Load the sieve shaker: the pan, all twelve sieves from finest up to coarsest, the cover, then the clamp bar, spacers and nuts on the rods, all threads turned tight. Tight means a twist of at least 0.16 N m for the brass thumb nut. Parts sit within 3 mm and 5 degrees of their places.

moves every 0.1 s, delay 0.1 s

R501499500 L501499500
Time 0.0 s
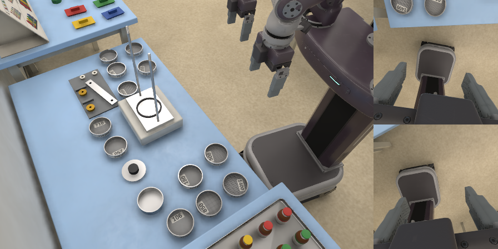C554 R545648456500600500467500594094e593542465 L552636382500600500468500595094e613545381

R501497500 L501497500
R501491500e500492500 L501492500e500492500
R501484500e499484500 L501484500e500484500
R501478500e500479500 L502477500e500479500
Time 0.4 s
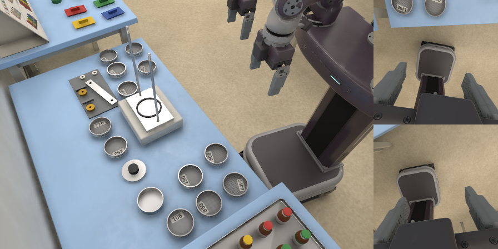C554 R545644456500600500467500594094e593539465 L552632382500600500468500595094e613542381

R502473500e504478501 L502473500e502478500
R502473500e504477501 L501473500e502477500
R501476500e501478500 L501476500e500477500
R500479500e498478500 L501479500e499479500
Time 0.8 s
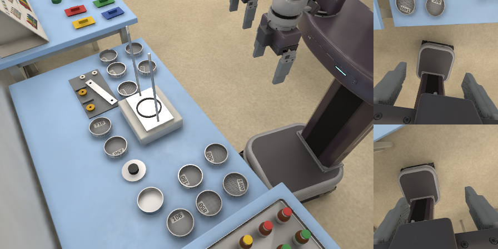C554 R546635456501600500467500594094e594531465 L552622382499600500468500595094e614535381

R501478500e499478500 L501479500e500479500
R501478500e500478500 L501478500e500479500
R501478500e500479500 L501477500e500478500
R501478500e499479500 L502478500e500479500
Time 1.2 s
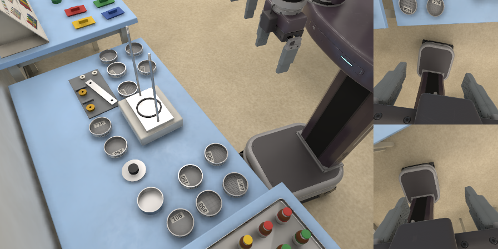C554 R545626456501600500467500594094e594522465 L552613382500600500468500595094e613525381

R501480500e498479500 L502481500e499480500
R501486499e495481499 L501486500e498482500
L501493499e498490500
R502498500
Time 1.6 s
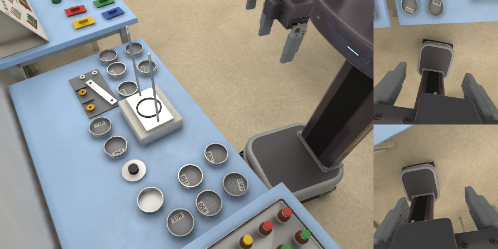C554 R545619455501600500467500594094e593513465 L552606382500600500468500595094e613517381

L501499500
hold
hold
R498510503500504501496 L501512493500500500496
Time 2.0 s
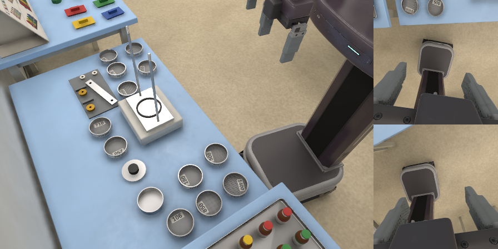C554 R546619456501600500467500594094e593513465 L552606382500600500468500595094e613516381

R494524506500508501500 L500527484500501500500
R491536509500512500500 L499538477
R488543511500515500500 L498545474500501500500
R488546513500516501500 L498548473500502501500
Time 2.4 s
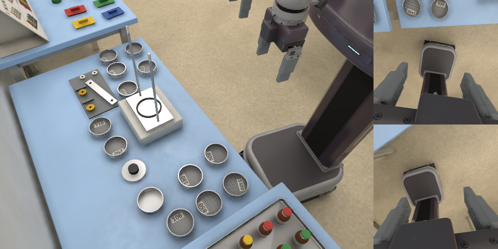C554 R542631458501600500480500598090e584516464 L551619375500600500469500595090e608519378

R489547513500515501500 L498547473
R489547514500515501500 L499547472499501501500
R489546513500515501500 L499548472499502501500
R489547513500515501500 L499548472
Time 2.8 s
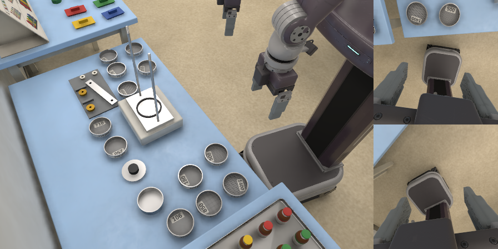C554 R537651464501600500503500600090e566528466 L550640363500600500471500596090e597528372

R488547513500515501500 L498547472500502501500
R488547513501515501500 L498548472500503500500
R489546512501515501500 L498548473
R490541511500513501500 L499545474499502501500
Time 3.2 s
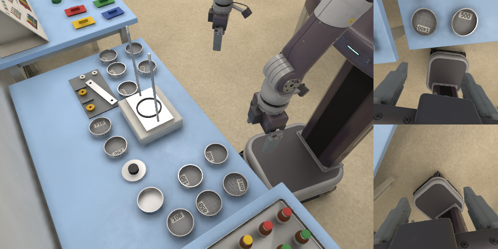C554 R531671469501600500524500597090e552545469 L549661352501600501474499597090e586543363

R492535510500511501500 L499539477499502501500
R495525508500508501500 L500528483499502501500
R496515505500505501500 L500518489
R499507502 L500508494
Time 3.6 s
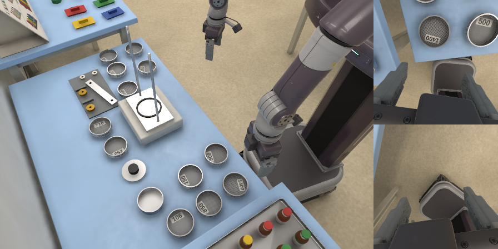C554 R528685473501600500538500592090e545560472 L549676343500600501477500597090e581557355

L501502498
hold
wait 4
R501498500 L501498500
hold
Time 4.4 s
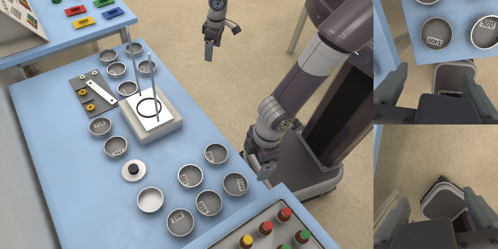C554 R527686473500600500539500592090e544562473 L549677342500600500477500597090e580559354

hold
hold
B502499501
B507494503
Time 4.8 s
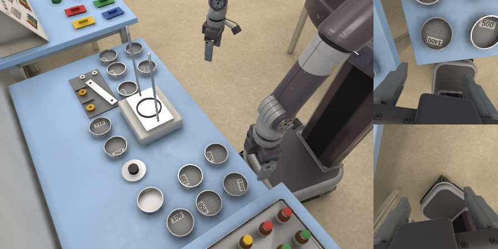C554 R527686473500600500539500592090e544562473 L549677342500600500477500597090e580559354

B515488506
B523482509
B531477511
B538472514
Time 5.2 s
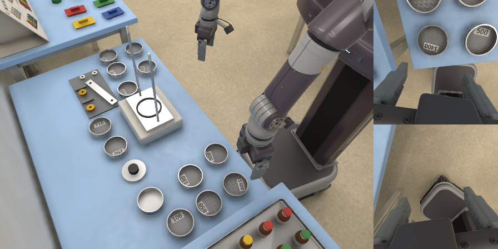C554 R518686473500600500537500593090e537562473 L542677343500600500475500597090e574559355

B544467517
B549464519
B552462520
B554460521
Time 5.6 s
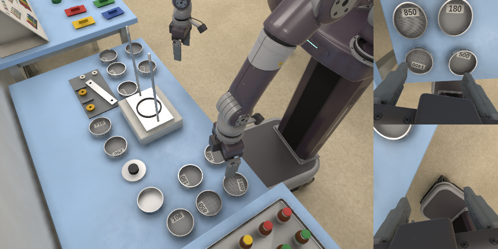C554 R492686474500600500532500595090e513562475 L523677345500600500470500595090e556559359

B555458521
B555459521
B555460521
B552462520
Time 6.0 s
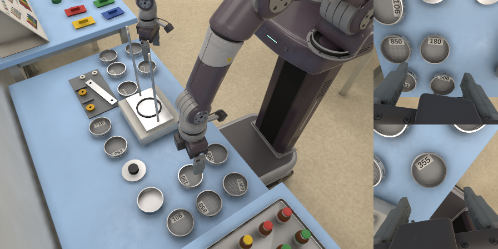C554 R458686473500600500526500597090e475562475 L498677346500600500463500593090e527559362

B548464518
B542468516
B536472514
L503499500 B529478511
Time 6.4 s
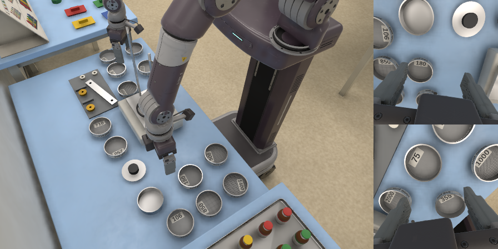C554 R436686471500600500521500598090e455561474 L481677346500600500459500591090e512558364

B522483508
B515489506
hold
hold
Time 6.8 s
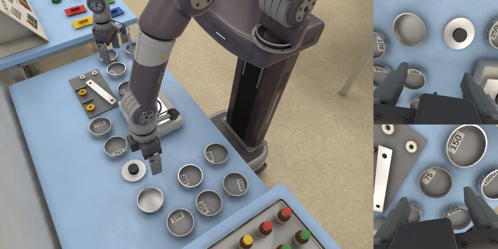C554 R425686469500600500519500598090e442561473 L473677346500600500457500590090e502558364

hold
hold
hold
hold
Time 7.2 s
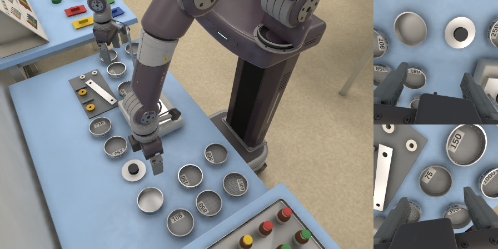C554 R426686469500600500519500598090e442561472 L474677346500600500457500590090e502558364

hold
hold
hold
R501499500 L500508491500498500500
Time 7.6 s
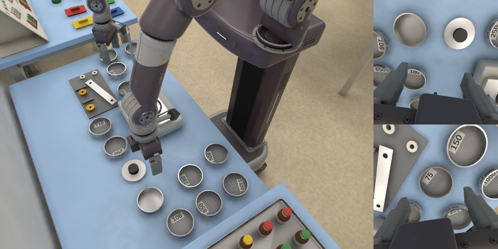C554 R425686469500600500519500598090e442562472 L474677346500600500457500590090e502559364

L499517481500496500500
L498525472500494500500
L497529466500494500500
L498529467500494501500
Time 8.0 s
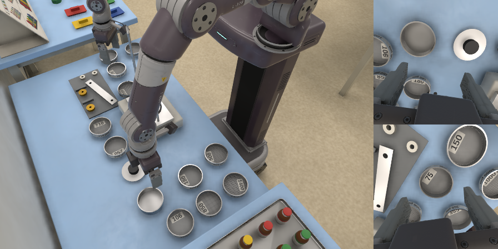C554 R425686469500600500519500598090e442562472 L473686337501600501451500587090e501566359

L499524472499495501500
L499517480499497501500
L500511487499498500500
L500505493
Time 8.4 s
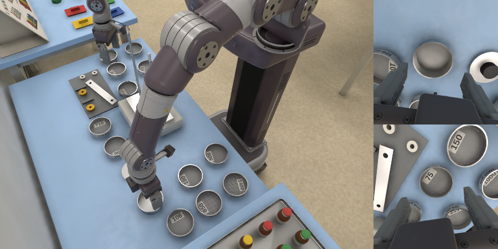C554 R425686469500600500519500598090e442562472 L472695326500600501446499584090e502580352

hold
hold
hold
L501507501
L501516501
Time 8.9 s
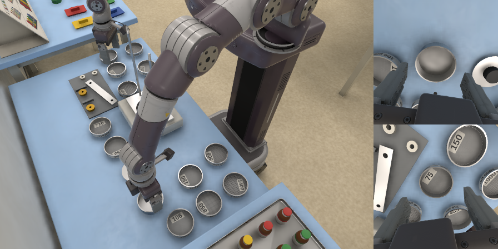C554 R425686469500600500519500598090e442562472 L472696325500600500445500584090e503582351

L501521500
L501522500
L501517500
L500510501
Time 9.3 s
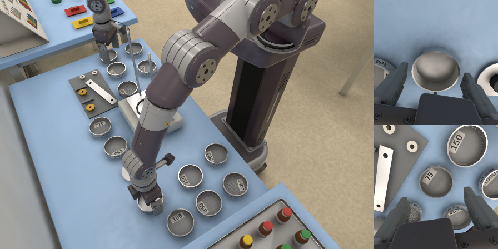C554 R425686469500600500519500598090e442562472 L472704325501600500445500584090e502590351

L500503500
hold
L501499500
L501499501500500501484
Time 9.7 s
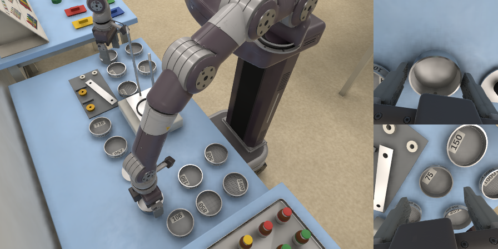C554 R425686469500600500519500598090e442562472 L472707325500600500445500584090e502593351

hold
L501499500
hold
L500497501500500500494
L499489504500499500500
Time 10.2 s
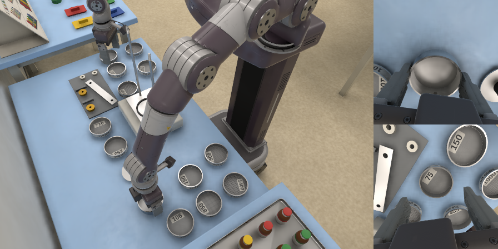C554 R425686469500600500519500598090e442562472 L472707325500600500445500584079e502593351

L496480509500498500500
L490477522500496500500
L483478536500495499500
L479482544500493499500
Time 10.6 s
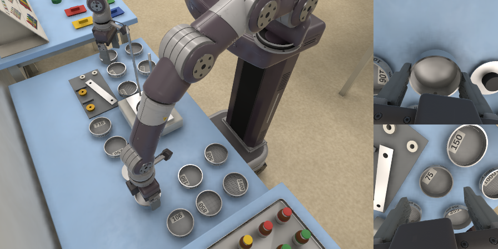C554 R425686469500600500519500598090e442562472 L469700332500600500442500581079e499583357

L476485548500493500500
L476488549501493501500
L477488550501493500500
L478488550501494500500
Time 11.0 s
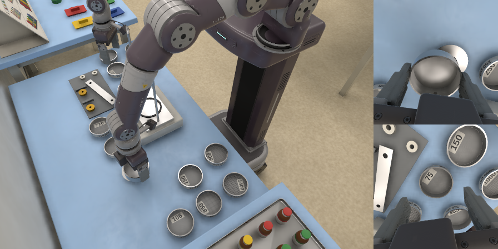C554 R425686469500600500519500598090e442562472 L459695349500600499435500576079e493579367

L479489551501496500500
L484489552501500500500
L490488552500504500500
L498489548500511501500
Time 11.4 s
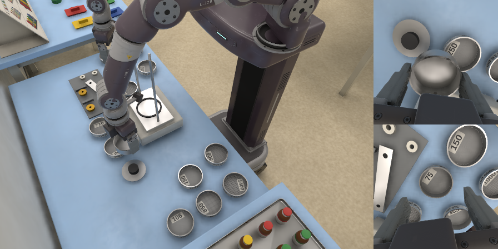C554 R425686469500600500519500598090e442562472 L450690371500600500431500572079e488575381

L504491542501516500500
L508494533501518500500
L511495526501519500500
L512497521501519500500
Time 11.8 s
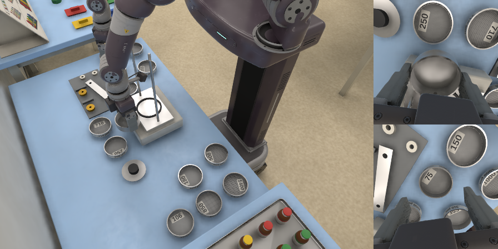C554 R425686469500600500519500598090e442562472 L450687389500600499446500584079e487570393

L513498518500519500500
L513499516500519500500
L514499514500519500500
L514499513500518500500
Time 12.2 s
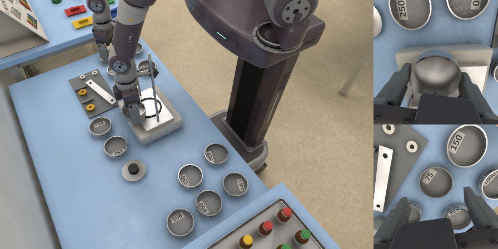C554 R425686469500600500519500598090e442562472 L455686397500600500472500596079e488567399

L515500513500518500500
L515500513501519500500
L515500513501519500500
L514500512500516499500
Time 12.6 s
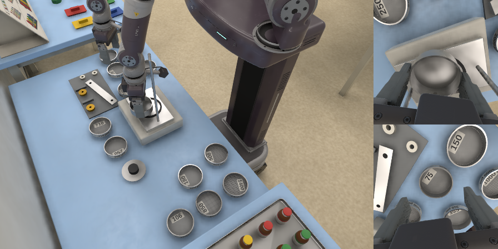C554 R425686469500600500519500598090e442562472 L461686403499600500500500600079e489565403

L511500510500512500500
L508500505500507500500
hold
L501499500
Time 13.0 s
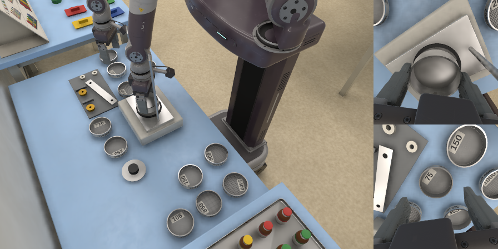C554 R425686469500600500519500598090e442562472 L465687407500600500519500598079e490564406

hold
hold
L502504501500500497500
L503509501499500494500
L502509501
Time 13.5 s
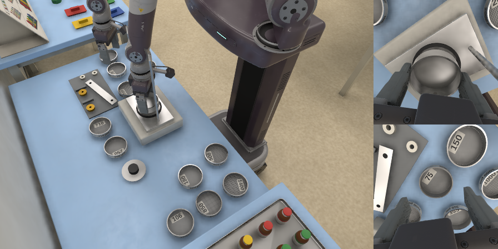C554 R425686469500600500519500598090e442562472 L465688407501600500519500598079e489565406

L501506500
L500503499
L499501498
L499500499500500502500
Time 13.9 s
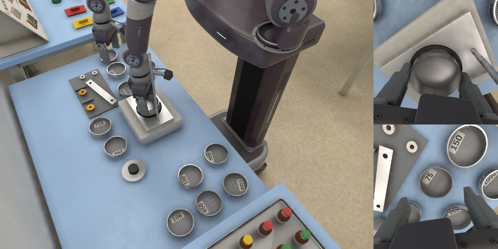C554 R425686469500600500519500598090e442562472 L465691408505600499519500598079e488569407

L499500499500500503500
hold
L499499501
L500499502500500501500
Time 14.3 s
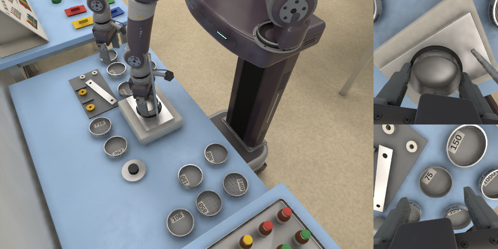C554 R425686469500600500519500598090e442562472 L465691408504600499519500598079e488569406

L500499502500500502500
L500499502
hold
L500500500501500502500
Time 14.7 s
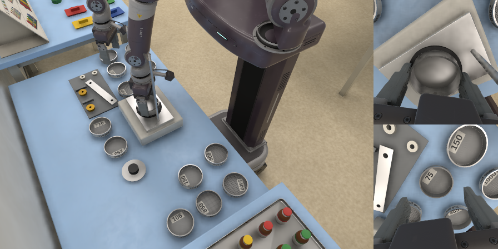C554 R425686469500600500519500598090e442562472 L465692408503600499518501598079e488569407

L500500499
L500500499
L501500500
hold
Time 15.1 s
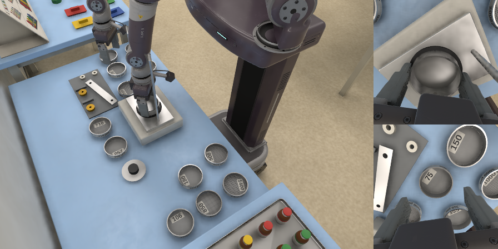C554 R425686469500600500519500598090e442562472 L465692408501600500518500598079e488569406

hold
R502508500
R502518500
R503529500
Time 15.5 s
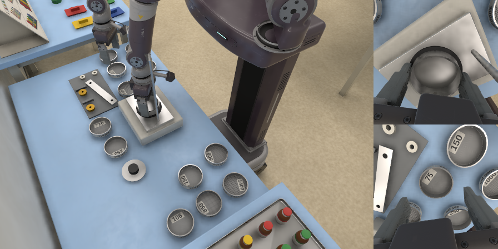C554 R425687469500600500519500598090e442563472 L465692408501600500518500598079e488569407

R503535500
R503535500
R503529500
R502519499
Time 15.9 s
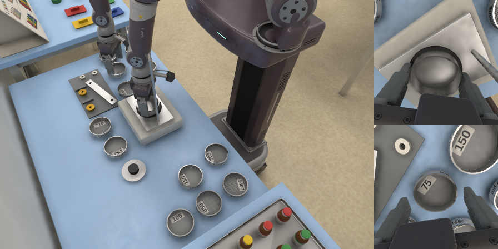C554 R426702469501600500519500598090e438576472 L465692408501600500518500598079e488569407

R501511499
R501504500
hold
hold
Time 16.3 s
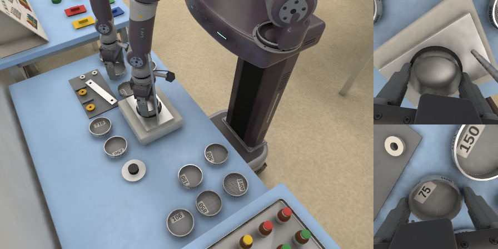C554 R426708469500600500519500598090e438582472 L465692408501600500518500598079e488569407

R501499500500500500484 L501500500500500500511
hold
L501500500
hold
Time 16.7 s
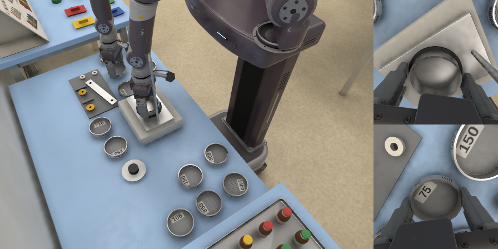C554 R426708469500600500519500598078e438582472 L465692408501600499518500598090e488569407

R502497499500500501495 L501498500
R504489497500498501500 L501489500501500501500
R508479494500495500500 L502481500501501501500
R518476488500490500500 L506481502500506501500
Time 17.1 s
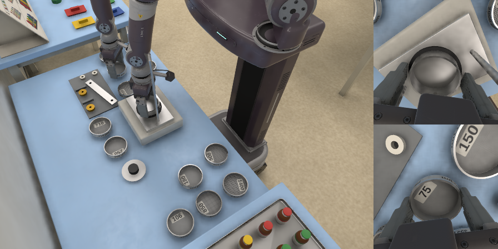C554 R427706469499600500518500598078e438580471 L465691408501600500518500598090e489568406

R527478482500484500500 L511486506500512500500
R530482480500482499500 L515490509500515500500
R529485479500481499500 L519492511500517500500
R528487480500481500500 L526494512500517500500
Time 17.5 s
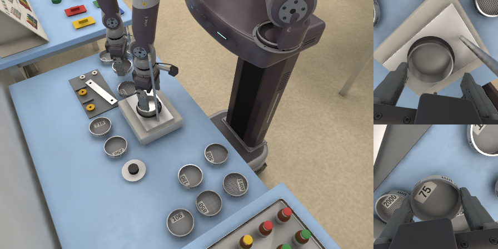C554 R436697462500600500498500600078e443571464 L469684410500600500533500594090e492561408

R528488481500481500500 L532495510500514500500
R528489481500481500500 L535497502
R527490481500481500500 L534499493500500500500
R526491482500481499500 L529502483500493500500
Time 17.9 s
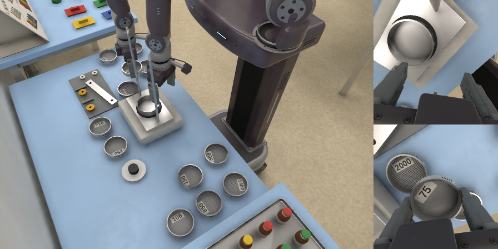C554 R448692454499600500470500595078e449566455 L481682414500600500550500586090e495557412

R524491482500481499500 L523503475500487500500
R523491483500481500500 L517503470500483499500
R523491483500481500500 L513503468500482499500
R523491483500481500500 L509504467500482500500
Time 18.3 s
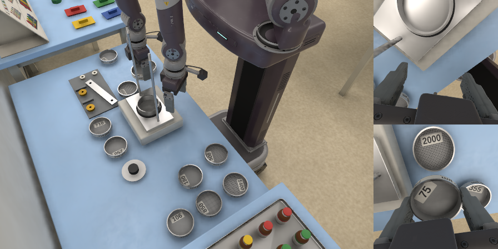C554 R459689447500600500444499583078e456562445 L491684404500600500535500594090e496557404

R522491482500481499500 L507504467500481500500
R521491482499481499500 L506504466499481500500
R520492482499481500500 L505504464499481500500
R518492481500481500500 L503504463499482500500
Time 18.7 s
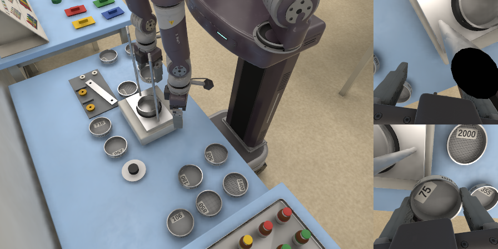C554 R468685440500600500423500564078e465559437 L494686390500600500509500600090e497559390

R517492478500481500500 L501504461500482500500
R516491476500481500500 L500505459500481500500
R516491474500481499500 L500506457499481500500
R513492470500483499500e511495494 L498506453499482500500e506508462
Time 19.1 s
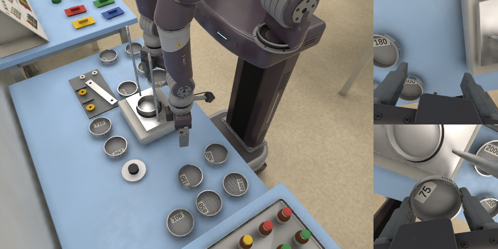C554 R476682431499600500408499539078e475555430 L496688373500600501481499598090e500561375

R508493467499485500500 L498506450499482500500e509509462
R498495468499490500500e508498488 L498506448500482500500e508506479
R489498471500496500500 L498506447500483500500e518512469
R479501475500503500500 L497506445500484501500e515513468
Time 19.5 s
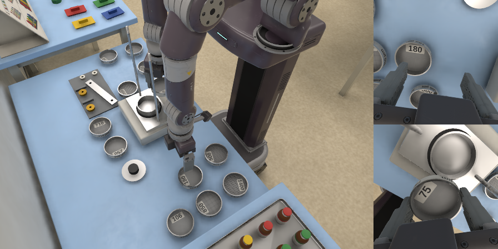C554 R479679417500600500402500518078e483553426 L496691352500600500456500590090e505565360

R473503479500508500500 L498507446499485501500
R475502486499508500500 L498506446499487500500
R482502492499506501500 L498505447499488500500
R490501497 L498505451499489500500
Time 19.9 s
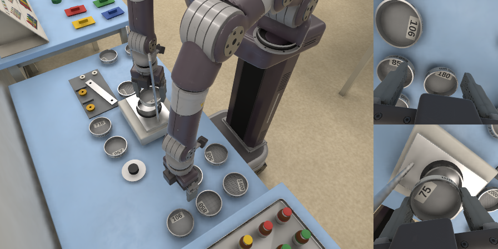C554 R469680407501600500403500526078e478556424 L495694329500600501438499578090e512571347

R497499500500501500500 L499504457499491500500
L499503468499494500500
L499502480499497500500
L498500491
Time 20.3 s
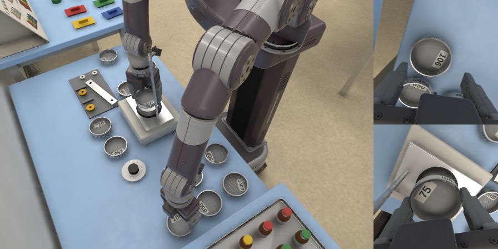C554 R467681406500600500404500529078e477557424 L495696311500600501428499569090e516579340

L499499498499499500500
hold
hold
hold
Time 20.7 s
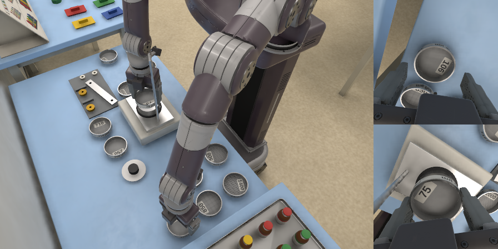C554 R467681406500600500404500529078e477557424 L495697308500600500427500568090e517581339

hold
R500500502
L500498502
hold
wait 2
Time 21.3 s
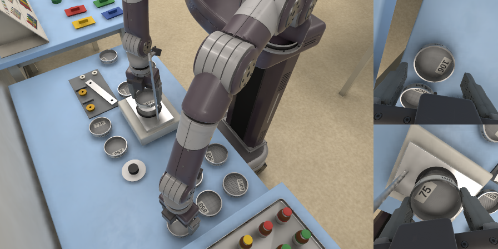C554 R467681407500600500404500529078e476557424 L495697308500600500427500568090e517581339

R502505504
R502510507
R501510506
R500506503 L500500501
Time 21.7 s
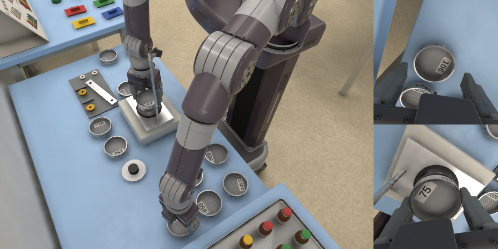C554 R467684408500600500404500528078e476560424 L495697308500600500427500568090e517581339

R501505501 L501507500
R501506501 L501514500
R500505501 L502520500
R500503501 L501521500
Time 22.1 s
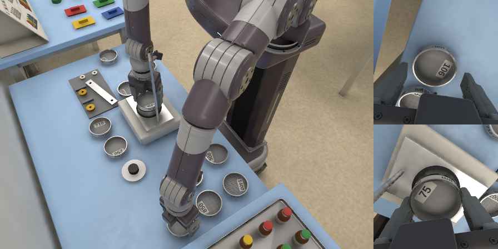C554 R467687408500600500404500528078e475562423 L495701308500600500427500568090e517584339

L501517501
L500510501
L500504501
hold
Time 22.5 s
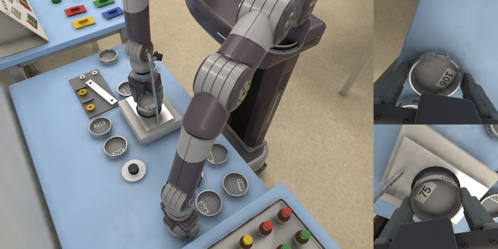C554 R467687408500600500404500528078e475563423 L495708308500600501427500568090e517591339

hold
R500500501500500500512 L501498501500500500484
hold
hold
hold
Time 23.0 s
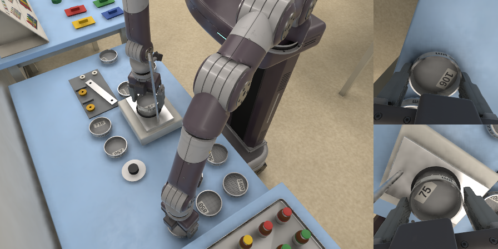C554 R467687408500600500404500528090e475563423 L495708308500600501427499568078e517592339

R501497501 L500497502
R501489501 L500489504499501500495
R501481502500499500500 L500481508499502500500
R505481504500494500500 L500478519500504500500
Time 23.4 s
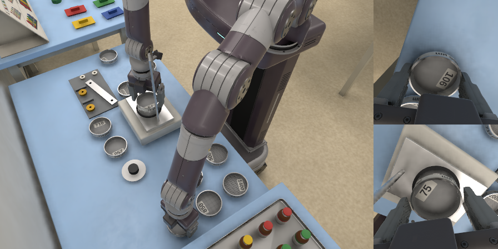C554 R467685408500600500404500528090e475561423 L495705309500600500427500569078e516590339

R510486505500488500500 L500479529501506500500
R515491507500484500500 L501481541501508500500
R519493510500483500500 L502482549500511500500
R522494516500482500500 L502483554500513499500
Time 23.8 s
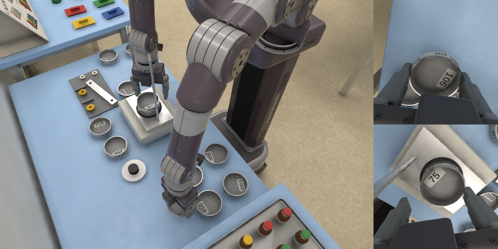C554 R472679410500600500401500510090e479555425 L495697322499600500434500575078e514578343

R523495521500483500500 L502485556501514499500
R519497527500490500500 L502486557501515500500
R512499533500498500500 L502486556501516500500
R502502537500506500500 L503487556501517500500
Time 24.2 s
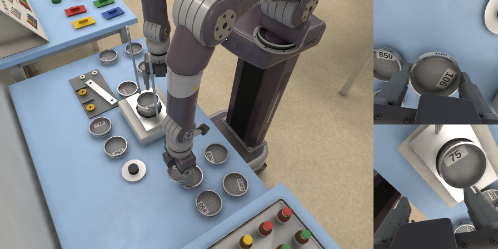C554 R480678422500600500400500492090e482551427 L495690348500600499455500589078e507565358

R493505538500513500500 L502488554500518500500
R486506535500517500500 L501488552500519500500
R482506531500518500500 L501488550501519499500
R480505527501519500500 L501488547501519499500
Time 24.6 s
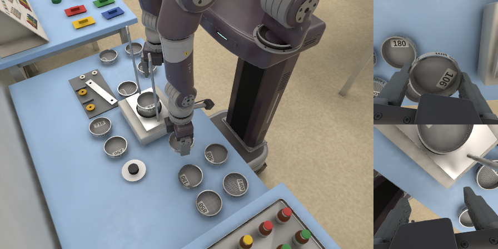C554 R476680435500600499401500510090e475553432 L495686368499600499477500597078e502560369

R479505525501519500500 L500489544500520500500
R478506523500519501500 L500490543500520500500
R477506523500519501500 L499490542501519500500
R476506523501519501500 L497490541501519500500
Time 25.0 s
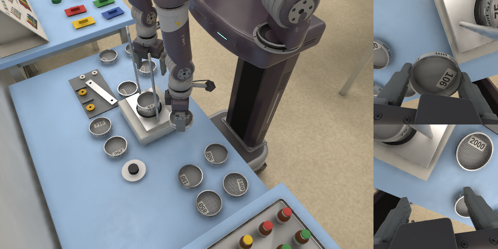C554 R467683445500600499407500537090e464556441 L495682387500600499505501600078e499555386

R476506523501519500500 L494490541500519500500
R475506523500519500500 L489490542500519500500
R474506525500519501500 L483489542501518500500
R472506525501519501500 L476489536500513500500
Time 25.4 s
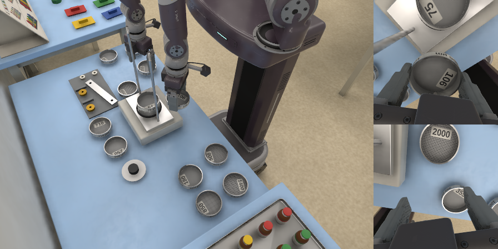C554 R456685455501600499421501561090e454559452 L491677405499600500532500595078e499551403

R471507526501519501500 L471491527500507500500
R470507526500519500500 L468495515500500500500
R468508528500519500500 L468499504501493500500
R466508530501519501500 L467501493500488500500
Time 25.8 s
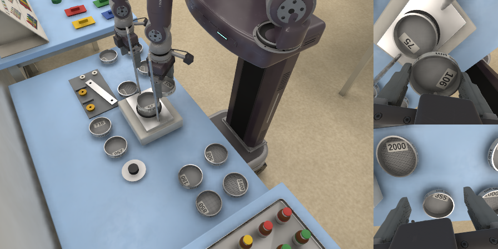C554 R443689466501600499441501581090e446562465 L478675414500600500538500592078e498550411

R464508531501519501500e495513531 L468503486500486501500e484510489
R462508533500518501500 L476503486500488501500e486507490
R461508534500518500500 L485502489500491501500
R464508533500516500500 L493501494
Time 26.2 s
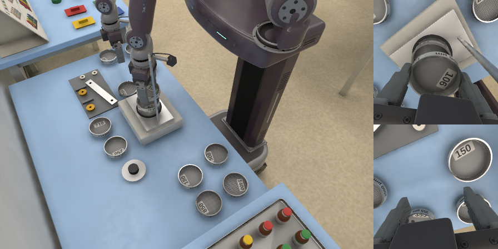C554 R427693479500600499465501594090e443567479 L466676409500600500521500598078e493554407

R469507529501513501500
R477505521501509501500
R484502514501506501500
R492500506
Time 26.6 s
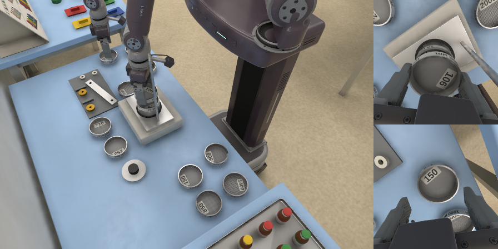C554 R415696490501600500481500598090e439573488 L465676408500600500519500598078e492555406

R498499502500501501500
hold
hold
hold
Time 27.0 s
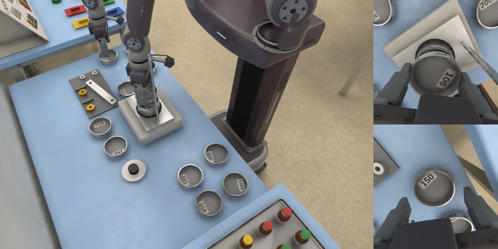C554 R413696491500600500483500599090e439574490 L465676408500600500519500598078e492555406

hold
R501499498 L502499499
L502499498
hold
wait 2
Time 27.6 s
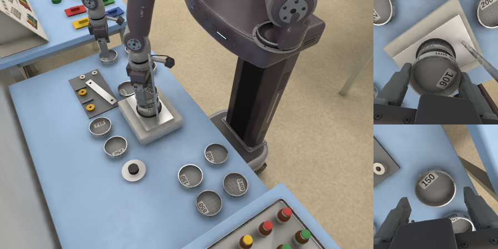C554 R413696490500600500483500599090e439574489 L465676408500600500519500598078e492555406

L502508500
R501500499 L502516500
R501507499 L502515500
R501514499 L501509500
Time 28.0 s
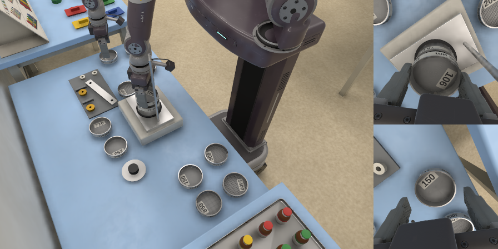C554 R413698490500600500483500599090e438576489 L465682408500600500519500598078e490559406

R501520499 L501505500
R501521499 L501503500
R502517500
R501510500
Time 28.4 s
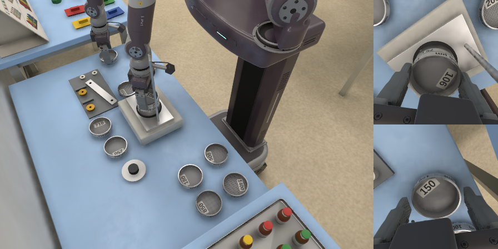C554 R413706490500600500483500599090e438582489 L465683408500600500519500598078e490560406

hold
hold
R501499500500500500484 L502501499500499500512
hold
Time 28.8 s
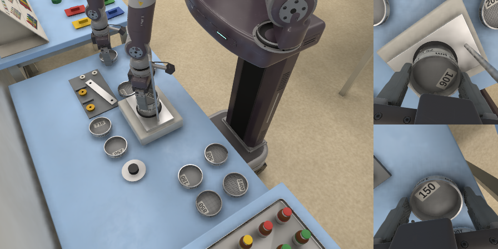C554 R413708490500600500483500599089e437585489 L465683408500600500519500598081e490560406

hold
hold
R502497499500500500493 L501497500
R504489497500499500504 L501489500
R507479493500498500500 L502480501500502500500
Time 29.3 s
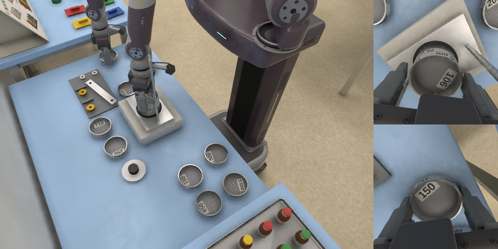C554 R414707490500600500483500599080e437585489 L465683408500600500518500598090e490560406

R517475484500494500500 L506480503500507500500
R528474475500490500500 L510485506500512500500
R535477469500488500500 L516490508500515500500
R537480465500486499500 L520492510500517500500
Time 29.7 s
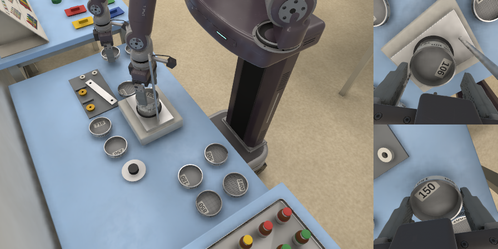C554 R420698484499600500475500597080e440574484 L467676409500600500528500596090e493554407

R538482464500484499500 L525494512500517500500
R538483465500483500500 L530496510500515500500
R537483466500482500500 L534498503500510500500
R535484466500482499500 L534500495500503500500
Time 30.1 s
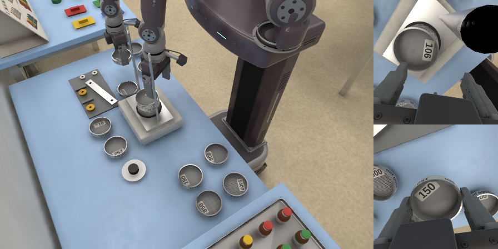C554 R438690468499600500451500587080e447562468 L479674414500600500552500586090e498549412

R534485468500482499500e513486466 L530504485500495500500e504498498
R532487470500481500500 L525507477500490500500e504504482
R530488471500481500500e509494483 L519510471500485500500e506509475
R530488472500482499500e507494485 L516511468500483499500e507511472
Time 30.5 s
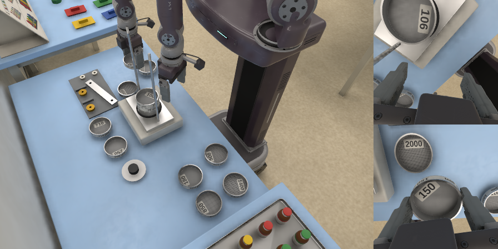C554 R450684457499600500432499573080e452558457 L490675409499600500547500589090e499549408

R529487473500482500500e506493484 L511509467500482499500e507510471
R528488473501481500500e507495483 L509510468500482500500e507510471
R527488473501481500500e509495483 L507510468500481500500e511511472
R527488473501482501500e510494484 L506510467500481500500e515512473
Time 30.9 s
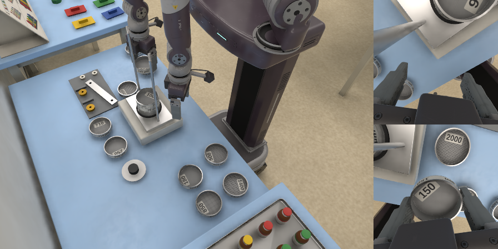C554 R462679446500600499415501552080e460553445 L495680395500600500522500597090e502554396

R527489473501482501500e512495483 L505509467500482500500e518512475
R527489471501481501500e513495483 L505509467500482500500e518513476
R526488468501481501500e515495484 L504510467500481501500e517514476
R523487465500483501500e516494487 L504511466500481501500e513514476
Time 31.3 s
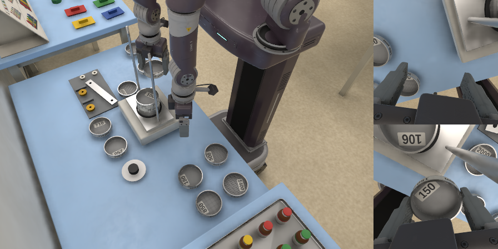C554 R473675435501600500404501527080e471548433 L498685381500600500495500600090e509559384

R516489464500488501500e516493490 L505511465499482500500e508513474
R507491465500493501500 L505511464499482500500
R496495468501499501500 L505511462499482500500
R487499472500505500500 L505511462499482500500
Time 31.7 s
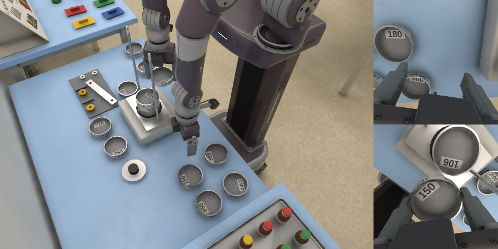C554 R480670420500600500400500509080e482544426 L500690366500600501469499595090e513565374

R478502477500510500500 L504511463499483500500
R473503482499513500500 L503510465499484500500
R476503488499511500500 L503508472499488500500
R483502493499508501500 L502505481499492500500
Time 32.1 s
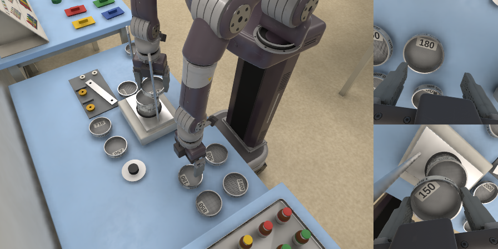C554 R472671409500600500402500521080e479546425 L502695350500600500446499584090e516571363

R492500497 L501501491
hold
R500499501500500500500
L500499501500500500500
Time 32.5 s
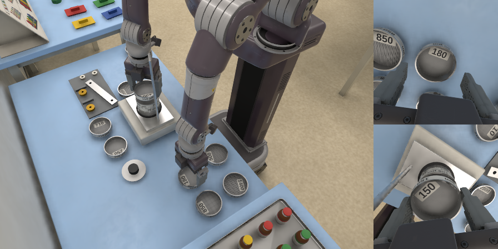C554 R467671407500600500404500528080e477548425 L503697345500600500440500580090e518573360

hold
hold
hold
hold
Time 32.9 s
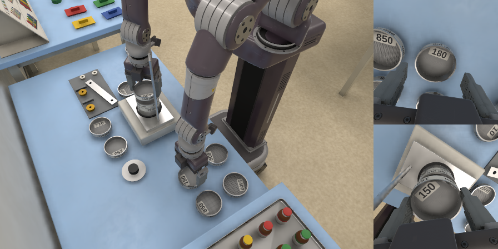C554 R467672407500600500404500528080e477548425 L503697345500600500440500580090e518573359

R501499502
R501500503 L500499502
hold
R500499502
L500499501
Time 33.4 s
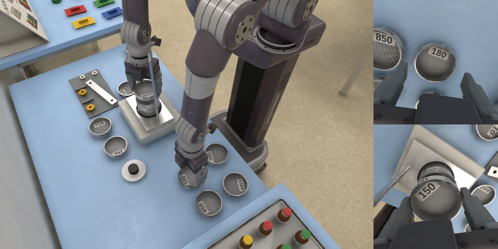C554 R467672408500600500404500528080e477548425 L503697345500600500440500580090e517573360

hold
R500504501
R500512502
R500515503 L500503500
R500512502 L500511500
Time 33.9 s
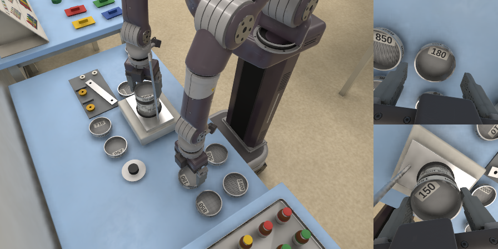C554 R467675408500600500404500528080e476552424 L503697345500600500440500580090e517573359

R500507501 L500518500
R501504501 L501522500
L501519500
R500500501 L500513501
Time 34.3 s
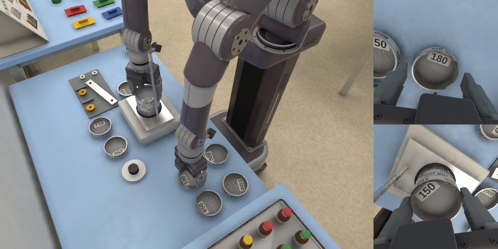C554 R467678408500600500404500528080e475554423 L502704345500600500440500580090e516580358

L500506501
hold
hold
R500500501500500500510 L500499501500500500484
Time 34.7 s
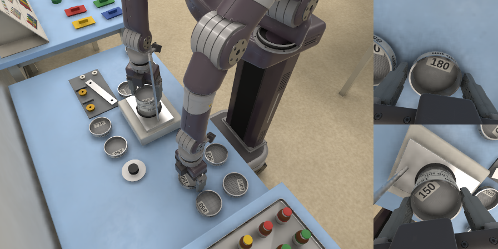C554 R467678408500600500404500528080e475554423 L503708345500600500440500580090e516583358

hold
hold
hold
R501497501 L501497502500500500494
R501489501 L500489504500501500500
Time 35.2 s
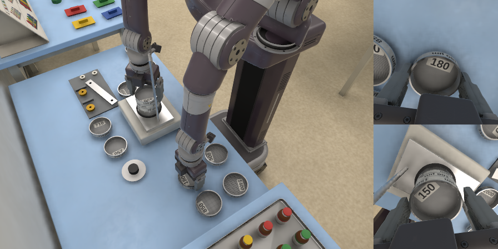C554 R467678408500600500404500528090e475554423 L502708345500600500440500580079e516583358

R502481502500499500500 L499478509500503500500
R506481503500494500500 L498472522500508500500
R510486505500489500500 L496470535500513500500
R516490508500485500500 L495472541500516500500
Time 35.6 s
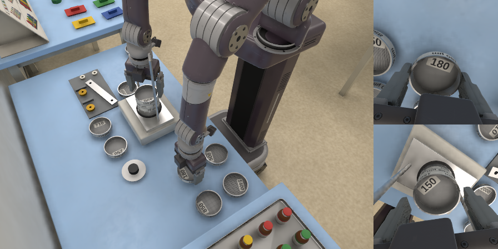C554 R468673408500600500403500525090e477549425 L502700349500600500445500583078e515576361

R521492512500484500500 L495475542500517500500
R524494519500484500500 L495477542501518500500
R524496524500487500500 L495479541501519499500
R517500529 L495480539500519499500
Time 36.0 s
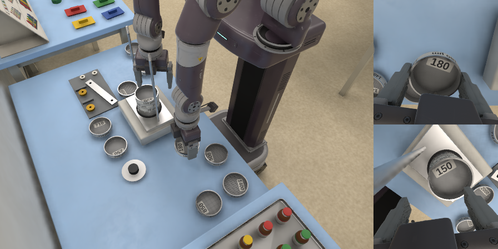C554 R476669413500600500400500502090e482544426 L499690366499600499467500594078e512564374

R508504533500501500500 L495481538500518500500
R500509538500509500500 L494481537501518500500
R494513540500515500500 L494482537501518500500
R491515537501518500500 L494482537501518500500
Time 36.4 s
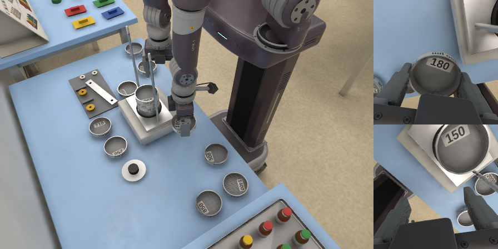C554 R480671427500600499400500502090e480544428 L497681382500600500493500600078e511556387

R489515533501518500500 L493482537500518500500
R489515530500518500500 L492481537500518499500
R489515528500519501500 L489481538501518500500
R489514527500519501500e470519516 L485481538501517500500e507490525
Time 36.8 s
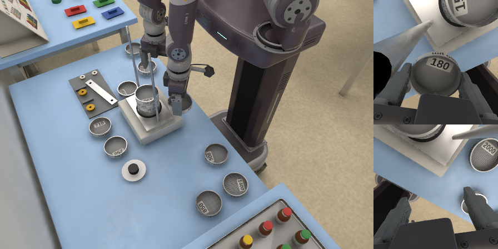C554 R475678441501600500404501528090e467552434 L493674397500600499520501598078e512549399

R488513526500518501500e471518519 L481481536501515500500
R488513525501518500500e474516521 L477485529501509500500
R489514524501519500500e475517524 L474490521
R488513523500519501500 L471495510500498500500
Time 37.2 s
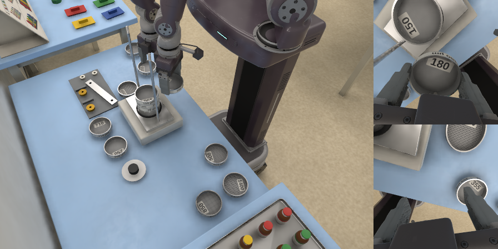C554 R469684452501600500415501553090e455560442 L485667412500600500539500592078e514546408

R488513523500518501500 L469499501500493500500
R489513523500518501500 L469502491500489500500
R490513524501518500500 L471503486500487501500
R490512524501518500500 L478503486500489501500
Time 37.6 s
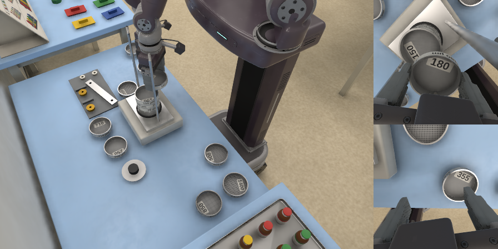C554 R463691463500600499436501577090e443568458 L470666412501600500529500596078e506551407

R489512522500518501500 L486502489500492501500
R492510518500514501500 L494501494
R494507514501510500500
R497503507501505500500
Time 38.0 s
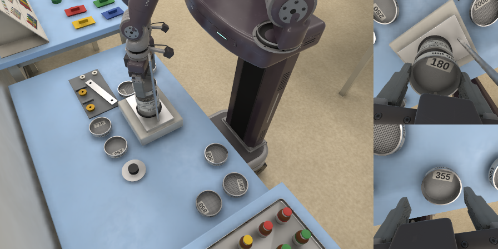C554 R459696472500600499455501589090e439573469 L465668408500600500519500598078e504553406

L501499499500499500500
L501499499
hold
hold
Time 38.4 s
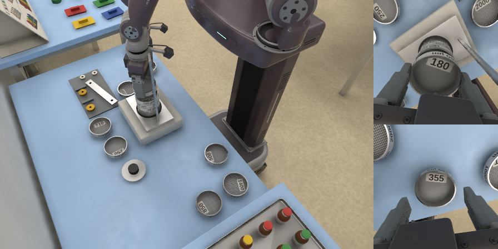C554 R458696473500600500458500591090e439573470 L465668408500600500518500598078e504553406

hold
R502499499 L502499500
L502499499
R501499499 L502499499
hold
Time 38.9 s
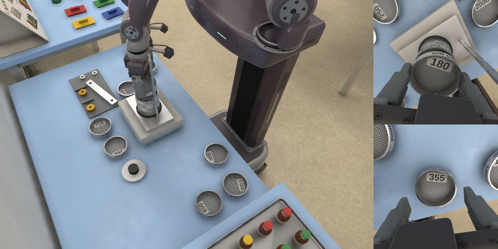C554 R458696473500600500458500591090e439573469 L465668408500600500518500598078e504553406

hold
hold
L502507500
L502514499
L501514499
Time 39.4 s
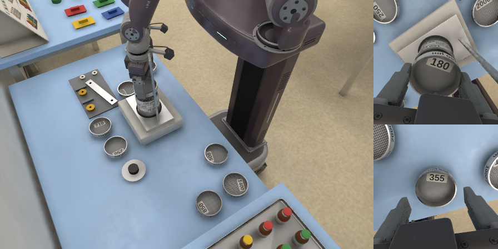C554 R458696473500600500458500591090e439573469 L465671408500600500518500598078e503555406

R501499499 L501509499
L501505500
L501503500
hold
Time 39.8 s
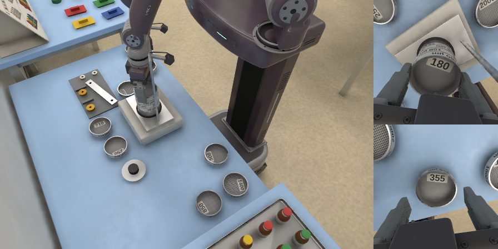C554 R458696473500600500458500591090e439573469 L465674408500600500518500598078e502557406

L502500500500500500511
hold
hold
hold
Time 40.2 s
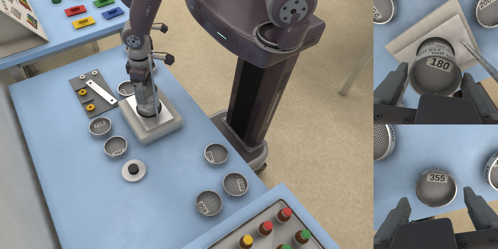C554 R458696473500600500458500591090e439573469 L465674408500600500518500598089e502557406

L501498499
L501490499
L500482499
L498481495500497501500
L496486490500494500500
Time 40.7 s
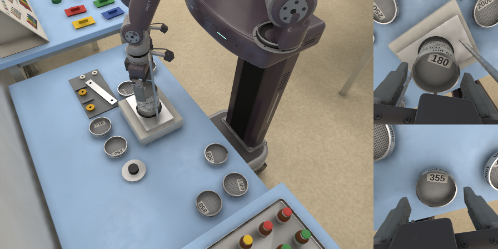C554 R458696473500600500458500591090e439573469 L465668407500600500517500599089e504553405

L492490487500490500500
L489492486500486500500
L488494488500483500500
L487496490500482500500
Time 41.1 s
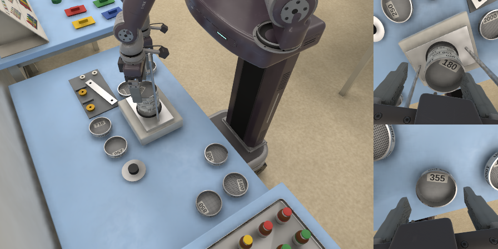C554 R458696473500600500458500591090e439573469 L460665401500600500497500600089e503553402

L485499491499482500500
L483503490499483500500
L478510486500485500500
L474519481500487501500
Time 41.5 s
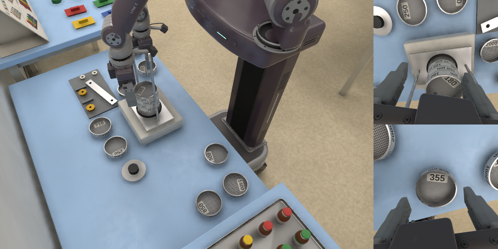C554 R458696473500600500458500591090e439573469 L454666398500600500475500597089e500555400

L475529476
L478535472500500501500
L482538470500507501500
L486538469500512501500
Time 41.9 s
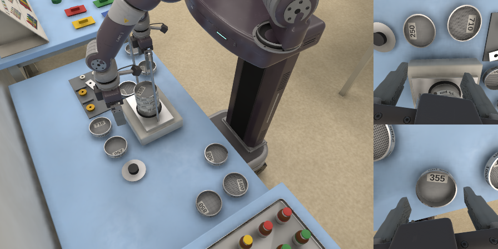C554 R458696473500600500458500591090e439573469 L443679387501600500468500595089e492570394

L490536471500513501500
L493531475500513501500
L496522482499510502500
L498514488499507502500
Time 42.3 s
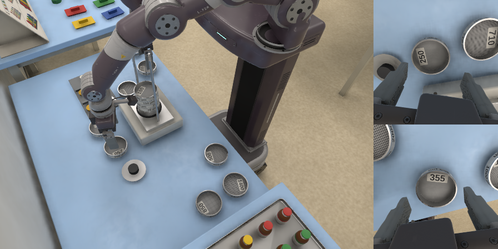C554 R458696472500600500458500591090e439573469 L439695375501600500487500599089e488590386

L499507494500504501500
hold
hold
hold
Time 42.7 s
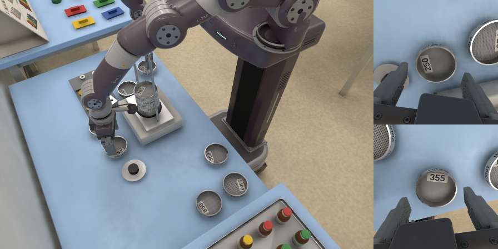C554 R458696473500600500458500591090e439573469 L438697373500600500490500600089e488592385

L502507500
L501516500
L501522500
L501522501
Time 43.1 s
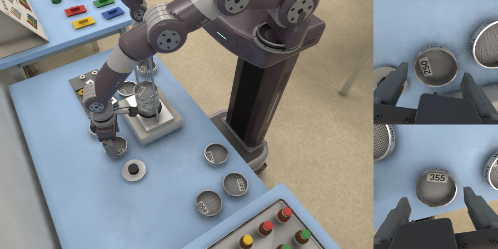C554 R458696473500600500458500591090e439573469 L438701373500600500490500600089e488596385

L502517501
L501509500
L501504500
hold
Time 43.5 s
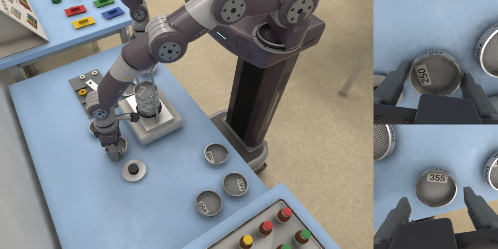C554 R458696473500600500458500591090e439573469 L438708373500600500490500600089e489603385

hold
L501498500500500500484
hold
hold
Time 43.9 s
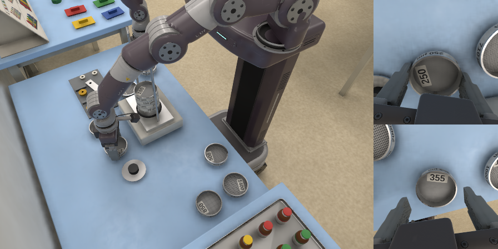C554 R458696473500600500458500591090e439573469 L438708373500600500490500600079e489604385

hold
L501497500500500500493
L501486501500499500504
L502473504500497500500
L505461510500493500500
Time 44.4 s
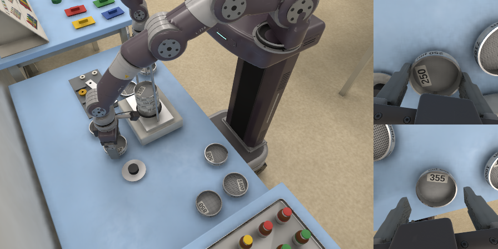C554 R458696472500600500458500591090e439573469 L438704374500600500489500599079e488601385

L508454516500490500500
L509451519500488500500
L510452520500488499500
L511453521500489499500
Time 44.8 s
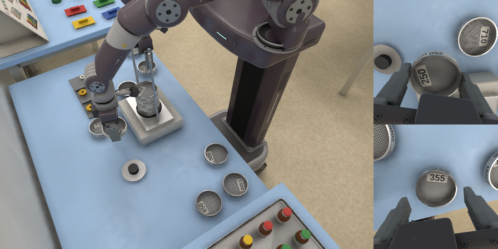C554 R458696473500600500458500591090e439573469 L441686381499600500474500597080e489581389

L513454523500490499500
L516458524501494499500
L519464524
L522474522500505499500
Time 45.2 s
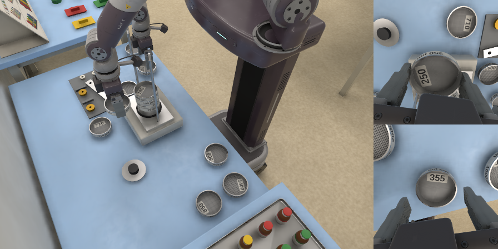C554 R458696473500600500458500591090e439573469 L446667390499600500464500593080e495562395

L524484520500510499500
L523491517501514499500
L521496514501517499500
L519500513500518500500
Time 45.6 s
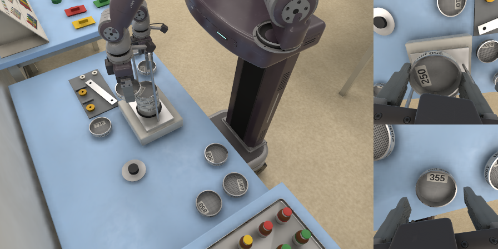C554 R458696473500600500458500591090e439573469 L456661400500600500483500598080e502551401

R501499500 L518501513500517500500
L518502513500517500500
L517502512500517500500
L514502511500515500500
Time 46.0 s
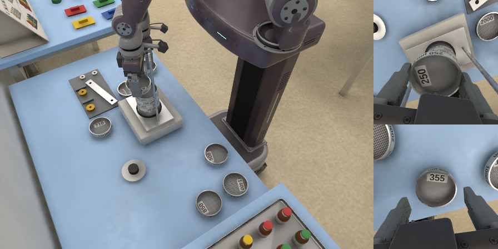C554 R458696473500600500458500591090e439573469 L462662405499600500505500600080e504550403

L510502509500511499500
L506501505500506499500
hold
hold
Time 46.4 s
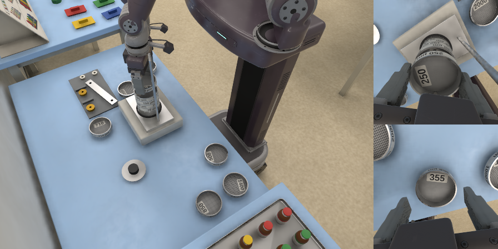C554 R458696473500600500458500591090e439573469 L465663408500600499519500598080e505549406

hold
hold
L502507499
R501500500 L503514499
R501507500 L502514499
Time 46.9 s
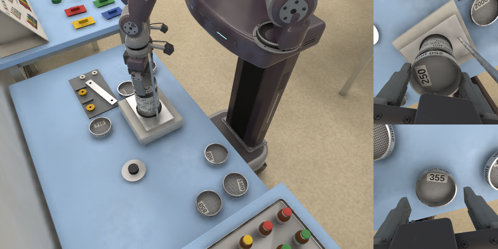C554 R458696473500600500458500591090e439573469 L465665408500600500519500598080e505550406

R501515500 L501509499
R502521500 L501506499
R502521500 L501503500
R501516500
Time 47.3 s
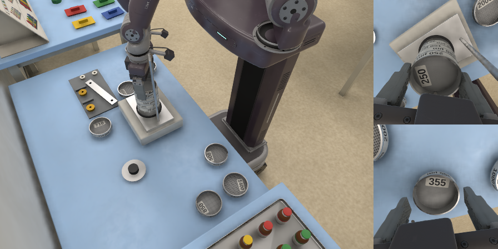C554 R458704473500600500458500591090e438579469 L465670408500600500519500598080e503553406

R501510500
R501504500
hold
R501499500
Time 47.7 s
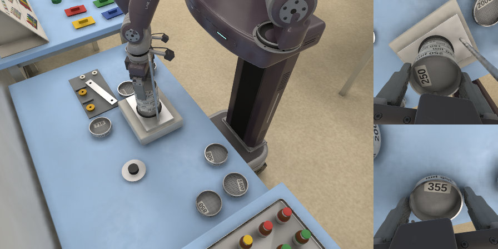C554 R458708473500600500458500591090e438585469 L465670408500600500519500598080e503553406

R501499500500500500484 L502500499500500501510
hold
L501500500500500500500
hold
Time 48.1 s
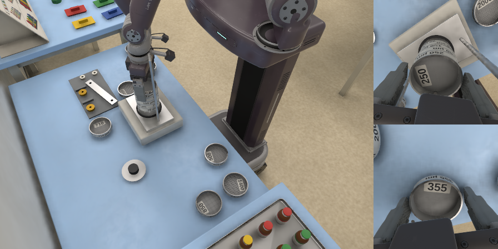C554 R458708473500600500458500591090e438585469 L466670407500600500519500598090e503553405

hold
hold
hold
hold
R502492498500499500495 L502493500e505497499
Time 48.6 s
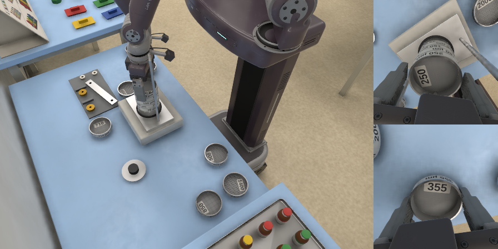C554 R458708473500600500458500591078e438585469 L465670408500600500519500598090e503554406

R504480494500496500500 L502484500e510491499
R507471487500491501500 L504480502500504500500
R511467479500486501500 L508483505500509500500
R514469475500483500500 L513488509500514500500
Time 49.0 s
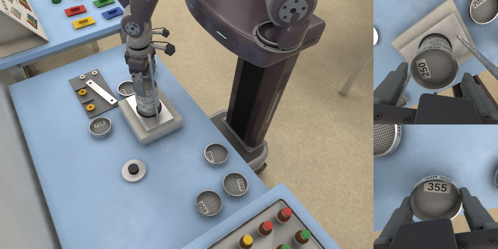C554 R460699469499600500450500586078e439578465 L466664408500600500523500597090e506550406

R515471473500481499500 L519491511500517500500
R514473473500480499500 L525493512500517500500
R514475473499481500500 L532495510500515500500
R514475473499481500500 L535498503501511500500
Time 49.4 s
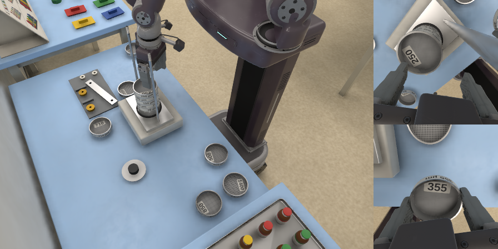C554 R466687458500600501428499569078e448565450 L475660413499600500545501589090e511545408

R515475473500481500500 L536502494501504499500
R515475472500480499500 L535509484500495499500
R514475471500480499500 L535516474500488500500
R514474470499481500500 L534521469500484500500
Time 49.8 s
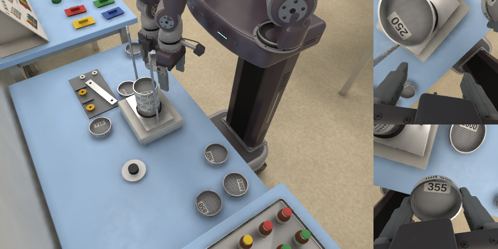C554 R472676447500600501411500546078e461553439 L490663409500600500546500589090e518542407

R515473468499481500500 L530522469500482500500
R516471466500482499500 L526521471499481500500
R516470463500482499500 L523520472499481500500e500516479
R513472462500485499500e521484502 L521520473500481500500e506518479
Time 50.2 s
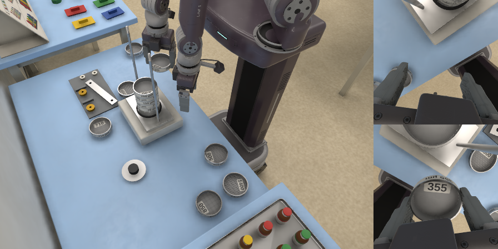C554 R479665433500600500402500520078e477540434 L502672396500600500521500598090e518546399

R507478463500491500500e522483498 L519519474500481500500e510519479
R497485466 L518518475499480500500e504516479
R488493469499503500500e503498498 L517518476499480500500e489515473
R479498472499508500500e492506497 L516518477500481500500e486515469
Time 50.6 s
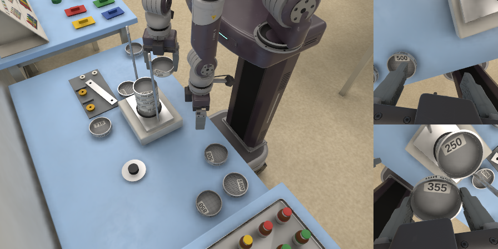C554 R480657418499600501400499509078e487532433 L511681385500600500493500600090e520554390

R471502476499512500500 L516518478500481500500e493516469
R471504482500512500500 L516517479499481500500
R478503489500510500500 L516516478499481500500
R487501495500506501500 L516516479499481500500
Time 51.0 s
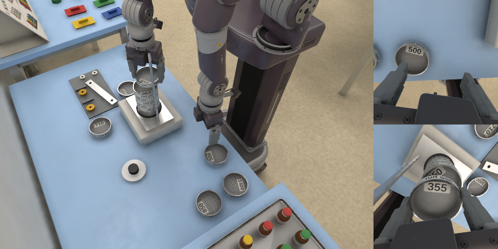C554 R469658408501600500403500525078e483536431 L517689376500600501466499594090e518561377

L515516479499481500500
L513514481499483500500
L510511485499487500500
L506507490499491500500
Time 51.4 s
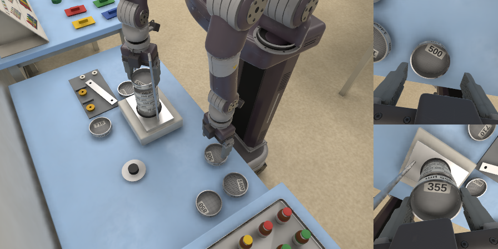C554 R467658407500600500404500529078e481538431 L524695367500600501443499582090e523568367

hold
hold
hold
hold
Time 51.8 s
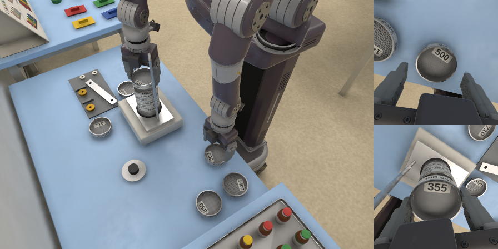C554 R467658407500600500404500529078e481538431 L525697365500600500438500579090e524570364

hold
R500499502 L500500501
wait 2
L500499501
hold
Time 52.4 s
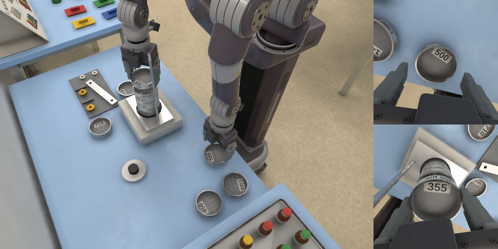C554 R467658408500600500404500529078e481537431 L525697365500600500439500579090e524570364

R500501501
R500508502
R500514503 L500500501
R501513503 L500507501
R501509502 L501515502
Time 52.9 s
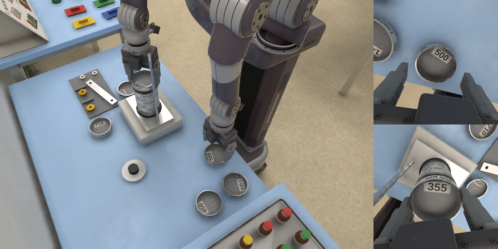C554 R467662408500600501404500529078e479541429 L525697365500600500439500579090e524571364

R500505501 L501521502
R500503500 L500521501
L500516500
R501500501 L500510501
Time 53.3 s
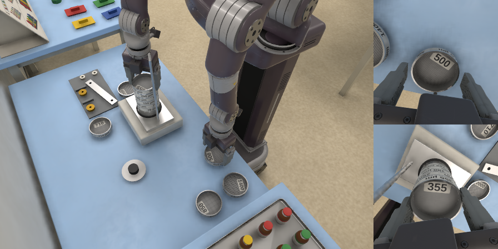C554 R467665408500600500404500529078e479542428 L525706365500600500439500579090e522580363

hold
hold
hold
R500500502500500500512 L501499500500500500484
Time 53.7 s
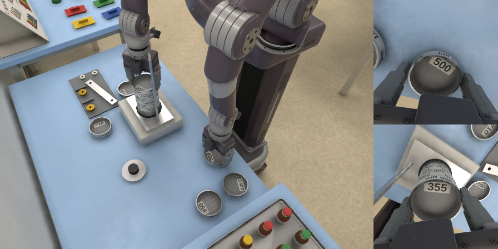C554 R467665408500600500404500529078e479542428 L525708365500600500439500579090e522581363

hold
hold
hold
R501498501 L500497502
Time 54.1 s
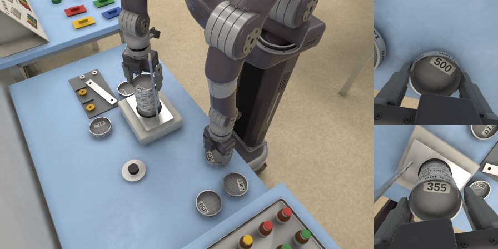C554 R467665408500600500404500529090e478543428 L525708365500600500439500579080e522581363

R501490500 L498487504500502500493
R499482500 L495476508500505500504
R494481501499503500500 L491471515500511500500
R490486502500506500500 L487470520500516500500
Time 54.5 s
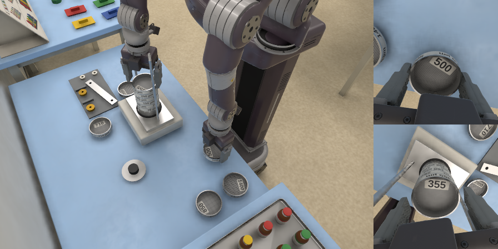C554 R466660408500600500404500529090e480540430 L523701367500600500443500582080e522576365

R485490499500510500500 L484471523500518500500
R482493497500513500500 L484474524501518500500
R483494495500516500500 L484476524501518500500
R486495494500518500500 L484476523501519500500
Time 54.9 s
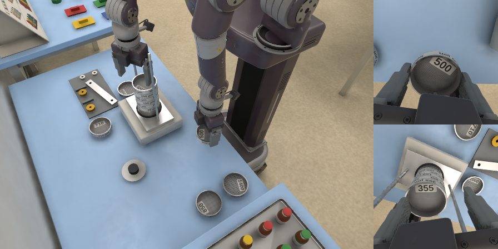C554 R460657407500600500410500544090e478538433 L516690377500600500466500594080e517564376

R487497493500518500500 L484476524501519500500
R486499492499518500500e496503498 L483476525500518500500e489477524
R483501492499518500500e490508498 L483475526500519500500e485476523
R477504492500517500500e487511497 L482474526500519500500e487476523
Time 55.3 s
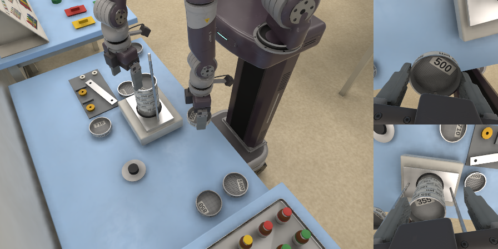C554 R454656403500600500426500567090e475539433 L509680387500600500492500600080e514554388

R470508495500517500500e491508498 L480473528500518500500e492475525
R464510498500516501500 L479472530500518500500e503477527
R459513506500512501500e488514501 L477470532500518500500e512476527
R459515515499508501500e474521509 L475467533500518500500
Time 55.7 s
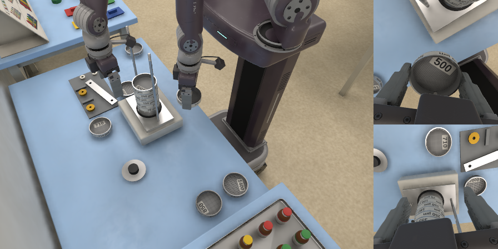C554 R437660401500600501445499584090e465548432 L498666401500600500522500597080e513541402

R464516526499503500500 L474468534500515500500
R469517535500499500500 L472471532501512500500
R476517542500496501500 L471477525501507500500
R481517546500495501500 L470484516
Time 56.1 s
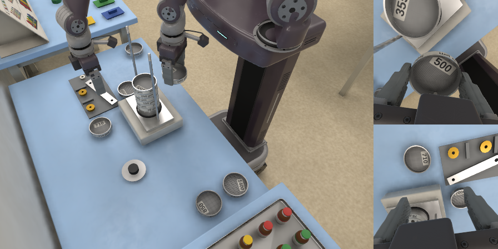C554 R424667412501600500447501585090e457553437 L488655412500600500538500592080e516535408

R486516548500496501500 L468491506500497500500
R489516550500496501500 L467496498500492500500
R491514546 L467501489500489501500
R493512540501498501500 L469503484500488501500
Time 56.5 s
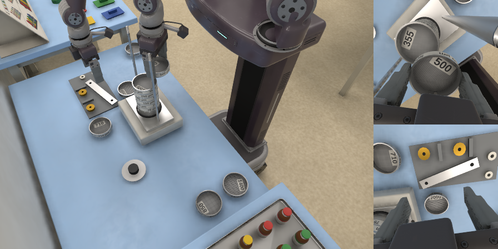C554 R418674432501600499442501582090e448556448 L474652414501600500532500595080e512535409

R495508529501498501500 L477503485500489501500
R498505519 L485502488500492501500
R500502510 L494500494
L499499498
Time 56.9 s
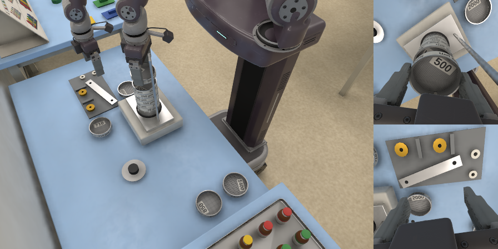C554 R415678443500600499441501580090e444559456 L465654408500600500519500598080e506540406

hold
hold
hold
hold
R502499499 L502499499
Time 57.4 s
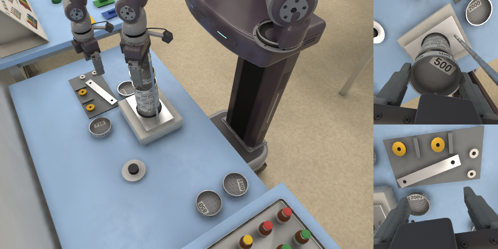C554 R415678444500600500441500580090e444559456 L465654408500600500519500598080e506540406

R502498498
L502499499
hold
hold
hold
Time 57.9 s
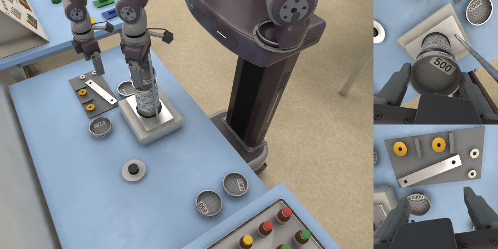C554 R415678443500600500441500580090e444559456 L465654408500600500519500598080e506540405

L502507500
L502515500
L502514500
L502510500
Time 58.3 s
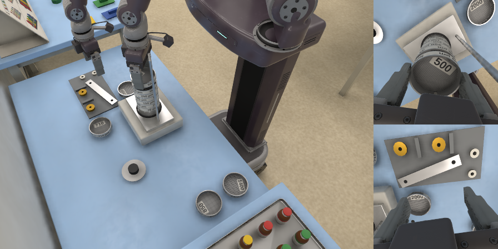C554 R415678443500600500441500580090e444559456 L465659408500600500519500598080e504543405

L501505500
L501503500
hold
L502500500500500500510
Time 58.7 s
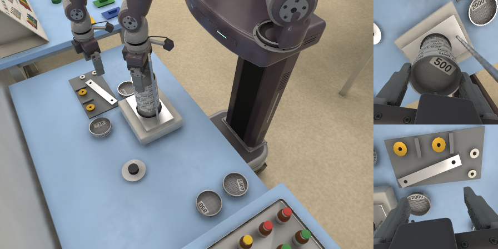C554 R415678443500600500441500580090e444559456 L465660408500600500519500598080e503544406

hold
L501500499
hold
R501500498500499500500 L501497500
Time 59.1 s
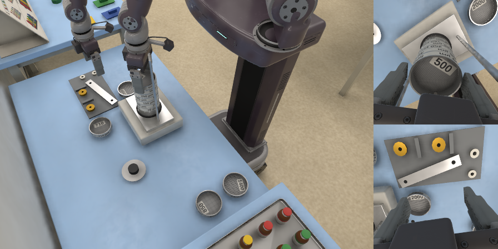C554 R415678443500600500441500580090e444559456 L465661408500600500519500598090e503544406

R503504487500496500500 L502489500
R504508475500494500500 L502481501500501500500
R506513463500491500500 L505481503500506500500
R507516454500489500500 L510486506500511500500
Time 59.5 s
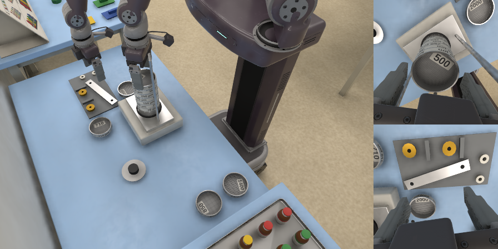C554 R417682434500600500434500575090e445563449 L466655408500600500522500597090e506540406

R507517451500488501500 L515490510500515500500
R507517451499488501500 L521493512500517500500
R508517451499489500500 L528495512500517500500
R508517452499490500500 L532496509500515500500
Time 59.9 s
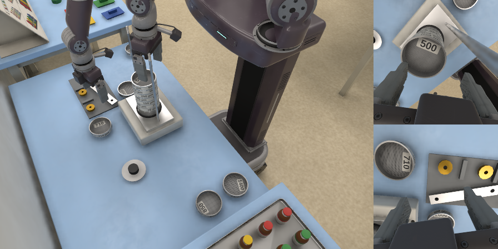C554 R419688416500600500423500564090e448571439 L473652412499600500542500591090e510536408

R507516455499491500500 L535499501500509499500
R506514462499492500500 L534502492
R504510471499494501500 L532508482500495499500
R502506481499496501500 L528513474500488500500
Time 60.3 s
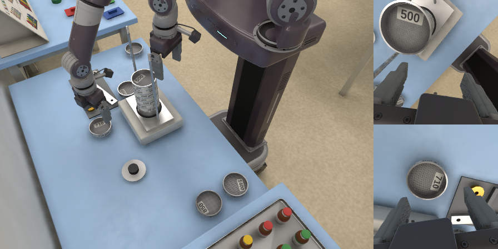C554 R422695398500600501416500554090e454584430 L486652412500600500551500586090e516532409

R502503491 L523515469500484500500
L519516467500482500500
R500499500 L515517466500481500500
L512517466500481500500
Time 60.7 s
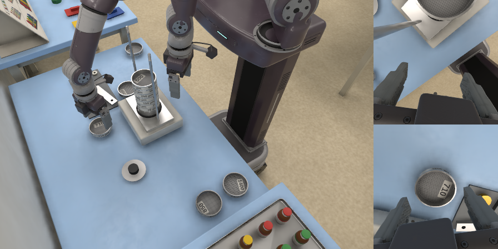C554 R422697394500600500414500552090e455588428 L496659398499600501529500596090e517534401

L510516466499481500500
L510515467499481500500
L510516467499481500500
L509516466499481500500
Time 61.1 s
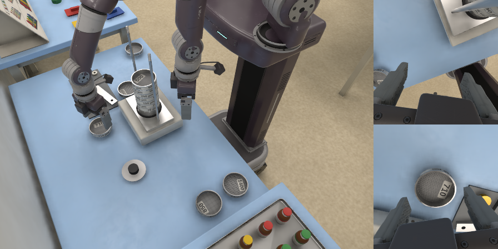C554 R422697394500600500414500552090e455588428 L500666384500600500502500600090e514540390

L509516466500481500500
L508516466500481500500
L509517465500481500500
L510518464499481500500
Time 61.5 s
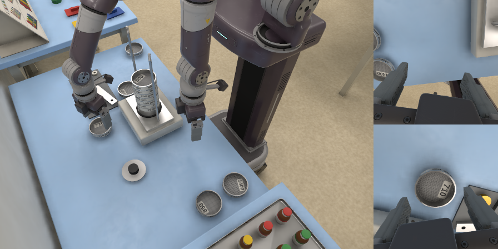C554 R422697394500600500414500552090e455588428 L504674369500600501475499597090e515547377

L510518462499481500500
L510519461499481500500
L510520459499481501500
L510521457499482501500
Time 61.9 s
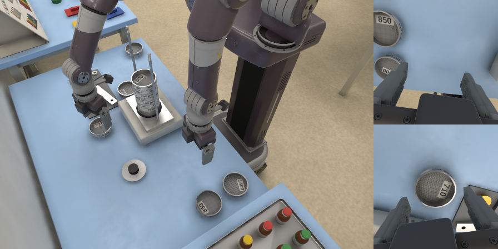C554 R422697394500600500414500552090e455588428 L509682353500600501449500586090e517555363

L511522454499482500500
L512522453499482500500
L511520457499484500500
L509518462499487500500
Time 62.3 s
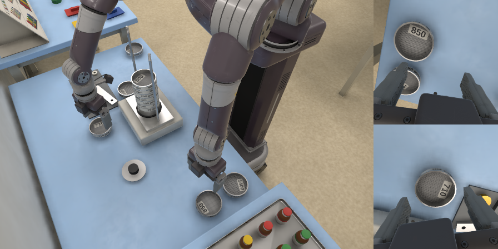C554 R422697394500600500414500552090e455588428 L514692332500600501427499568090e525568347

L507513472499490500500
L504507481499494500500
L502503490499497500500
hold
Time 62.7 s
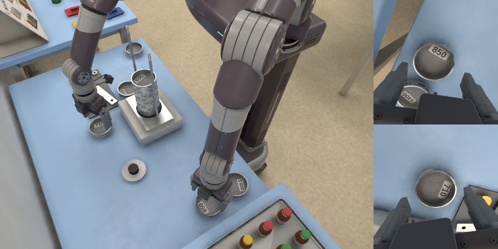C554 R422697394500600500414500552090e455588428 L516697323500600501420499561090e527573342

hold
hold
hold
hold
R500499502 L499499502
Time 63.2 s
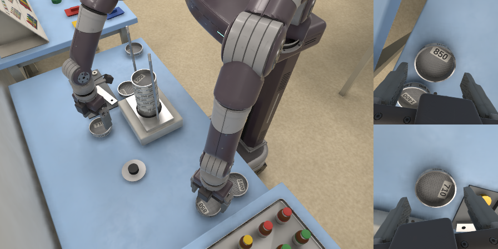C554 R422697394500600500414500552090e455588428 L517697323500600500420500560090e528573342

hold
R500499502 L500498502
hold
hold
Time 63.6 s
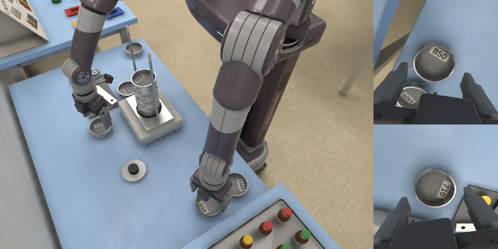C554 R422697395500600500414500552090e455588428 L516697323500600500420500560090e527573342

R501507501
R501515501
R501521501
R500522500 L500499501
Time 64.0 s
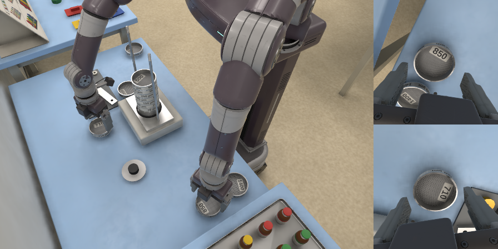C554 R422701394500600500414500552090e455591428 L516697323500600500420500560090e527573342

R501517501
R501510502
R501504501e501506501 Le501502504
hold
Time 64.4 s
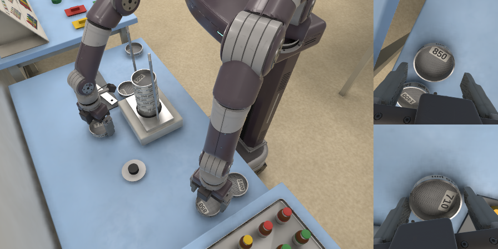C554 R422708394500600500414500552090e456600428 L516697323500600500420500560090e527573342

hold
R500499501500500500484
hold
hold
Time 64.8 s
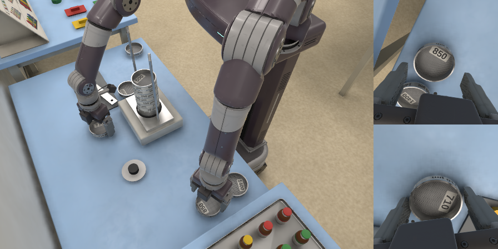C554 R422708394500600500414500552080e456600428 L516697323500600500420500560090e528573343

hold
R501496502
R502484502500501500493
R505470501500503500500
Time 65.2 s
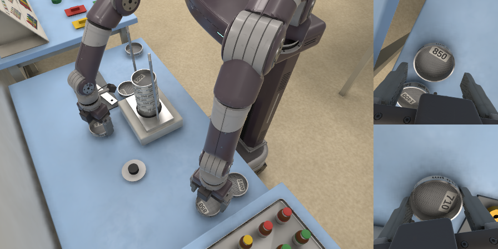C554 R422707394500600500414500552080e456600428 L516697323500600500420500560090e528573343

R510456501500506500500
R515448502500508499500
R519446502500509499500
R520446502501510499500
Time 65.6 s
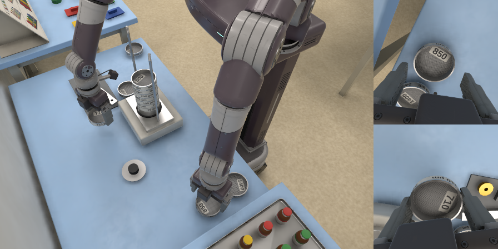C554 R427688395499600499420500559080e457580427 L516697323500600500420500560090e528573343

R521446503501510499500
R522447503500509499500
R524448504500508499500
R525450506501506499500
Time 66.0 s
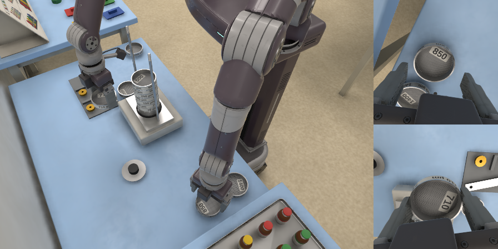C554 R436666396499600499429500570080e464557429 L516697323500600500420500560090e528573343

R528457508501501499500
R529465510500496499500
R530476513500490499500e518472509
R529486515501486500500e516479506
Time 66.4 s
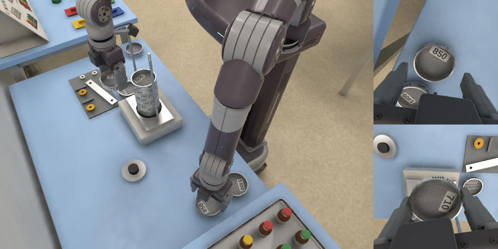C554 R448649399499600499428500569080e473540434 L516697323500600500420500560090e528573343

R527495514501483500500e513486503
R526500513500481499500
R525502511500481499500
R524503510500482500500
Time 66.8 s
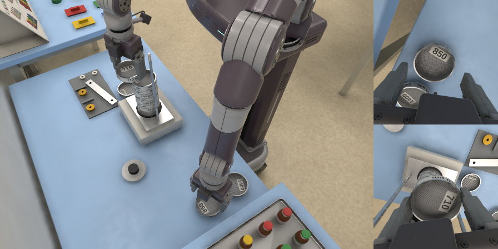C554 R459648405500600500412500548080e479533436 L516697323500600500420500560090e528573343

R520502507500485500500
R516502506500488500500
R509500503500493500500
R503500502
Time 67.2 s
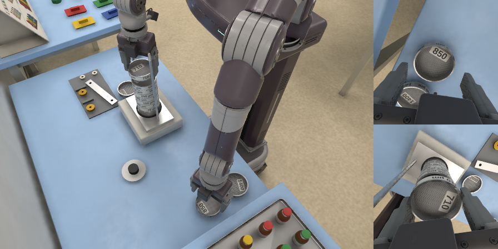C554 R467649408499600500404500529080e483531436 L516697323500600500420500560090e528573343

hold
hold
R500507503e499508499
R501515503 L501500501
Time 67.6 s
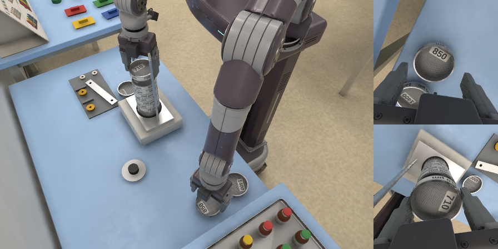C554 R467651408500600500404500529080e483532436 L516697323500600500420500560090e528573343

R501514503 L501507500
R500508501 L501514499
R500506501 L501521500
R500504501 L501522500
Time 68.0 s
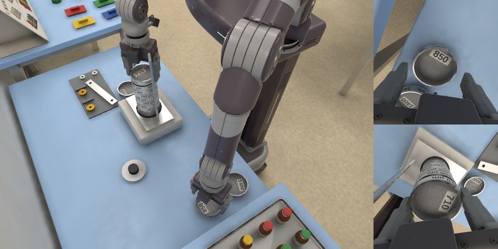C554 R467655408500600500404500529080e482536434 L517701322500600500420500560090e528577342

L501517501
L501510501
hold
L500500502
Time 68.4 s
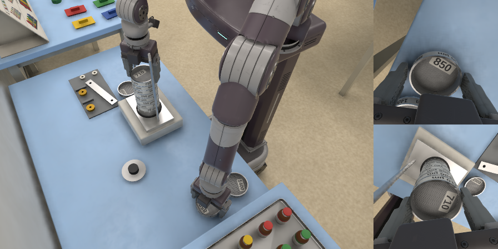C554 R467656408500600500404500529080e482536434 L517708322500600500420500560090e527584341

hold
R500500501500500500510 L500499501500500500484
hold
hold
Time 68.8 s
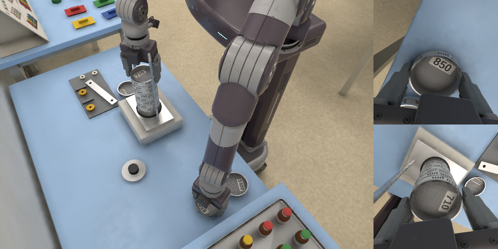C554 R467656408500600500404500529090e482536434 L517708322500600500420500560079e527584341

hold
R501493501 L500493503500500500494
R501484501 L499483506500501500500
R504480503500496500500 L497473514500504500500
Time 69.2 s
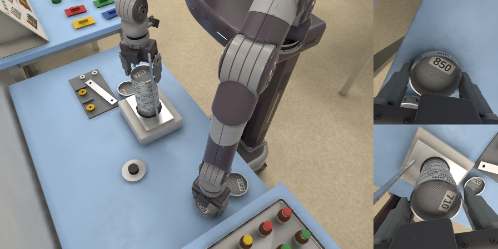C554 R467653408500600500404500529090e483534435 L516705323500600500421500561079e527581342

R508483505500491500500 L494468526500508500500
R514488507500486500500 L491467536500511500500
R519491510500483500500 L489467542500514500500
R521493515500483500500 L488468545501516500500
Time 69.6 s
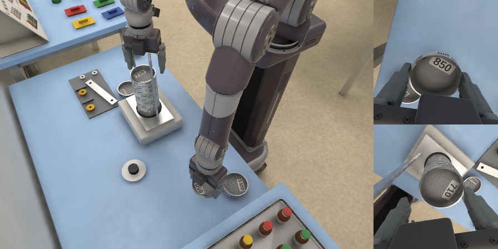C554 R472648411500600500401500510090e487529439 L512692337500600499431500572079e523566351

R523494520500483500500 L488469546501517500500
R521497526500487500500 L488470547501518500500
R514501531 L488471545500519500500
R505507535500502499500 L488472544501519499500
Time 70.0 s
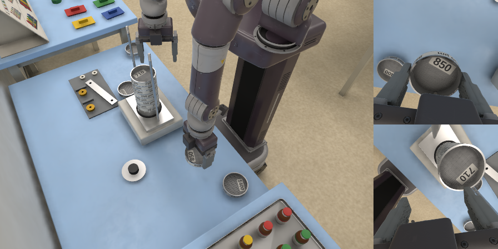C554 R480646419499600500400499492090e491526443 L508680353499600499449500586079e519556361

R496513538500509499500 L488473542501519499500
R489518539500514500500 L489474541501519500500
R485521536500517500500 L489476539500519500500
R483521533501519500500 L490476538500519500500
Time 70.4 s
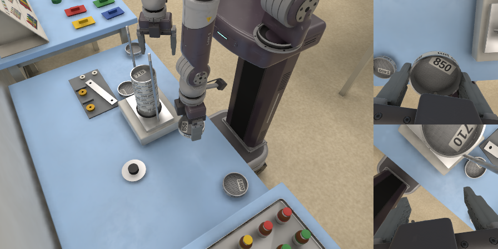C554 R476654436500600499401500510090e483529447 L502668373500600499478501597079e516543380

R482521532501519500500 L490476538501519500500
R482521530500519501500 L489476538501520500500
R484521529500519501500 L489476538501520500500
R484519528500519501500 L488476538501519500500
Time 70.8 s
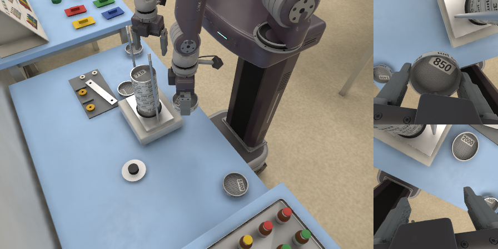C554 R469662447500600500406500534090e473534449 L498659387500600499503501600079e518537390

R485518527500519501500 L488476539501519500500
R486517527500519500500 L485475540501518500500
R487516527500519500500 L482475541501517500500
R487516527500519501500 L478478537501514500500
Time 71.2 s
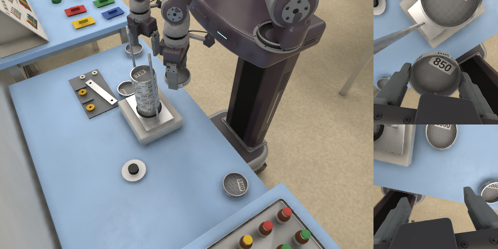C554 R462670459501600500419501558090e461542457 L492649403499600499529501596079e522530402

R487516527501520501500e471518521 L474483530501510500500e500497509
R488516527501520501500 L471489520501503500500e492505509
R488516526501519501500 L468495509500497500500e485508505
R487516527500519501500 L467500498500491500500e481511500
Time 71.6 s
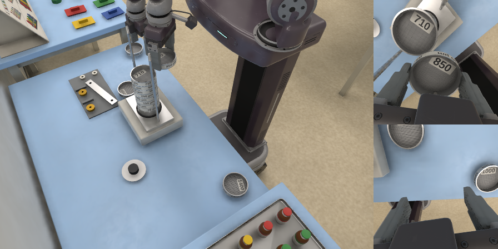C554 R456677470500600500438500579090e450550467 L480643414500600500539500592079e521529408

R487516528500519500500 L467502489500487501500e478512495
R488516529501519500500 L472503486500487501500
R488517530501519501500 L480503487500490501500
R488517531500519501500 L489502491500493501500
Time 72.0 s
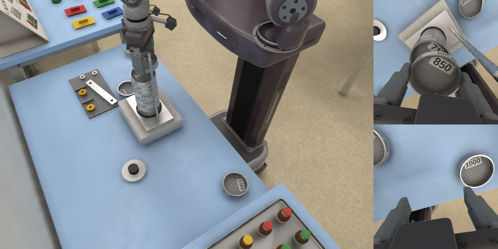C554 R451684482500600500462500593090e445557481 L467644410501600500523500597079e512534406

R487518532500519500500
R487518533501519500500 L501499499
R487518532501517500500
R488515527501514501500
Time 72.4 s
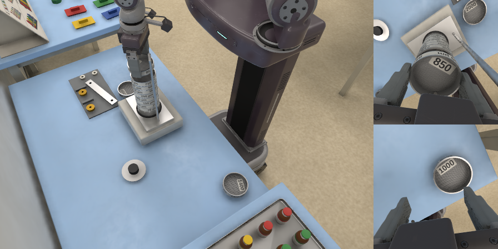C554 R444693497501600499491501600090e442567498 L465645408500600500519500598079e511535405

R491511520501511501500
R495506512501507501500
hold
R500499501
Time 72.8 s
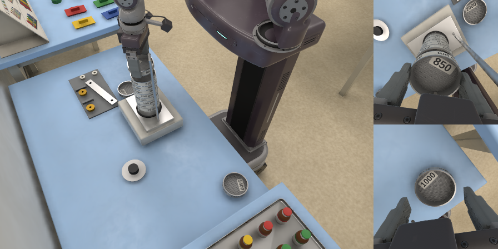C554 R441696503500600500502500600090e442570503 L465645408500600500519500598079e510535405

R500499500500500500500
hold
hold
hold
hold
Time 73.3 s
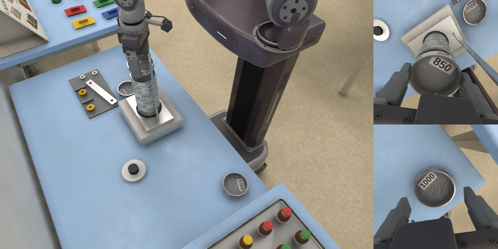C554 R441697503500600500502500600090e442570503 L465645408500600500519500598079e510535405

R502499499
R502499498 L503499498
hold
hold
hold
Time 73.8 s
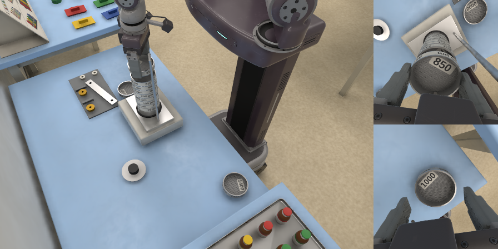C554 R441697503500600500502500600090e442570503 L465645407500600500519500598079e511535405

L501508500
R501500499 L502515501
R501507499 L502514500
R501515500 L501509500
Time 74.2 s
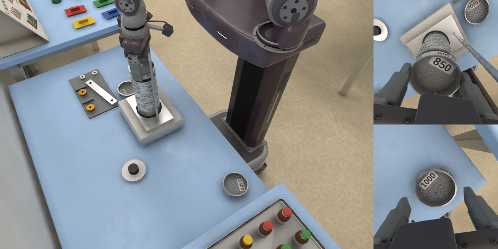C554 R441697503500600500502500600090e442570503 L466649408500600500519500598079e509537405

R501520500 L501505500
R500521500 L502503500
R500516500
R501509500
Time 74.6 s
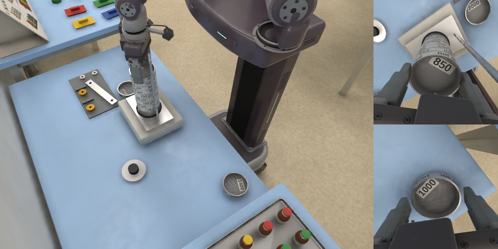C554 R441707503500600500502500600090e440580503 L465651408500600500519500598079e508539405

R501504499
hold
R501499500
R501498500500500500484 L501500499500500500511
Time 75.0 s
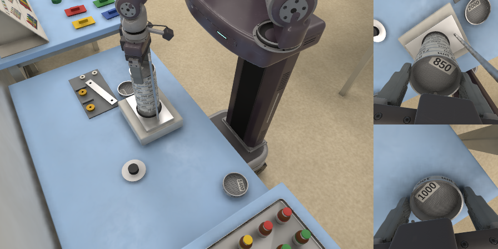C554 R441708503500600500502500600090e440581503 L465651408500600500519500598079e508539405

hold
hold
R501499500
R502497499500500500493 L502497500
R503487496500498500504 L502487501
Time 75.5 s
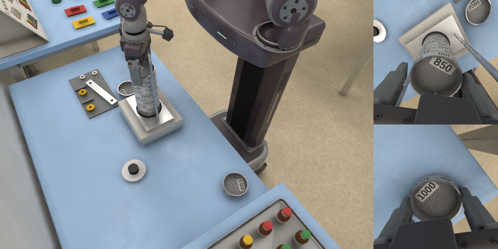C554 R441708503500600500502500600079e440581503 L465652408500600500519500598090e507539405

R504475491500496500500 L503476502500502500500
R508466480500491500500 L506472505500507500500
R513463468500485500500 L511474509500511500500
R515465463500482500500 L517480512500514500500
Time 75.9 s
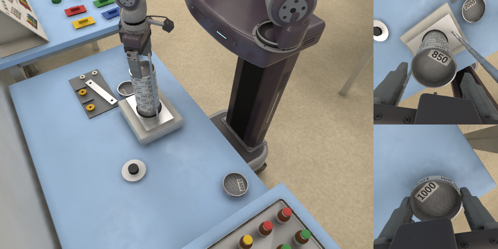C554 R442699498500600500495500600079e441572499 L466644409500600500523500597090e512534406

R515468463499482500500 L523487513500515500500
R514471465499481500500 L529497511500512500500
R514473466499481499500 L533506506500509500500
R514474466500481499500 L535514496500503500500
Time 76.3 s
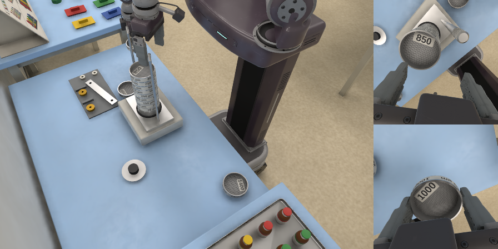C554 R449685483499600500469499595079e444559483 L475638414499600500542501591090e520528408

R514474467500481500500 L537520485500497499500
R514475468499481500500 L535524474501491499500
R514476468499481499500e516477470 L532527467501487500500e500504491
R514476469500481499500 L528527464500483500500e495513481
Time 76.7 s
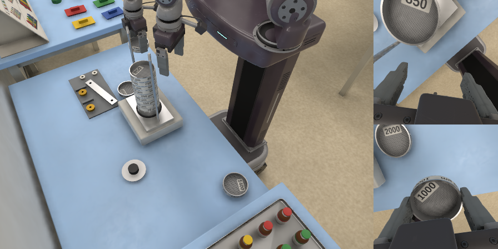C554 R455674470499600500444499583079e451548469 L490647409500600500539500592090e523528406

R514476470500481500500 L524526463500482500500e493515478
R516476470499481500500 L521525464499481500500e492517476
R517475470499481500500 L520522466499481500500
R519476472500481499500 L519521468499481500500
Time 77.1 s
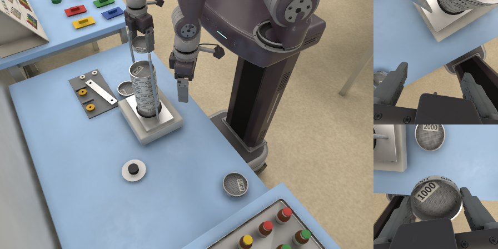C554 R461664457499600500423499564079e462538457 L500658394500600501515499599090e521534396

R520476472500481499500 L518520469499481500500
R520476472500481499500 L518520470499481500500e504518474
R518475472500481500500e522489499 L517519471500481500500e513519478
R519474470500481500500 L517518472500481501500e518519480
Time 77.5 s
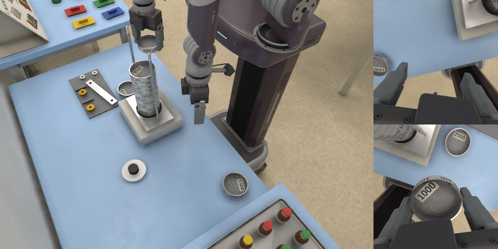C554 R469655445500600500409500541079e476528451 L508668381500600500487500599090e519542385

R520474468500481500500e520489498 L518517472499481501500e518518481
R518475465500482500500 L519518473499481500500e516519482
R516475461499483500500e518493500 L518517473499481500500e515519482
R509481461499487500500 L518517473499481500500e514518480
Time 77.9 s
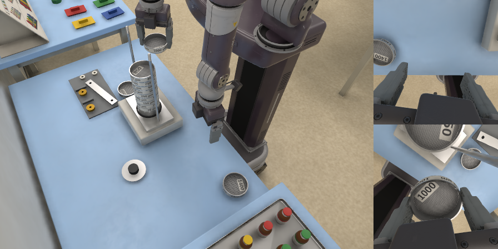C554 R477644432499600500401499514079e489521450 L516675369500600501460499592090e527550377

R502486461500492499500 L518517472499481500500
R491492464500499499500 L519519472500481500500
R482497469499506500500 L519518471500481500500
R478502477499513500500 L520519471499481500500
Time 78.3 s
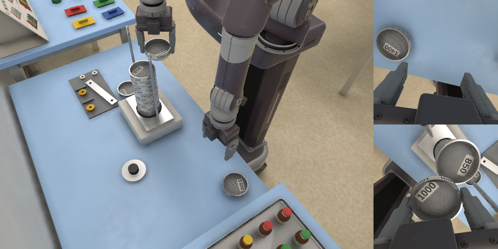C554 R478638416500600501400500502079e493521447 L524683357500600501437499577090e533558368

R477504485499517500500 L521520470499481500500
R480504491500515501500 L521520470499482500500
R486504495500512501500 L520518472499483499500
R493502498 L516514479499487499500
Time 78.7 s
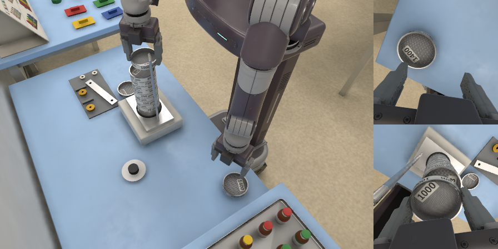C554 R469639408500600500403500523079e488525442 L533692345499600501418499558090e540567358

L511509485499492500500
L505503492499496500500
L502500498
hold
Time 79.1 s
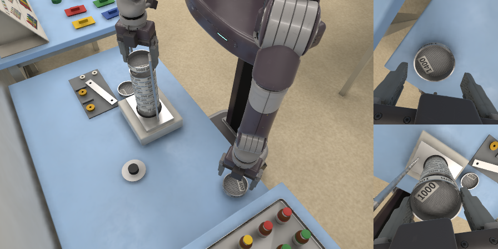C554 R467640407500600500404500528079e487526441 L538697338500600501411500546090e543571352

R500499501500501500500
hold
hold
hold
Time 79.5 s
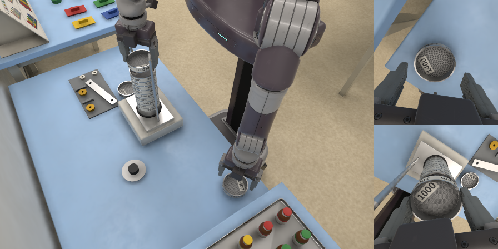C554 R467640407500600500404500529079e487526441 L538697338500600500411500546090e543571352

hold
R500499503
R500500503 L499499502
hold
R500499502
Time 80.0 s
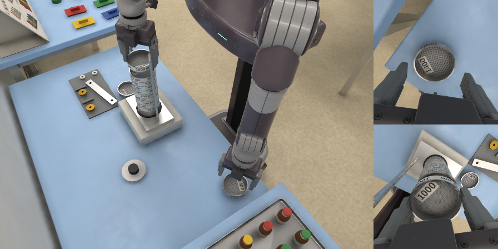C554 R467640408500600500404500529079e487526441 L538697338500600500411500546090e543571352

hold
hold
R501508502
R501516503 L500500501
R500515503 L501507500
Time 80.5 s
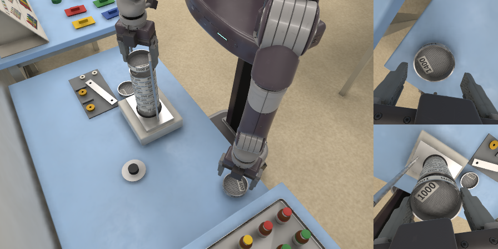C554 R467642408500600500404500529079e486527441 L538697338500600500411500546090e543571352

R500509502 L502514499
R500505501 L502520500
R501503501 L501521500
L501516501
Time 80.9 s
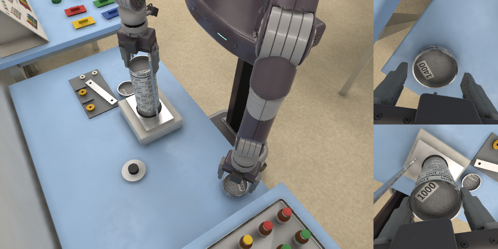C554 R467647408500600500404500529079e484530438 L538703337500600500411500546090e543577350

L500509501
L500504501
hold
hold
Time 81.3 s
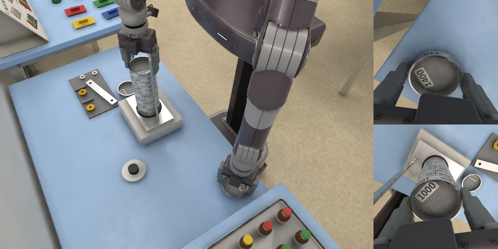C554 R467647408500600500404500529079e484530438 L538708337500600500411500546090e542582349

R500500502500500500511 L500498501500500500484
hold
hold
hold
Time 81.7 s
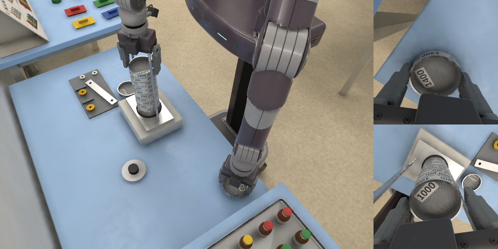C554 R467647408500600500404500529090e484530438 L538708337500600500411500546079e542582349

R501497501 L500497501
R501488501 L498487504499502500493
R502479501500499500500 L495475508499504500504
R508478502499495500500 L489468518500510500500
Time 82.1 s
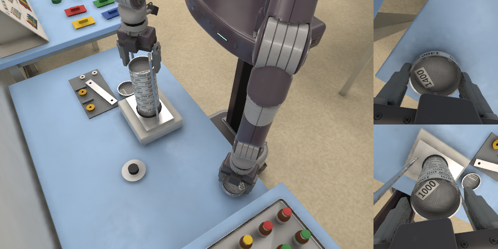C554 R467644408500600500404500529090e485529439 L538705338500600500412500547079e542580350

R515482505500492500500 L483465526501515500500
R522487510500490500500 L480467529501517500500
R527491515500490500500 L480470529501518500500
R525497523500493500500 L481473528500519500500
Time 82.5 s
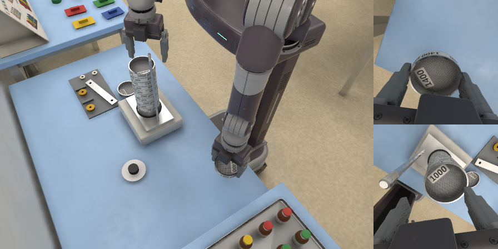C554 R474637411499600500401499517090e491523444 L530691348500600500424500565079e537566357

R519502530 L481474528500519500500
R510509533500501499500 L481475527501518500500
R502516534500503499500 L481476527501518500500e493479527
R492526534500505500500 L482477526501519500500e495480527
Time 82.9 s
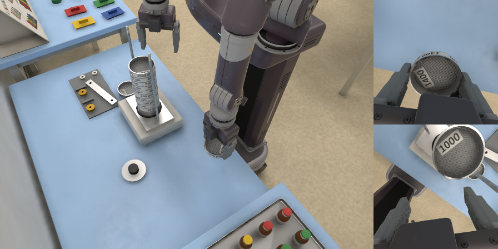C554 R480641425500600500401500515090e493520449 L521679361500600500447500585079e530553371

R484533533500506500500 L482477526500519500500e497481527
R479538530501507500500 L482477526500518500500e499481527
R475541528501506501500 L483476526501518500500
R473542523500505501500 L484476526501519500500
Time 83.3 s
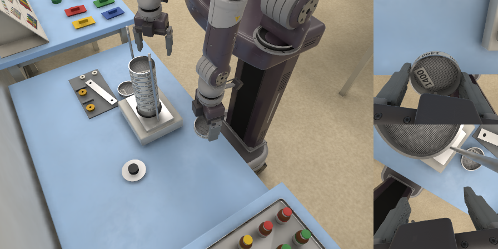C554 R473655436500600500403500523090e483527446 L514670370500600499469501595079e530547380

R471542519500504500500 L483476527501519500500e492479518
R468542513 L484476528501519500500e490478517
R466543508500500501500e475524499 L484476529501518500500e493479518
R466543503500498502500 L484475529501518500500e499481520
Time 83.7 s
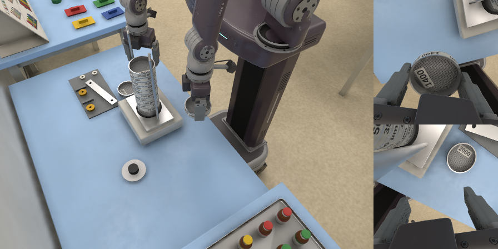C554 R460673443501600501404501527090e463544445 L507660381500600499496501600079e528538389

R467542499499496501500 L485474530501519500500e501481520
R469539497499494501500e482541504 L483473531501519500500e500480519
R472534496499494501500e485537503 L482473532501518500500e504484519
R479525496499496501500e486526499 L480472534501518500500e506492510
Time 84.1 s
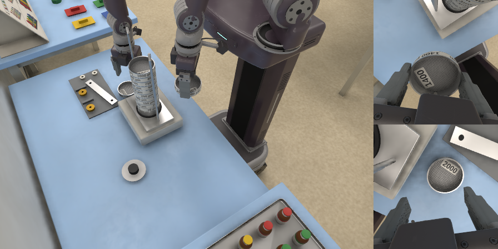C554 R446690442501600500402500520090e454562447 L500649394500600499523501597079e528529397

R486515497500497501500e487517498 L478470535501518500500e505494509
R493507498 L475472534500516500500e503493515
L472475532500513500500e496495513
L469482525501507500500
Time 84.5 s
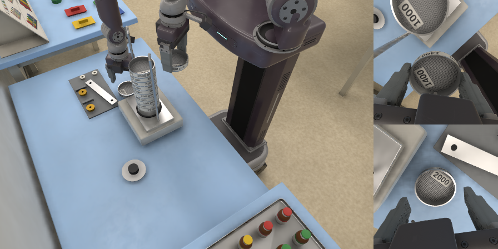C554 R441696441500600500401500517090e449570446 L489637408500600499546501589079e531524404

L466489516
L465495505501494500500
L467498497500488501500
L472501492500484501500
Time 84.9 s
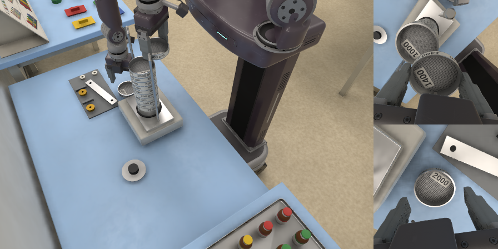C554 R441696441500600500401500517090e449570446 L473634413501600500541500591079e522527407

L479504489500483501500
L485504490500485501500
R501500500500500500500 L490503492500488501500
L495501495500493501500
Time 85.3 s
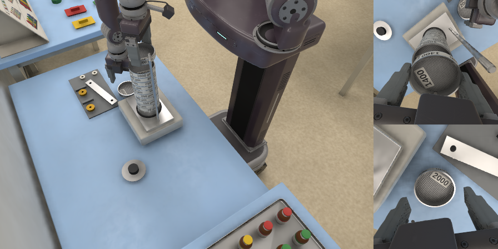C554 R441696441500600500401500517090e449570446 L466635409500600500523500597079e517530406

R501499500 L499500498
hold
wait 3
R501499499
L502500499
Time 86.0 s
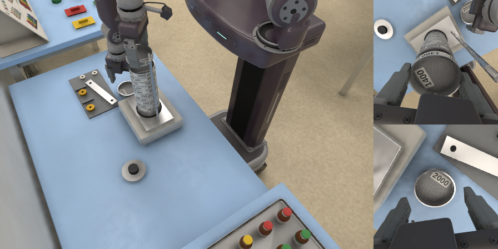C554 R441696441500600500401500517090e449571446 L465636408499600500519500598079e516530405

R501499499
hold
hold
hold
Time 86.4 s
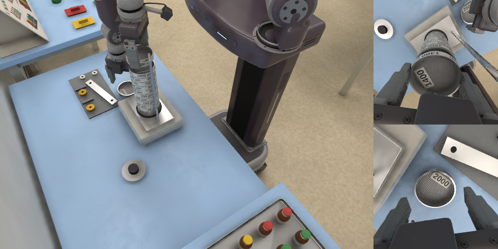C554 R441696441500600500401500517090e449571446 L465636408499600500519500598079e516530405

L502507500
R501500500 L502515500
R502507500e494507497 L501515500e495507500
R502515500 L501509500e494507501
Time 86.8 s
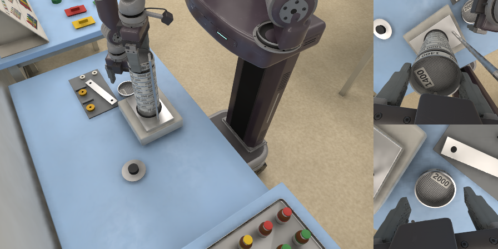C554 R441698441500600500401500517090e448572445 L465641408500600500519500598079e514533405

R502521501 L501505500
R502522501 L502503500
R502516501
R501510500
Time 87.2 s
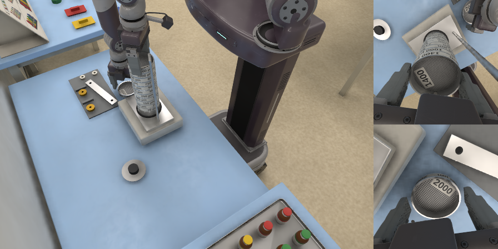C554 R442706441500600500401500517090e447579445 L465642408500600500519500598079e513534405

R501504500
hold
hold
R501499500500500500484 L501501500500500500510
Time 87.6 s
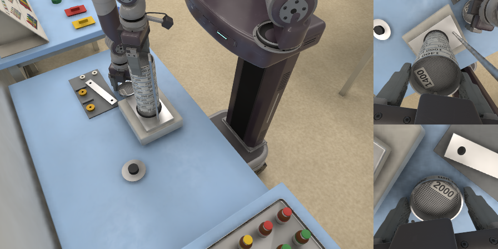C554 R441708441500600500401500517090e447582444 L465642408500600500519500598079e513534405

hold
hold
hold
hold
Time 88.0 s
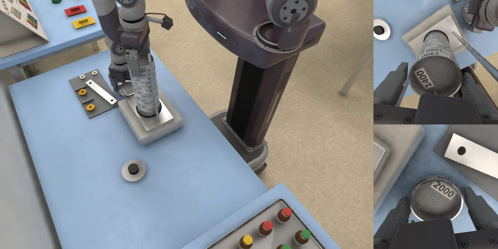C554 R441708441500600500401500517090e447582444 L465643408500600500519500598089e512534405

hold
R501497500 L502497500
R503486500 L501488500
R507473501500499501495 L501479498500499500500
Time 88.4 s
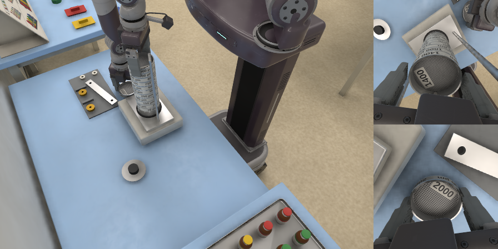C554 R442707441500600500401500517078e447581444 L466642408500600500519500598089e513534405

R515461502e514463502 L500478491500497500500
R522455503500498500500e522457504 L498482482500495500500
R527452503500498499500 L492487468500490500500
R528453502501497499500 L489492457500485500500
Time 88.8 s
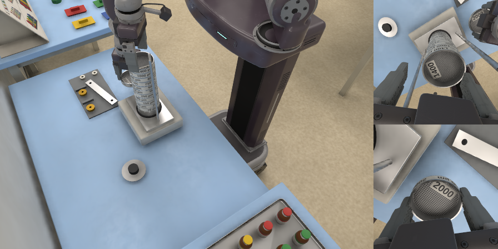C554 R448690442499600499401499515078e452566445 L464634402500600500513500599089e516530403

R528454501501496499500 L488500453500484500500
R528453499500495499500 L489507455499485500500
R529452496500494499500e542456511 L491517461499487500500e492506489
R528452493500493499500 L493526467499489501500e484520482
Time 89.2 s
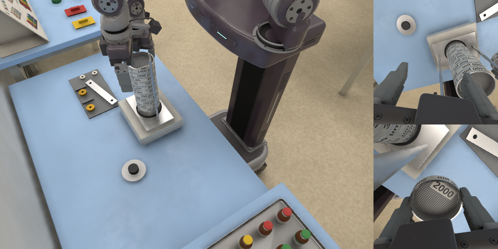C554 R460670442499600500400499509078e464546447 L459635383500600501491499600089e513532394

R527453490501491499500e547462516 L496537471499492500500e491514490
R526453486501491499500e528479510 L497545473499494500467e480532481
R525454483500491499500e540467516 L497550475500495500500e487521490
R524454480500490500500e526483514 L497552476500495501500e481539482
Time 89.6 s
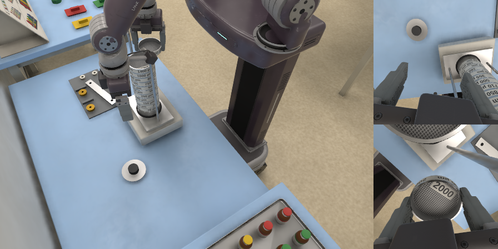C554 R471650438500600500400500497078e483529453 L458651370500600500479500598089e505543386

R521458478500491499500e534478519 L499552478500496500500e490525490
R518462476500493499500e517491510 L499551479499497501500e486543483
R511470473e516491506 L499553480499497500500
R504479471e507497497 L498551480499497501500e494528492
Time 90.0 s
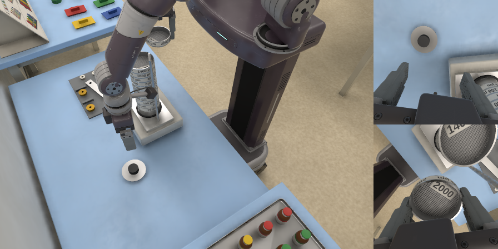C554 R480633427500600500401500485078e499518460 L456676360501600500473500596057e497565376

R496487468500504500500 L499548481499497501500
R489492467499509500500 L498542483
R484498473499514500500 L499532488500499501500
R482500480499517500500 L500520493500499501500
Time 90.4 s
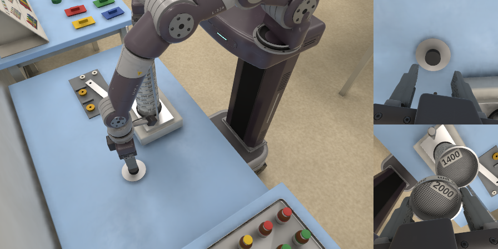C554 R477629415500600500400500494078e498519456 L456693353501600500470500595056e493578371

R483502486499518500500e493503492 L501509497e504514499
R484503490499518500500e489507488 L501502500
R486503493500515500500e490506489
R489503495500512501500e492505492
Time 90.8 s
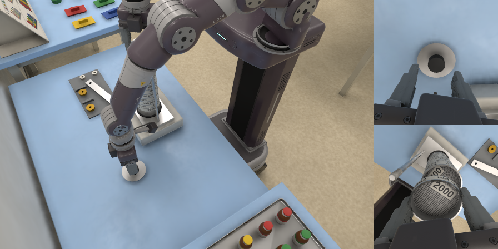C554 R469630409501600500402501520078e493522450 L456696351500600500469500595056e494584370

R494502498500507501500e496504496
Re499501498
R501499501
hold
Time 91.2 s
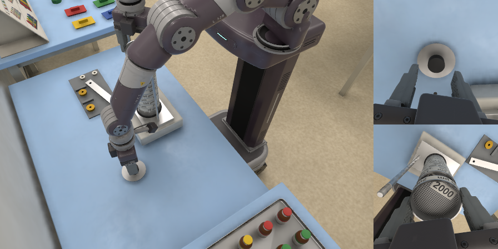C554 R467631408500600500404500529078e491523448 L456696351500600500469500595056e494584370

hold
hold
L500499501
hold
L500499501
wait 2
R501508501
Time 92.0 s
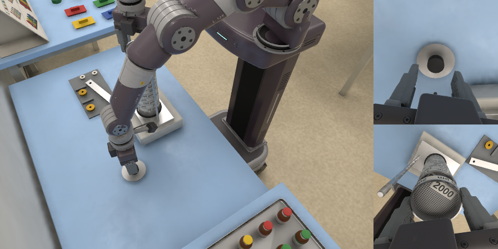C554 R467631408500600500404500528078e491523448 L456696352500600500469500595056e494584370

R500516502 L501501501
R500515502 L501508501
R501509501 L500515501
R501505501 L500520501
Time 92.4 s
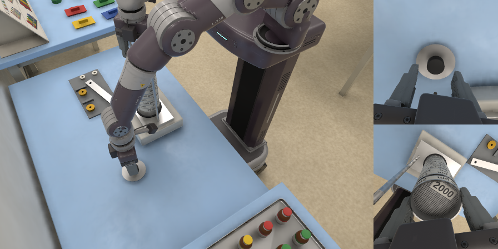C554 R467637408500600500404500528078e489526446 L456699352500600500469500595056e494585370

R501503501 L501522501
L501517501
L500510500
L500504500
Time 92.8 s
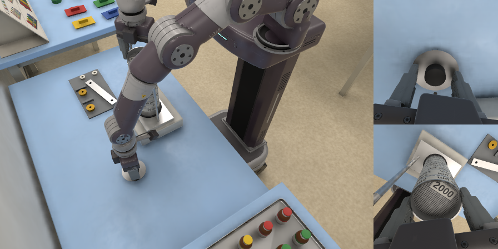C554 R467638408500600500404500528078e489527445 L456707352500600501469500595056e494594370

hold
hold
R501500501500500500512 L500498501500500500470
hold
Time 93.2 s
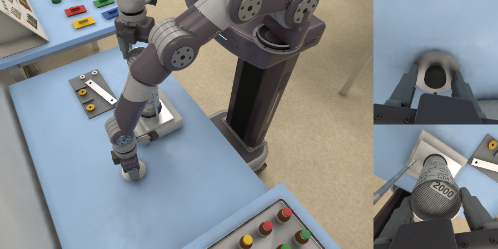C554 R467638408500600500404500528078e489527445 L456708352500600500469500595056e494595370

hold
hold
hold
hold
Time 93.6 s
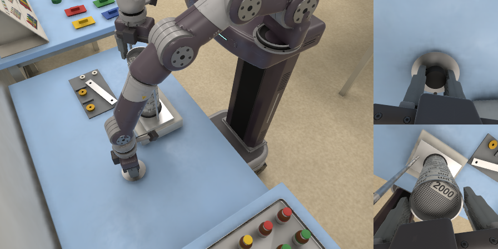C554 R467638408500600500404500528090e489527445 L455708352500600501469500595033e493595370

R500497501 L501497501
R500488501 L501484502499500500492
R499479501 L500469505499501500500
R494478503 L499456512500503500500
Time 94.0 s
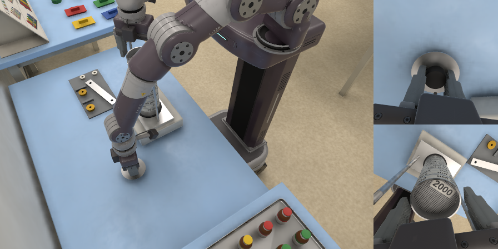C554 R467635408500600500404500528090e489526446 L455704352500600500470500595032e493592370

R485482505500499500500 L498449517500505500500
R470487508500498500500 L498446520500506499500
R458492511500497500500 L497447522501506499500
R454497512500496500500 L497447523501506499500
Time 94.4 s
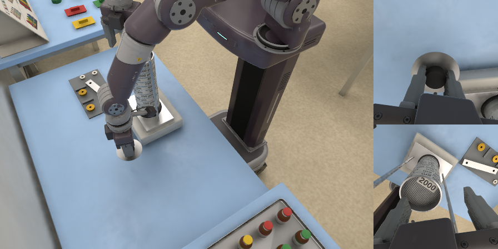C554 R457628410500600500404500526090e488523450 L454683359499600499477501597032e494573375

R456504513500494501500 L497446523501507499500
R463513513500492501500 L498447523500507499500
R470521514500489501500 L498447524500507500500
R474530516500486502500 L499447525501506500500
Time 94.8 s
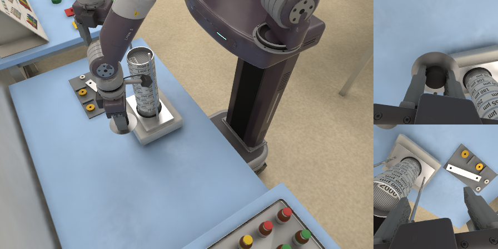C554 R440632415501600500401501517090e478527450 L453660369499600499486501599032e498555382

R476537517500484502500 L499448526501506499500
R480541518500482501500 L499449527500506499500
R482542518500482501500 L500451529500507499500
R484542518500482501500 L504456531501507500500
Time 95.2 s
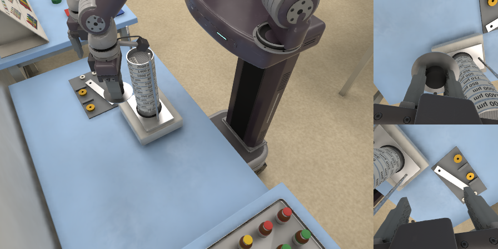C554 R430647422501600500400501492090e467536449 L452639380499600499495501600032e505540390

R486542518500481501460 L507465532501507500500
R486541518500481501460 L512475535500508499500
R486541518500482502469 L516485537500509499500
R486541517500482502500 L521495537501509500500
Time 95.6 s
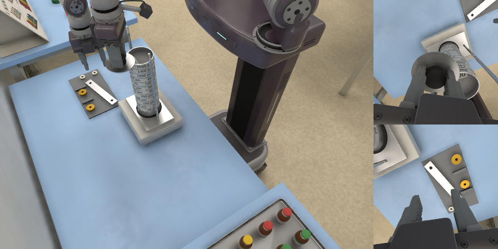C554 R422665429501600500406501466047e456549449 L455626394500600499507501600032e512531398

R487541517500482501500 L525501534501509500500
R487541517500482501500 L523503525500507499500
R487540517500482501500 L518503515500504499500
R488538515500482501500 L510502506
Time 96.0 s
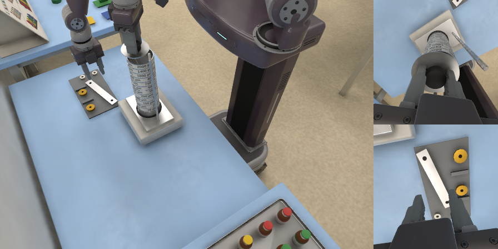C554 R416683436501600500418501442041e448564451 L464626407500600499518501598032e519527404

R489534513500484501500
R492525510500488501500
R496517507500492501500
R499508504
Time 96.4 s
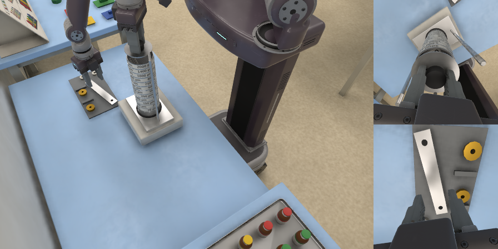C554 R411695441501600500432500427041e443577454 L465627408500600500518500598032e520527405

hold
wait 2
L501499500
hold
L502499500
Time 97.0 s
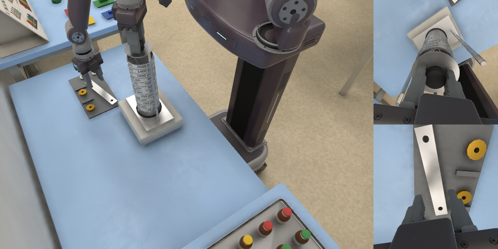C554 R411697441500600500433500426041e442579455 L465627408500600500518500598032e520527405

hold
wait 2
L501507499
R501500499 L501515499
R503507498 L501515500
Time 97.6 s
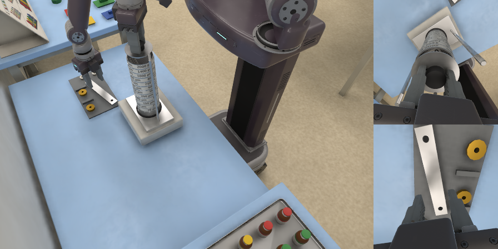C554 R411697441500600500433500426041e442579455 L465628408500600500518500598032e519527405

R504514496 L501509500
R504519496 L502505500
R503521497 L502503500
R503517499
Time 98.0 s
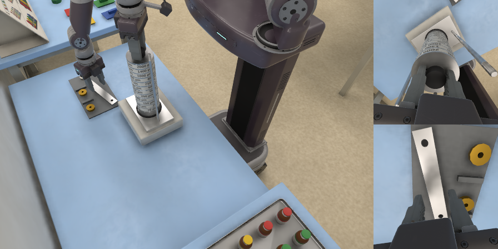C554 R412702440501600500433500426041e442584454 L465633408500600500518500598032e517529405

R502510500
hold
R501500500
R501499500500500501478 L502501499500500500518
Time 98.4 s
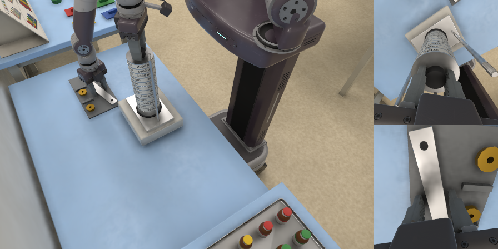C554 R412708440501600500433500426041e442590453 L465633408500600500518500598032e517529405

hold
hold
hold
R501496499 L501498500
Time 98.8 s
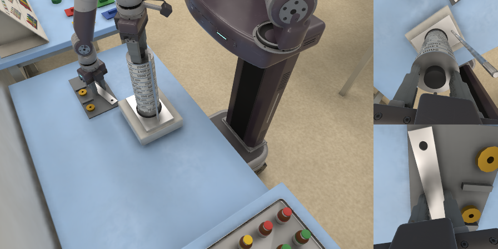C554 R412708440500600500433500426027e442589453 L465634408500600500518500598050e517529405

R501485499 L501489500
R503471497500501500490 L501479498500499501500
R509458492500503500500 L500479492500496501500
R515450487500505500500 L498484485500493500500
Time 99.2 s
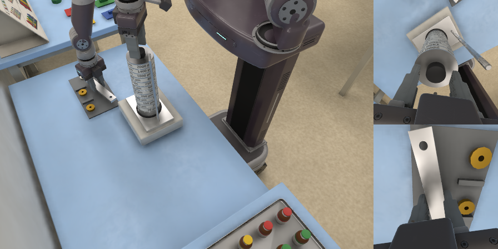C554 R414697438499600499432499427027e444579452 L465627406499600500516500599050e520527404

R520449483500507499500 L497492476500488500500
R521449481500507499500 L497498469500484500500
R522449480501507499500 L499503467500482500500
R522449480500508499500 L502507469500482500500
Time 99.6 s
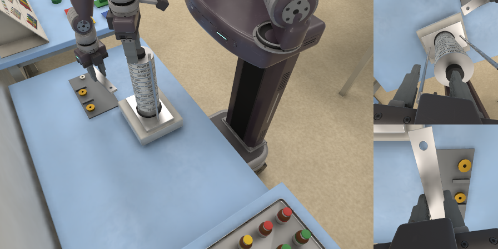C554 R421679432499600500426499433027e450563450 L464626396500600501498499600050e519526400

R523449480500508499500 L505510470499482500500
R523450480500507499500 L507511470499482500500
R523449479500507499500 L509512470499482500500
R523449479500507499500 L510513469499482501500
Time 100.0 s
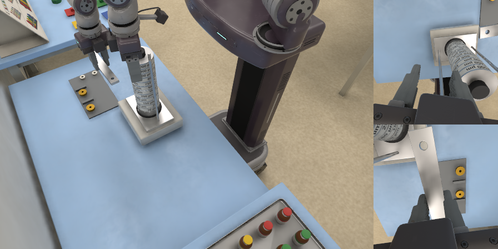C554 R432655423499600500418499443027e464541448 L466631381500600501468500595050e518529393

R523449479500507499500 L510514469499481501500
R523450479500507498500 L511514469500481500500
R523449479500507499500 L512514469500482500500
R523450480500507499500 L512514469499482500500
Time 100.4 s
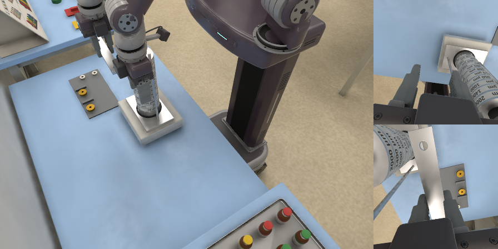C554 R440637415499600500413499451027e474532449 L470636370500600501446499584050e517531387

R522453481500507499500 L513514469499482500500
R520458483500506499500 L512514469499482500500
R515469488500504499500 L512514470499482500500
R510480492 L511513472499483500500
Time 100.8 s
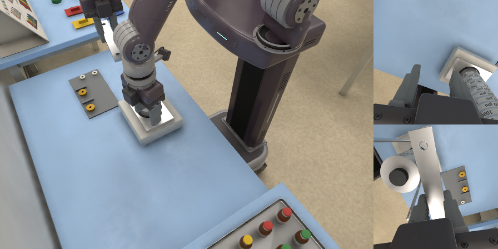C554 R449618408499600500409499459027e485523452 L475643356500600501426499567050e517534379

R505489496499501500500 L509510478499487500500
L507507485499492500500
L504503493499496500500
hold
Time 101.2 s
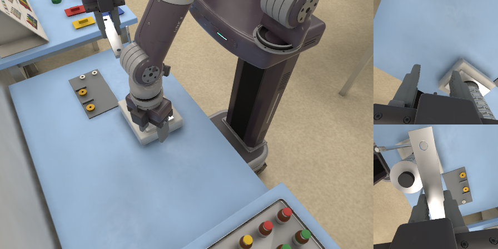C554 R450615406500600500408499460027e487521453 L479647347500600500415500553050e517538373

hold
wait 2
L500499501
hold
hold
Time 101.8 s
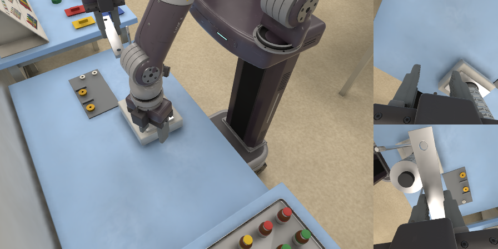C554 R450615406500600500408499460027e487521453 L479647347500600500415500553050e517538373

R508499503500498500500
R516500505500496500500
R524502506500493500500
R529503507500492499500
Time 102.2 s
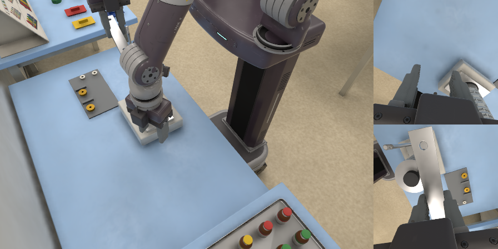C554 R456616408499600500411499455027e490520454 L479647347500600500415500553050e517538373

R527503507500492499500
R521503506500494500500
R512504504500497500500 L500499501
R506505502
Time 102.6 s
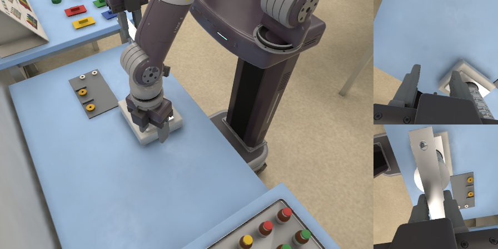C554 R465617410499600500415499447027e494518456 L479647347500600500415500553050e517538373

R502504501500499499500
R501502501
R501501502
R501502502
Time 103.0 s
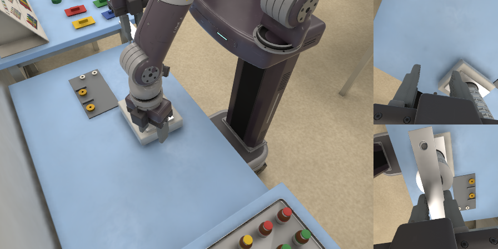C554 R465619410500600500416500446027e494519456 L479647347500600500415500553050e517538373

R501503501
R500504501
hold
R501500501
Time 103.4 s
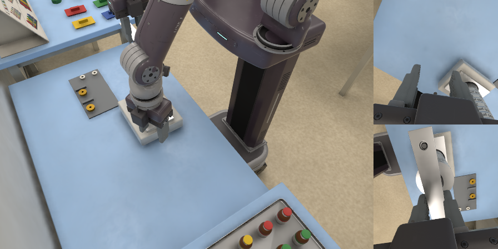C554 R465621411500600500416500446027e493519455 L479647347500600500415500553050e517538373

R501499501
hold
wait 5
R501502502
R501506502500501501500
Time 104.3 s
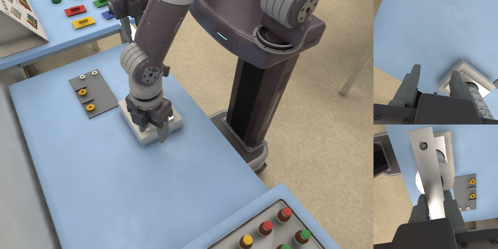C554 R465621411500600500416500446027e493519455 L479647347500600500415500553050e517538373

R501507501
R501506500
R501505501
R501505501
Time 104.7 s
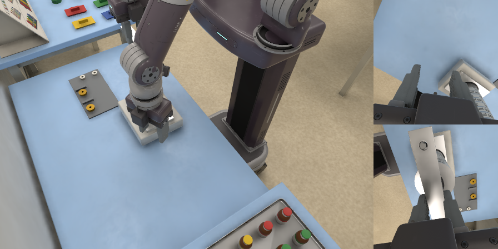C554 R465624411500600500415500447027e493520454 L479647347500600500415500553050e517538373

R501504501
R501503501
R501502501
hold
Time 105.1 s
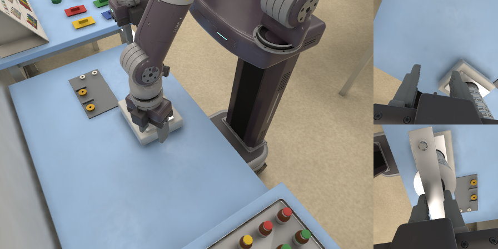C554 R465626411500600500415500447027e492521453 L479647347500600500415500553050e517538373

hold
hold
R500502501
R500505501
R501505501
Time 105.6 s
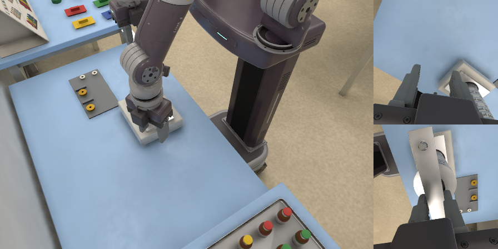C554 R465628411500600500415500447027e491522452 L479647347500600500415500553050e517538373

R501504501
R501503501
R501502501
R501502501
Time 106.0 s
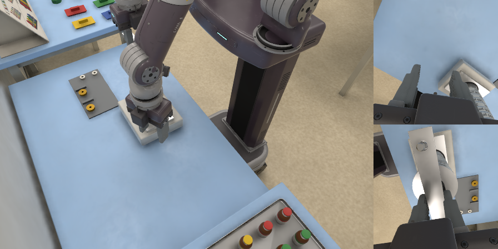C554 R465629411499600500415500447027e491522451 L479647347500600500415500553050e517538373

hold
hold
R501501501
R501500501500500499514
hold
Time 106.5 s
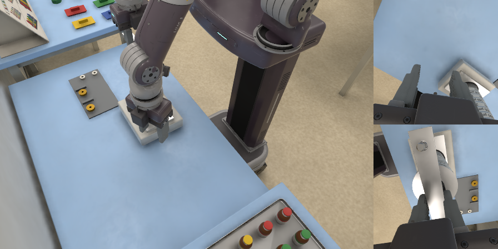C554 R465629411499600500415500447027e491522451 L479647347500600500415500553050e517538373

R500499501
hold
R501497501
R501486501
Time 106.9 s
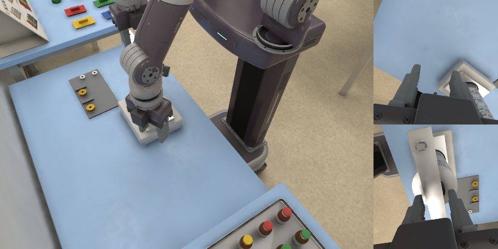C554 R465629411500600500415500447041e491522451 L479647347500600500415500553050e517538373

R499476501
R492476499500502500500
R483483498500504500500
R470496498500506500500
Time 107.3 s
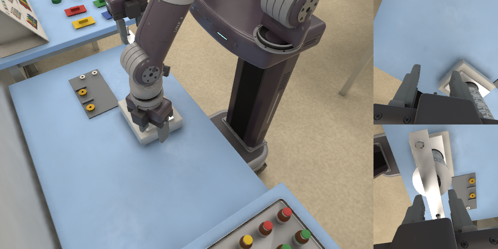C554 R463621410500600500414500449041e492520454 L479647347500600500415500553050e517538373

R460507499500507500500
R461516505500507501500
R466522512500507501500
R470529521500507501500
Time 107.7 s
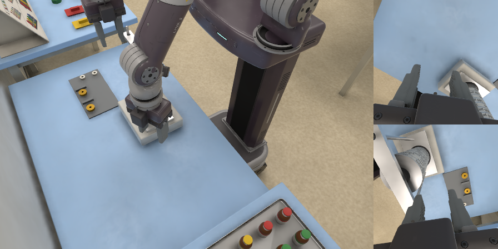C554 R447625410500600500409501458041e484524451 L478647347500600500415500553050e517538373

R472536528500507501500
R474540531500507501500
R476542532500507501500
R477542532500507501500
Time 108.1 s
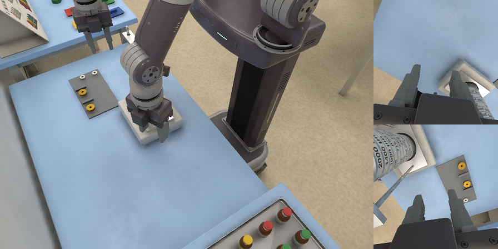C554 R435640421501600500406501467041e473531451 L479647347500600500415500553050e517538373

R479542533500507501500
R479541533500507501500
R479542534500507501493
R479542533500507501500
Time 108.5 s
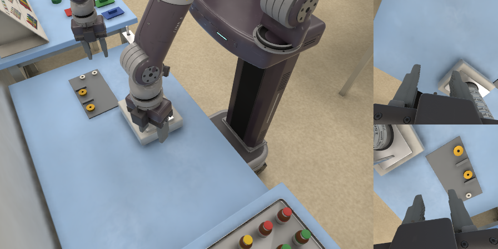C554 R425658434501600500403501477040e460542453 L479647347500600500415500553050e517538373

R479542533500507501500
R479542533500507502500
R480542533501506502500
R480542532501506501500
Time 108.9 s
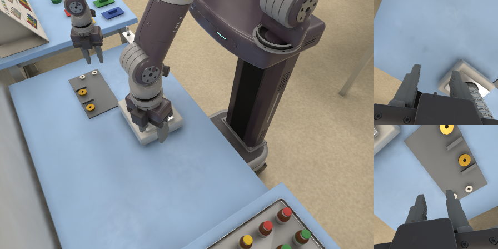C554 R414679449501600500401501488034e446561461 L478647347500600500415500553050e517538373

R479541532500506501500
R481538530500505501500
R484534527500504501500
R488525520501503501500
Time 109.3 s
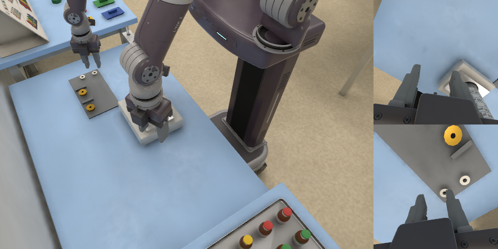C554 R406693460501600499400501495034e440574467 L478647347500600500415500553050e517538373

R492516513501502501500
R497507506
hold
R501499500500500501500
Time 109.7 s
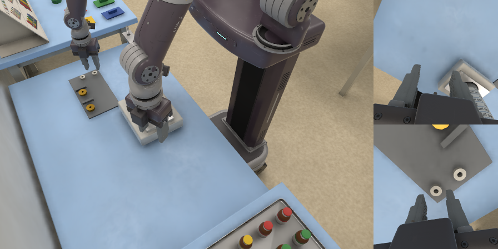C554 R403700465501600500400501498034e437583471 L478647347500600500415500553050e517538373

hold
R501500500
R501506500
R501512499
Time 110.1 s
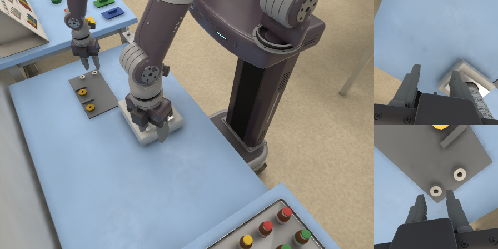C554 R403700465500600500400500498034e437583471 L479647347500600500415500553050e517538373

R501515499
R500515500
R501512501
R501507500
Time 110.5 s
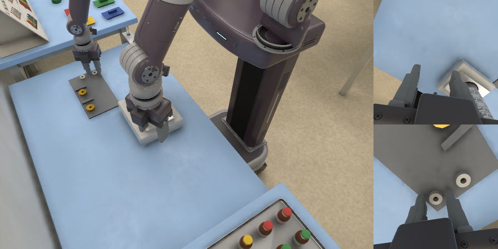C554 R403707465501600500400501498034e437590471 L478647347500600500415500553050e517538373

R501503500
hold
hold
R501498500500500500481
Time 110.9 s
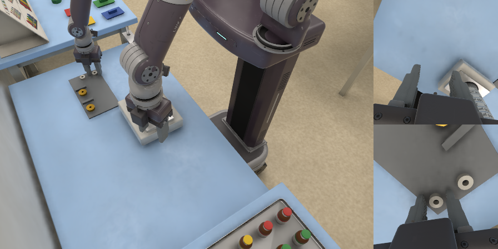C554 R403708465500600500400500498034e437591471 L479647347500600500415500553050e517538373

hold
hold
hold
R501497500500500501493
R502486499
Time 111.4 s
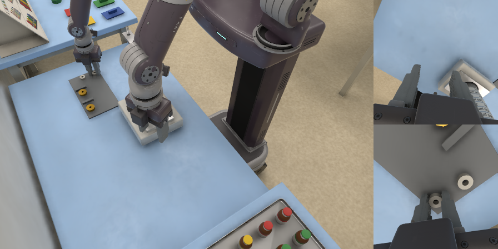C554 R403708465500600500400500498021e437590471 L478647347500600500415500553050e517538373

R504473496
R510462488500499499500
R516457479500498499500
R521456474500497499500
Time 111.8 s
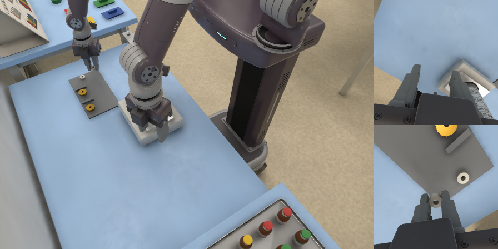C554 R406696461499600500400499497021e438580469 L478647347500600500415500553050e517538373

R523456471500496499500
R524457470500495499500
R524457470500495499500
R524457470499496499500
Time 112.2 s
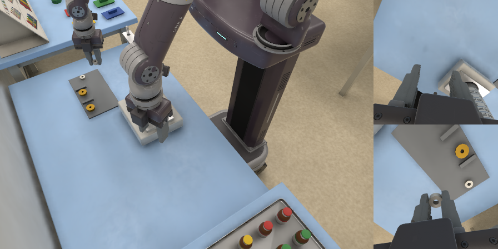C554 R415678449499600500400499491021e446562462 L479647347500600500415500553050e517538373

R525458469499495499500
R525458469500495499500
R524458470500495499500
R524457469500494499500
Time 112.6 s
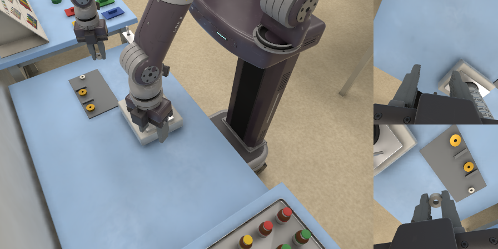C554 R427658435499600500401499483021e460543454 L479647347500600500415500553050e517538373

R525457469500494499500
R526458469500494499500
R526458470499494499500
R526459470499494499500
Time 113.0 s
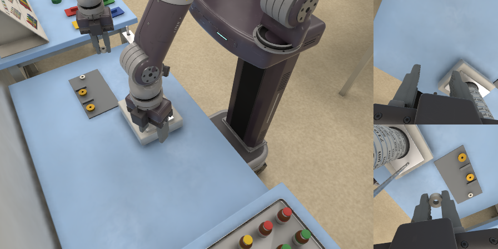C554 R436643424499600500403499475021e470534452 L479647347500600500415500553050e517538373

R527459470500493499500
R530461470500493499500
R534463471500493499500
R538466473500493499500
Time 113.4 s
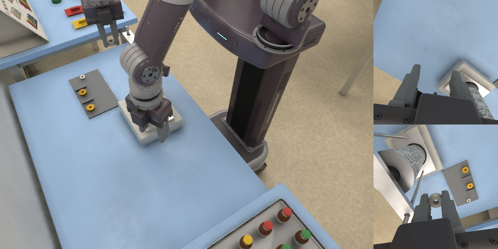C554 R448626412499600500406499466021e482525452 L479647347500600500415500553050e517538373

R542470474499493499500
R544477473499492499500
R544484471500491499500
R539494471500492499500
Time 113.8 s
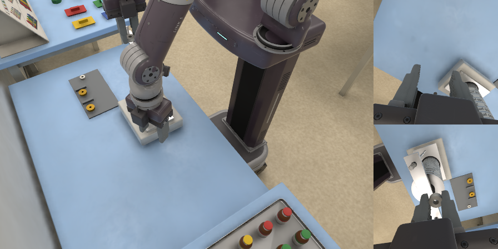C554 R466615401499600500410499456021e493520452 L479647347500600500415500553050e517538373

R532503473500494499500
R522508479499496499500
R514508486499497499500
R507504494
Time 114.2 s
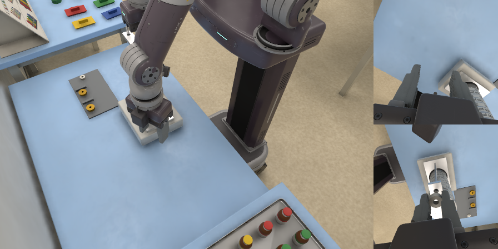C554 R478617390500600500414500448021e498523445 L479647347500600500415500553050e517538373

R503501499
hold
hold
R495501509
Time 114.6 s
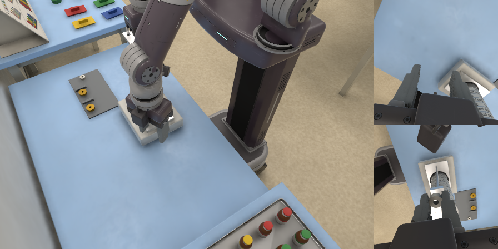C554 R479617389500600500415500448021e498523444 L479647347500600500415500553050e517538373

R490504515
R492503512
R497502506
R500502502
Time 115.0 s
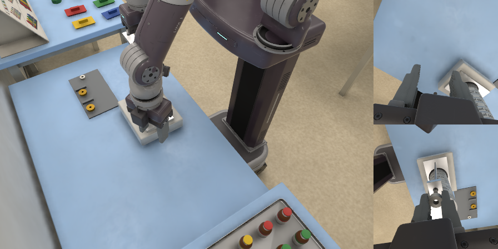C554 R476619393500600500415500448021e497522446 L479647347500600500415500553050e517538373

R501503501
R501504501
R501505501
R500504501
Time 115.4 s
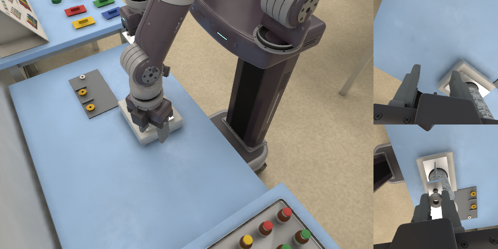C554 R476621393500600500415500448021e496523445 L479647347500600500415500553050e517538373

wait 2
R501499501
hold
R501502502
R501505502
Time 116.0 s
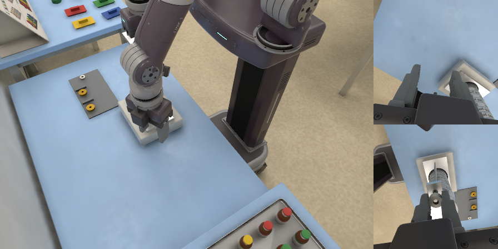C554 R476622393500600500415500448021e496523445 L479647347500600500415500553050e517538373

R501506501
R501506501
R501505501
R501505501
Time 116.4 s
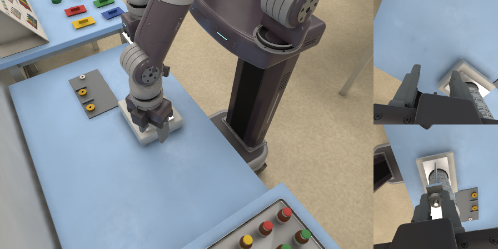C554 R476625393500600500415500448021e496524444 L479647347500600500415500553050e517538373

R501504501
R500503501
R500502502
R501502502
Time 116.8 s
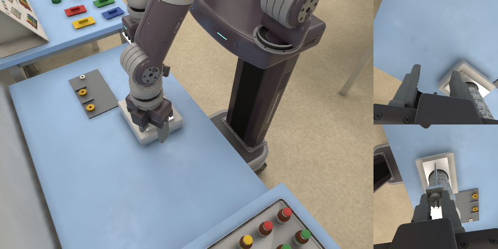C554 R476626393500600500415500448021e495525443 L479647347500600500415500553050e517538373

R501501501
hold
hold
R500499501500500500513
hold
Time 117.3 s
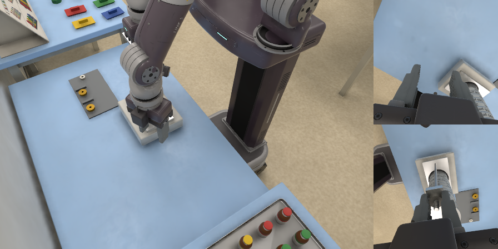C554 R476627393500600500415500448021e495525443 L479647347500600500415500553050e517538373

hold
hold
R501497502
R501487502
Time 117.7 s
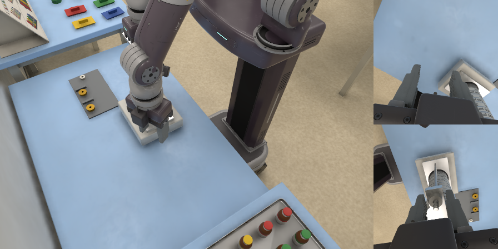C554 R476627393500600500415500448034e495525443 L479647347500600500415500553050e517538373

R500477502
R498474504
R494477507
R487483510500501500500
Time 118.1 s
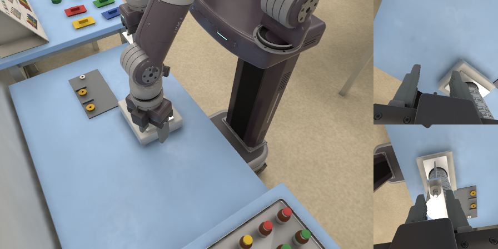C554 R475618394500600500415500448034e497522446 L479647347500600500415500553050e517538373

R480490513500503500500
R468500516500505500500
R459510518500507501500
R455519520500508501500
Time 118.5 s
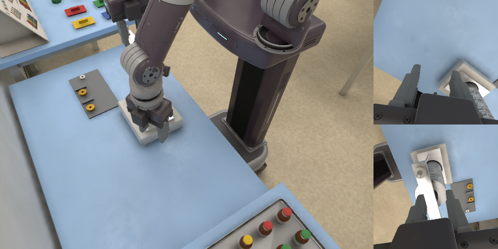C554 R464616400501600499412500453034e494521450 L479647347500600500415500553050e517538373

R455524521501508501500
R459530523500508501500
R463534526500507501500
R466537528500507501500
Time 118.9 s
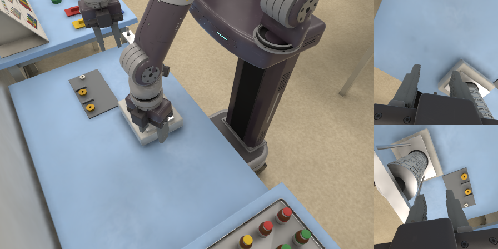C554 R444629409501600500407501464034e479528449 L479647347500600500415500553050e517538373

R468538529500507501500
R471539529500507501500
R471539529500507501500
R472540530500507501500
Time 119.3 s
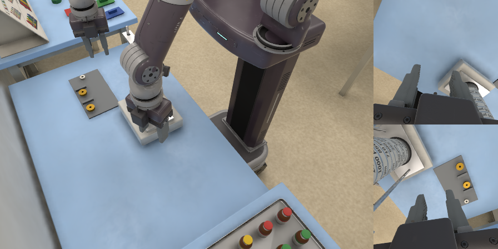C554 R432644419501600500404501473034e470535449 L479647347500600500415500553050e517538373

R471540529500506502500
R472540529500506502500
R472539529500506501500
R472539529500506501500
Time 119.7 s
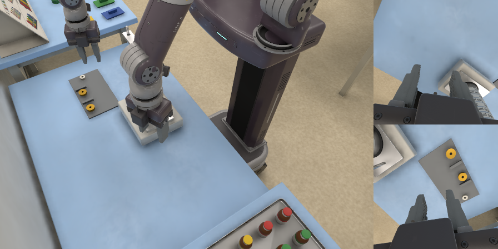C554 R419661431501600499402501482034e457547452 L479647347500600500415500553050e517538373

R472540529501506501500
R472540529501505501500
R472539529500505501500
R473539529500505502500
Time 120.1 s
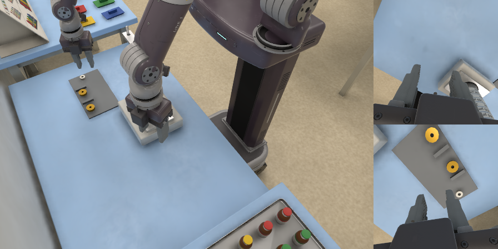C554 R407677443501600500401501490034e446562457 L478647347500600500415500553050e517538373

R473539528500504502500
R475536526500503501500
R478532523500503501500
R484524517
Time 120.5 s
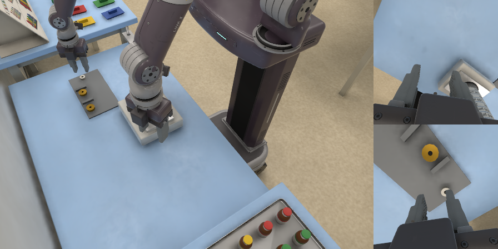C554 R395693454501600500400501496034e438581465 L478647347500600500415500553050e517538373

R489516511
R495507505501501501500
hold
R501499500500500501500
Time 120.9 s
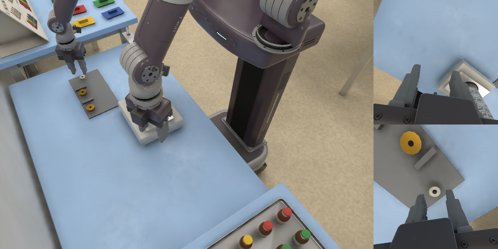C554 R391699458501600500400501498034e436591468 L478647347500600500415500553050e517538373

hold
hold
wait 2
R501499499
hold
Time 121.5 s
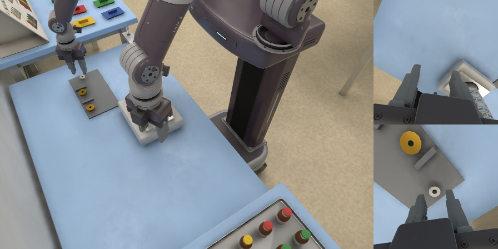C554 R391699458500600500400500497034e436591468 L478647347500600500415500553050e517538373

hold
hold
R502505501
R503511501
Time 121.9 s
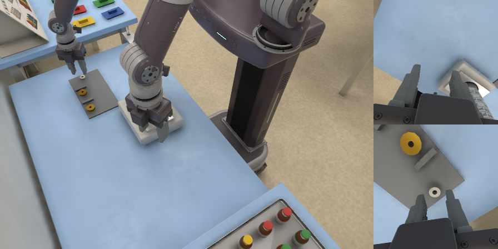C554 R391700458500600500400500497034e436591468 L478647347500600500415500553050e517538373

R503515501
R501516501
R501512500
R501507500
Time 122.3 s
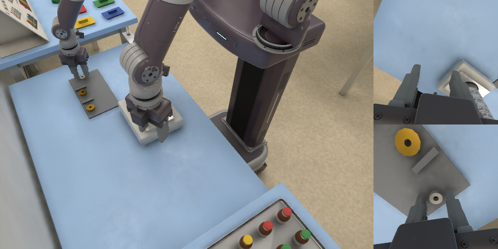C554 R391707459500600500400500497034e436597468 L478647347500600500415500553050e517538373

hold
R501500500
R501499500500500500481
hold
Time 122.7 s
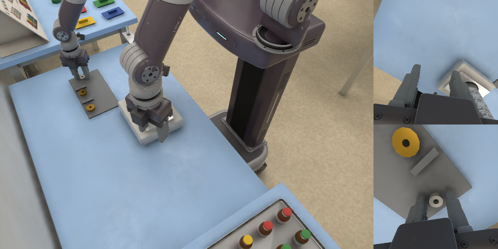C554 R391708458500600500400500497031e437599468 L479647347500600500415500553050e517538373

hold
hold
R501497500500500500493
R502486499500500500504
R504472498
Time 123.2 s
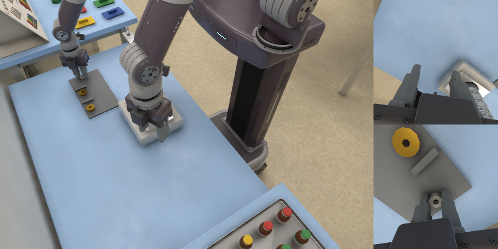C554 R391707458500600500400500497021e436599468 L478647347500600500415500553050e517538373

R511460493500499500500
R520455488500498500500
R525453485500497499500
R527453484500496499500
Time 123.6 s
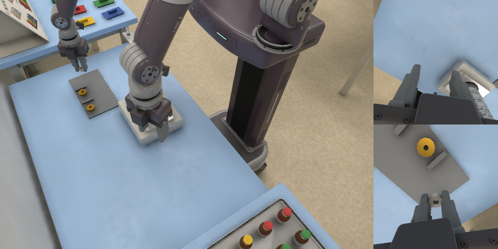C554 R397691455499600500400499496021e438581466 L478647347500600500415500553050e517538373

R527454483500496499500
R528454482500496499500
R528455482500496499500
R529454483500495499500
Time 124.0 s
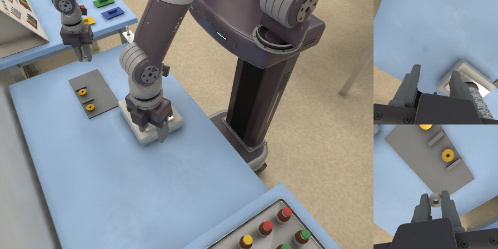C554 R408672448499600500401499490021e445560462 L478647347500600500415500553050e517538373

R529454483500495499500
R529455482500495498500
R529455482500494498500
R528455482500494499500
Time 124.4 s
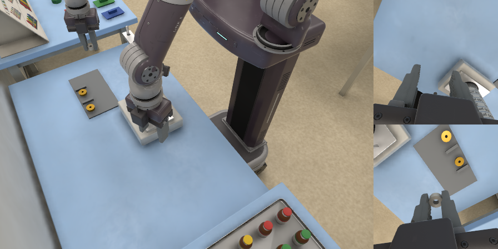C554 R420653441499600500402499482021e457543459 L479647347500600500415500553050e517538373

R528455482500494499500
R529455482500493499500
R530456482500493499500
R530457482500493499500
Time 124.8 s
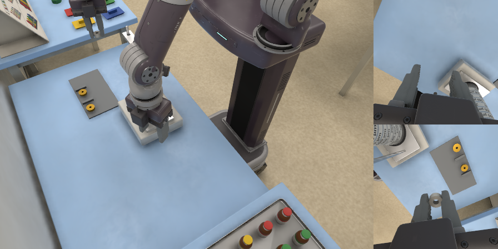C554 R432634434499600500404499473021e472529459 L479647347500600500415500553050e517538373

R531457481500492499500
R533460481500491499500
R533468482500491499500
R533479484500491498500
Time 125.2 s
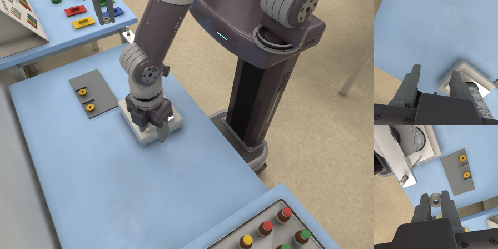C554 R447616425499600500408499460021e489518463 L479647347500600500415500553050e517538373

R531491485500491498500
R528502488500492499500
R522508492500493500500
R516508495499495500500
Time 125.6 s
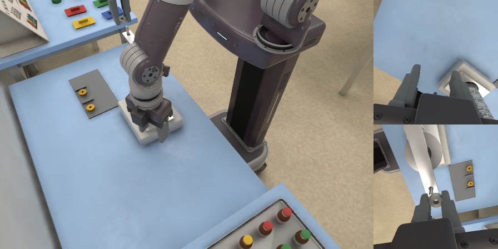C554 R458616420499600500413500450021e494517462 L479647347500600500415500553050e517538373

R509505497
R504501500500499499500
R501500501
R500499501500500500500
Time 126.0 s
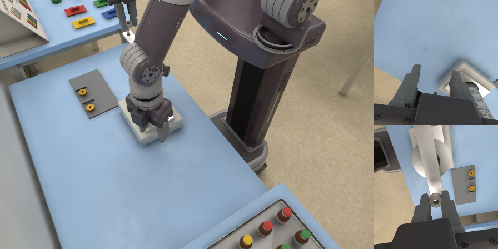C554 R460617419500600500415500448021e494517461 L479647347500600500415500553050e517538373

R500500502
R496502508
R492505514
R494504511
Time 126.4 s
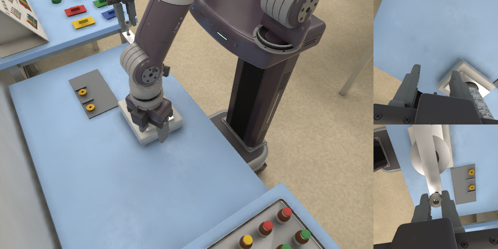C554 R459618421500600500415500448021e494517462 L479647347500600500415500553050e517538373

R498502505
R500502501
R501503500
R501505500
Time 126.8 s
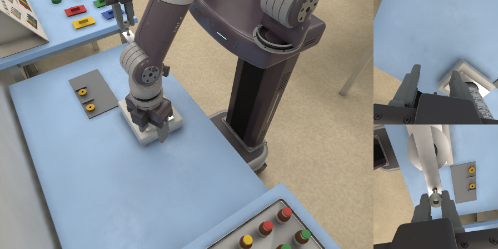C554 R457620423500600500415500448021e493518462 L479647347500600500415500553050e517538373

R501506501
hold
hold
hold
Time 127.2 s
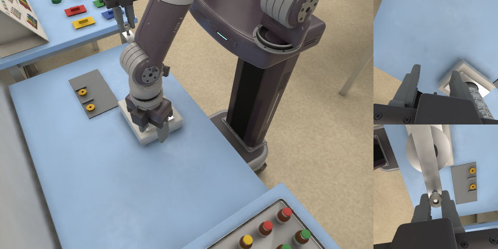C554 R458622423500600500415500448021e492518461 L479647347500600500415500553050e517538373

hold
hold
R501500501
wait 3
R501502501
R501504501
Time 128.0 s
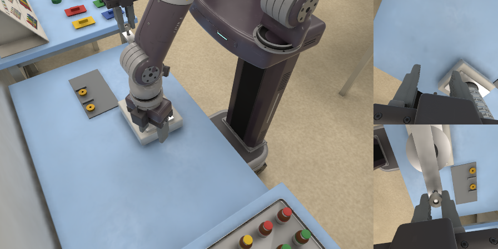C554 R458622423500600500415500448021e492518461 L479647347500600500415500553050e517538373

R501506501
R501506501
R500506501
R500505501
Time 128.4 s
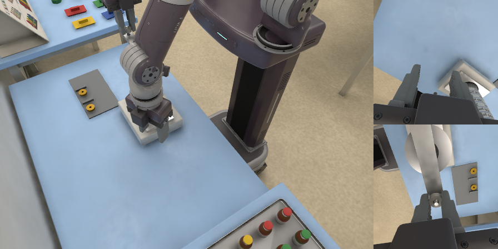C554 R458625423500600500415500448021e491520460 L479647347500600500415500553050e517538373

R501504501
R501504501
R501505501
hold
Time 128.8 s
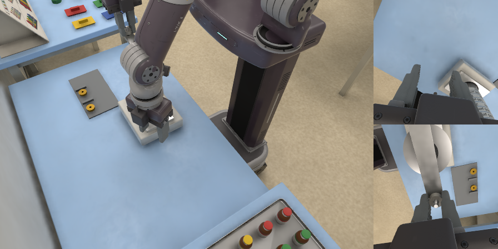C554 R458625423500600500415500448021e490520460 L479647347500600500415500553050e517538373

hold
R501503501
R501501501
hold
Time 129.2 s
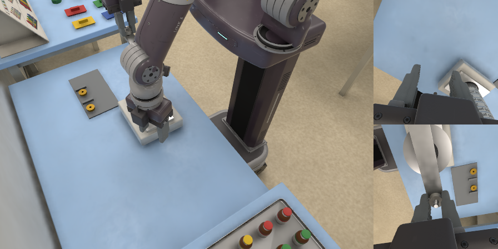C554 R458625423500600500415500448021e490520460 L479647347500600500415500553050e517538373

R500501500
hold
R501501499
R502499500
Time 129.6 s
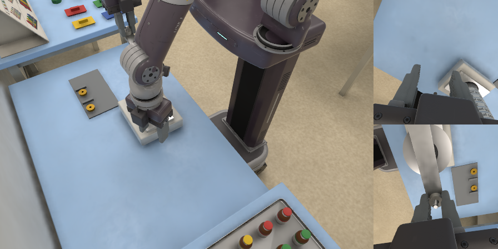C554 R458626423500600500415500448021e490520459 L479647347500600500415500553050e517538373

hold
R502499502
hold
R501499502
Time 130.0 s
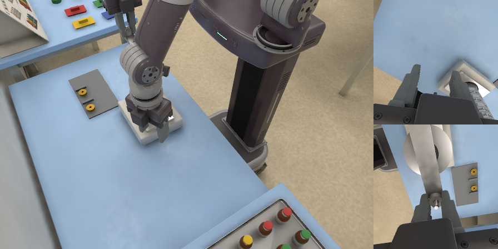C554 R458626423500600500415500448021e490520460 L479647347500600500415500553050e517538373

R500499503
R500500502
R499500501
hold
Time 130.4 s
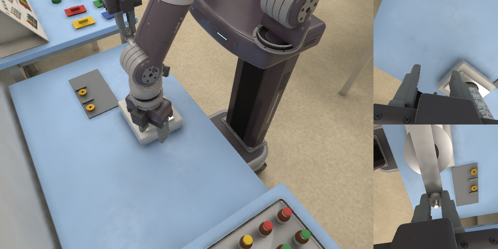C554 R458626423500600500415500448021e490520460 L479647347500600500415500553050e517538373

R500499500
hold
R501499499
R502499500
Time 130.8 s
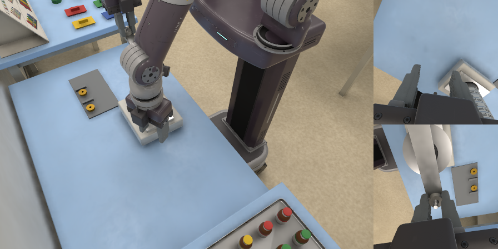C554 R457626423500600500415500448021e490520459 L479647347500600500415500553050e517538373

hold
hold
R500500502
R500501502
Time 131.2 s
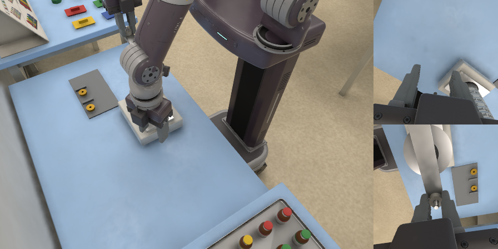C554 R458626423500600500415500448021e490520459 L479647347500600500415500553050e517538373

R501502501
R501502501
hold
R501500501
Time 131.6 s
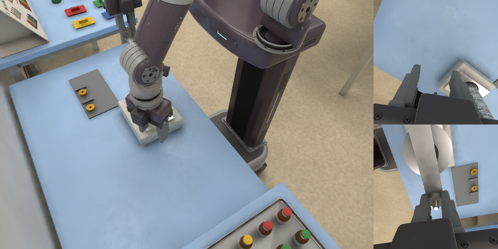C554 R458627423500600500415500448021e490520459 L479647347500600500415500553050e517538373

hold
hold
R501499501500500500513
hold
hold
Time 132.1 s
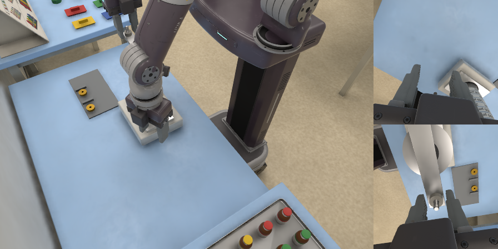C554 R458627423500600500415500448034e490520459 L479647347500600500415500553050e517538373

hold
R500493501
R501482501
R500475502
R498475505500501500500
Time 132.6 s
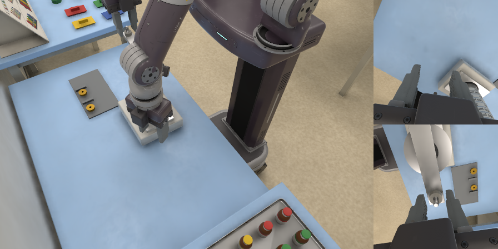C554 R458624423500600500415500448034e491519461 L479647347500600500415500553050e517538373

R495481509500502500500
R491488513500503500500
R487499516500504500500
R482509517500505500500
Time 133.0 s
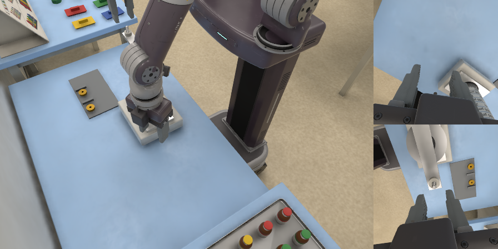C554 R455615426500600500413500450034e494516465 L479647347500600500415500553050e517538373

R478521514500506500500
R475533509501507500500
R474541504501507501500
R475545498500507501500
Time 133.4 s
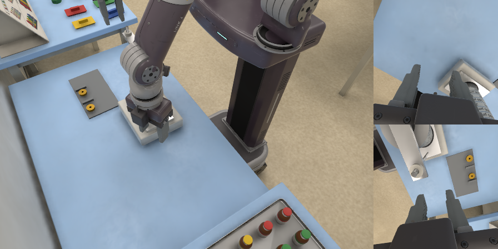C554 R446624432501600500409501458034e485520463 L479647347500600500415500553050e517538373

R476547495500507501500
R478548493500507501500
R478547491500506501500
R478547491499506502500
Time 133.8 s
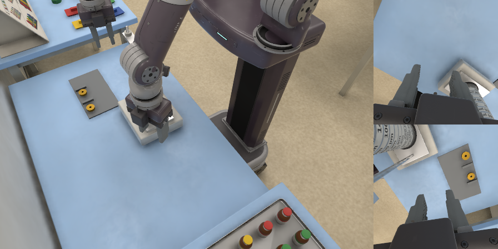C554 R434646429501600501405501469034e467537453 L479647347500600500415500553050e517538373

R478548491499506502511
R478547491499507501500
R478547490500506501500
R478547490500506501500
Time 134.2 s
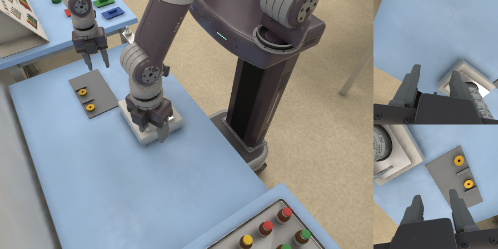C554 R425664425501600500403501476045e458550448 L479647347500600500415500553050e517538373

R478547490499506501500
R478547490499506501500
R479544491499506502500
R482540492499505502500
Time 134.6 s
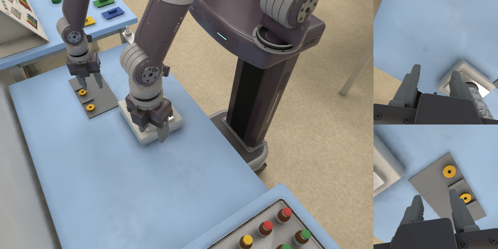C554 R416684421501600500401501485045e450572444 L479647347500600500415500553050e517538373

R485531493499504501500
R490522495500503501500
R494512497
R498505499
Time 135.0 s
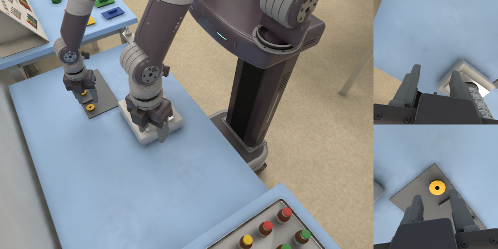C554 R409698418501600500400501491045e447589443 L478647347500600500415500553050e517538373

hold
R501499500
hold
hold
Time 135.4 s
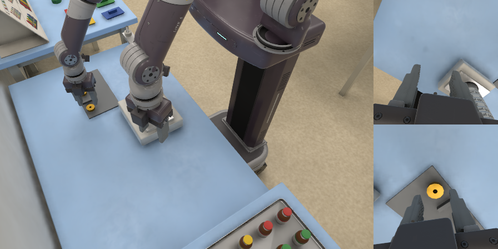C554 R408700417500600500400500492045e447590442 L479647347500600500415500553050e517538373

R501505499
R501512499
R502516499
R501515500
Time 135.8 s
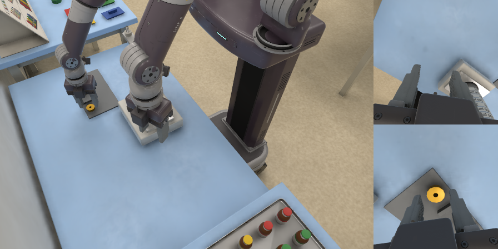C554 R408703417500600500400500492045e447593442 L479647347500600500415500553050e517538373

R501512500
R501507501
R501503501
hold
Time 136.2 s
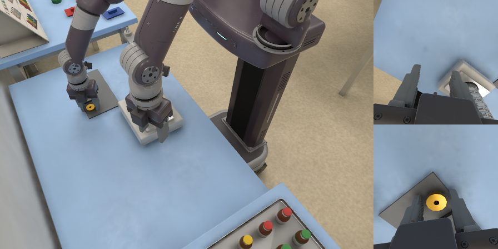C554 R408708417500600500400500492045e447599442 L479647347500600500415500553050e517538373

hold
R501499500500500500477
hold
hold
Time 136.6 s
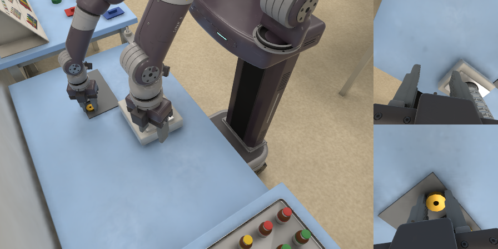C554 R408708417500600500400500492029e447599442 L479647347500600500415500553050e517538373

hold
R501496501
R502485500500500500491
R503472499
R511460496500499500500
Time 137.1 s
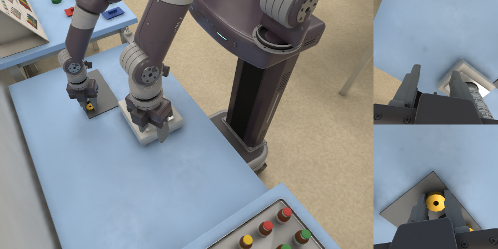C554 R409704417500600500400500492029e447593442 L478647347500600500415500553050e517538373

R518453494500498500500
R522450492500497499500
R524451491500497499500
R525452491500497499500
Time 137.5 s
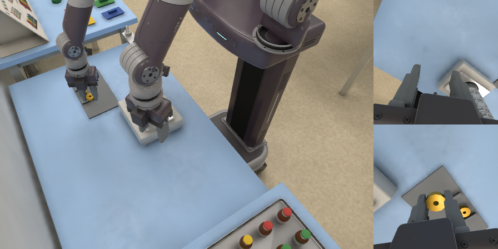C554 R415688414499600499401499489029e451576440 L479647347500600500415500553050e517538373

R525452491501497499500
R525452491501497499500
R526451490500496499500
R526452490500496499500
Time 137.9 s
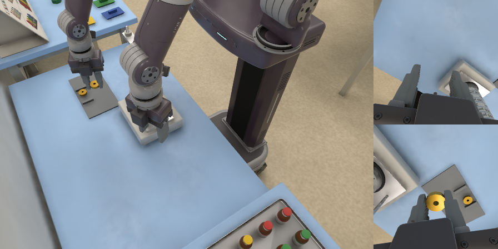C554 R425668411499600500401499485029e459557439 L479647347500600500415500553050e517538373

R526452490500496499500
R526453490500496499500
R527452490500495499500
R528453491501495499500
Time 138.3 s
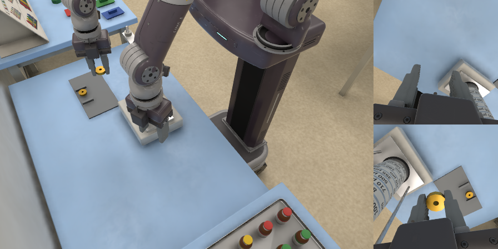C554 R436648407499600499402499479029e470541442 L479647347500600500415500553050e517538373

R529454491501495499500
R531455491500494499500
R534457491500494499500
R539462492500493499500
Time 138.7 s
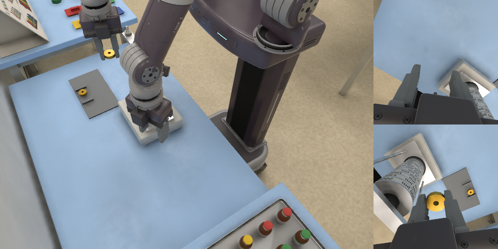C554 R448629403499600500404499471029e482529446 L479647347500600500415500553050e517538373

R542467491500491499500
R542476488500490499500
R540486484500490499500
R535497481500491499500
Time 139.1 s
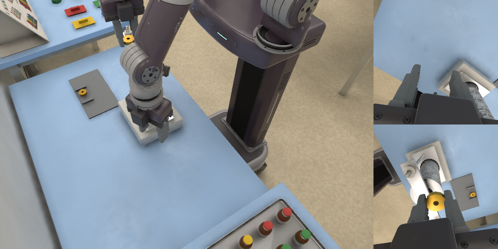C554 R465615399499600500408499460029e493522450 L479647347500600500415500553050e517538373

R528504479500492499500
R520507482500494500500
R513506488500496500500
R507504494
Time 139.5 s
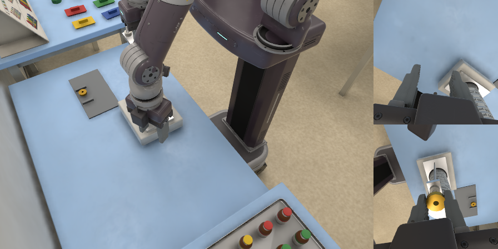C554 R478617390499600501414500449029e498523445 L479647347500600500415500553050e517538373

R503501499499499500500
hold
hold
R495501509
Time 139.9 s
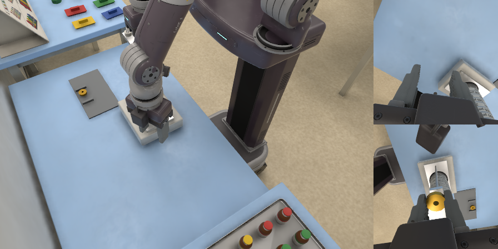C554 R479617389500600500415500448029e498524444 L479647347500600500415500553050e517538373

R491503516
R493502514
R498501507
R500502501
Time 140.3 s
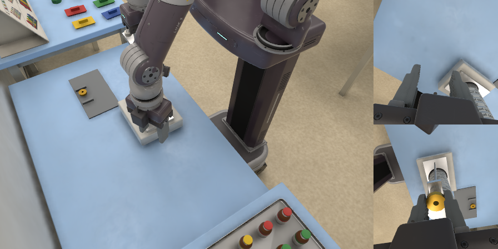C554 R476619393500600500415500448029e497523447 L479647347500600500415500553050e517538373

R501503500
R500504501
R500504502
hold
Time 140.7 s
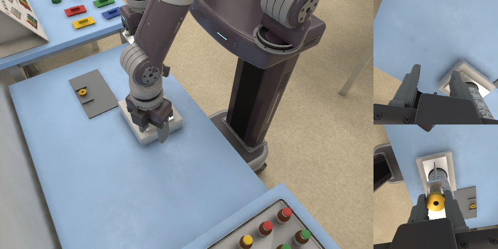C554 R476620393500600500415500448029e497523446 L479647347500600500415500553050e517538373

R501500501
hold
hold
R500502501
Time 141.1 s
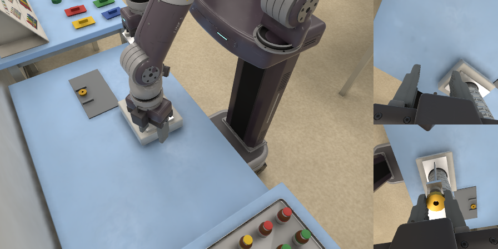C554 R476621393500600500415500448029e497524446 L479647347500600500415500553050e517538373

R500505501
R500505501
R501503501
hold
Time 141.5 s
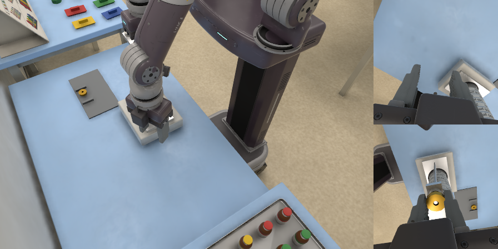C554 R476623393500600500415500448029e496524445 L479647347500600500415500553050e517538373

R500500501500500500516
hold
hold
hold
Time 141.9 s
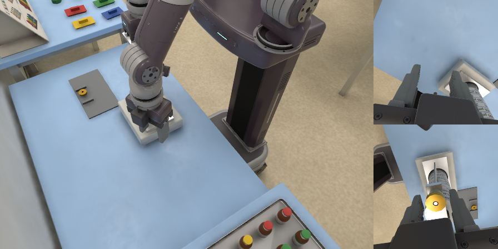C554 R476623393500600500415500448045e496525444 L479647347500600500415500553050e517538373

R501497502
R500488502
R499480503
R494479506
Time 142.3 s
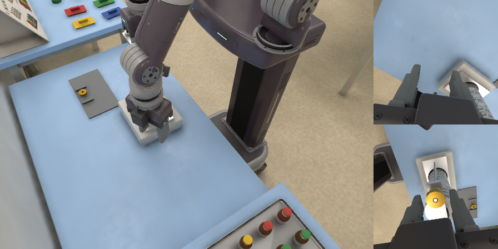C554 R476620394500600500415500448045e496524445 L479647347500600500415500553050e517538373

R487484509
R475491511
R464498511500501500500
R457506512500502500500
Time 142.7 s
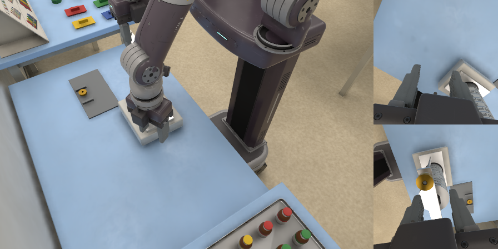C554 R468615397500600500414500448045e495522449 L479647347500600500415500553050e517538373

R456513512500502500500
R459521514
R462529517500501501500
R466535519
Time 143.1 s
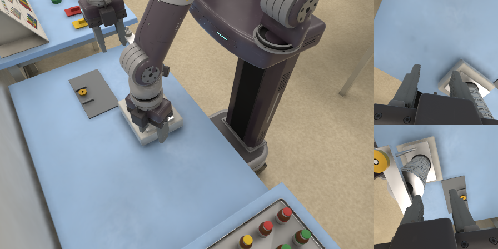C554 R450622401501600500413501450045e485526448 L479647347500600500415500553050e517538373

R468539520
R470542521
R471543521500499502500
R472543522
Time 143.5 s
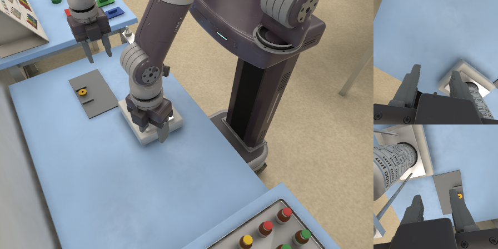C554 R436639409501600500413501451045e474534446 L479647347500600500415500553050e517538373

R473543522
R474543522
R473543521500499501500
R473543521
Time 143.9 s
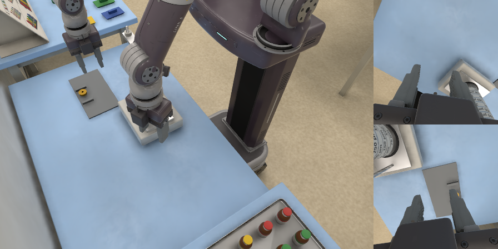C554 R423657418501600500414500450045e462547445 L479647347500600500415500553050e517538373

R473544521
R473543521500499501500
R473543521
R474543521500499501500
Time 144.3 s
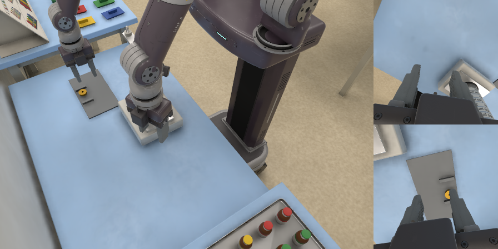C554 R411675426501600500414501449045e450563448 L479647347500600500415500553050e517538373

R475543521500498501500
R476540519500498502500
R479534516500498502500
R485526513
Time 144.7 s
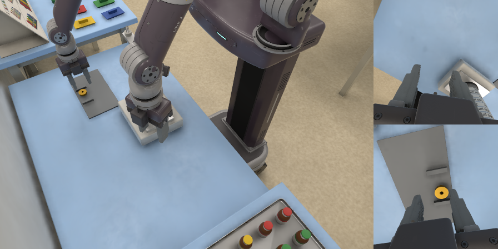C554 R400693434501600500415501447045e442582452 L478647347500600500415500553050e517538373

R490517508
R495508504
hold
hold
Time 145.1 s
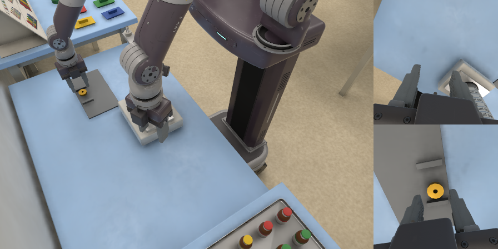C554 R396700437500600500416500446045e440592455 L478647347500600500415500553050e517538373

hold
hold
R502505500
R502512499
R502516499
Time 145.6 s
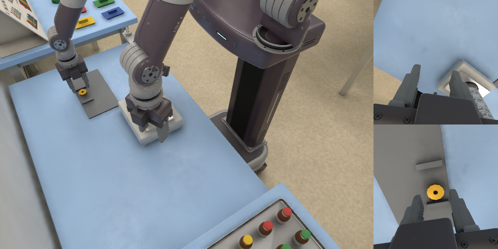C554 R396702437500600500416500446045e440594455 L479647347500600500415500553050e517538373

R501516500
R501512500
R501507500
R501502500
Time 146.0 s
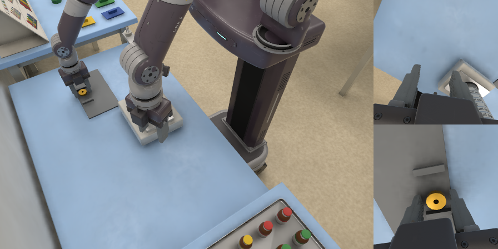C554 R396707436500600500416500446045e441600455 L478647347500600500415500553050e517538373

hold
hold
R501499500500500500477 L501499500500500500495
hold
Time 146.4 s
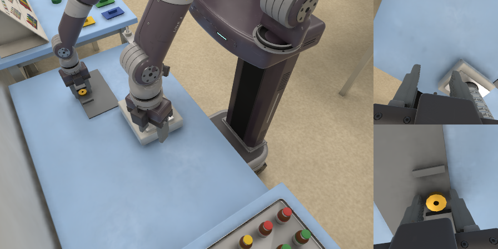C554 R396708436500600500416500446033e441601455 L479647347500600500415500553045e517538373

hold
hold
R501497501 L501498502
R502485500500499500500 L499491510500499501500
R504470499500497500500 L497483519
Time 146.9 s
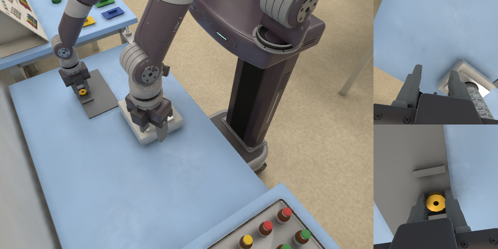C554 R396708436500600500416500446031e441600455 L479647347500600500415500553045e517538373

R512457498500492500500 L495475529500499500500
R520450497500487500500 L493469535
R525448496500484499500 L493467537500498500500
R527449495500482499500 L493467537
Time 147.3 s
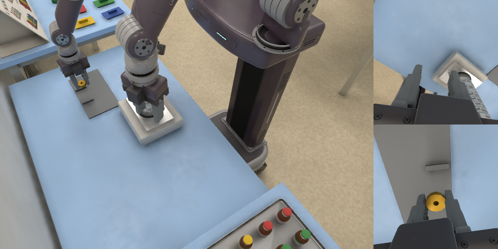C554 R401692435499600500422499437031e442581454 L476637358500600499414500552045e520531382

R527449494501481499500 L493468538
R527449494501481499500 L494469539
R528450494500481499500 L497472539
R528451494500481499500 L500476537
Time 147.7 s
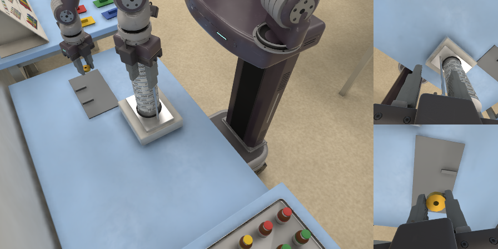C554 R412671433499600500442499418031e450559453 L472624375499600499414500550045e525524391

R528452494501481499500 L503483533501501500500
R527453494501481499500 L506491528501502500500
R527453494500480499500 L508497522501502499500
R526454495500480499500 L508501515501502500500
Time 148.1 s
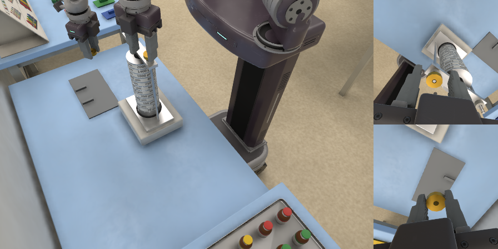C554 R425648431499600500470500405031e466537455 L473617390500600499415500552045e530520399

R526454494500481499500 L505501508
R527456494501481499500
R527458494501481499500
R527461494500481499500
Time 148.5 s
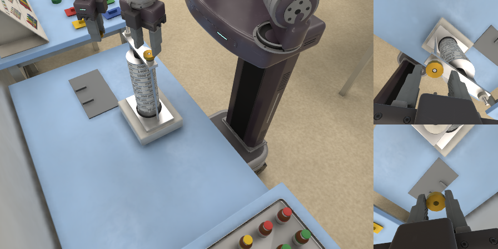C554 R436630429499600500498500400031e479525459 L475617393499600500415500553045e531520399

R528465495500481499500
R529470495500481499500
R530477494500480499500
R530484494500481499500
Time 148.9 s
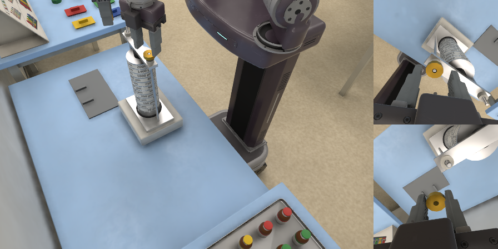C554 R446617427499600500522500403031e488519463 L475617393500600500415500553045e531520399

R530494495500482499500
R528502497500483500500
R523507499500486500500
R517509500500490499500
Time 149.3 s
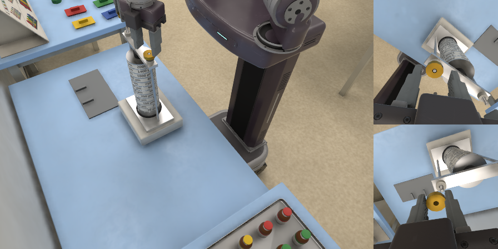C554 R458615425499600500548500412031e496516466 L474617393500600500415499553045e531520399

R509506500
hold
hold
hold
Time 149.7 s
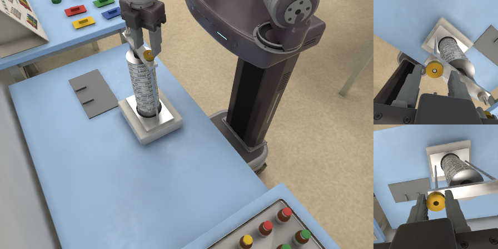C554 R462617425500600500555500417031e496516466 L474617393499600500415499553045e531520399

R493502496 L502509500
R487505492 L503517500
R489505494 L501518499
R496502498 L500513499
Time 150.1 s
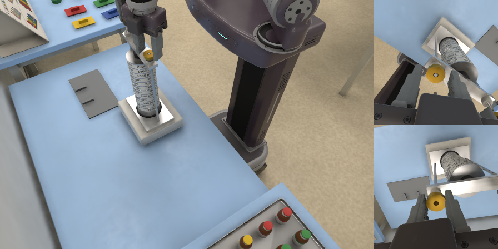C554 R458619423501600500555500417031e494518463 L475622393500600500415500553045e529521399

R501502501
R502502501
R502503501 L502499501
R501504500
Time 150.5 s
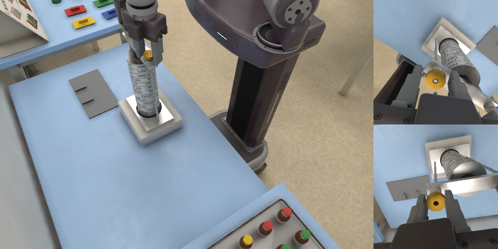C554 R458620423500600499555500417031e493518462 L475624393499600500415499553045e528522399

R501504501
hold
hold
hold
R501502501 L501499501500500500477
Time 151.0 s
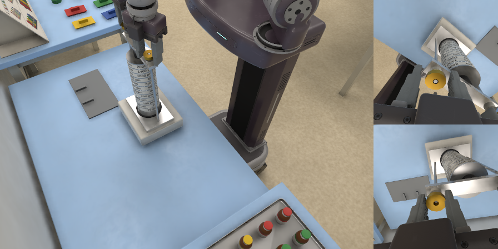C554 R458621423500600500555500417031e492519462 L475624392499600500415499553045e528522399

R501504501
R501505501
R501503501500503500500 L501499500500503500500
R501501501500521500500 L501499500500521500500
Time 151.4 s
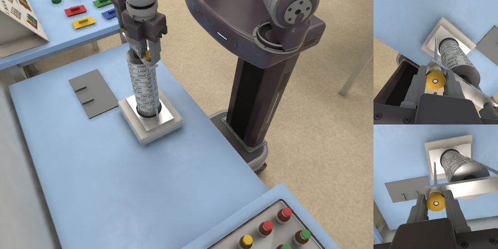C554 R458623423500600500555500416031e492519461 L475624393500600500416499553031e528522399

R501501501500540500500 L501499500500540500500
R501501501500549500500 L501499500500549500500
R501501501500551500500 L501499500500551500500
R501501501500552500500 L501499500500551500500
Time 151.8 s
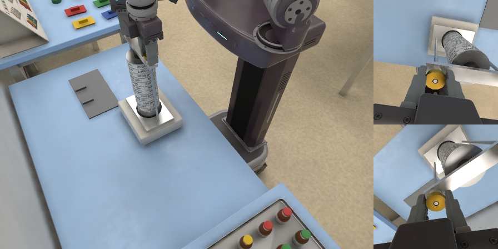C554 R458623423500600500502500400031e492519461 L475624393500600500458500591031e528522399

R501501501500552499500 L501499500500551500500
R501501501500552499500 L501499500500551500500
R501501501500552500500 L501499500500551500500
R501501501500551500500 L501499500500551500500
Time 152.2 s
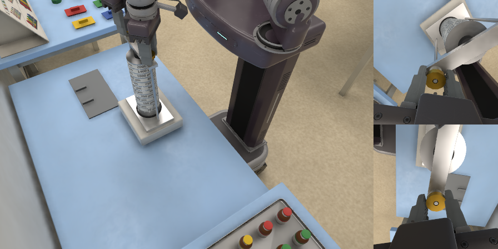C554 R458623423500600500432500426031e492519461 L475624393500600500532500595031e527522399

R501501501500551499500 L501499500500551500500
R502501501500552499500 L501499500500551500500
R502501501500552499500 L501499500500551500500
R502501501500551499500 L501499500500551500500
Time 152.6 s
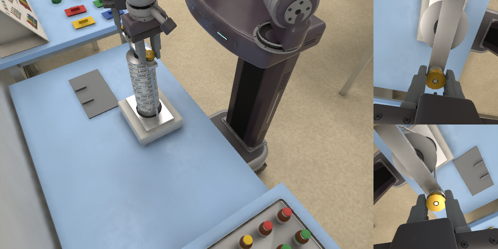C554 R458623423499600500400499493031e492519461 L475625393500600500588500547031e527522399

R502501501500551499500 L501499500500550500500
R502501501500552499500 L501499500500550500500
R502501501500552499500 L501499500500551500500
R502501501499551499500 L501499500500551500500
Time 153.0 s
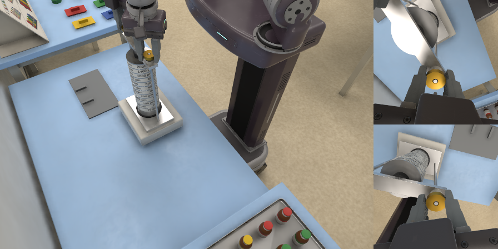C554 R458623423499600500423499563031e492519461 L475625393500600500597500475031e527522399

R502500501499551499500 L501499500500551500500
R502500501499552499500 L501499500500551500500
R502500501499548499500 L501499500500547500500
R502500501499531499500 L501499500500530500500
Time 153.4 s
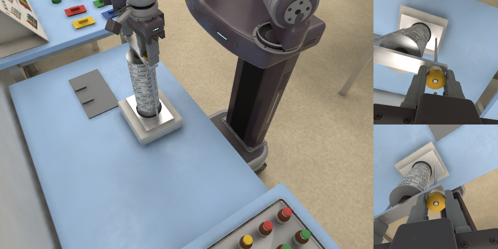C554 R458623423500600500486500599031e492519461 L475625393499600500554500416031e527522399

hold
R502500501500502500500
L501499500500500500500
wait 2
R502500501500500500510 L501499500500499500510
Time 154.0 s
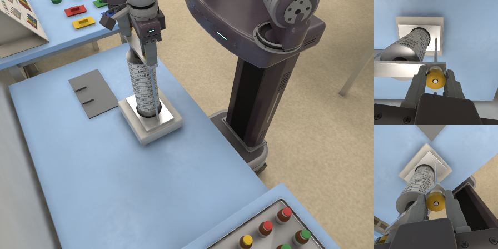C554 R458623423500600500504500600031e491519461 L475625393499600500537500407031e527522399

R501500501500495500508 L501499500500495500508
R501500501500476500500 L501499501500476500500
R501500500500456500500 L501499501500456500500
R501499500500446500500 L501499501500446500500
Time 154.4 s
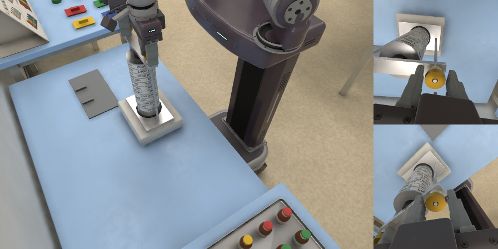C554 R458624423500600500489500599039e491519461 L475625393499600500551500414039e527522399

R501499500500444501500 L501499500500444500500
R501499501499444501500 L501499500500444500500
R501499501500444500500 L501499500500444500500
R501499500500444500500 L501499501500444500500
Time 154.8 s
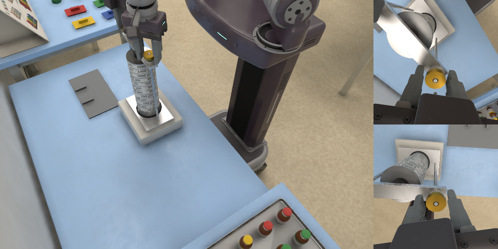C554 R458624423500600500420500561039e491519461 L475624392500600500598500478039e527522399

R501499500500443501500 L501499501500443500500
R501499501500444501500 L501500501500443500500
R501499501500444501500 L501499500500444500500
R501500500500444500500e500499500 L501499500500444500500e502503500
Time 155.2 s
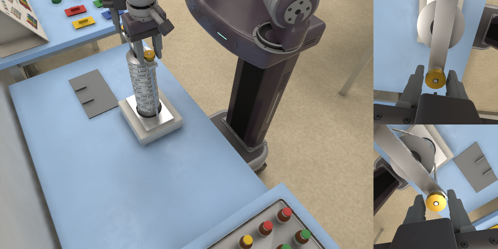C554 R458624423500600500402500482039e491519461 L475624393499600500582500557039e527522399

R501500500500444500500 L501499500500444500500
R501499500500444501500 L502500501500444499500
R501499501500444501500 L501499501500444500500
R501499501500444501500 L501499501500444500500
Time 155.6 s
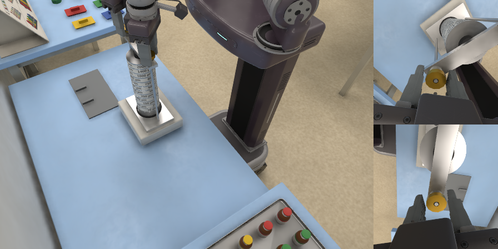C554 R458624423500600500447500415039e491519461 L475624393500600500513500599039e528523399

R501499501500444501500 L501499500500444500500
R501499500500444501500 L501499500500444500500
R501499500500447500500 L501500501500448500500
R501499500500466500500 L501500501500467500500
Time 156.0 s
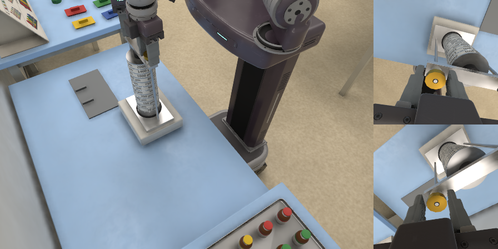C554 R458624423500600500527500404039e491519461 L475624393500600500435500576039e528522399

R501499501500487500483 L501499500500487500483
L501499500500497500500
R501499501500503500500 L502499501500503500500
R501499501500523500500 L502499501500523500500
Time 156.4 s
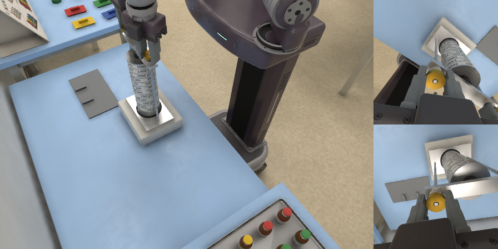C554 R458624423500600500555500416031e491519461 L475624392500600500415500553031e528523399

R501499501500544500500 L502499501500544500500
R501499501500554500500 L502499501500554500500
R501499501500556500500 L502499501500557500500
R501499501500557500500 L502499501500557500500
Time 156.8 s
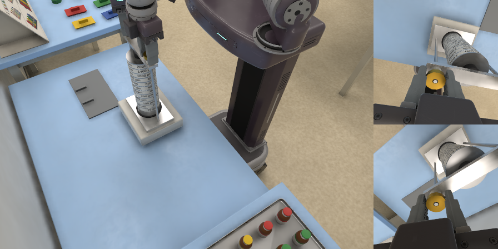C554 R458624423500600500495500400031e491519461 L475624393500600500463500593031e528522399

R501499501500557500500 L502499500500557500500
R501499501500557499500 L502499500501558500500
R501499501500557499500 L502499500501558500500
R501499501500557500500 L502499500500557500500
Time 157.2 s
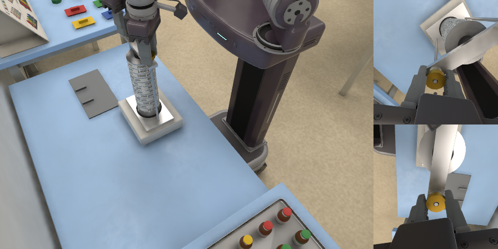C554 R458624423500600500429500429031e491519460 L475624393500600500535500594031e528522399

R501499501500557500500 L502499500500557500500
R501499501500558500500 L502499500500558500500
R501499501500558500500 L502499500500558500500
R501499501500557499500 L501499500500557500500
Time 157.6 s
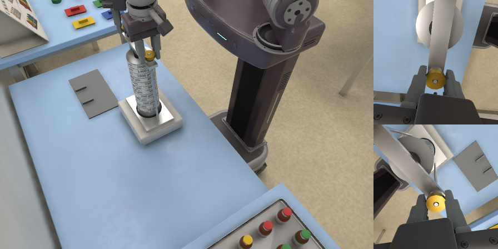C554 R458624423500600500400500505031e491519460 L475625393499600500593500537031e528522399

R501499501500556499500 L501499500500557500500
R502499501499557500500 L501499500500557500500
R502499501499557500500 L501499500500557500500
R502499501499556499500 L501499500500557500500
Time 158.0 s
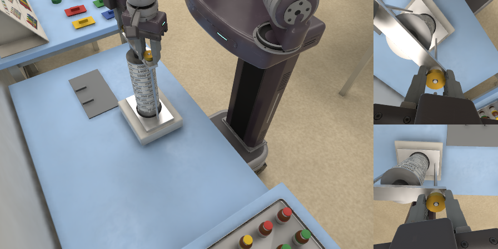C554 R458624423499600500437499578031e491519460 L475625393500600500589500455031e528522399

R502499501500552499500 L501499500500553500500
R502499501499534499500 L501499500500533500500
L501499500500512500500
hold
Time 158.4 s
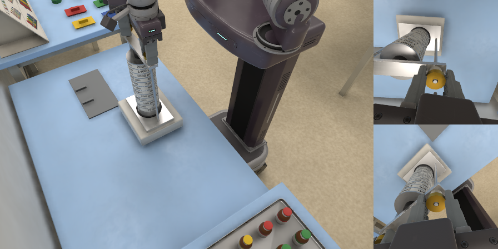C554 R458624423499600500502500600031e491519460 L475625393500600500540500408031e528522399

hold
R502499501500500500510 L501499500500499500510
R502499501500495500508 L501499500500495500508
R501499500499476500500 L501499500500476500500
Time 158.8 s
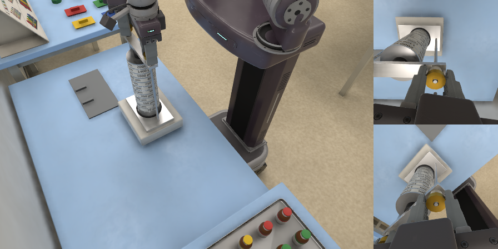C554 R458624423499600500504500600036e491519460 L475625393500600500538500407036e528522399

R501499500500456500500 L501499501500456500500
R501499500500446500500 L500499501500446500500
R501499500500444500500 L501499500500444500500
R501499501500444500500 L501499500500444500500
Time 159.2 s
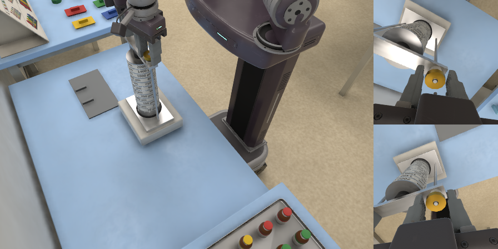C554 R458624423500600500452500588039e491519460 L475624393499600500580501440039e528522399

R501499501500443500500 L501499501500444500500
R501499501500444501500 L501499501500444499500
R501499500500444501500 L501499501500444499500
R501499500500444501500 L501499500499444500500
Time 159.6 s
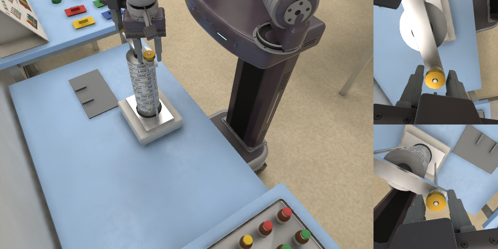C554 R458624423500600500401500513039e491519461 L475624393500600500596500529039e527522399

R501499500500444500500 L501500500499444500500
R501499501500444500500 L501500501500444500500
R501499501500444501500 L501499501500444500500
R501500501500444501500 L501499500500444500500
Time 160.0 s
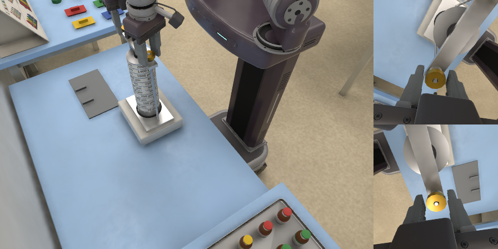C554 R458624423501600500417500444039e491519461 L475625393500600500552500585039e527522399

R501500500500444501500 L502499500500444500500
R501499500500444501500 L501499500500444500500
R501499500500444501500 L501499501500444500500
R501499501500444500500 L501499501500444500500
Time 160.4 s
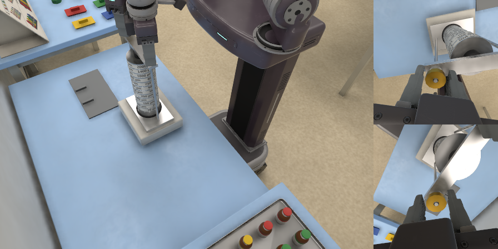C554 R458624423500600500486500401039e491519461 L475624393500600500472500596039e527522399

R501499501500448500500 L501499501500448500500
R501499500500467500500 L501499500500467500500
R501499500500487500483 L501499500500487500483
R501499500500497500500 L501499500500497500500
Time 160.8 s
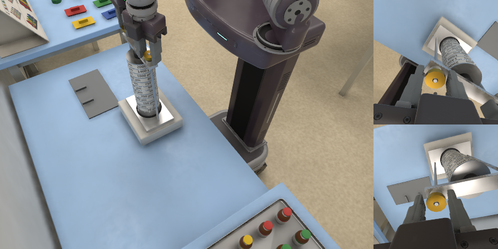C554 R458624423500600500553500415039e491519460 L475624393500600500417500556039e527522399

R501499501500503501500 L501500501500503500500
R501499501500523500500 L501500501500523500500
R501499501500544500500 L501499501500544501500
R501499501500555500500 L501499501500554501500
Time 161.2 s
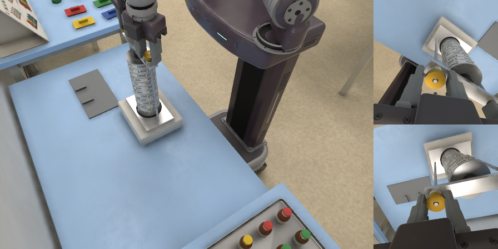C554 R458624423500600500543500410030e491519460 L475625393500600500423500564039e527522399

R501499501500556500500 L501499501500556500500
R501499501500556500500 L501499501500557500500
R501499501500556500500 L501499500500557500491
R501499501500557500500 L501499500500556500500
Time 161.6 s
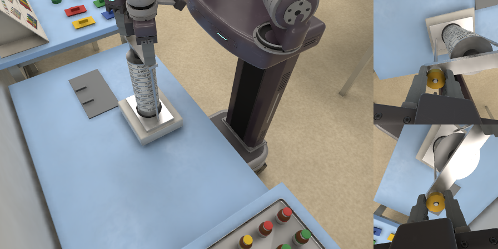C554 R458624423500600500464500407030e491519461 L475625393500600500495500600029e527522399

R501499501500557500500 L501499500500556500500
R501499501500557500500 L501499500500557500500
R501499501499556499500 L501499501500556500500
R501499501499556499500 L501498501500557500500
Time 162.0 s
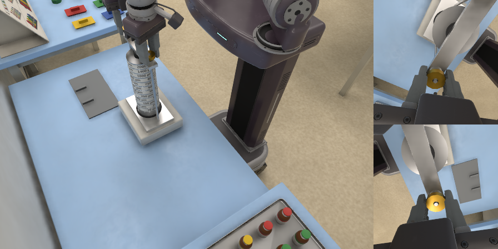C554 R458624423500600500406500465030e491519460 L475625393500600500571500571029e527522399

R501499501500557500500 L501498501500557500500
R501499501500557500500 L501498501501556500500
R501499501500556499500 L501498501501556500500
R501499501500557499500 L501498501500557500500
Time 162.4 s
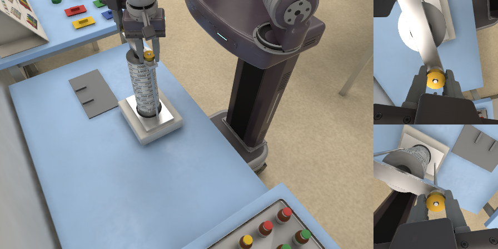C554 R458624423500600500411500546030e491519461 L475625393500600500600500495029e527522399

R501498500500557500490 L501498501500557500500
R501499501500556500500 L501498501500556500500
R501498501499552500500 L501498501501552500500
R501498501500533500500 L501498501501533500500
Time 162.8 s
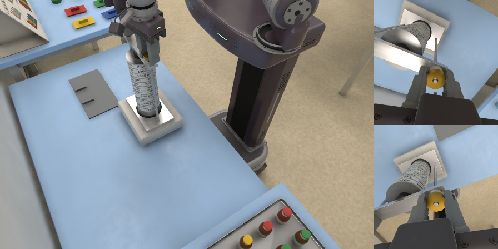C554 R458624423500600500484500599029e491519461 L475625393500600500556500417029e527522399

R501498501500513500500 L501498501500513500500
hold
hold
hold
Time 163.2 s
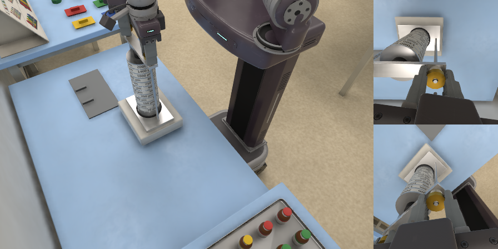C554 R458624423500600500504500600029e491519460 L475625393500600500538500407029e527522399

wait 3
L502497501
R501497501
hold
hold
R501497501500499500510 L502497501500500500510
R501497501500495500500 L502497501500495500500
R501498501500476500500 L501498501500476500500
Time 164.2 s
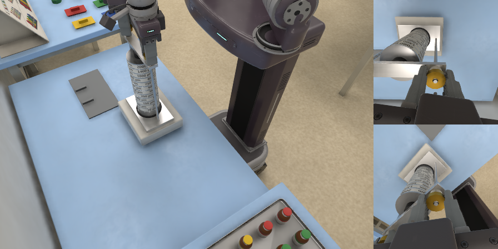C554 R458624423500600500504500600039e491519461 L475625393500600500538500407039e527522399

R501500501500456500500 L501500500500456500500
R500500500500446500500 L500500499500446500500
R501500500500444500500 L501500500500444500500
R501499501500444501500 L501499501500444500500
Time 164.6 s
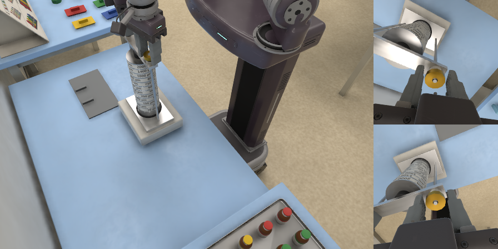C554 R458623423500600500452500588039e491519461 L475624393500600500580500440039e527522399

R501499501500444501500 L502499501500444500500
R501499501500444500500 L501499501500444500500
R501499500500444500500 L501499500500444500500
R501499500500444501500 L501499500500444500500
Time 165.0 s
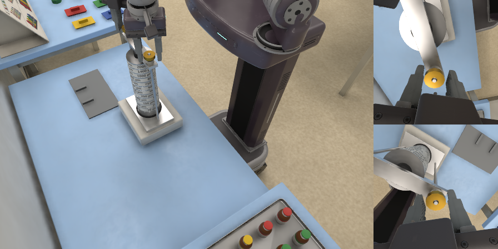C554 R458623423500600500403500523039e491519461 L475624393500600500598500519039e527522399

R501499500500443501500 L501499500500444500500
R501499501500444501500 L501499501500444500500
R501499501500445501500 L501499501500444499500
R501499501500444501500 L501499501500444499500
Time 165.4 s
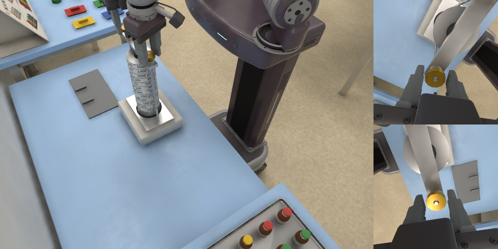C554 R458623423500600500417500444039e491519461 L475624393499600500552500585039e528521399

R501499500500444500500 L501500500500444500500
R501499500501444500500 L501500500500444500500
R501499500500444501500 L501499500500444500500
R501499501500444501500 L501499500499444500500
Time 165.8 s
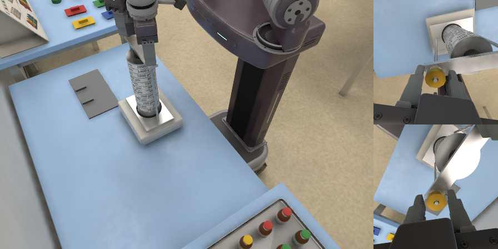C554 R458623423500600500486500401039e491519461 L475624393500600500472500596039e527522399

R501499501500448500500 L502499501499448500500
R501499501500467500500 L501499501500467500500
R501500500500487500483 L501499501500487500483
R501500500500497500500 L501499500500497500500
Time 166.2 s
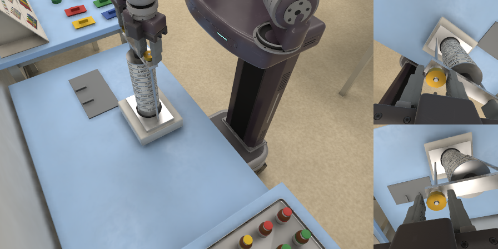C554 R458623423500600500554500416039e491519461 L475624393500600500416500554036e527522399

R501499500500503500500 L501499500500503500500
R502499501500523500500 L502499500500523500500
R502499501500544500500 L502499500500544500500
R502499501500554500500 L501499500500555500500
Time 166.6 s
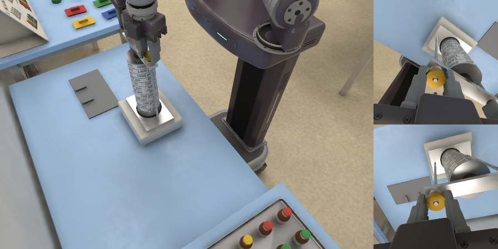C554 R458623423500600500543500410030e491519460 L475624393500600500423500564030e527522399

R502499501500557500500 L501499500501557500500
R502499501500557500500 L501499500501557500500
R502499501500557500500 L501499501500557500500
R502498501500556500500 L501499501500556501500
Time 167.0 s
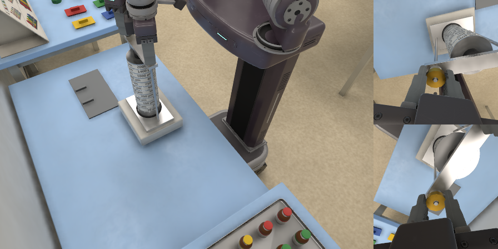C554 R458624423500600500464500407030e491519461 L475624393500600500495500600030e527522399

R502498501500556500500 L501499501501556500500
R501498501499557500500 L501499501500556500500
R501498501499557499500 L501499501500557500500
R501498501500556499500 L502499501500557500500
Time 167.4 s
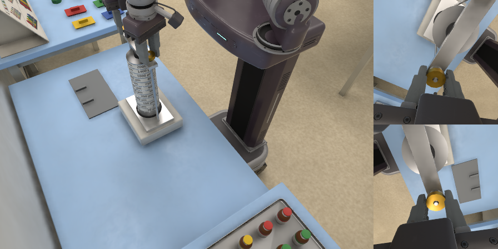C554 R458624423500600500406500465030e491519461 L475624393500600500571500571030e527521399

R501498501500557500500 L502499501500557500500
R501498501500557500500 L502499501500557500500
R501498501500556500500 L502499501501556500500
R501498501500556500500 L502499501500556500500
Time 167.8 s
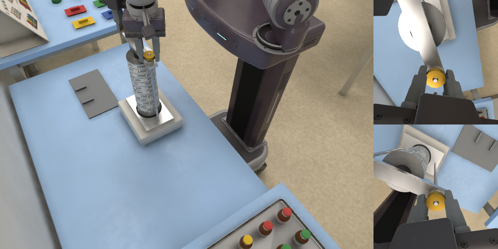C554 R458624423500600500411500546030e491519461 L475624393499600500600501494030e527521399

R501498501499557500500 L502499501500557500500
R501498501499557500500 L502499501500557500500
R501498501499553500500 L502499501500552500500
R501498501499534500500 L502499501500533500500
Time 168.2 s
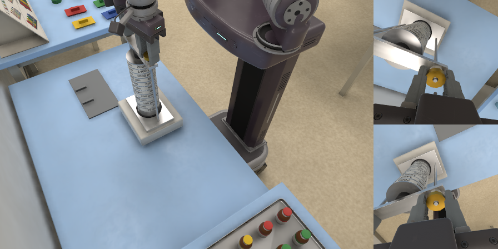C554 R458624423500600500474500597030e492519461 L475624393499600500563500422030e527521399

L502499501500512500500
R501498501500502500500
hold
hold
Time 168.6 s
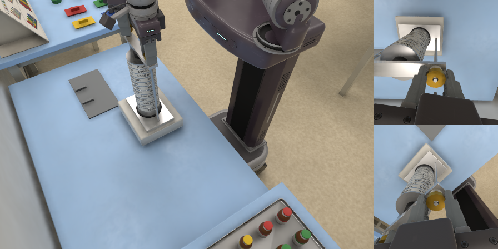C554 R458624423500600500505500600030e491519461 L475624393499600500537500407030e527521399

R501498501500499500510 L502499501500499500510
R501498501500495500509 L502499501500495500509
R501498501500476500500 L502498501500476500500
R501499501500456500500 L501499500500456500500
R501500500500446500500 L500499500500446500500
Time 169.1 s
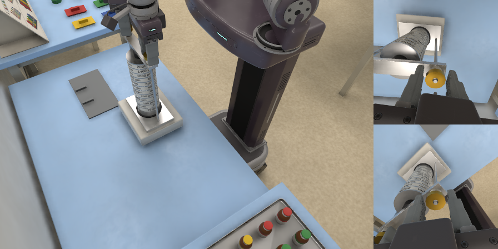C554 R458623423500600500490500599039e491519461 L475624393499600500550500414039e527521399

R501500500500444500500 L500500500500444500500
R501499501500443501500 L501499500500444500500
R501499501500443501500 L501499500500443500500
R501499500500444500500 L501499501500443500500
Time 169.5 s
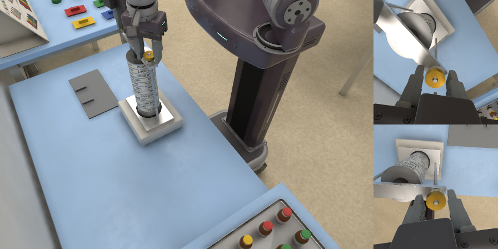C554 R458623423500600500420500561039e491519461 L475624393500600500597500477039e527521399

R501499500500444500500 L501499501500444500500
R501499501500444501500 L501499500500445500500
R501499501500444501500 L501499500500444500500
R501499500500444501500 L501499501500444500500
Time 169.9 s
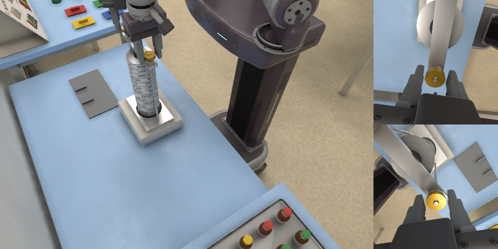C554 R458623423500600500402500482039e491519461 L475624393500600500582500557039e527521399

R501499500500444500500 L501499501500444500500
R501499501500444500500 L501499501500444500500
R501499501500444501500 L501500500500444500500
R501500501500444501500 L501500500500444500500
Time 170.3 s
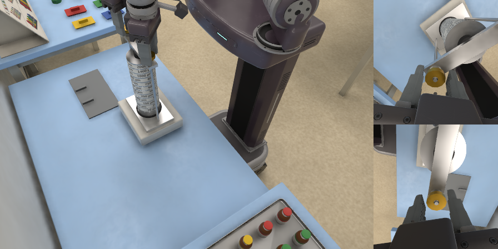C554 R458623423500600500447500415039e491519461 L475624393499600500513500599039e527521399

R501499500500444501500 L502499501500444500500
R501499500500445500500 L502499501500444500500
R501499500500448500500 L501499500500448500500
R501499501500467500500 L501499500500467500500
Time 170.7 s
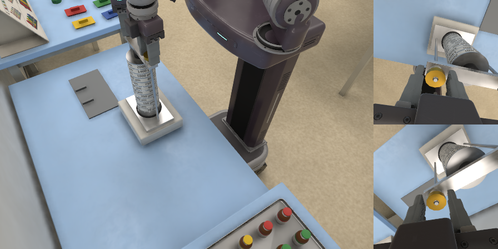C554 R458623423500600500527500404039e491519461 L475624393500600500435500576039e527521399

R501499501500487501483 L501499501500487500483
L501499501500497500500
R501499500500503500500 L501499500500503500500
R501499501500523500500 L501499500500523500500
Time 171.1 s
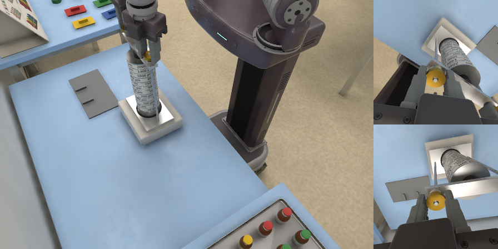C554 R458623423500600500555500416031e491519461 L475624393500600500416500554031e527521399

R501499501500544500500 L501499500500545500500
R501499501500555500500 L501499500500555500500
R501499501500557500500 L501499500500557500500
R501499501499557500500 L501499500500557500500
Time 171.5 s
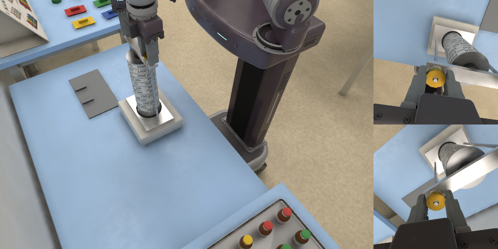C554 R458623423500600500505500400031e491519461 L475624393500600500454500589031e527521399

R501499501499557500500 L501499500500557500500
R501499501499557500500 L501499501500557500500
R501499501500557500500 L501499501500557500500
R501499501500557500500 L501499501500556500500
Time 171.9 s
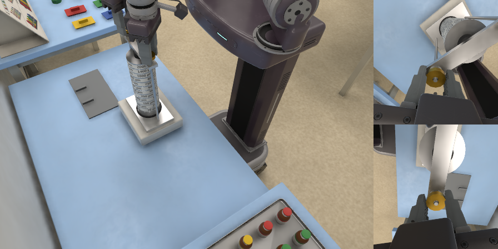C554 R458623423500600500429500429031e491519461 L475624393500600500536500593031e527521399

R501499501499557500500 L501499501500556500500
R501499502499557500500 L501499501500557500500
R501499502500557499500 L502499501500557500500
R501499502500557499500 L502499501500557499500
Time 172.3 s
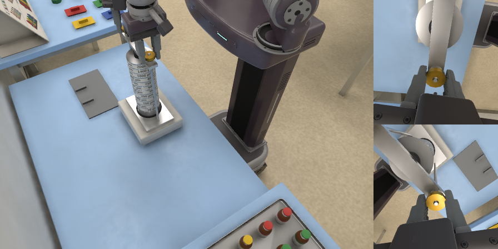C554 R458623423500600500400500506031e492519461 L475624393499600500593501536031e527521399

R501499501500556500500 L502499501500556499500
R502499501500556500500 L502499501500556500500
R502499501499557499500 L502499501500557500500
R502499501499557499500 L502499501500557499500
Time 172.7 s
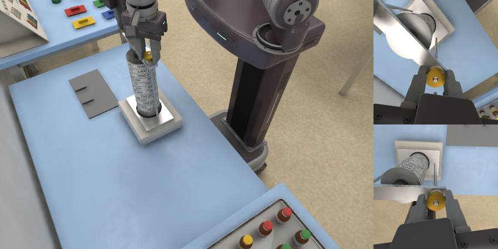C554 R458623423500600500446499584031e491519461 L475624393499600500584501446031e527521399

R502499501499553500500 L502499501500553499500
R502499501499533500500 L502499501500533500500
R502499501499512500500 L502499501500512500500
hold
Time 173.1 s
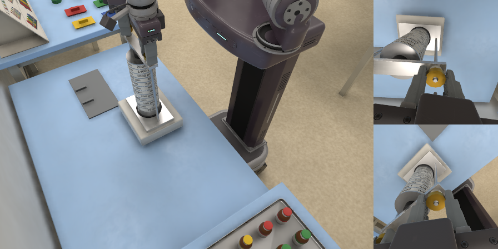C554 R458624423500600500502500600031e492519461 L475624393499600500539500408031e527521399

hold
R502499501499499500510 L502498501500499500510
R502499501500495500508 L502498501500495500508
R501498501500476500500 L501499501500476500500
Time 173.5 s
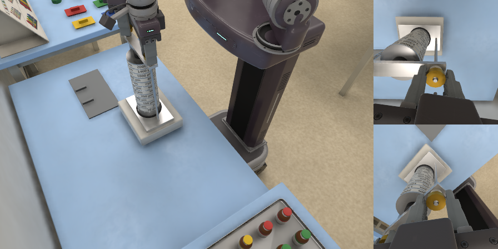C554 R458624423500600500504500600041e492519461 L475624393500600500538500407041e527521399

R500499500500455500500 L500500500500456500500
R500500500500445500500 L500500499500446500500
R501500500500444500500 L501499500500444500500
R501499500500444500500 L501499501500444500500
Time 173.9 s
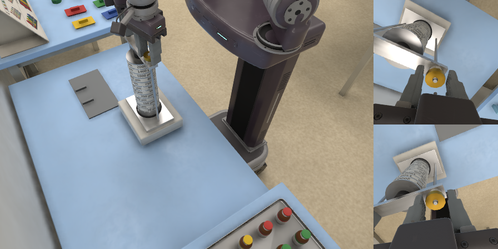C554 R458623423500600500451500587039e491519461 L475624393500600500580500440039e527521399

R501499500500444500500 L501499501500444500500
R501499501500444500500 L501499500500444500500
R501499501500444501500 L501499500500444499500
R501499500500444501500 L501499501500444499500
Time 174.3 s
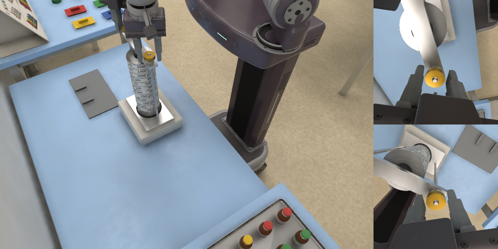C554 R458623423500600500403500523039e491519461 L475624393499600500598501519039e527521399

R501499500500444500500 L501499501499444500500
R501499501500444500500 L501499500499444500500
R501499501500445501500 L501499500500444500500
R501499500500444501500 L501499500500444500500
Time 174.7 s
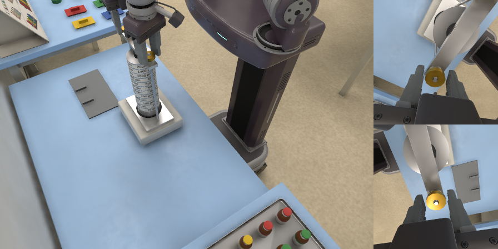C554 R458623423500600500417500444039e491519461 L475624393500600500553500585039e527521399

R501499500500444500500 L501500501500444500500
R501499501500444500500 L501500501500444500500
R501499501500444501500 L501499501500444500500
R501499500500444501500 L501499500500444500500
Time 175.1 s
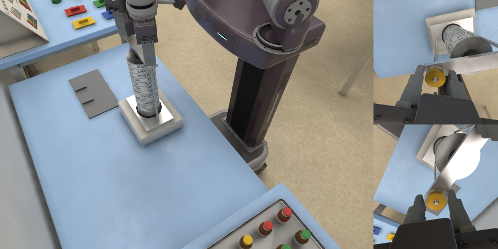C554 R458623423500600500486500401039e491519461 L475624393500600500472500596039e527521399

R501499500500448500500 L502499500500448500500
R501500500500466500500 L501499500500466500500
R501500501500487500483 L501499501499487500483
R501499501500497500500 L501499501499497500500
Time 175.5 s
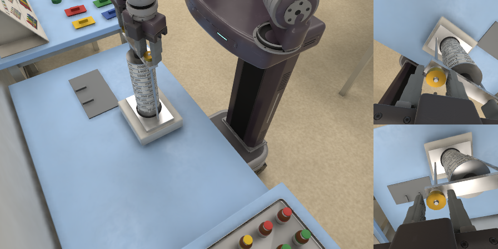C554 R458623423500600500553500415039e491519460 L475624393500600500417500556039e527521398

R501499501500503500500 L502499501500503500500
R501499501499523500500 L502499501500523500500
R501499501500544500500 L502499501500545500500
R501499501500555500500 L502499501501555500500
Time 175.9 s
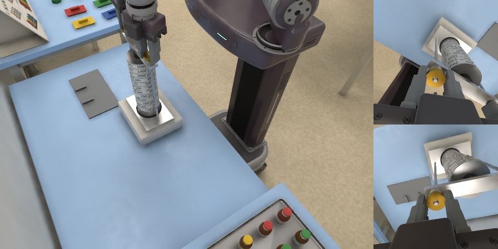C554 R458624423500600500544500410031e491519461 L475624393500600500423500564031e527521399

R501499501500557500500 L502499501501557500500
R501499501500556500500 L502499501500557500500
R501498501500556500500 L502499501500558500500
R501498501500556500500 L502499501500558500500
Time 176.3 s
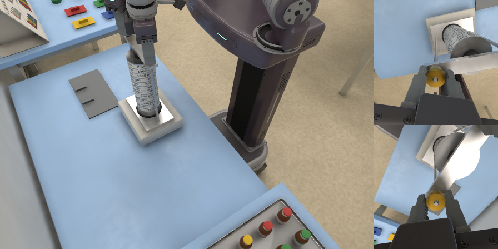C554 R458624423500600500464500407031e491519461 L475624393500600500494500600031e527521399

R501498501499557500500 L502499500500558500500
R501498501499557500500 L502499500501557500500
R501498501500557500500 L502499500501558500500
R501498501500556500500 L502499500500558500500
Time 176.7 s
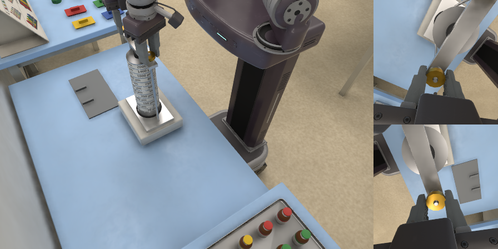C554 R458624423500600500406500465031e491519461 L475624393499600500570500571031e527521399

R501498501500556500500 L502499500500557500500
R501498501500556499500 L502499500500557500500
R501498501500556499500 L502499500500557500500
R501498501500557500500 L502499500500558500500
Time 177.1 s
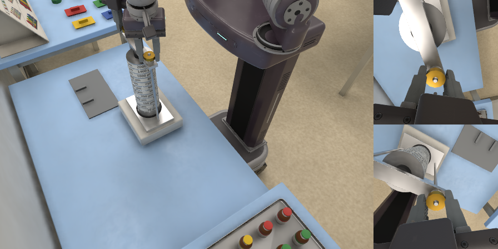C554 R458624423500600500411500546031e491519461 L475624393499600500600501496031e527521399

R501498501500557500500 L502499500500558500500
R501498501499556499500 L502499500500557500500
R501498501499553500500 L501499500500554500500
R501498501500533500500 L501499500500534500500
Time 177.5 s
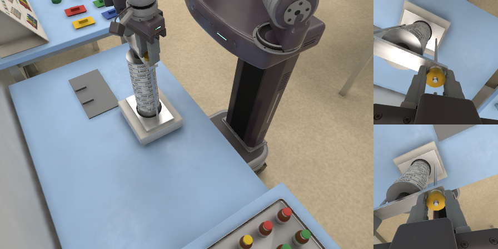C554 R458624423500600500484500599031e491519460 L475624393500600500556500417031e527521399

R501498501500512500500 L501499500500514500500
hold
hold
R501498501500499500510 L501499500500499500510
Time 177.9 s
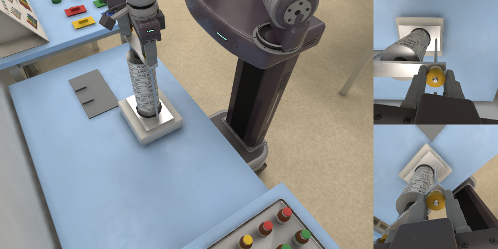C554 R458624423500600500504500600031e491519460 L475624393500600500537500407031e527521399

R501498501500495500508 L501499500500495500508
R501498501500476500500 L501499501500477500500
R501499501500456500500 L501499501499456500500
R501499500500446500500 L501499500499446500500
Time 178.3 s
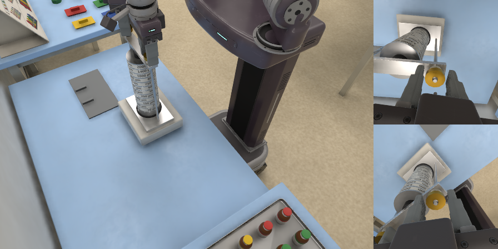C554 R458623423500600500489500599039e491519461 L475624393500600500551500414039e527521399

R501499500500444500500 L501499500500444500500
R501499500500444500500 L501499501500444500500
R501500501500443501500 L501499501500444500500
R501500501500444501500 L501499501500444500500
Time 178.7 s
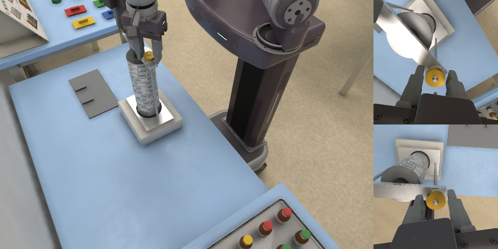C554 R458623423500600500420500561039e491519461 L475624393500600500598500478039e527521399

R501499501500444500500 L501499500500444500500
R501499500500444500500 L501499500499444500500
R501499500500444501500 L501499500499444500500
R501499501500444501500 L501499501500444500500
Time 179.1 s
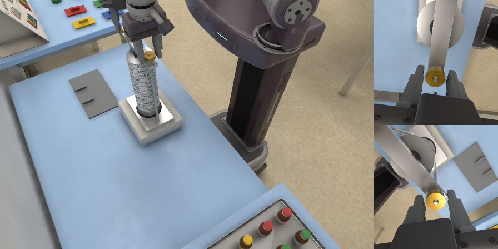C554 R458623423500600500402500482039e491519461 L475624393500600500582500557039e527521399

R501499501500444501500 L502499501500444500500
R501499500500445500500 L502499501500444500500
R502499500500444500500 L501499500500444500500
R501499500500444501500 L500499500500444500500
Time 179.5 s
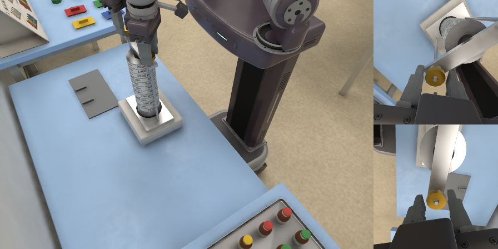C554 R458623423500600500456500410039e491519461 L475624393500600500503500600039e527521399

R501499501500444501500 L501500500500444500500
R501499501500444500500 L501500501500444500500
R501499501500448500500 L501499501500448500500
R501499500500466501500 L501499501500466500500
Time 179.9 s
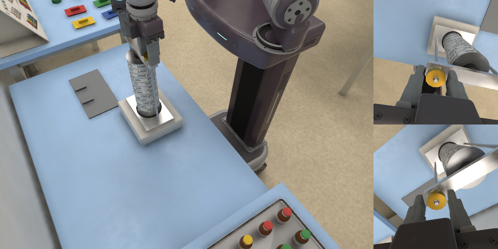C554 R458623423500600500527500404039e491519461 L475624393500600500436500577039e527521399

R501499500500486501483 L501499500500487500483
L501499500500497500500
R501499501500504500500 L501499500500503500500
R501499501500523500500 L502499501500523500500
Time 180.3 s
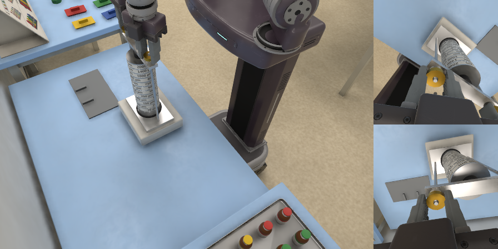C554 R458623423500600500555500417030e491519461 L475624393500600500415500553029e527521399

R501499501500543500500 L502499501500544500500
R501499501499554500500 L502499501500555500490
R501499501499556500500 L502499501500556500500
R501499501500556499500 L502499501500556500500
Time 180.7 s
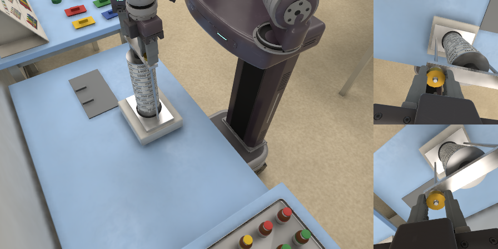C554 R458623423499600500495500400030e492519461 L475624393500600500464500593029e527521399

R501499501500556499500 L502499501500556500500
R501499501500556500500 L502499501501557500500
R501499501500556500500 L502499501501557500500
R501499501500556500490 L502499501501557500500
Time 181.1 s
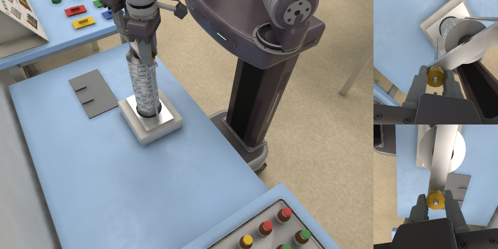C554 R458623423500600500430500429030e491519461 L475624393500600500535500594029e527521399

R501499501500555500500 L502499501501556500500
R501499501500556500500 L502499500501557500500
R501499501500556500500 L502499500501556500500
R501499501500556500500 L502499500500556500500
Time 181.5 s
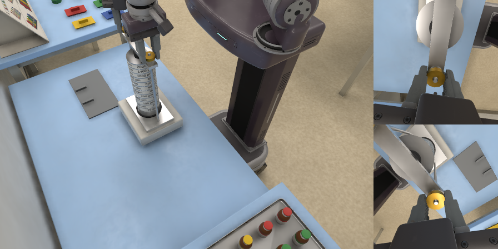C554 R458623423500600500400500503029e491519461 L475624393499600500593501537029e527521399

R501499501499556500500 L502499500500557500500
R501499501499556500500 L502499500500557499500
R501499501499552499500 L502498500500553500500
R501499500500535500490 L502499501500536500490
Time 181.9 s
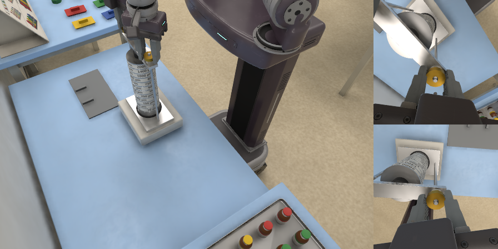C554 R458623423500600500433500574031e492519461 L475624392500600500591500458031e527521399

R500499501500515500500 L502499501500515500500
hold
hold
hold
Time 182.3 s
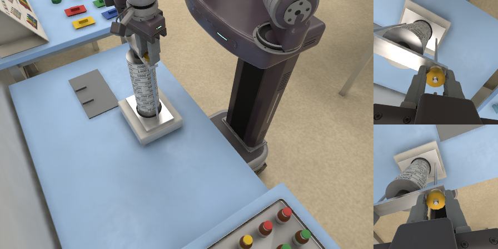C554 R458623423500600500459500591031e491519461 L475624393499600500573501432031e527521399

hold
R501499501500515500500 L502499500500515500500
R501499501500527500500 L502499500500527500500
R500499501500521500500 L502499500500521500500
hold
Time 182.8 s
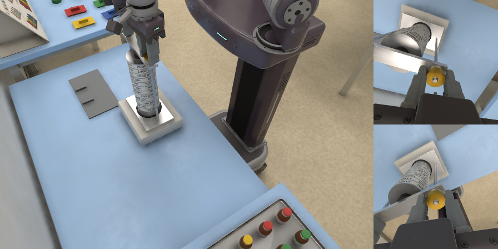C554 R458623423500600500477500597031e491519461 L475624393499600500559501419030e527521399

hold
R501499501 L501499500499500500490
hold
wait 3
R501499501500499500510
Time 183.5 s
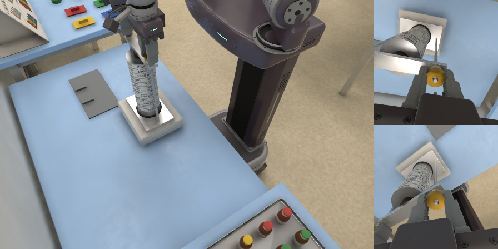C554 R458623423500600500485500599029e491519461 L475624393499600500553501415029e527521399

R501499501500495500500
R501499501500479501500
R501499500500462501500
R501499500500454500500
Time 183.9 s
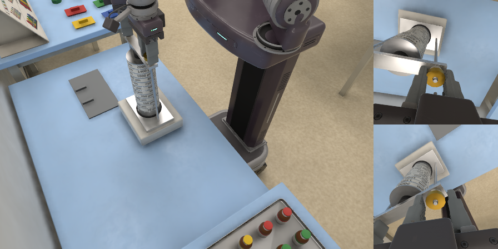C554 R458623423500600500472500596039e491519461 L475624393499600500553500415029e527521399

R501499500500452500500
R501500501500451501500
R501500501500452501500
R501499500500452501500
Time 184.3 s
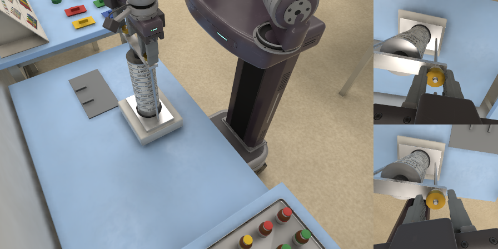C554 R458623423500600500412500548039e491519461 L475624393499600500553500415029e527521399

R501499500500452500500
R501499500501452500500
R501499500500456501500
R501499500500471501500
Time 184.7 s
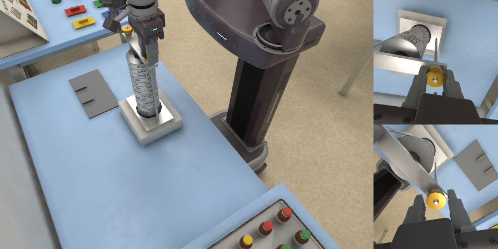C554 R458623423500600500401500487039e491519461 L475624393499600500553500415029e527521399

R501499501500489500483
R501499500500497500500
R501499500500503500500
R502499500500522500500
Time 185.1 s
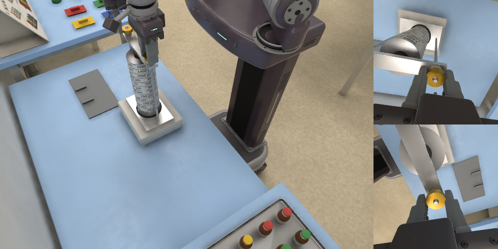C554 R458623423500600500408500462031e491519461 L475624393499600500553500415029e527521399

R501499500500543500500
R501499501500553500500
R501499501500555500500
R501499500500556500500
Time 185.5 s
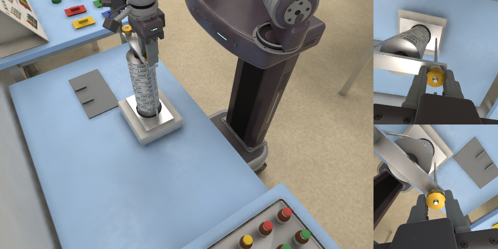C554 R458623423500600500401500512031e491519461 L475624393499600500553500415029e527521399

R501499500500553500500
R501499500500534500500
hold
hold
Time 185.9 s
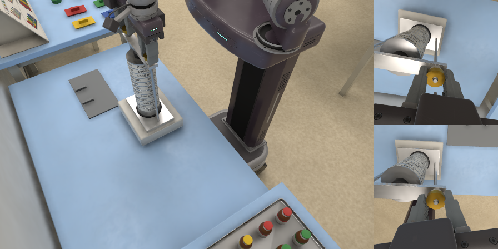C554 R458623423500600500430500572030e491519461 L475624393499600500553500415029e527521399

hold
R501500501500501500490
R501500501499504500500
R501500501500516500500
R501499501500527500500
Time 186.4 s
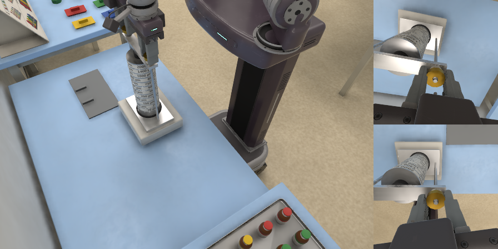C554 R458623423500600500434500575030e491519461 L475624393499600500553500415029e527521399

R500499500500522500500
hold
hold
hold
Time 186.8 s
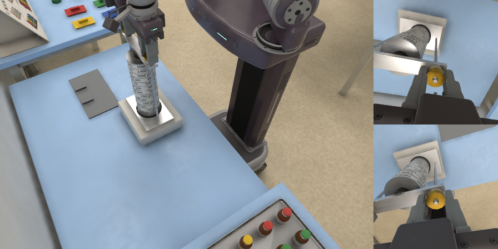C554 R458623423500600500453500588031e491519461 L475624393499600500553500415029e527521399

L501499500500500500510
L501499500500496500500
L501499501500479500500
L501499501500461500500
L501499501500452500500
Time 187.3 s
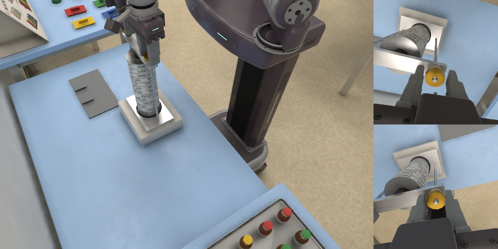C554 R458623423500600500453500588031e491519461 L475624393499600500569501428039e527521399

L501499500500450499500
L501499500500450499500
L501500500499450500500
L501500501499450500500
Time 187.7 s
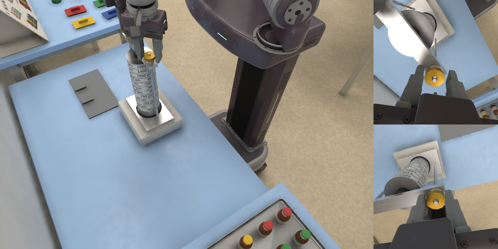C554 R458623423500600500453500588031e491519461 L475624393500600500599500484039e527521398

L500499501500453500500
L500499501500470500500
L501500500500488500483
hold
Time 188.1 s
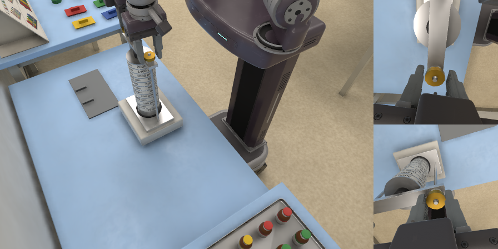C554 R458623423500600500453500588031e491519461 L475624393500600500589500546039e527521399

L502499501500503500500
L502499501500523500500
L502499501500545500500
L502499501500556500500
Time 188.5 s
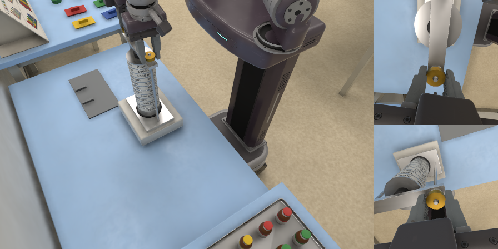C554 R458623423500600500453500588031e491519461 L475624392499600500593500536031e527521399

L502499501500559500500
L502499501500560500500
L502499501500555499500
L502499501500536500500
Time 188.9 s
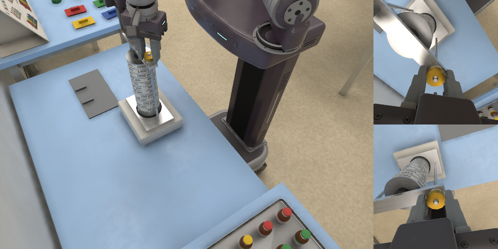C554 R458623423500600500453500588031e491519461 L475624393499600500590501457031e527521399

L502500501500515500500
hold
hold
R500499501500501500524 L501500500500501500524
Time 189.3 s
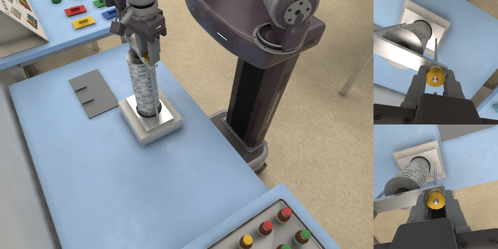C554 R458623423500600500453500588031e491519461 L475624393500600500573500431031e527521399

hold
hold
hold
R502495500 L501494501
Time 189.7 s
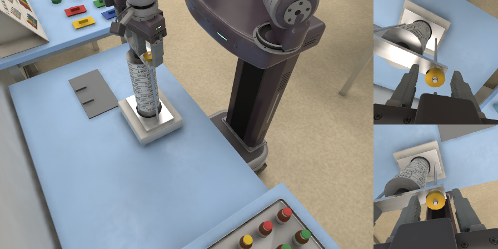C554 R458623423500600500453500589055e491519461 L475624393500600500572500431055e527521399

R502487500 L501486501
R501480503 L503479499
R500475507 L506475497
R498476514 L512476492
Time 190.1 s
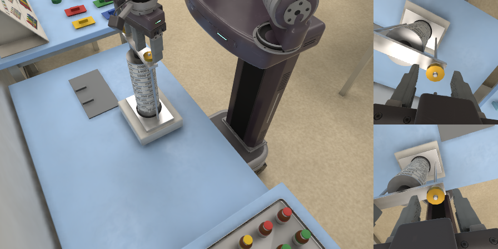C554 R458619423500600500454500589055e493518463 L475619392499600500572500431055e530519399

R496481523 L519481485
R495486528 L522487481
R496490527e507491514 L521490482e511498498
R496493522e504492509 L517493486
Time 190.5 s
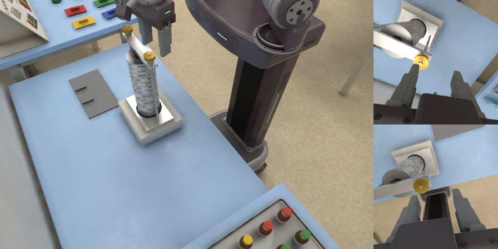C554 R456610432500600499454501589055e497514470 L482611387499600500572501431055e539515398

R497495514 L512495491
R498498508 L507497495
hold
R501499501
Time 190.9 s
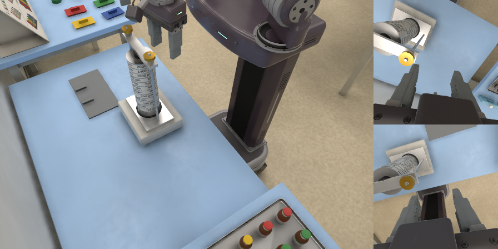C554 R454608438500600500454500589055e499512473 L487609383499600500572501431055e543514398

R501499500500500501500
hold
hold
hold
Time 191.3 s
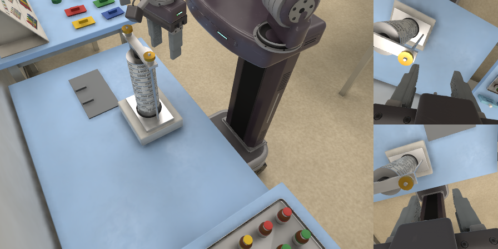C554 R454608438500600500454500589055e499512473 L487609383500600500572500431055e543514398

hold
R500501500 L500501500
hold
R501500500
hold
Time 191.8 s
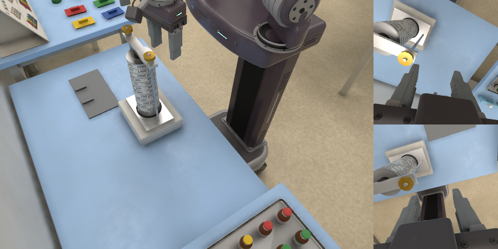C554 R454609438500600500454500589055e499512473 L487610382500600500572500431055e543514398

hold
hold
hold
hold
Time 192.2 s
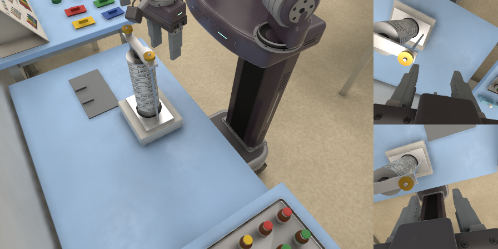C554 R454609438500600500454500589055e499512473 L487610382500600500572500431055e543514398

hold
hold
hold
hold
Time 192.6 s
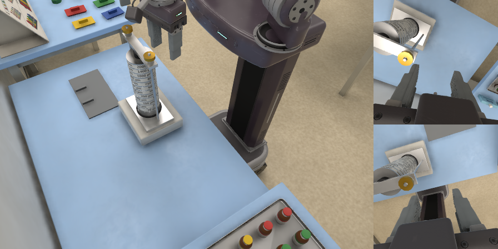C554 R454609438500600500454500589055e499512473 L487610382500600500572500431055e543514398

done
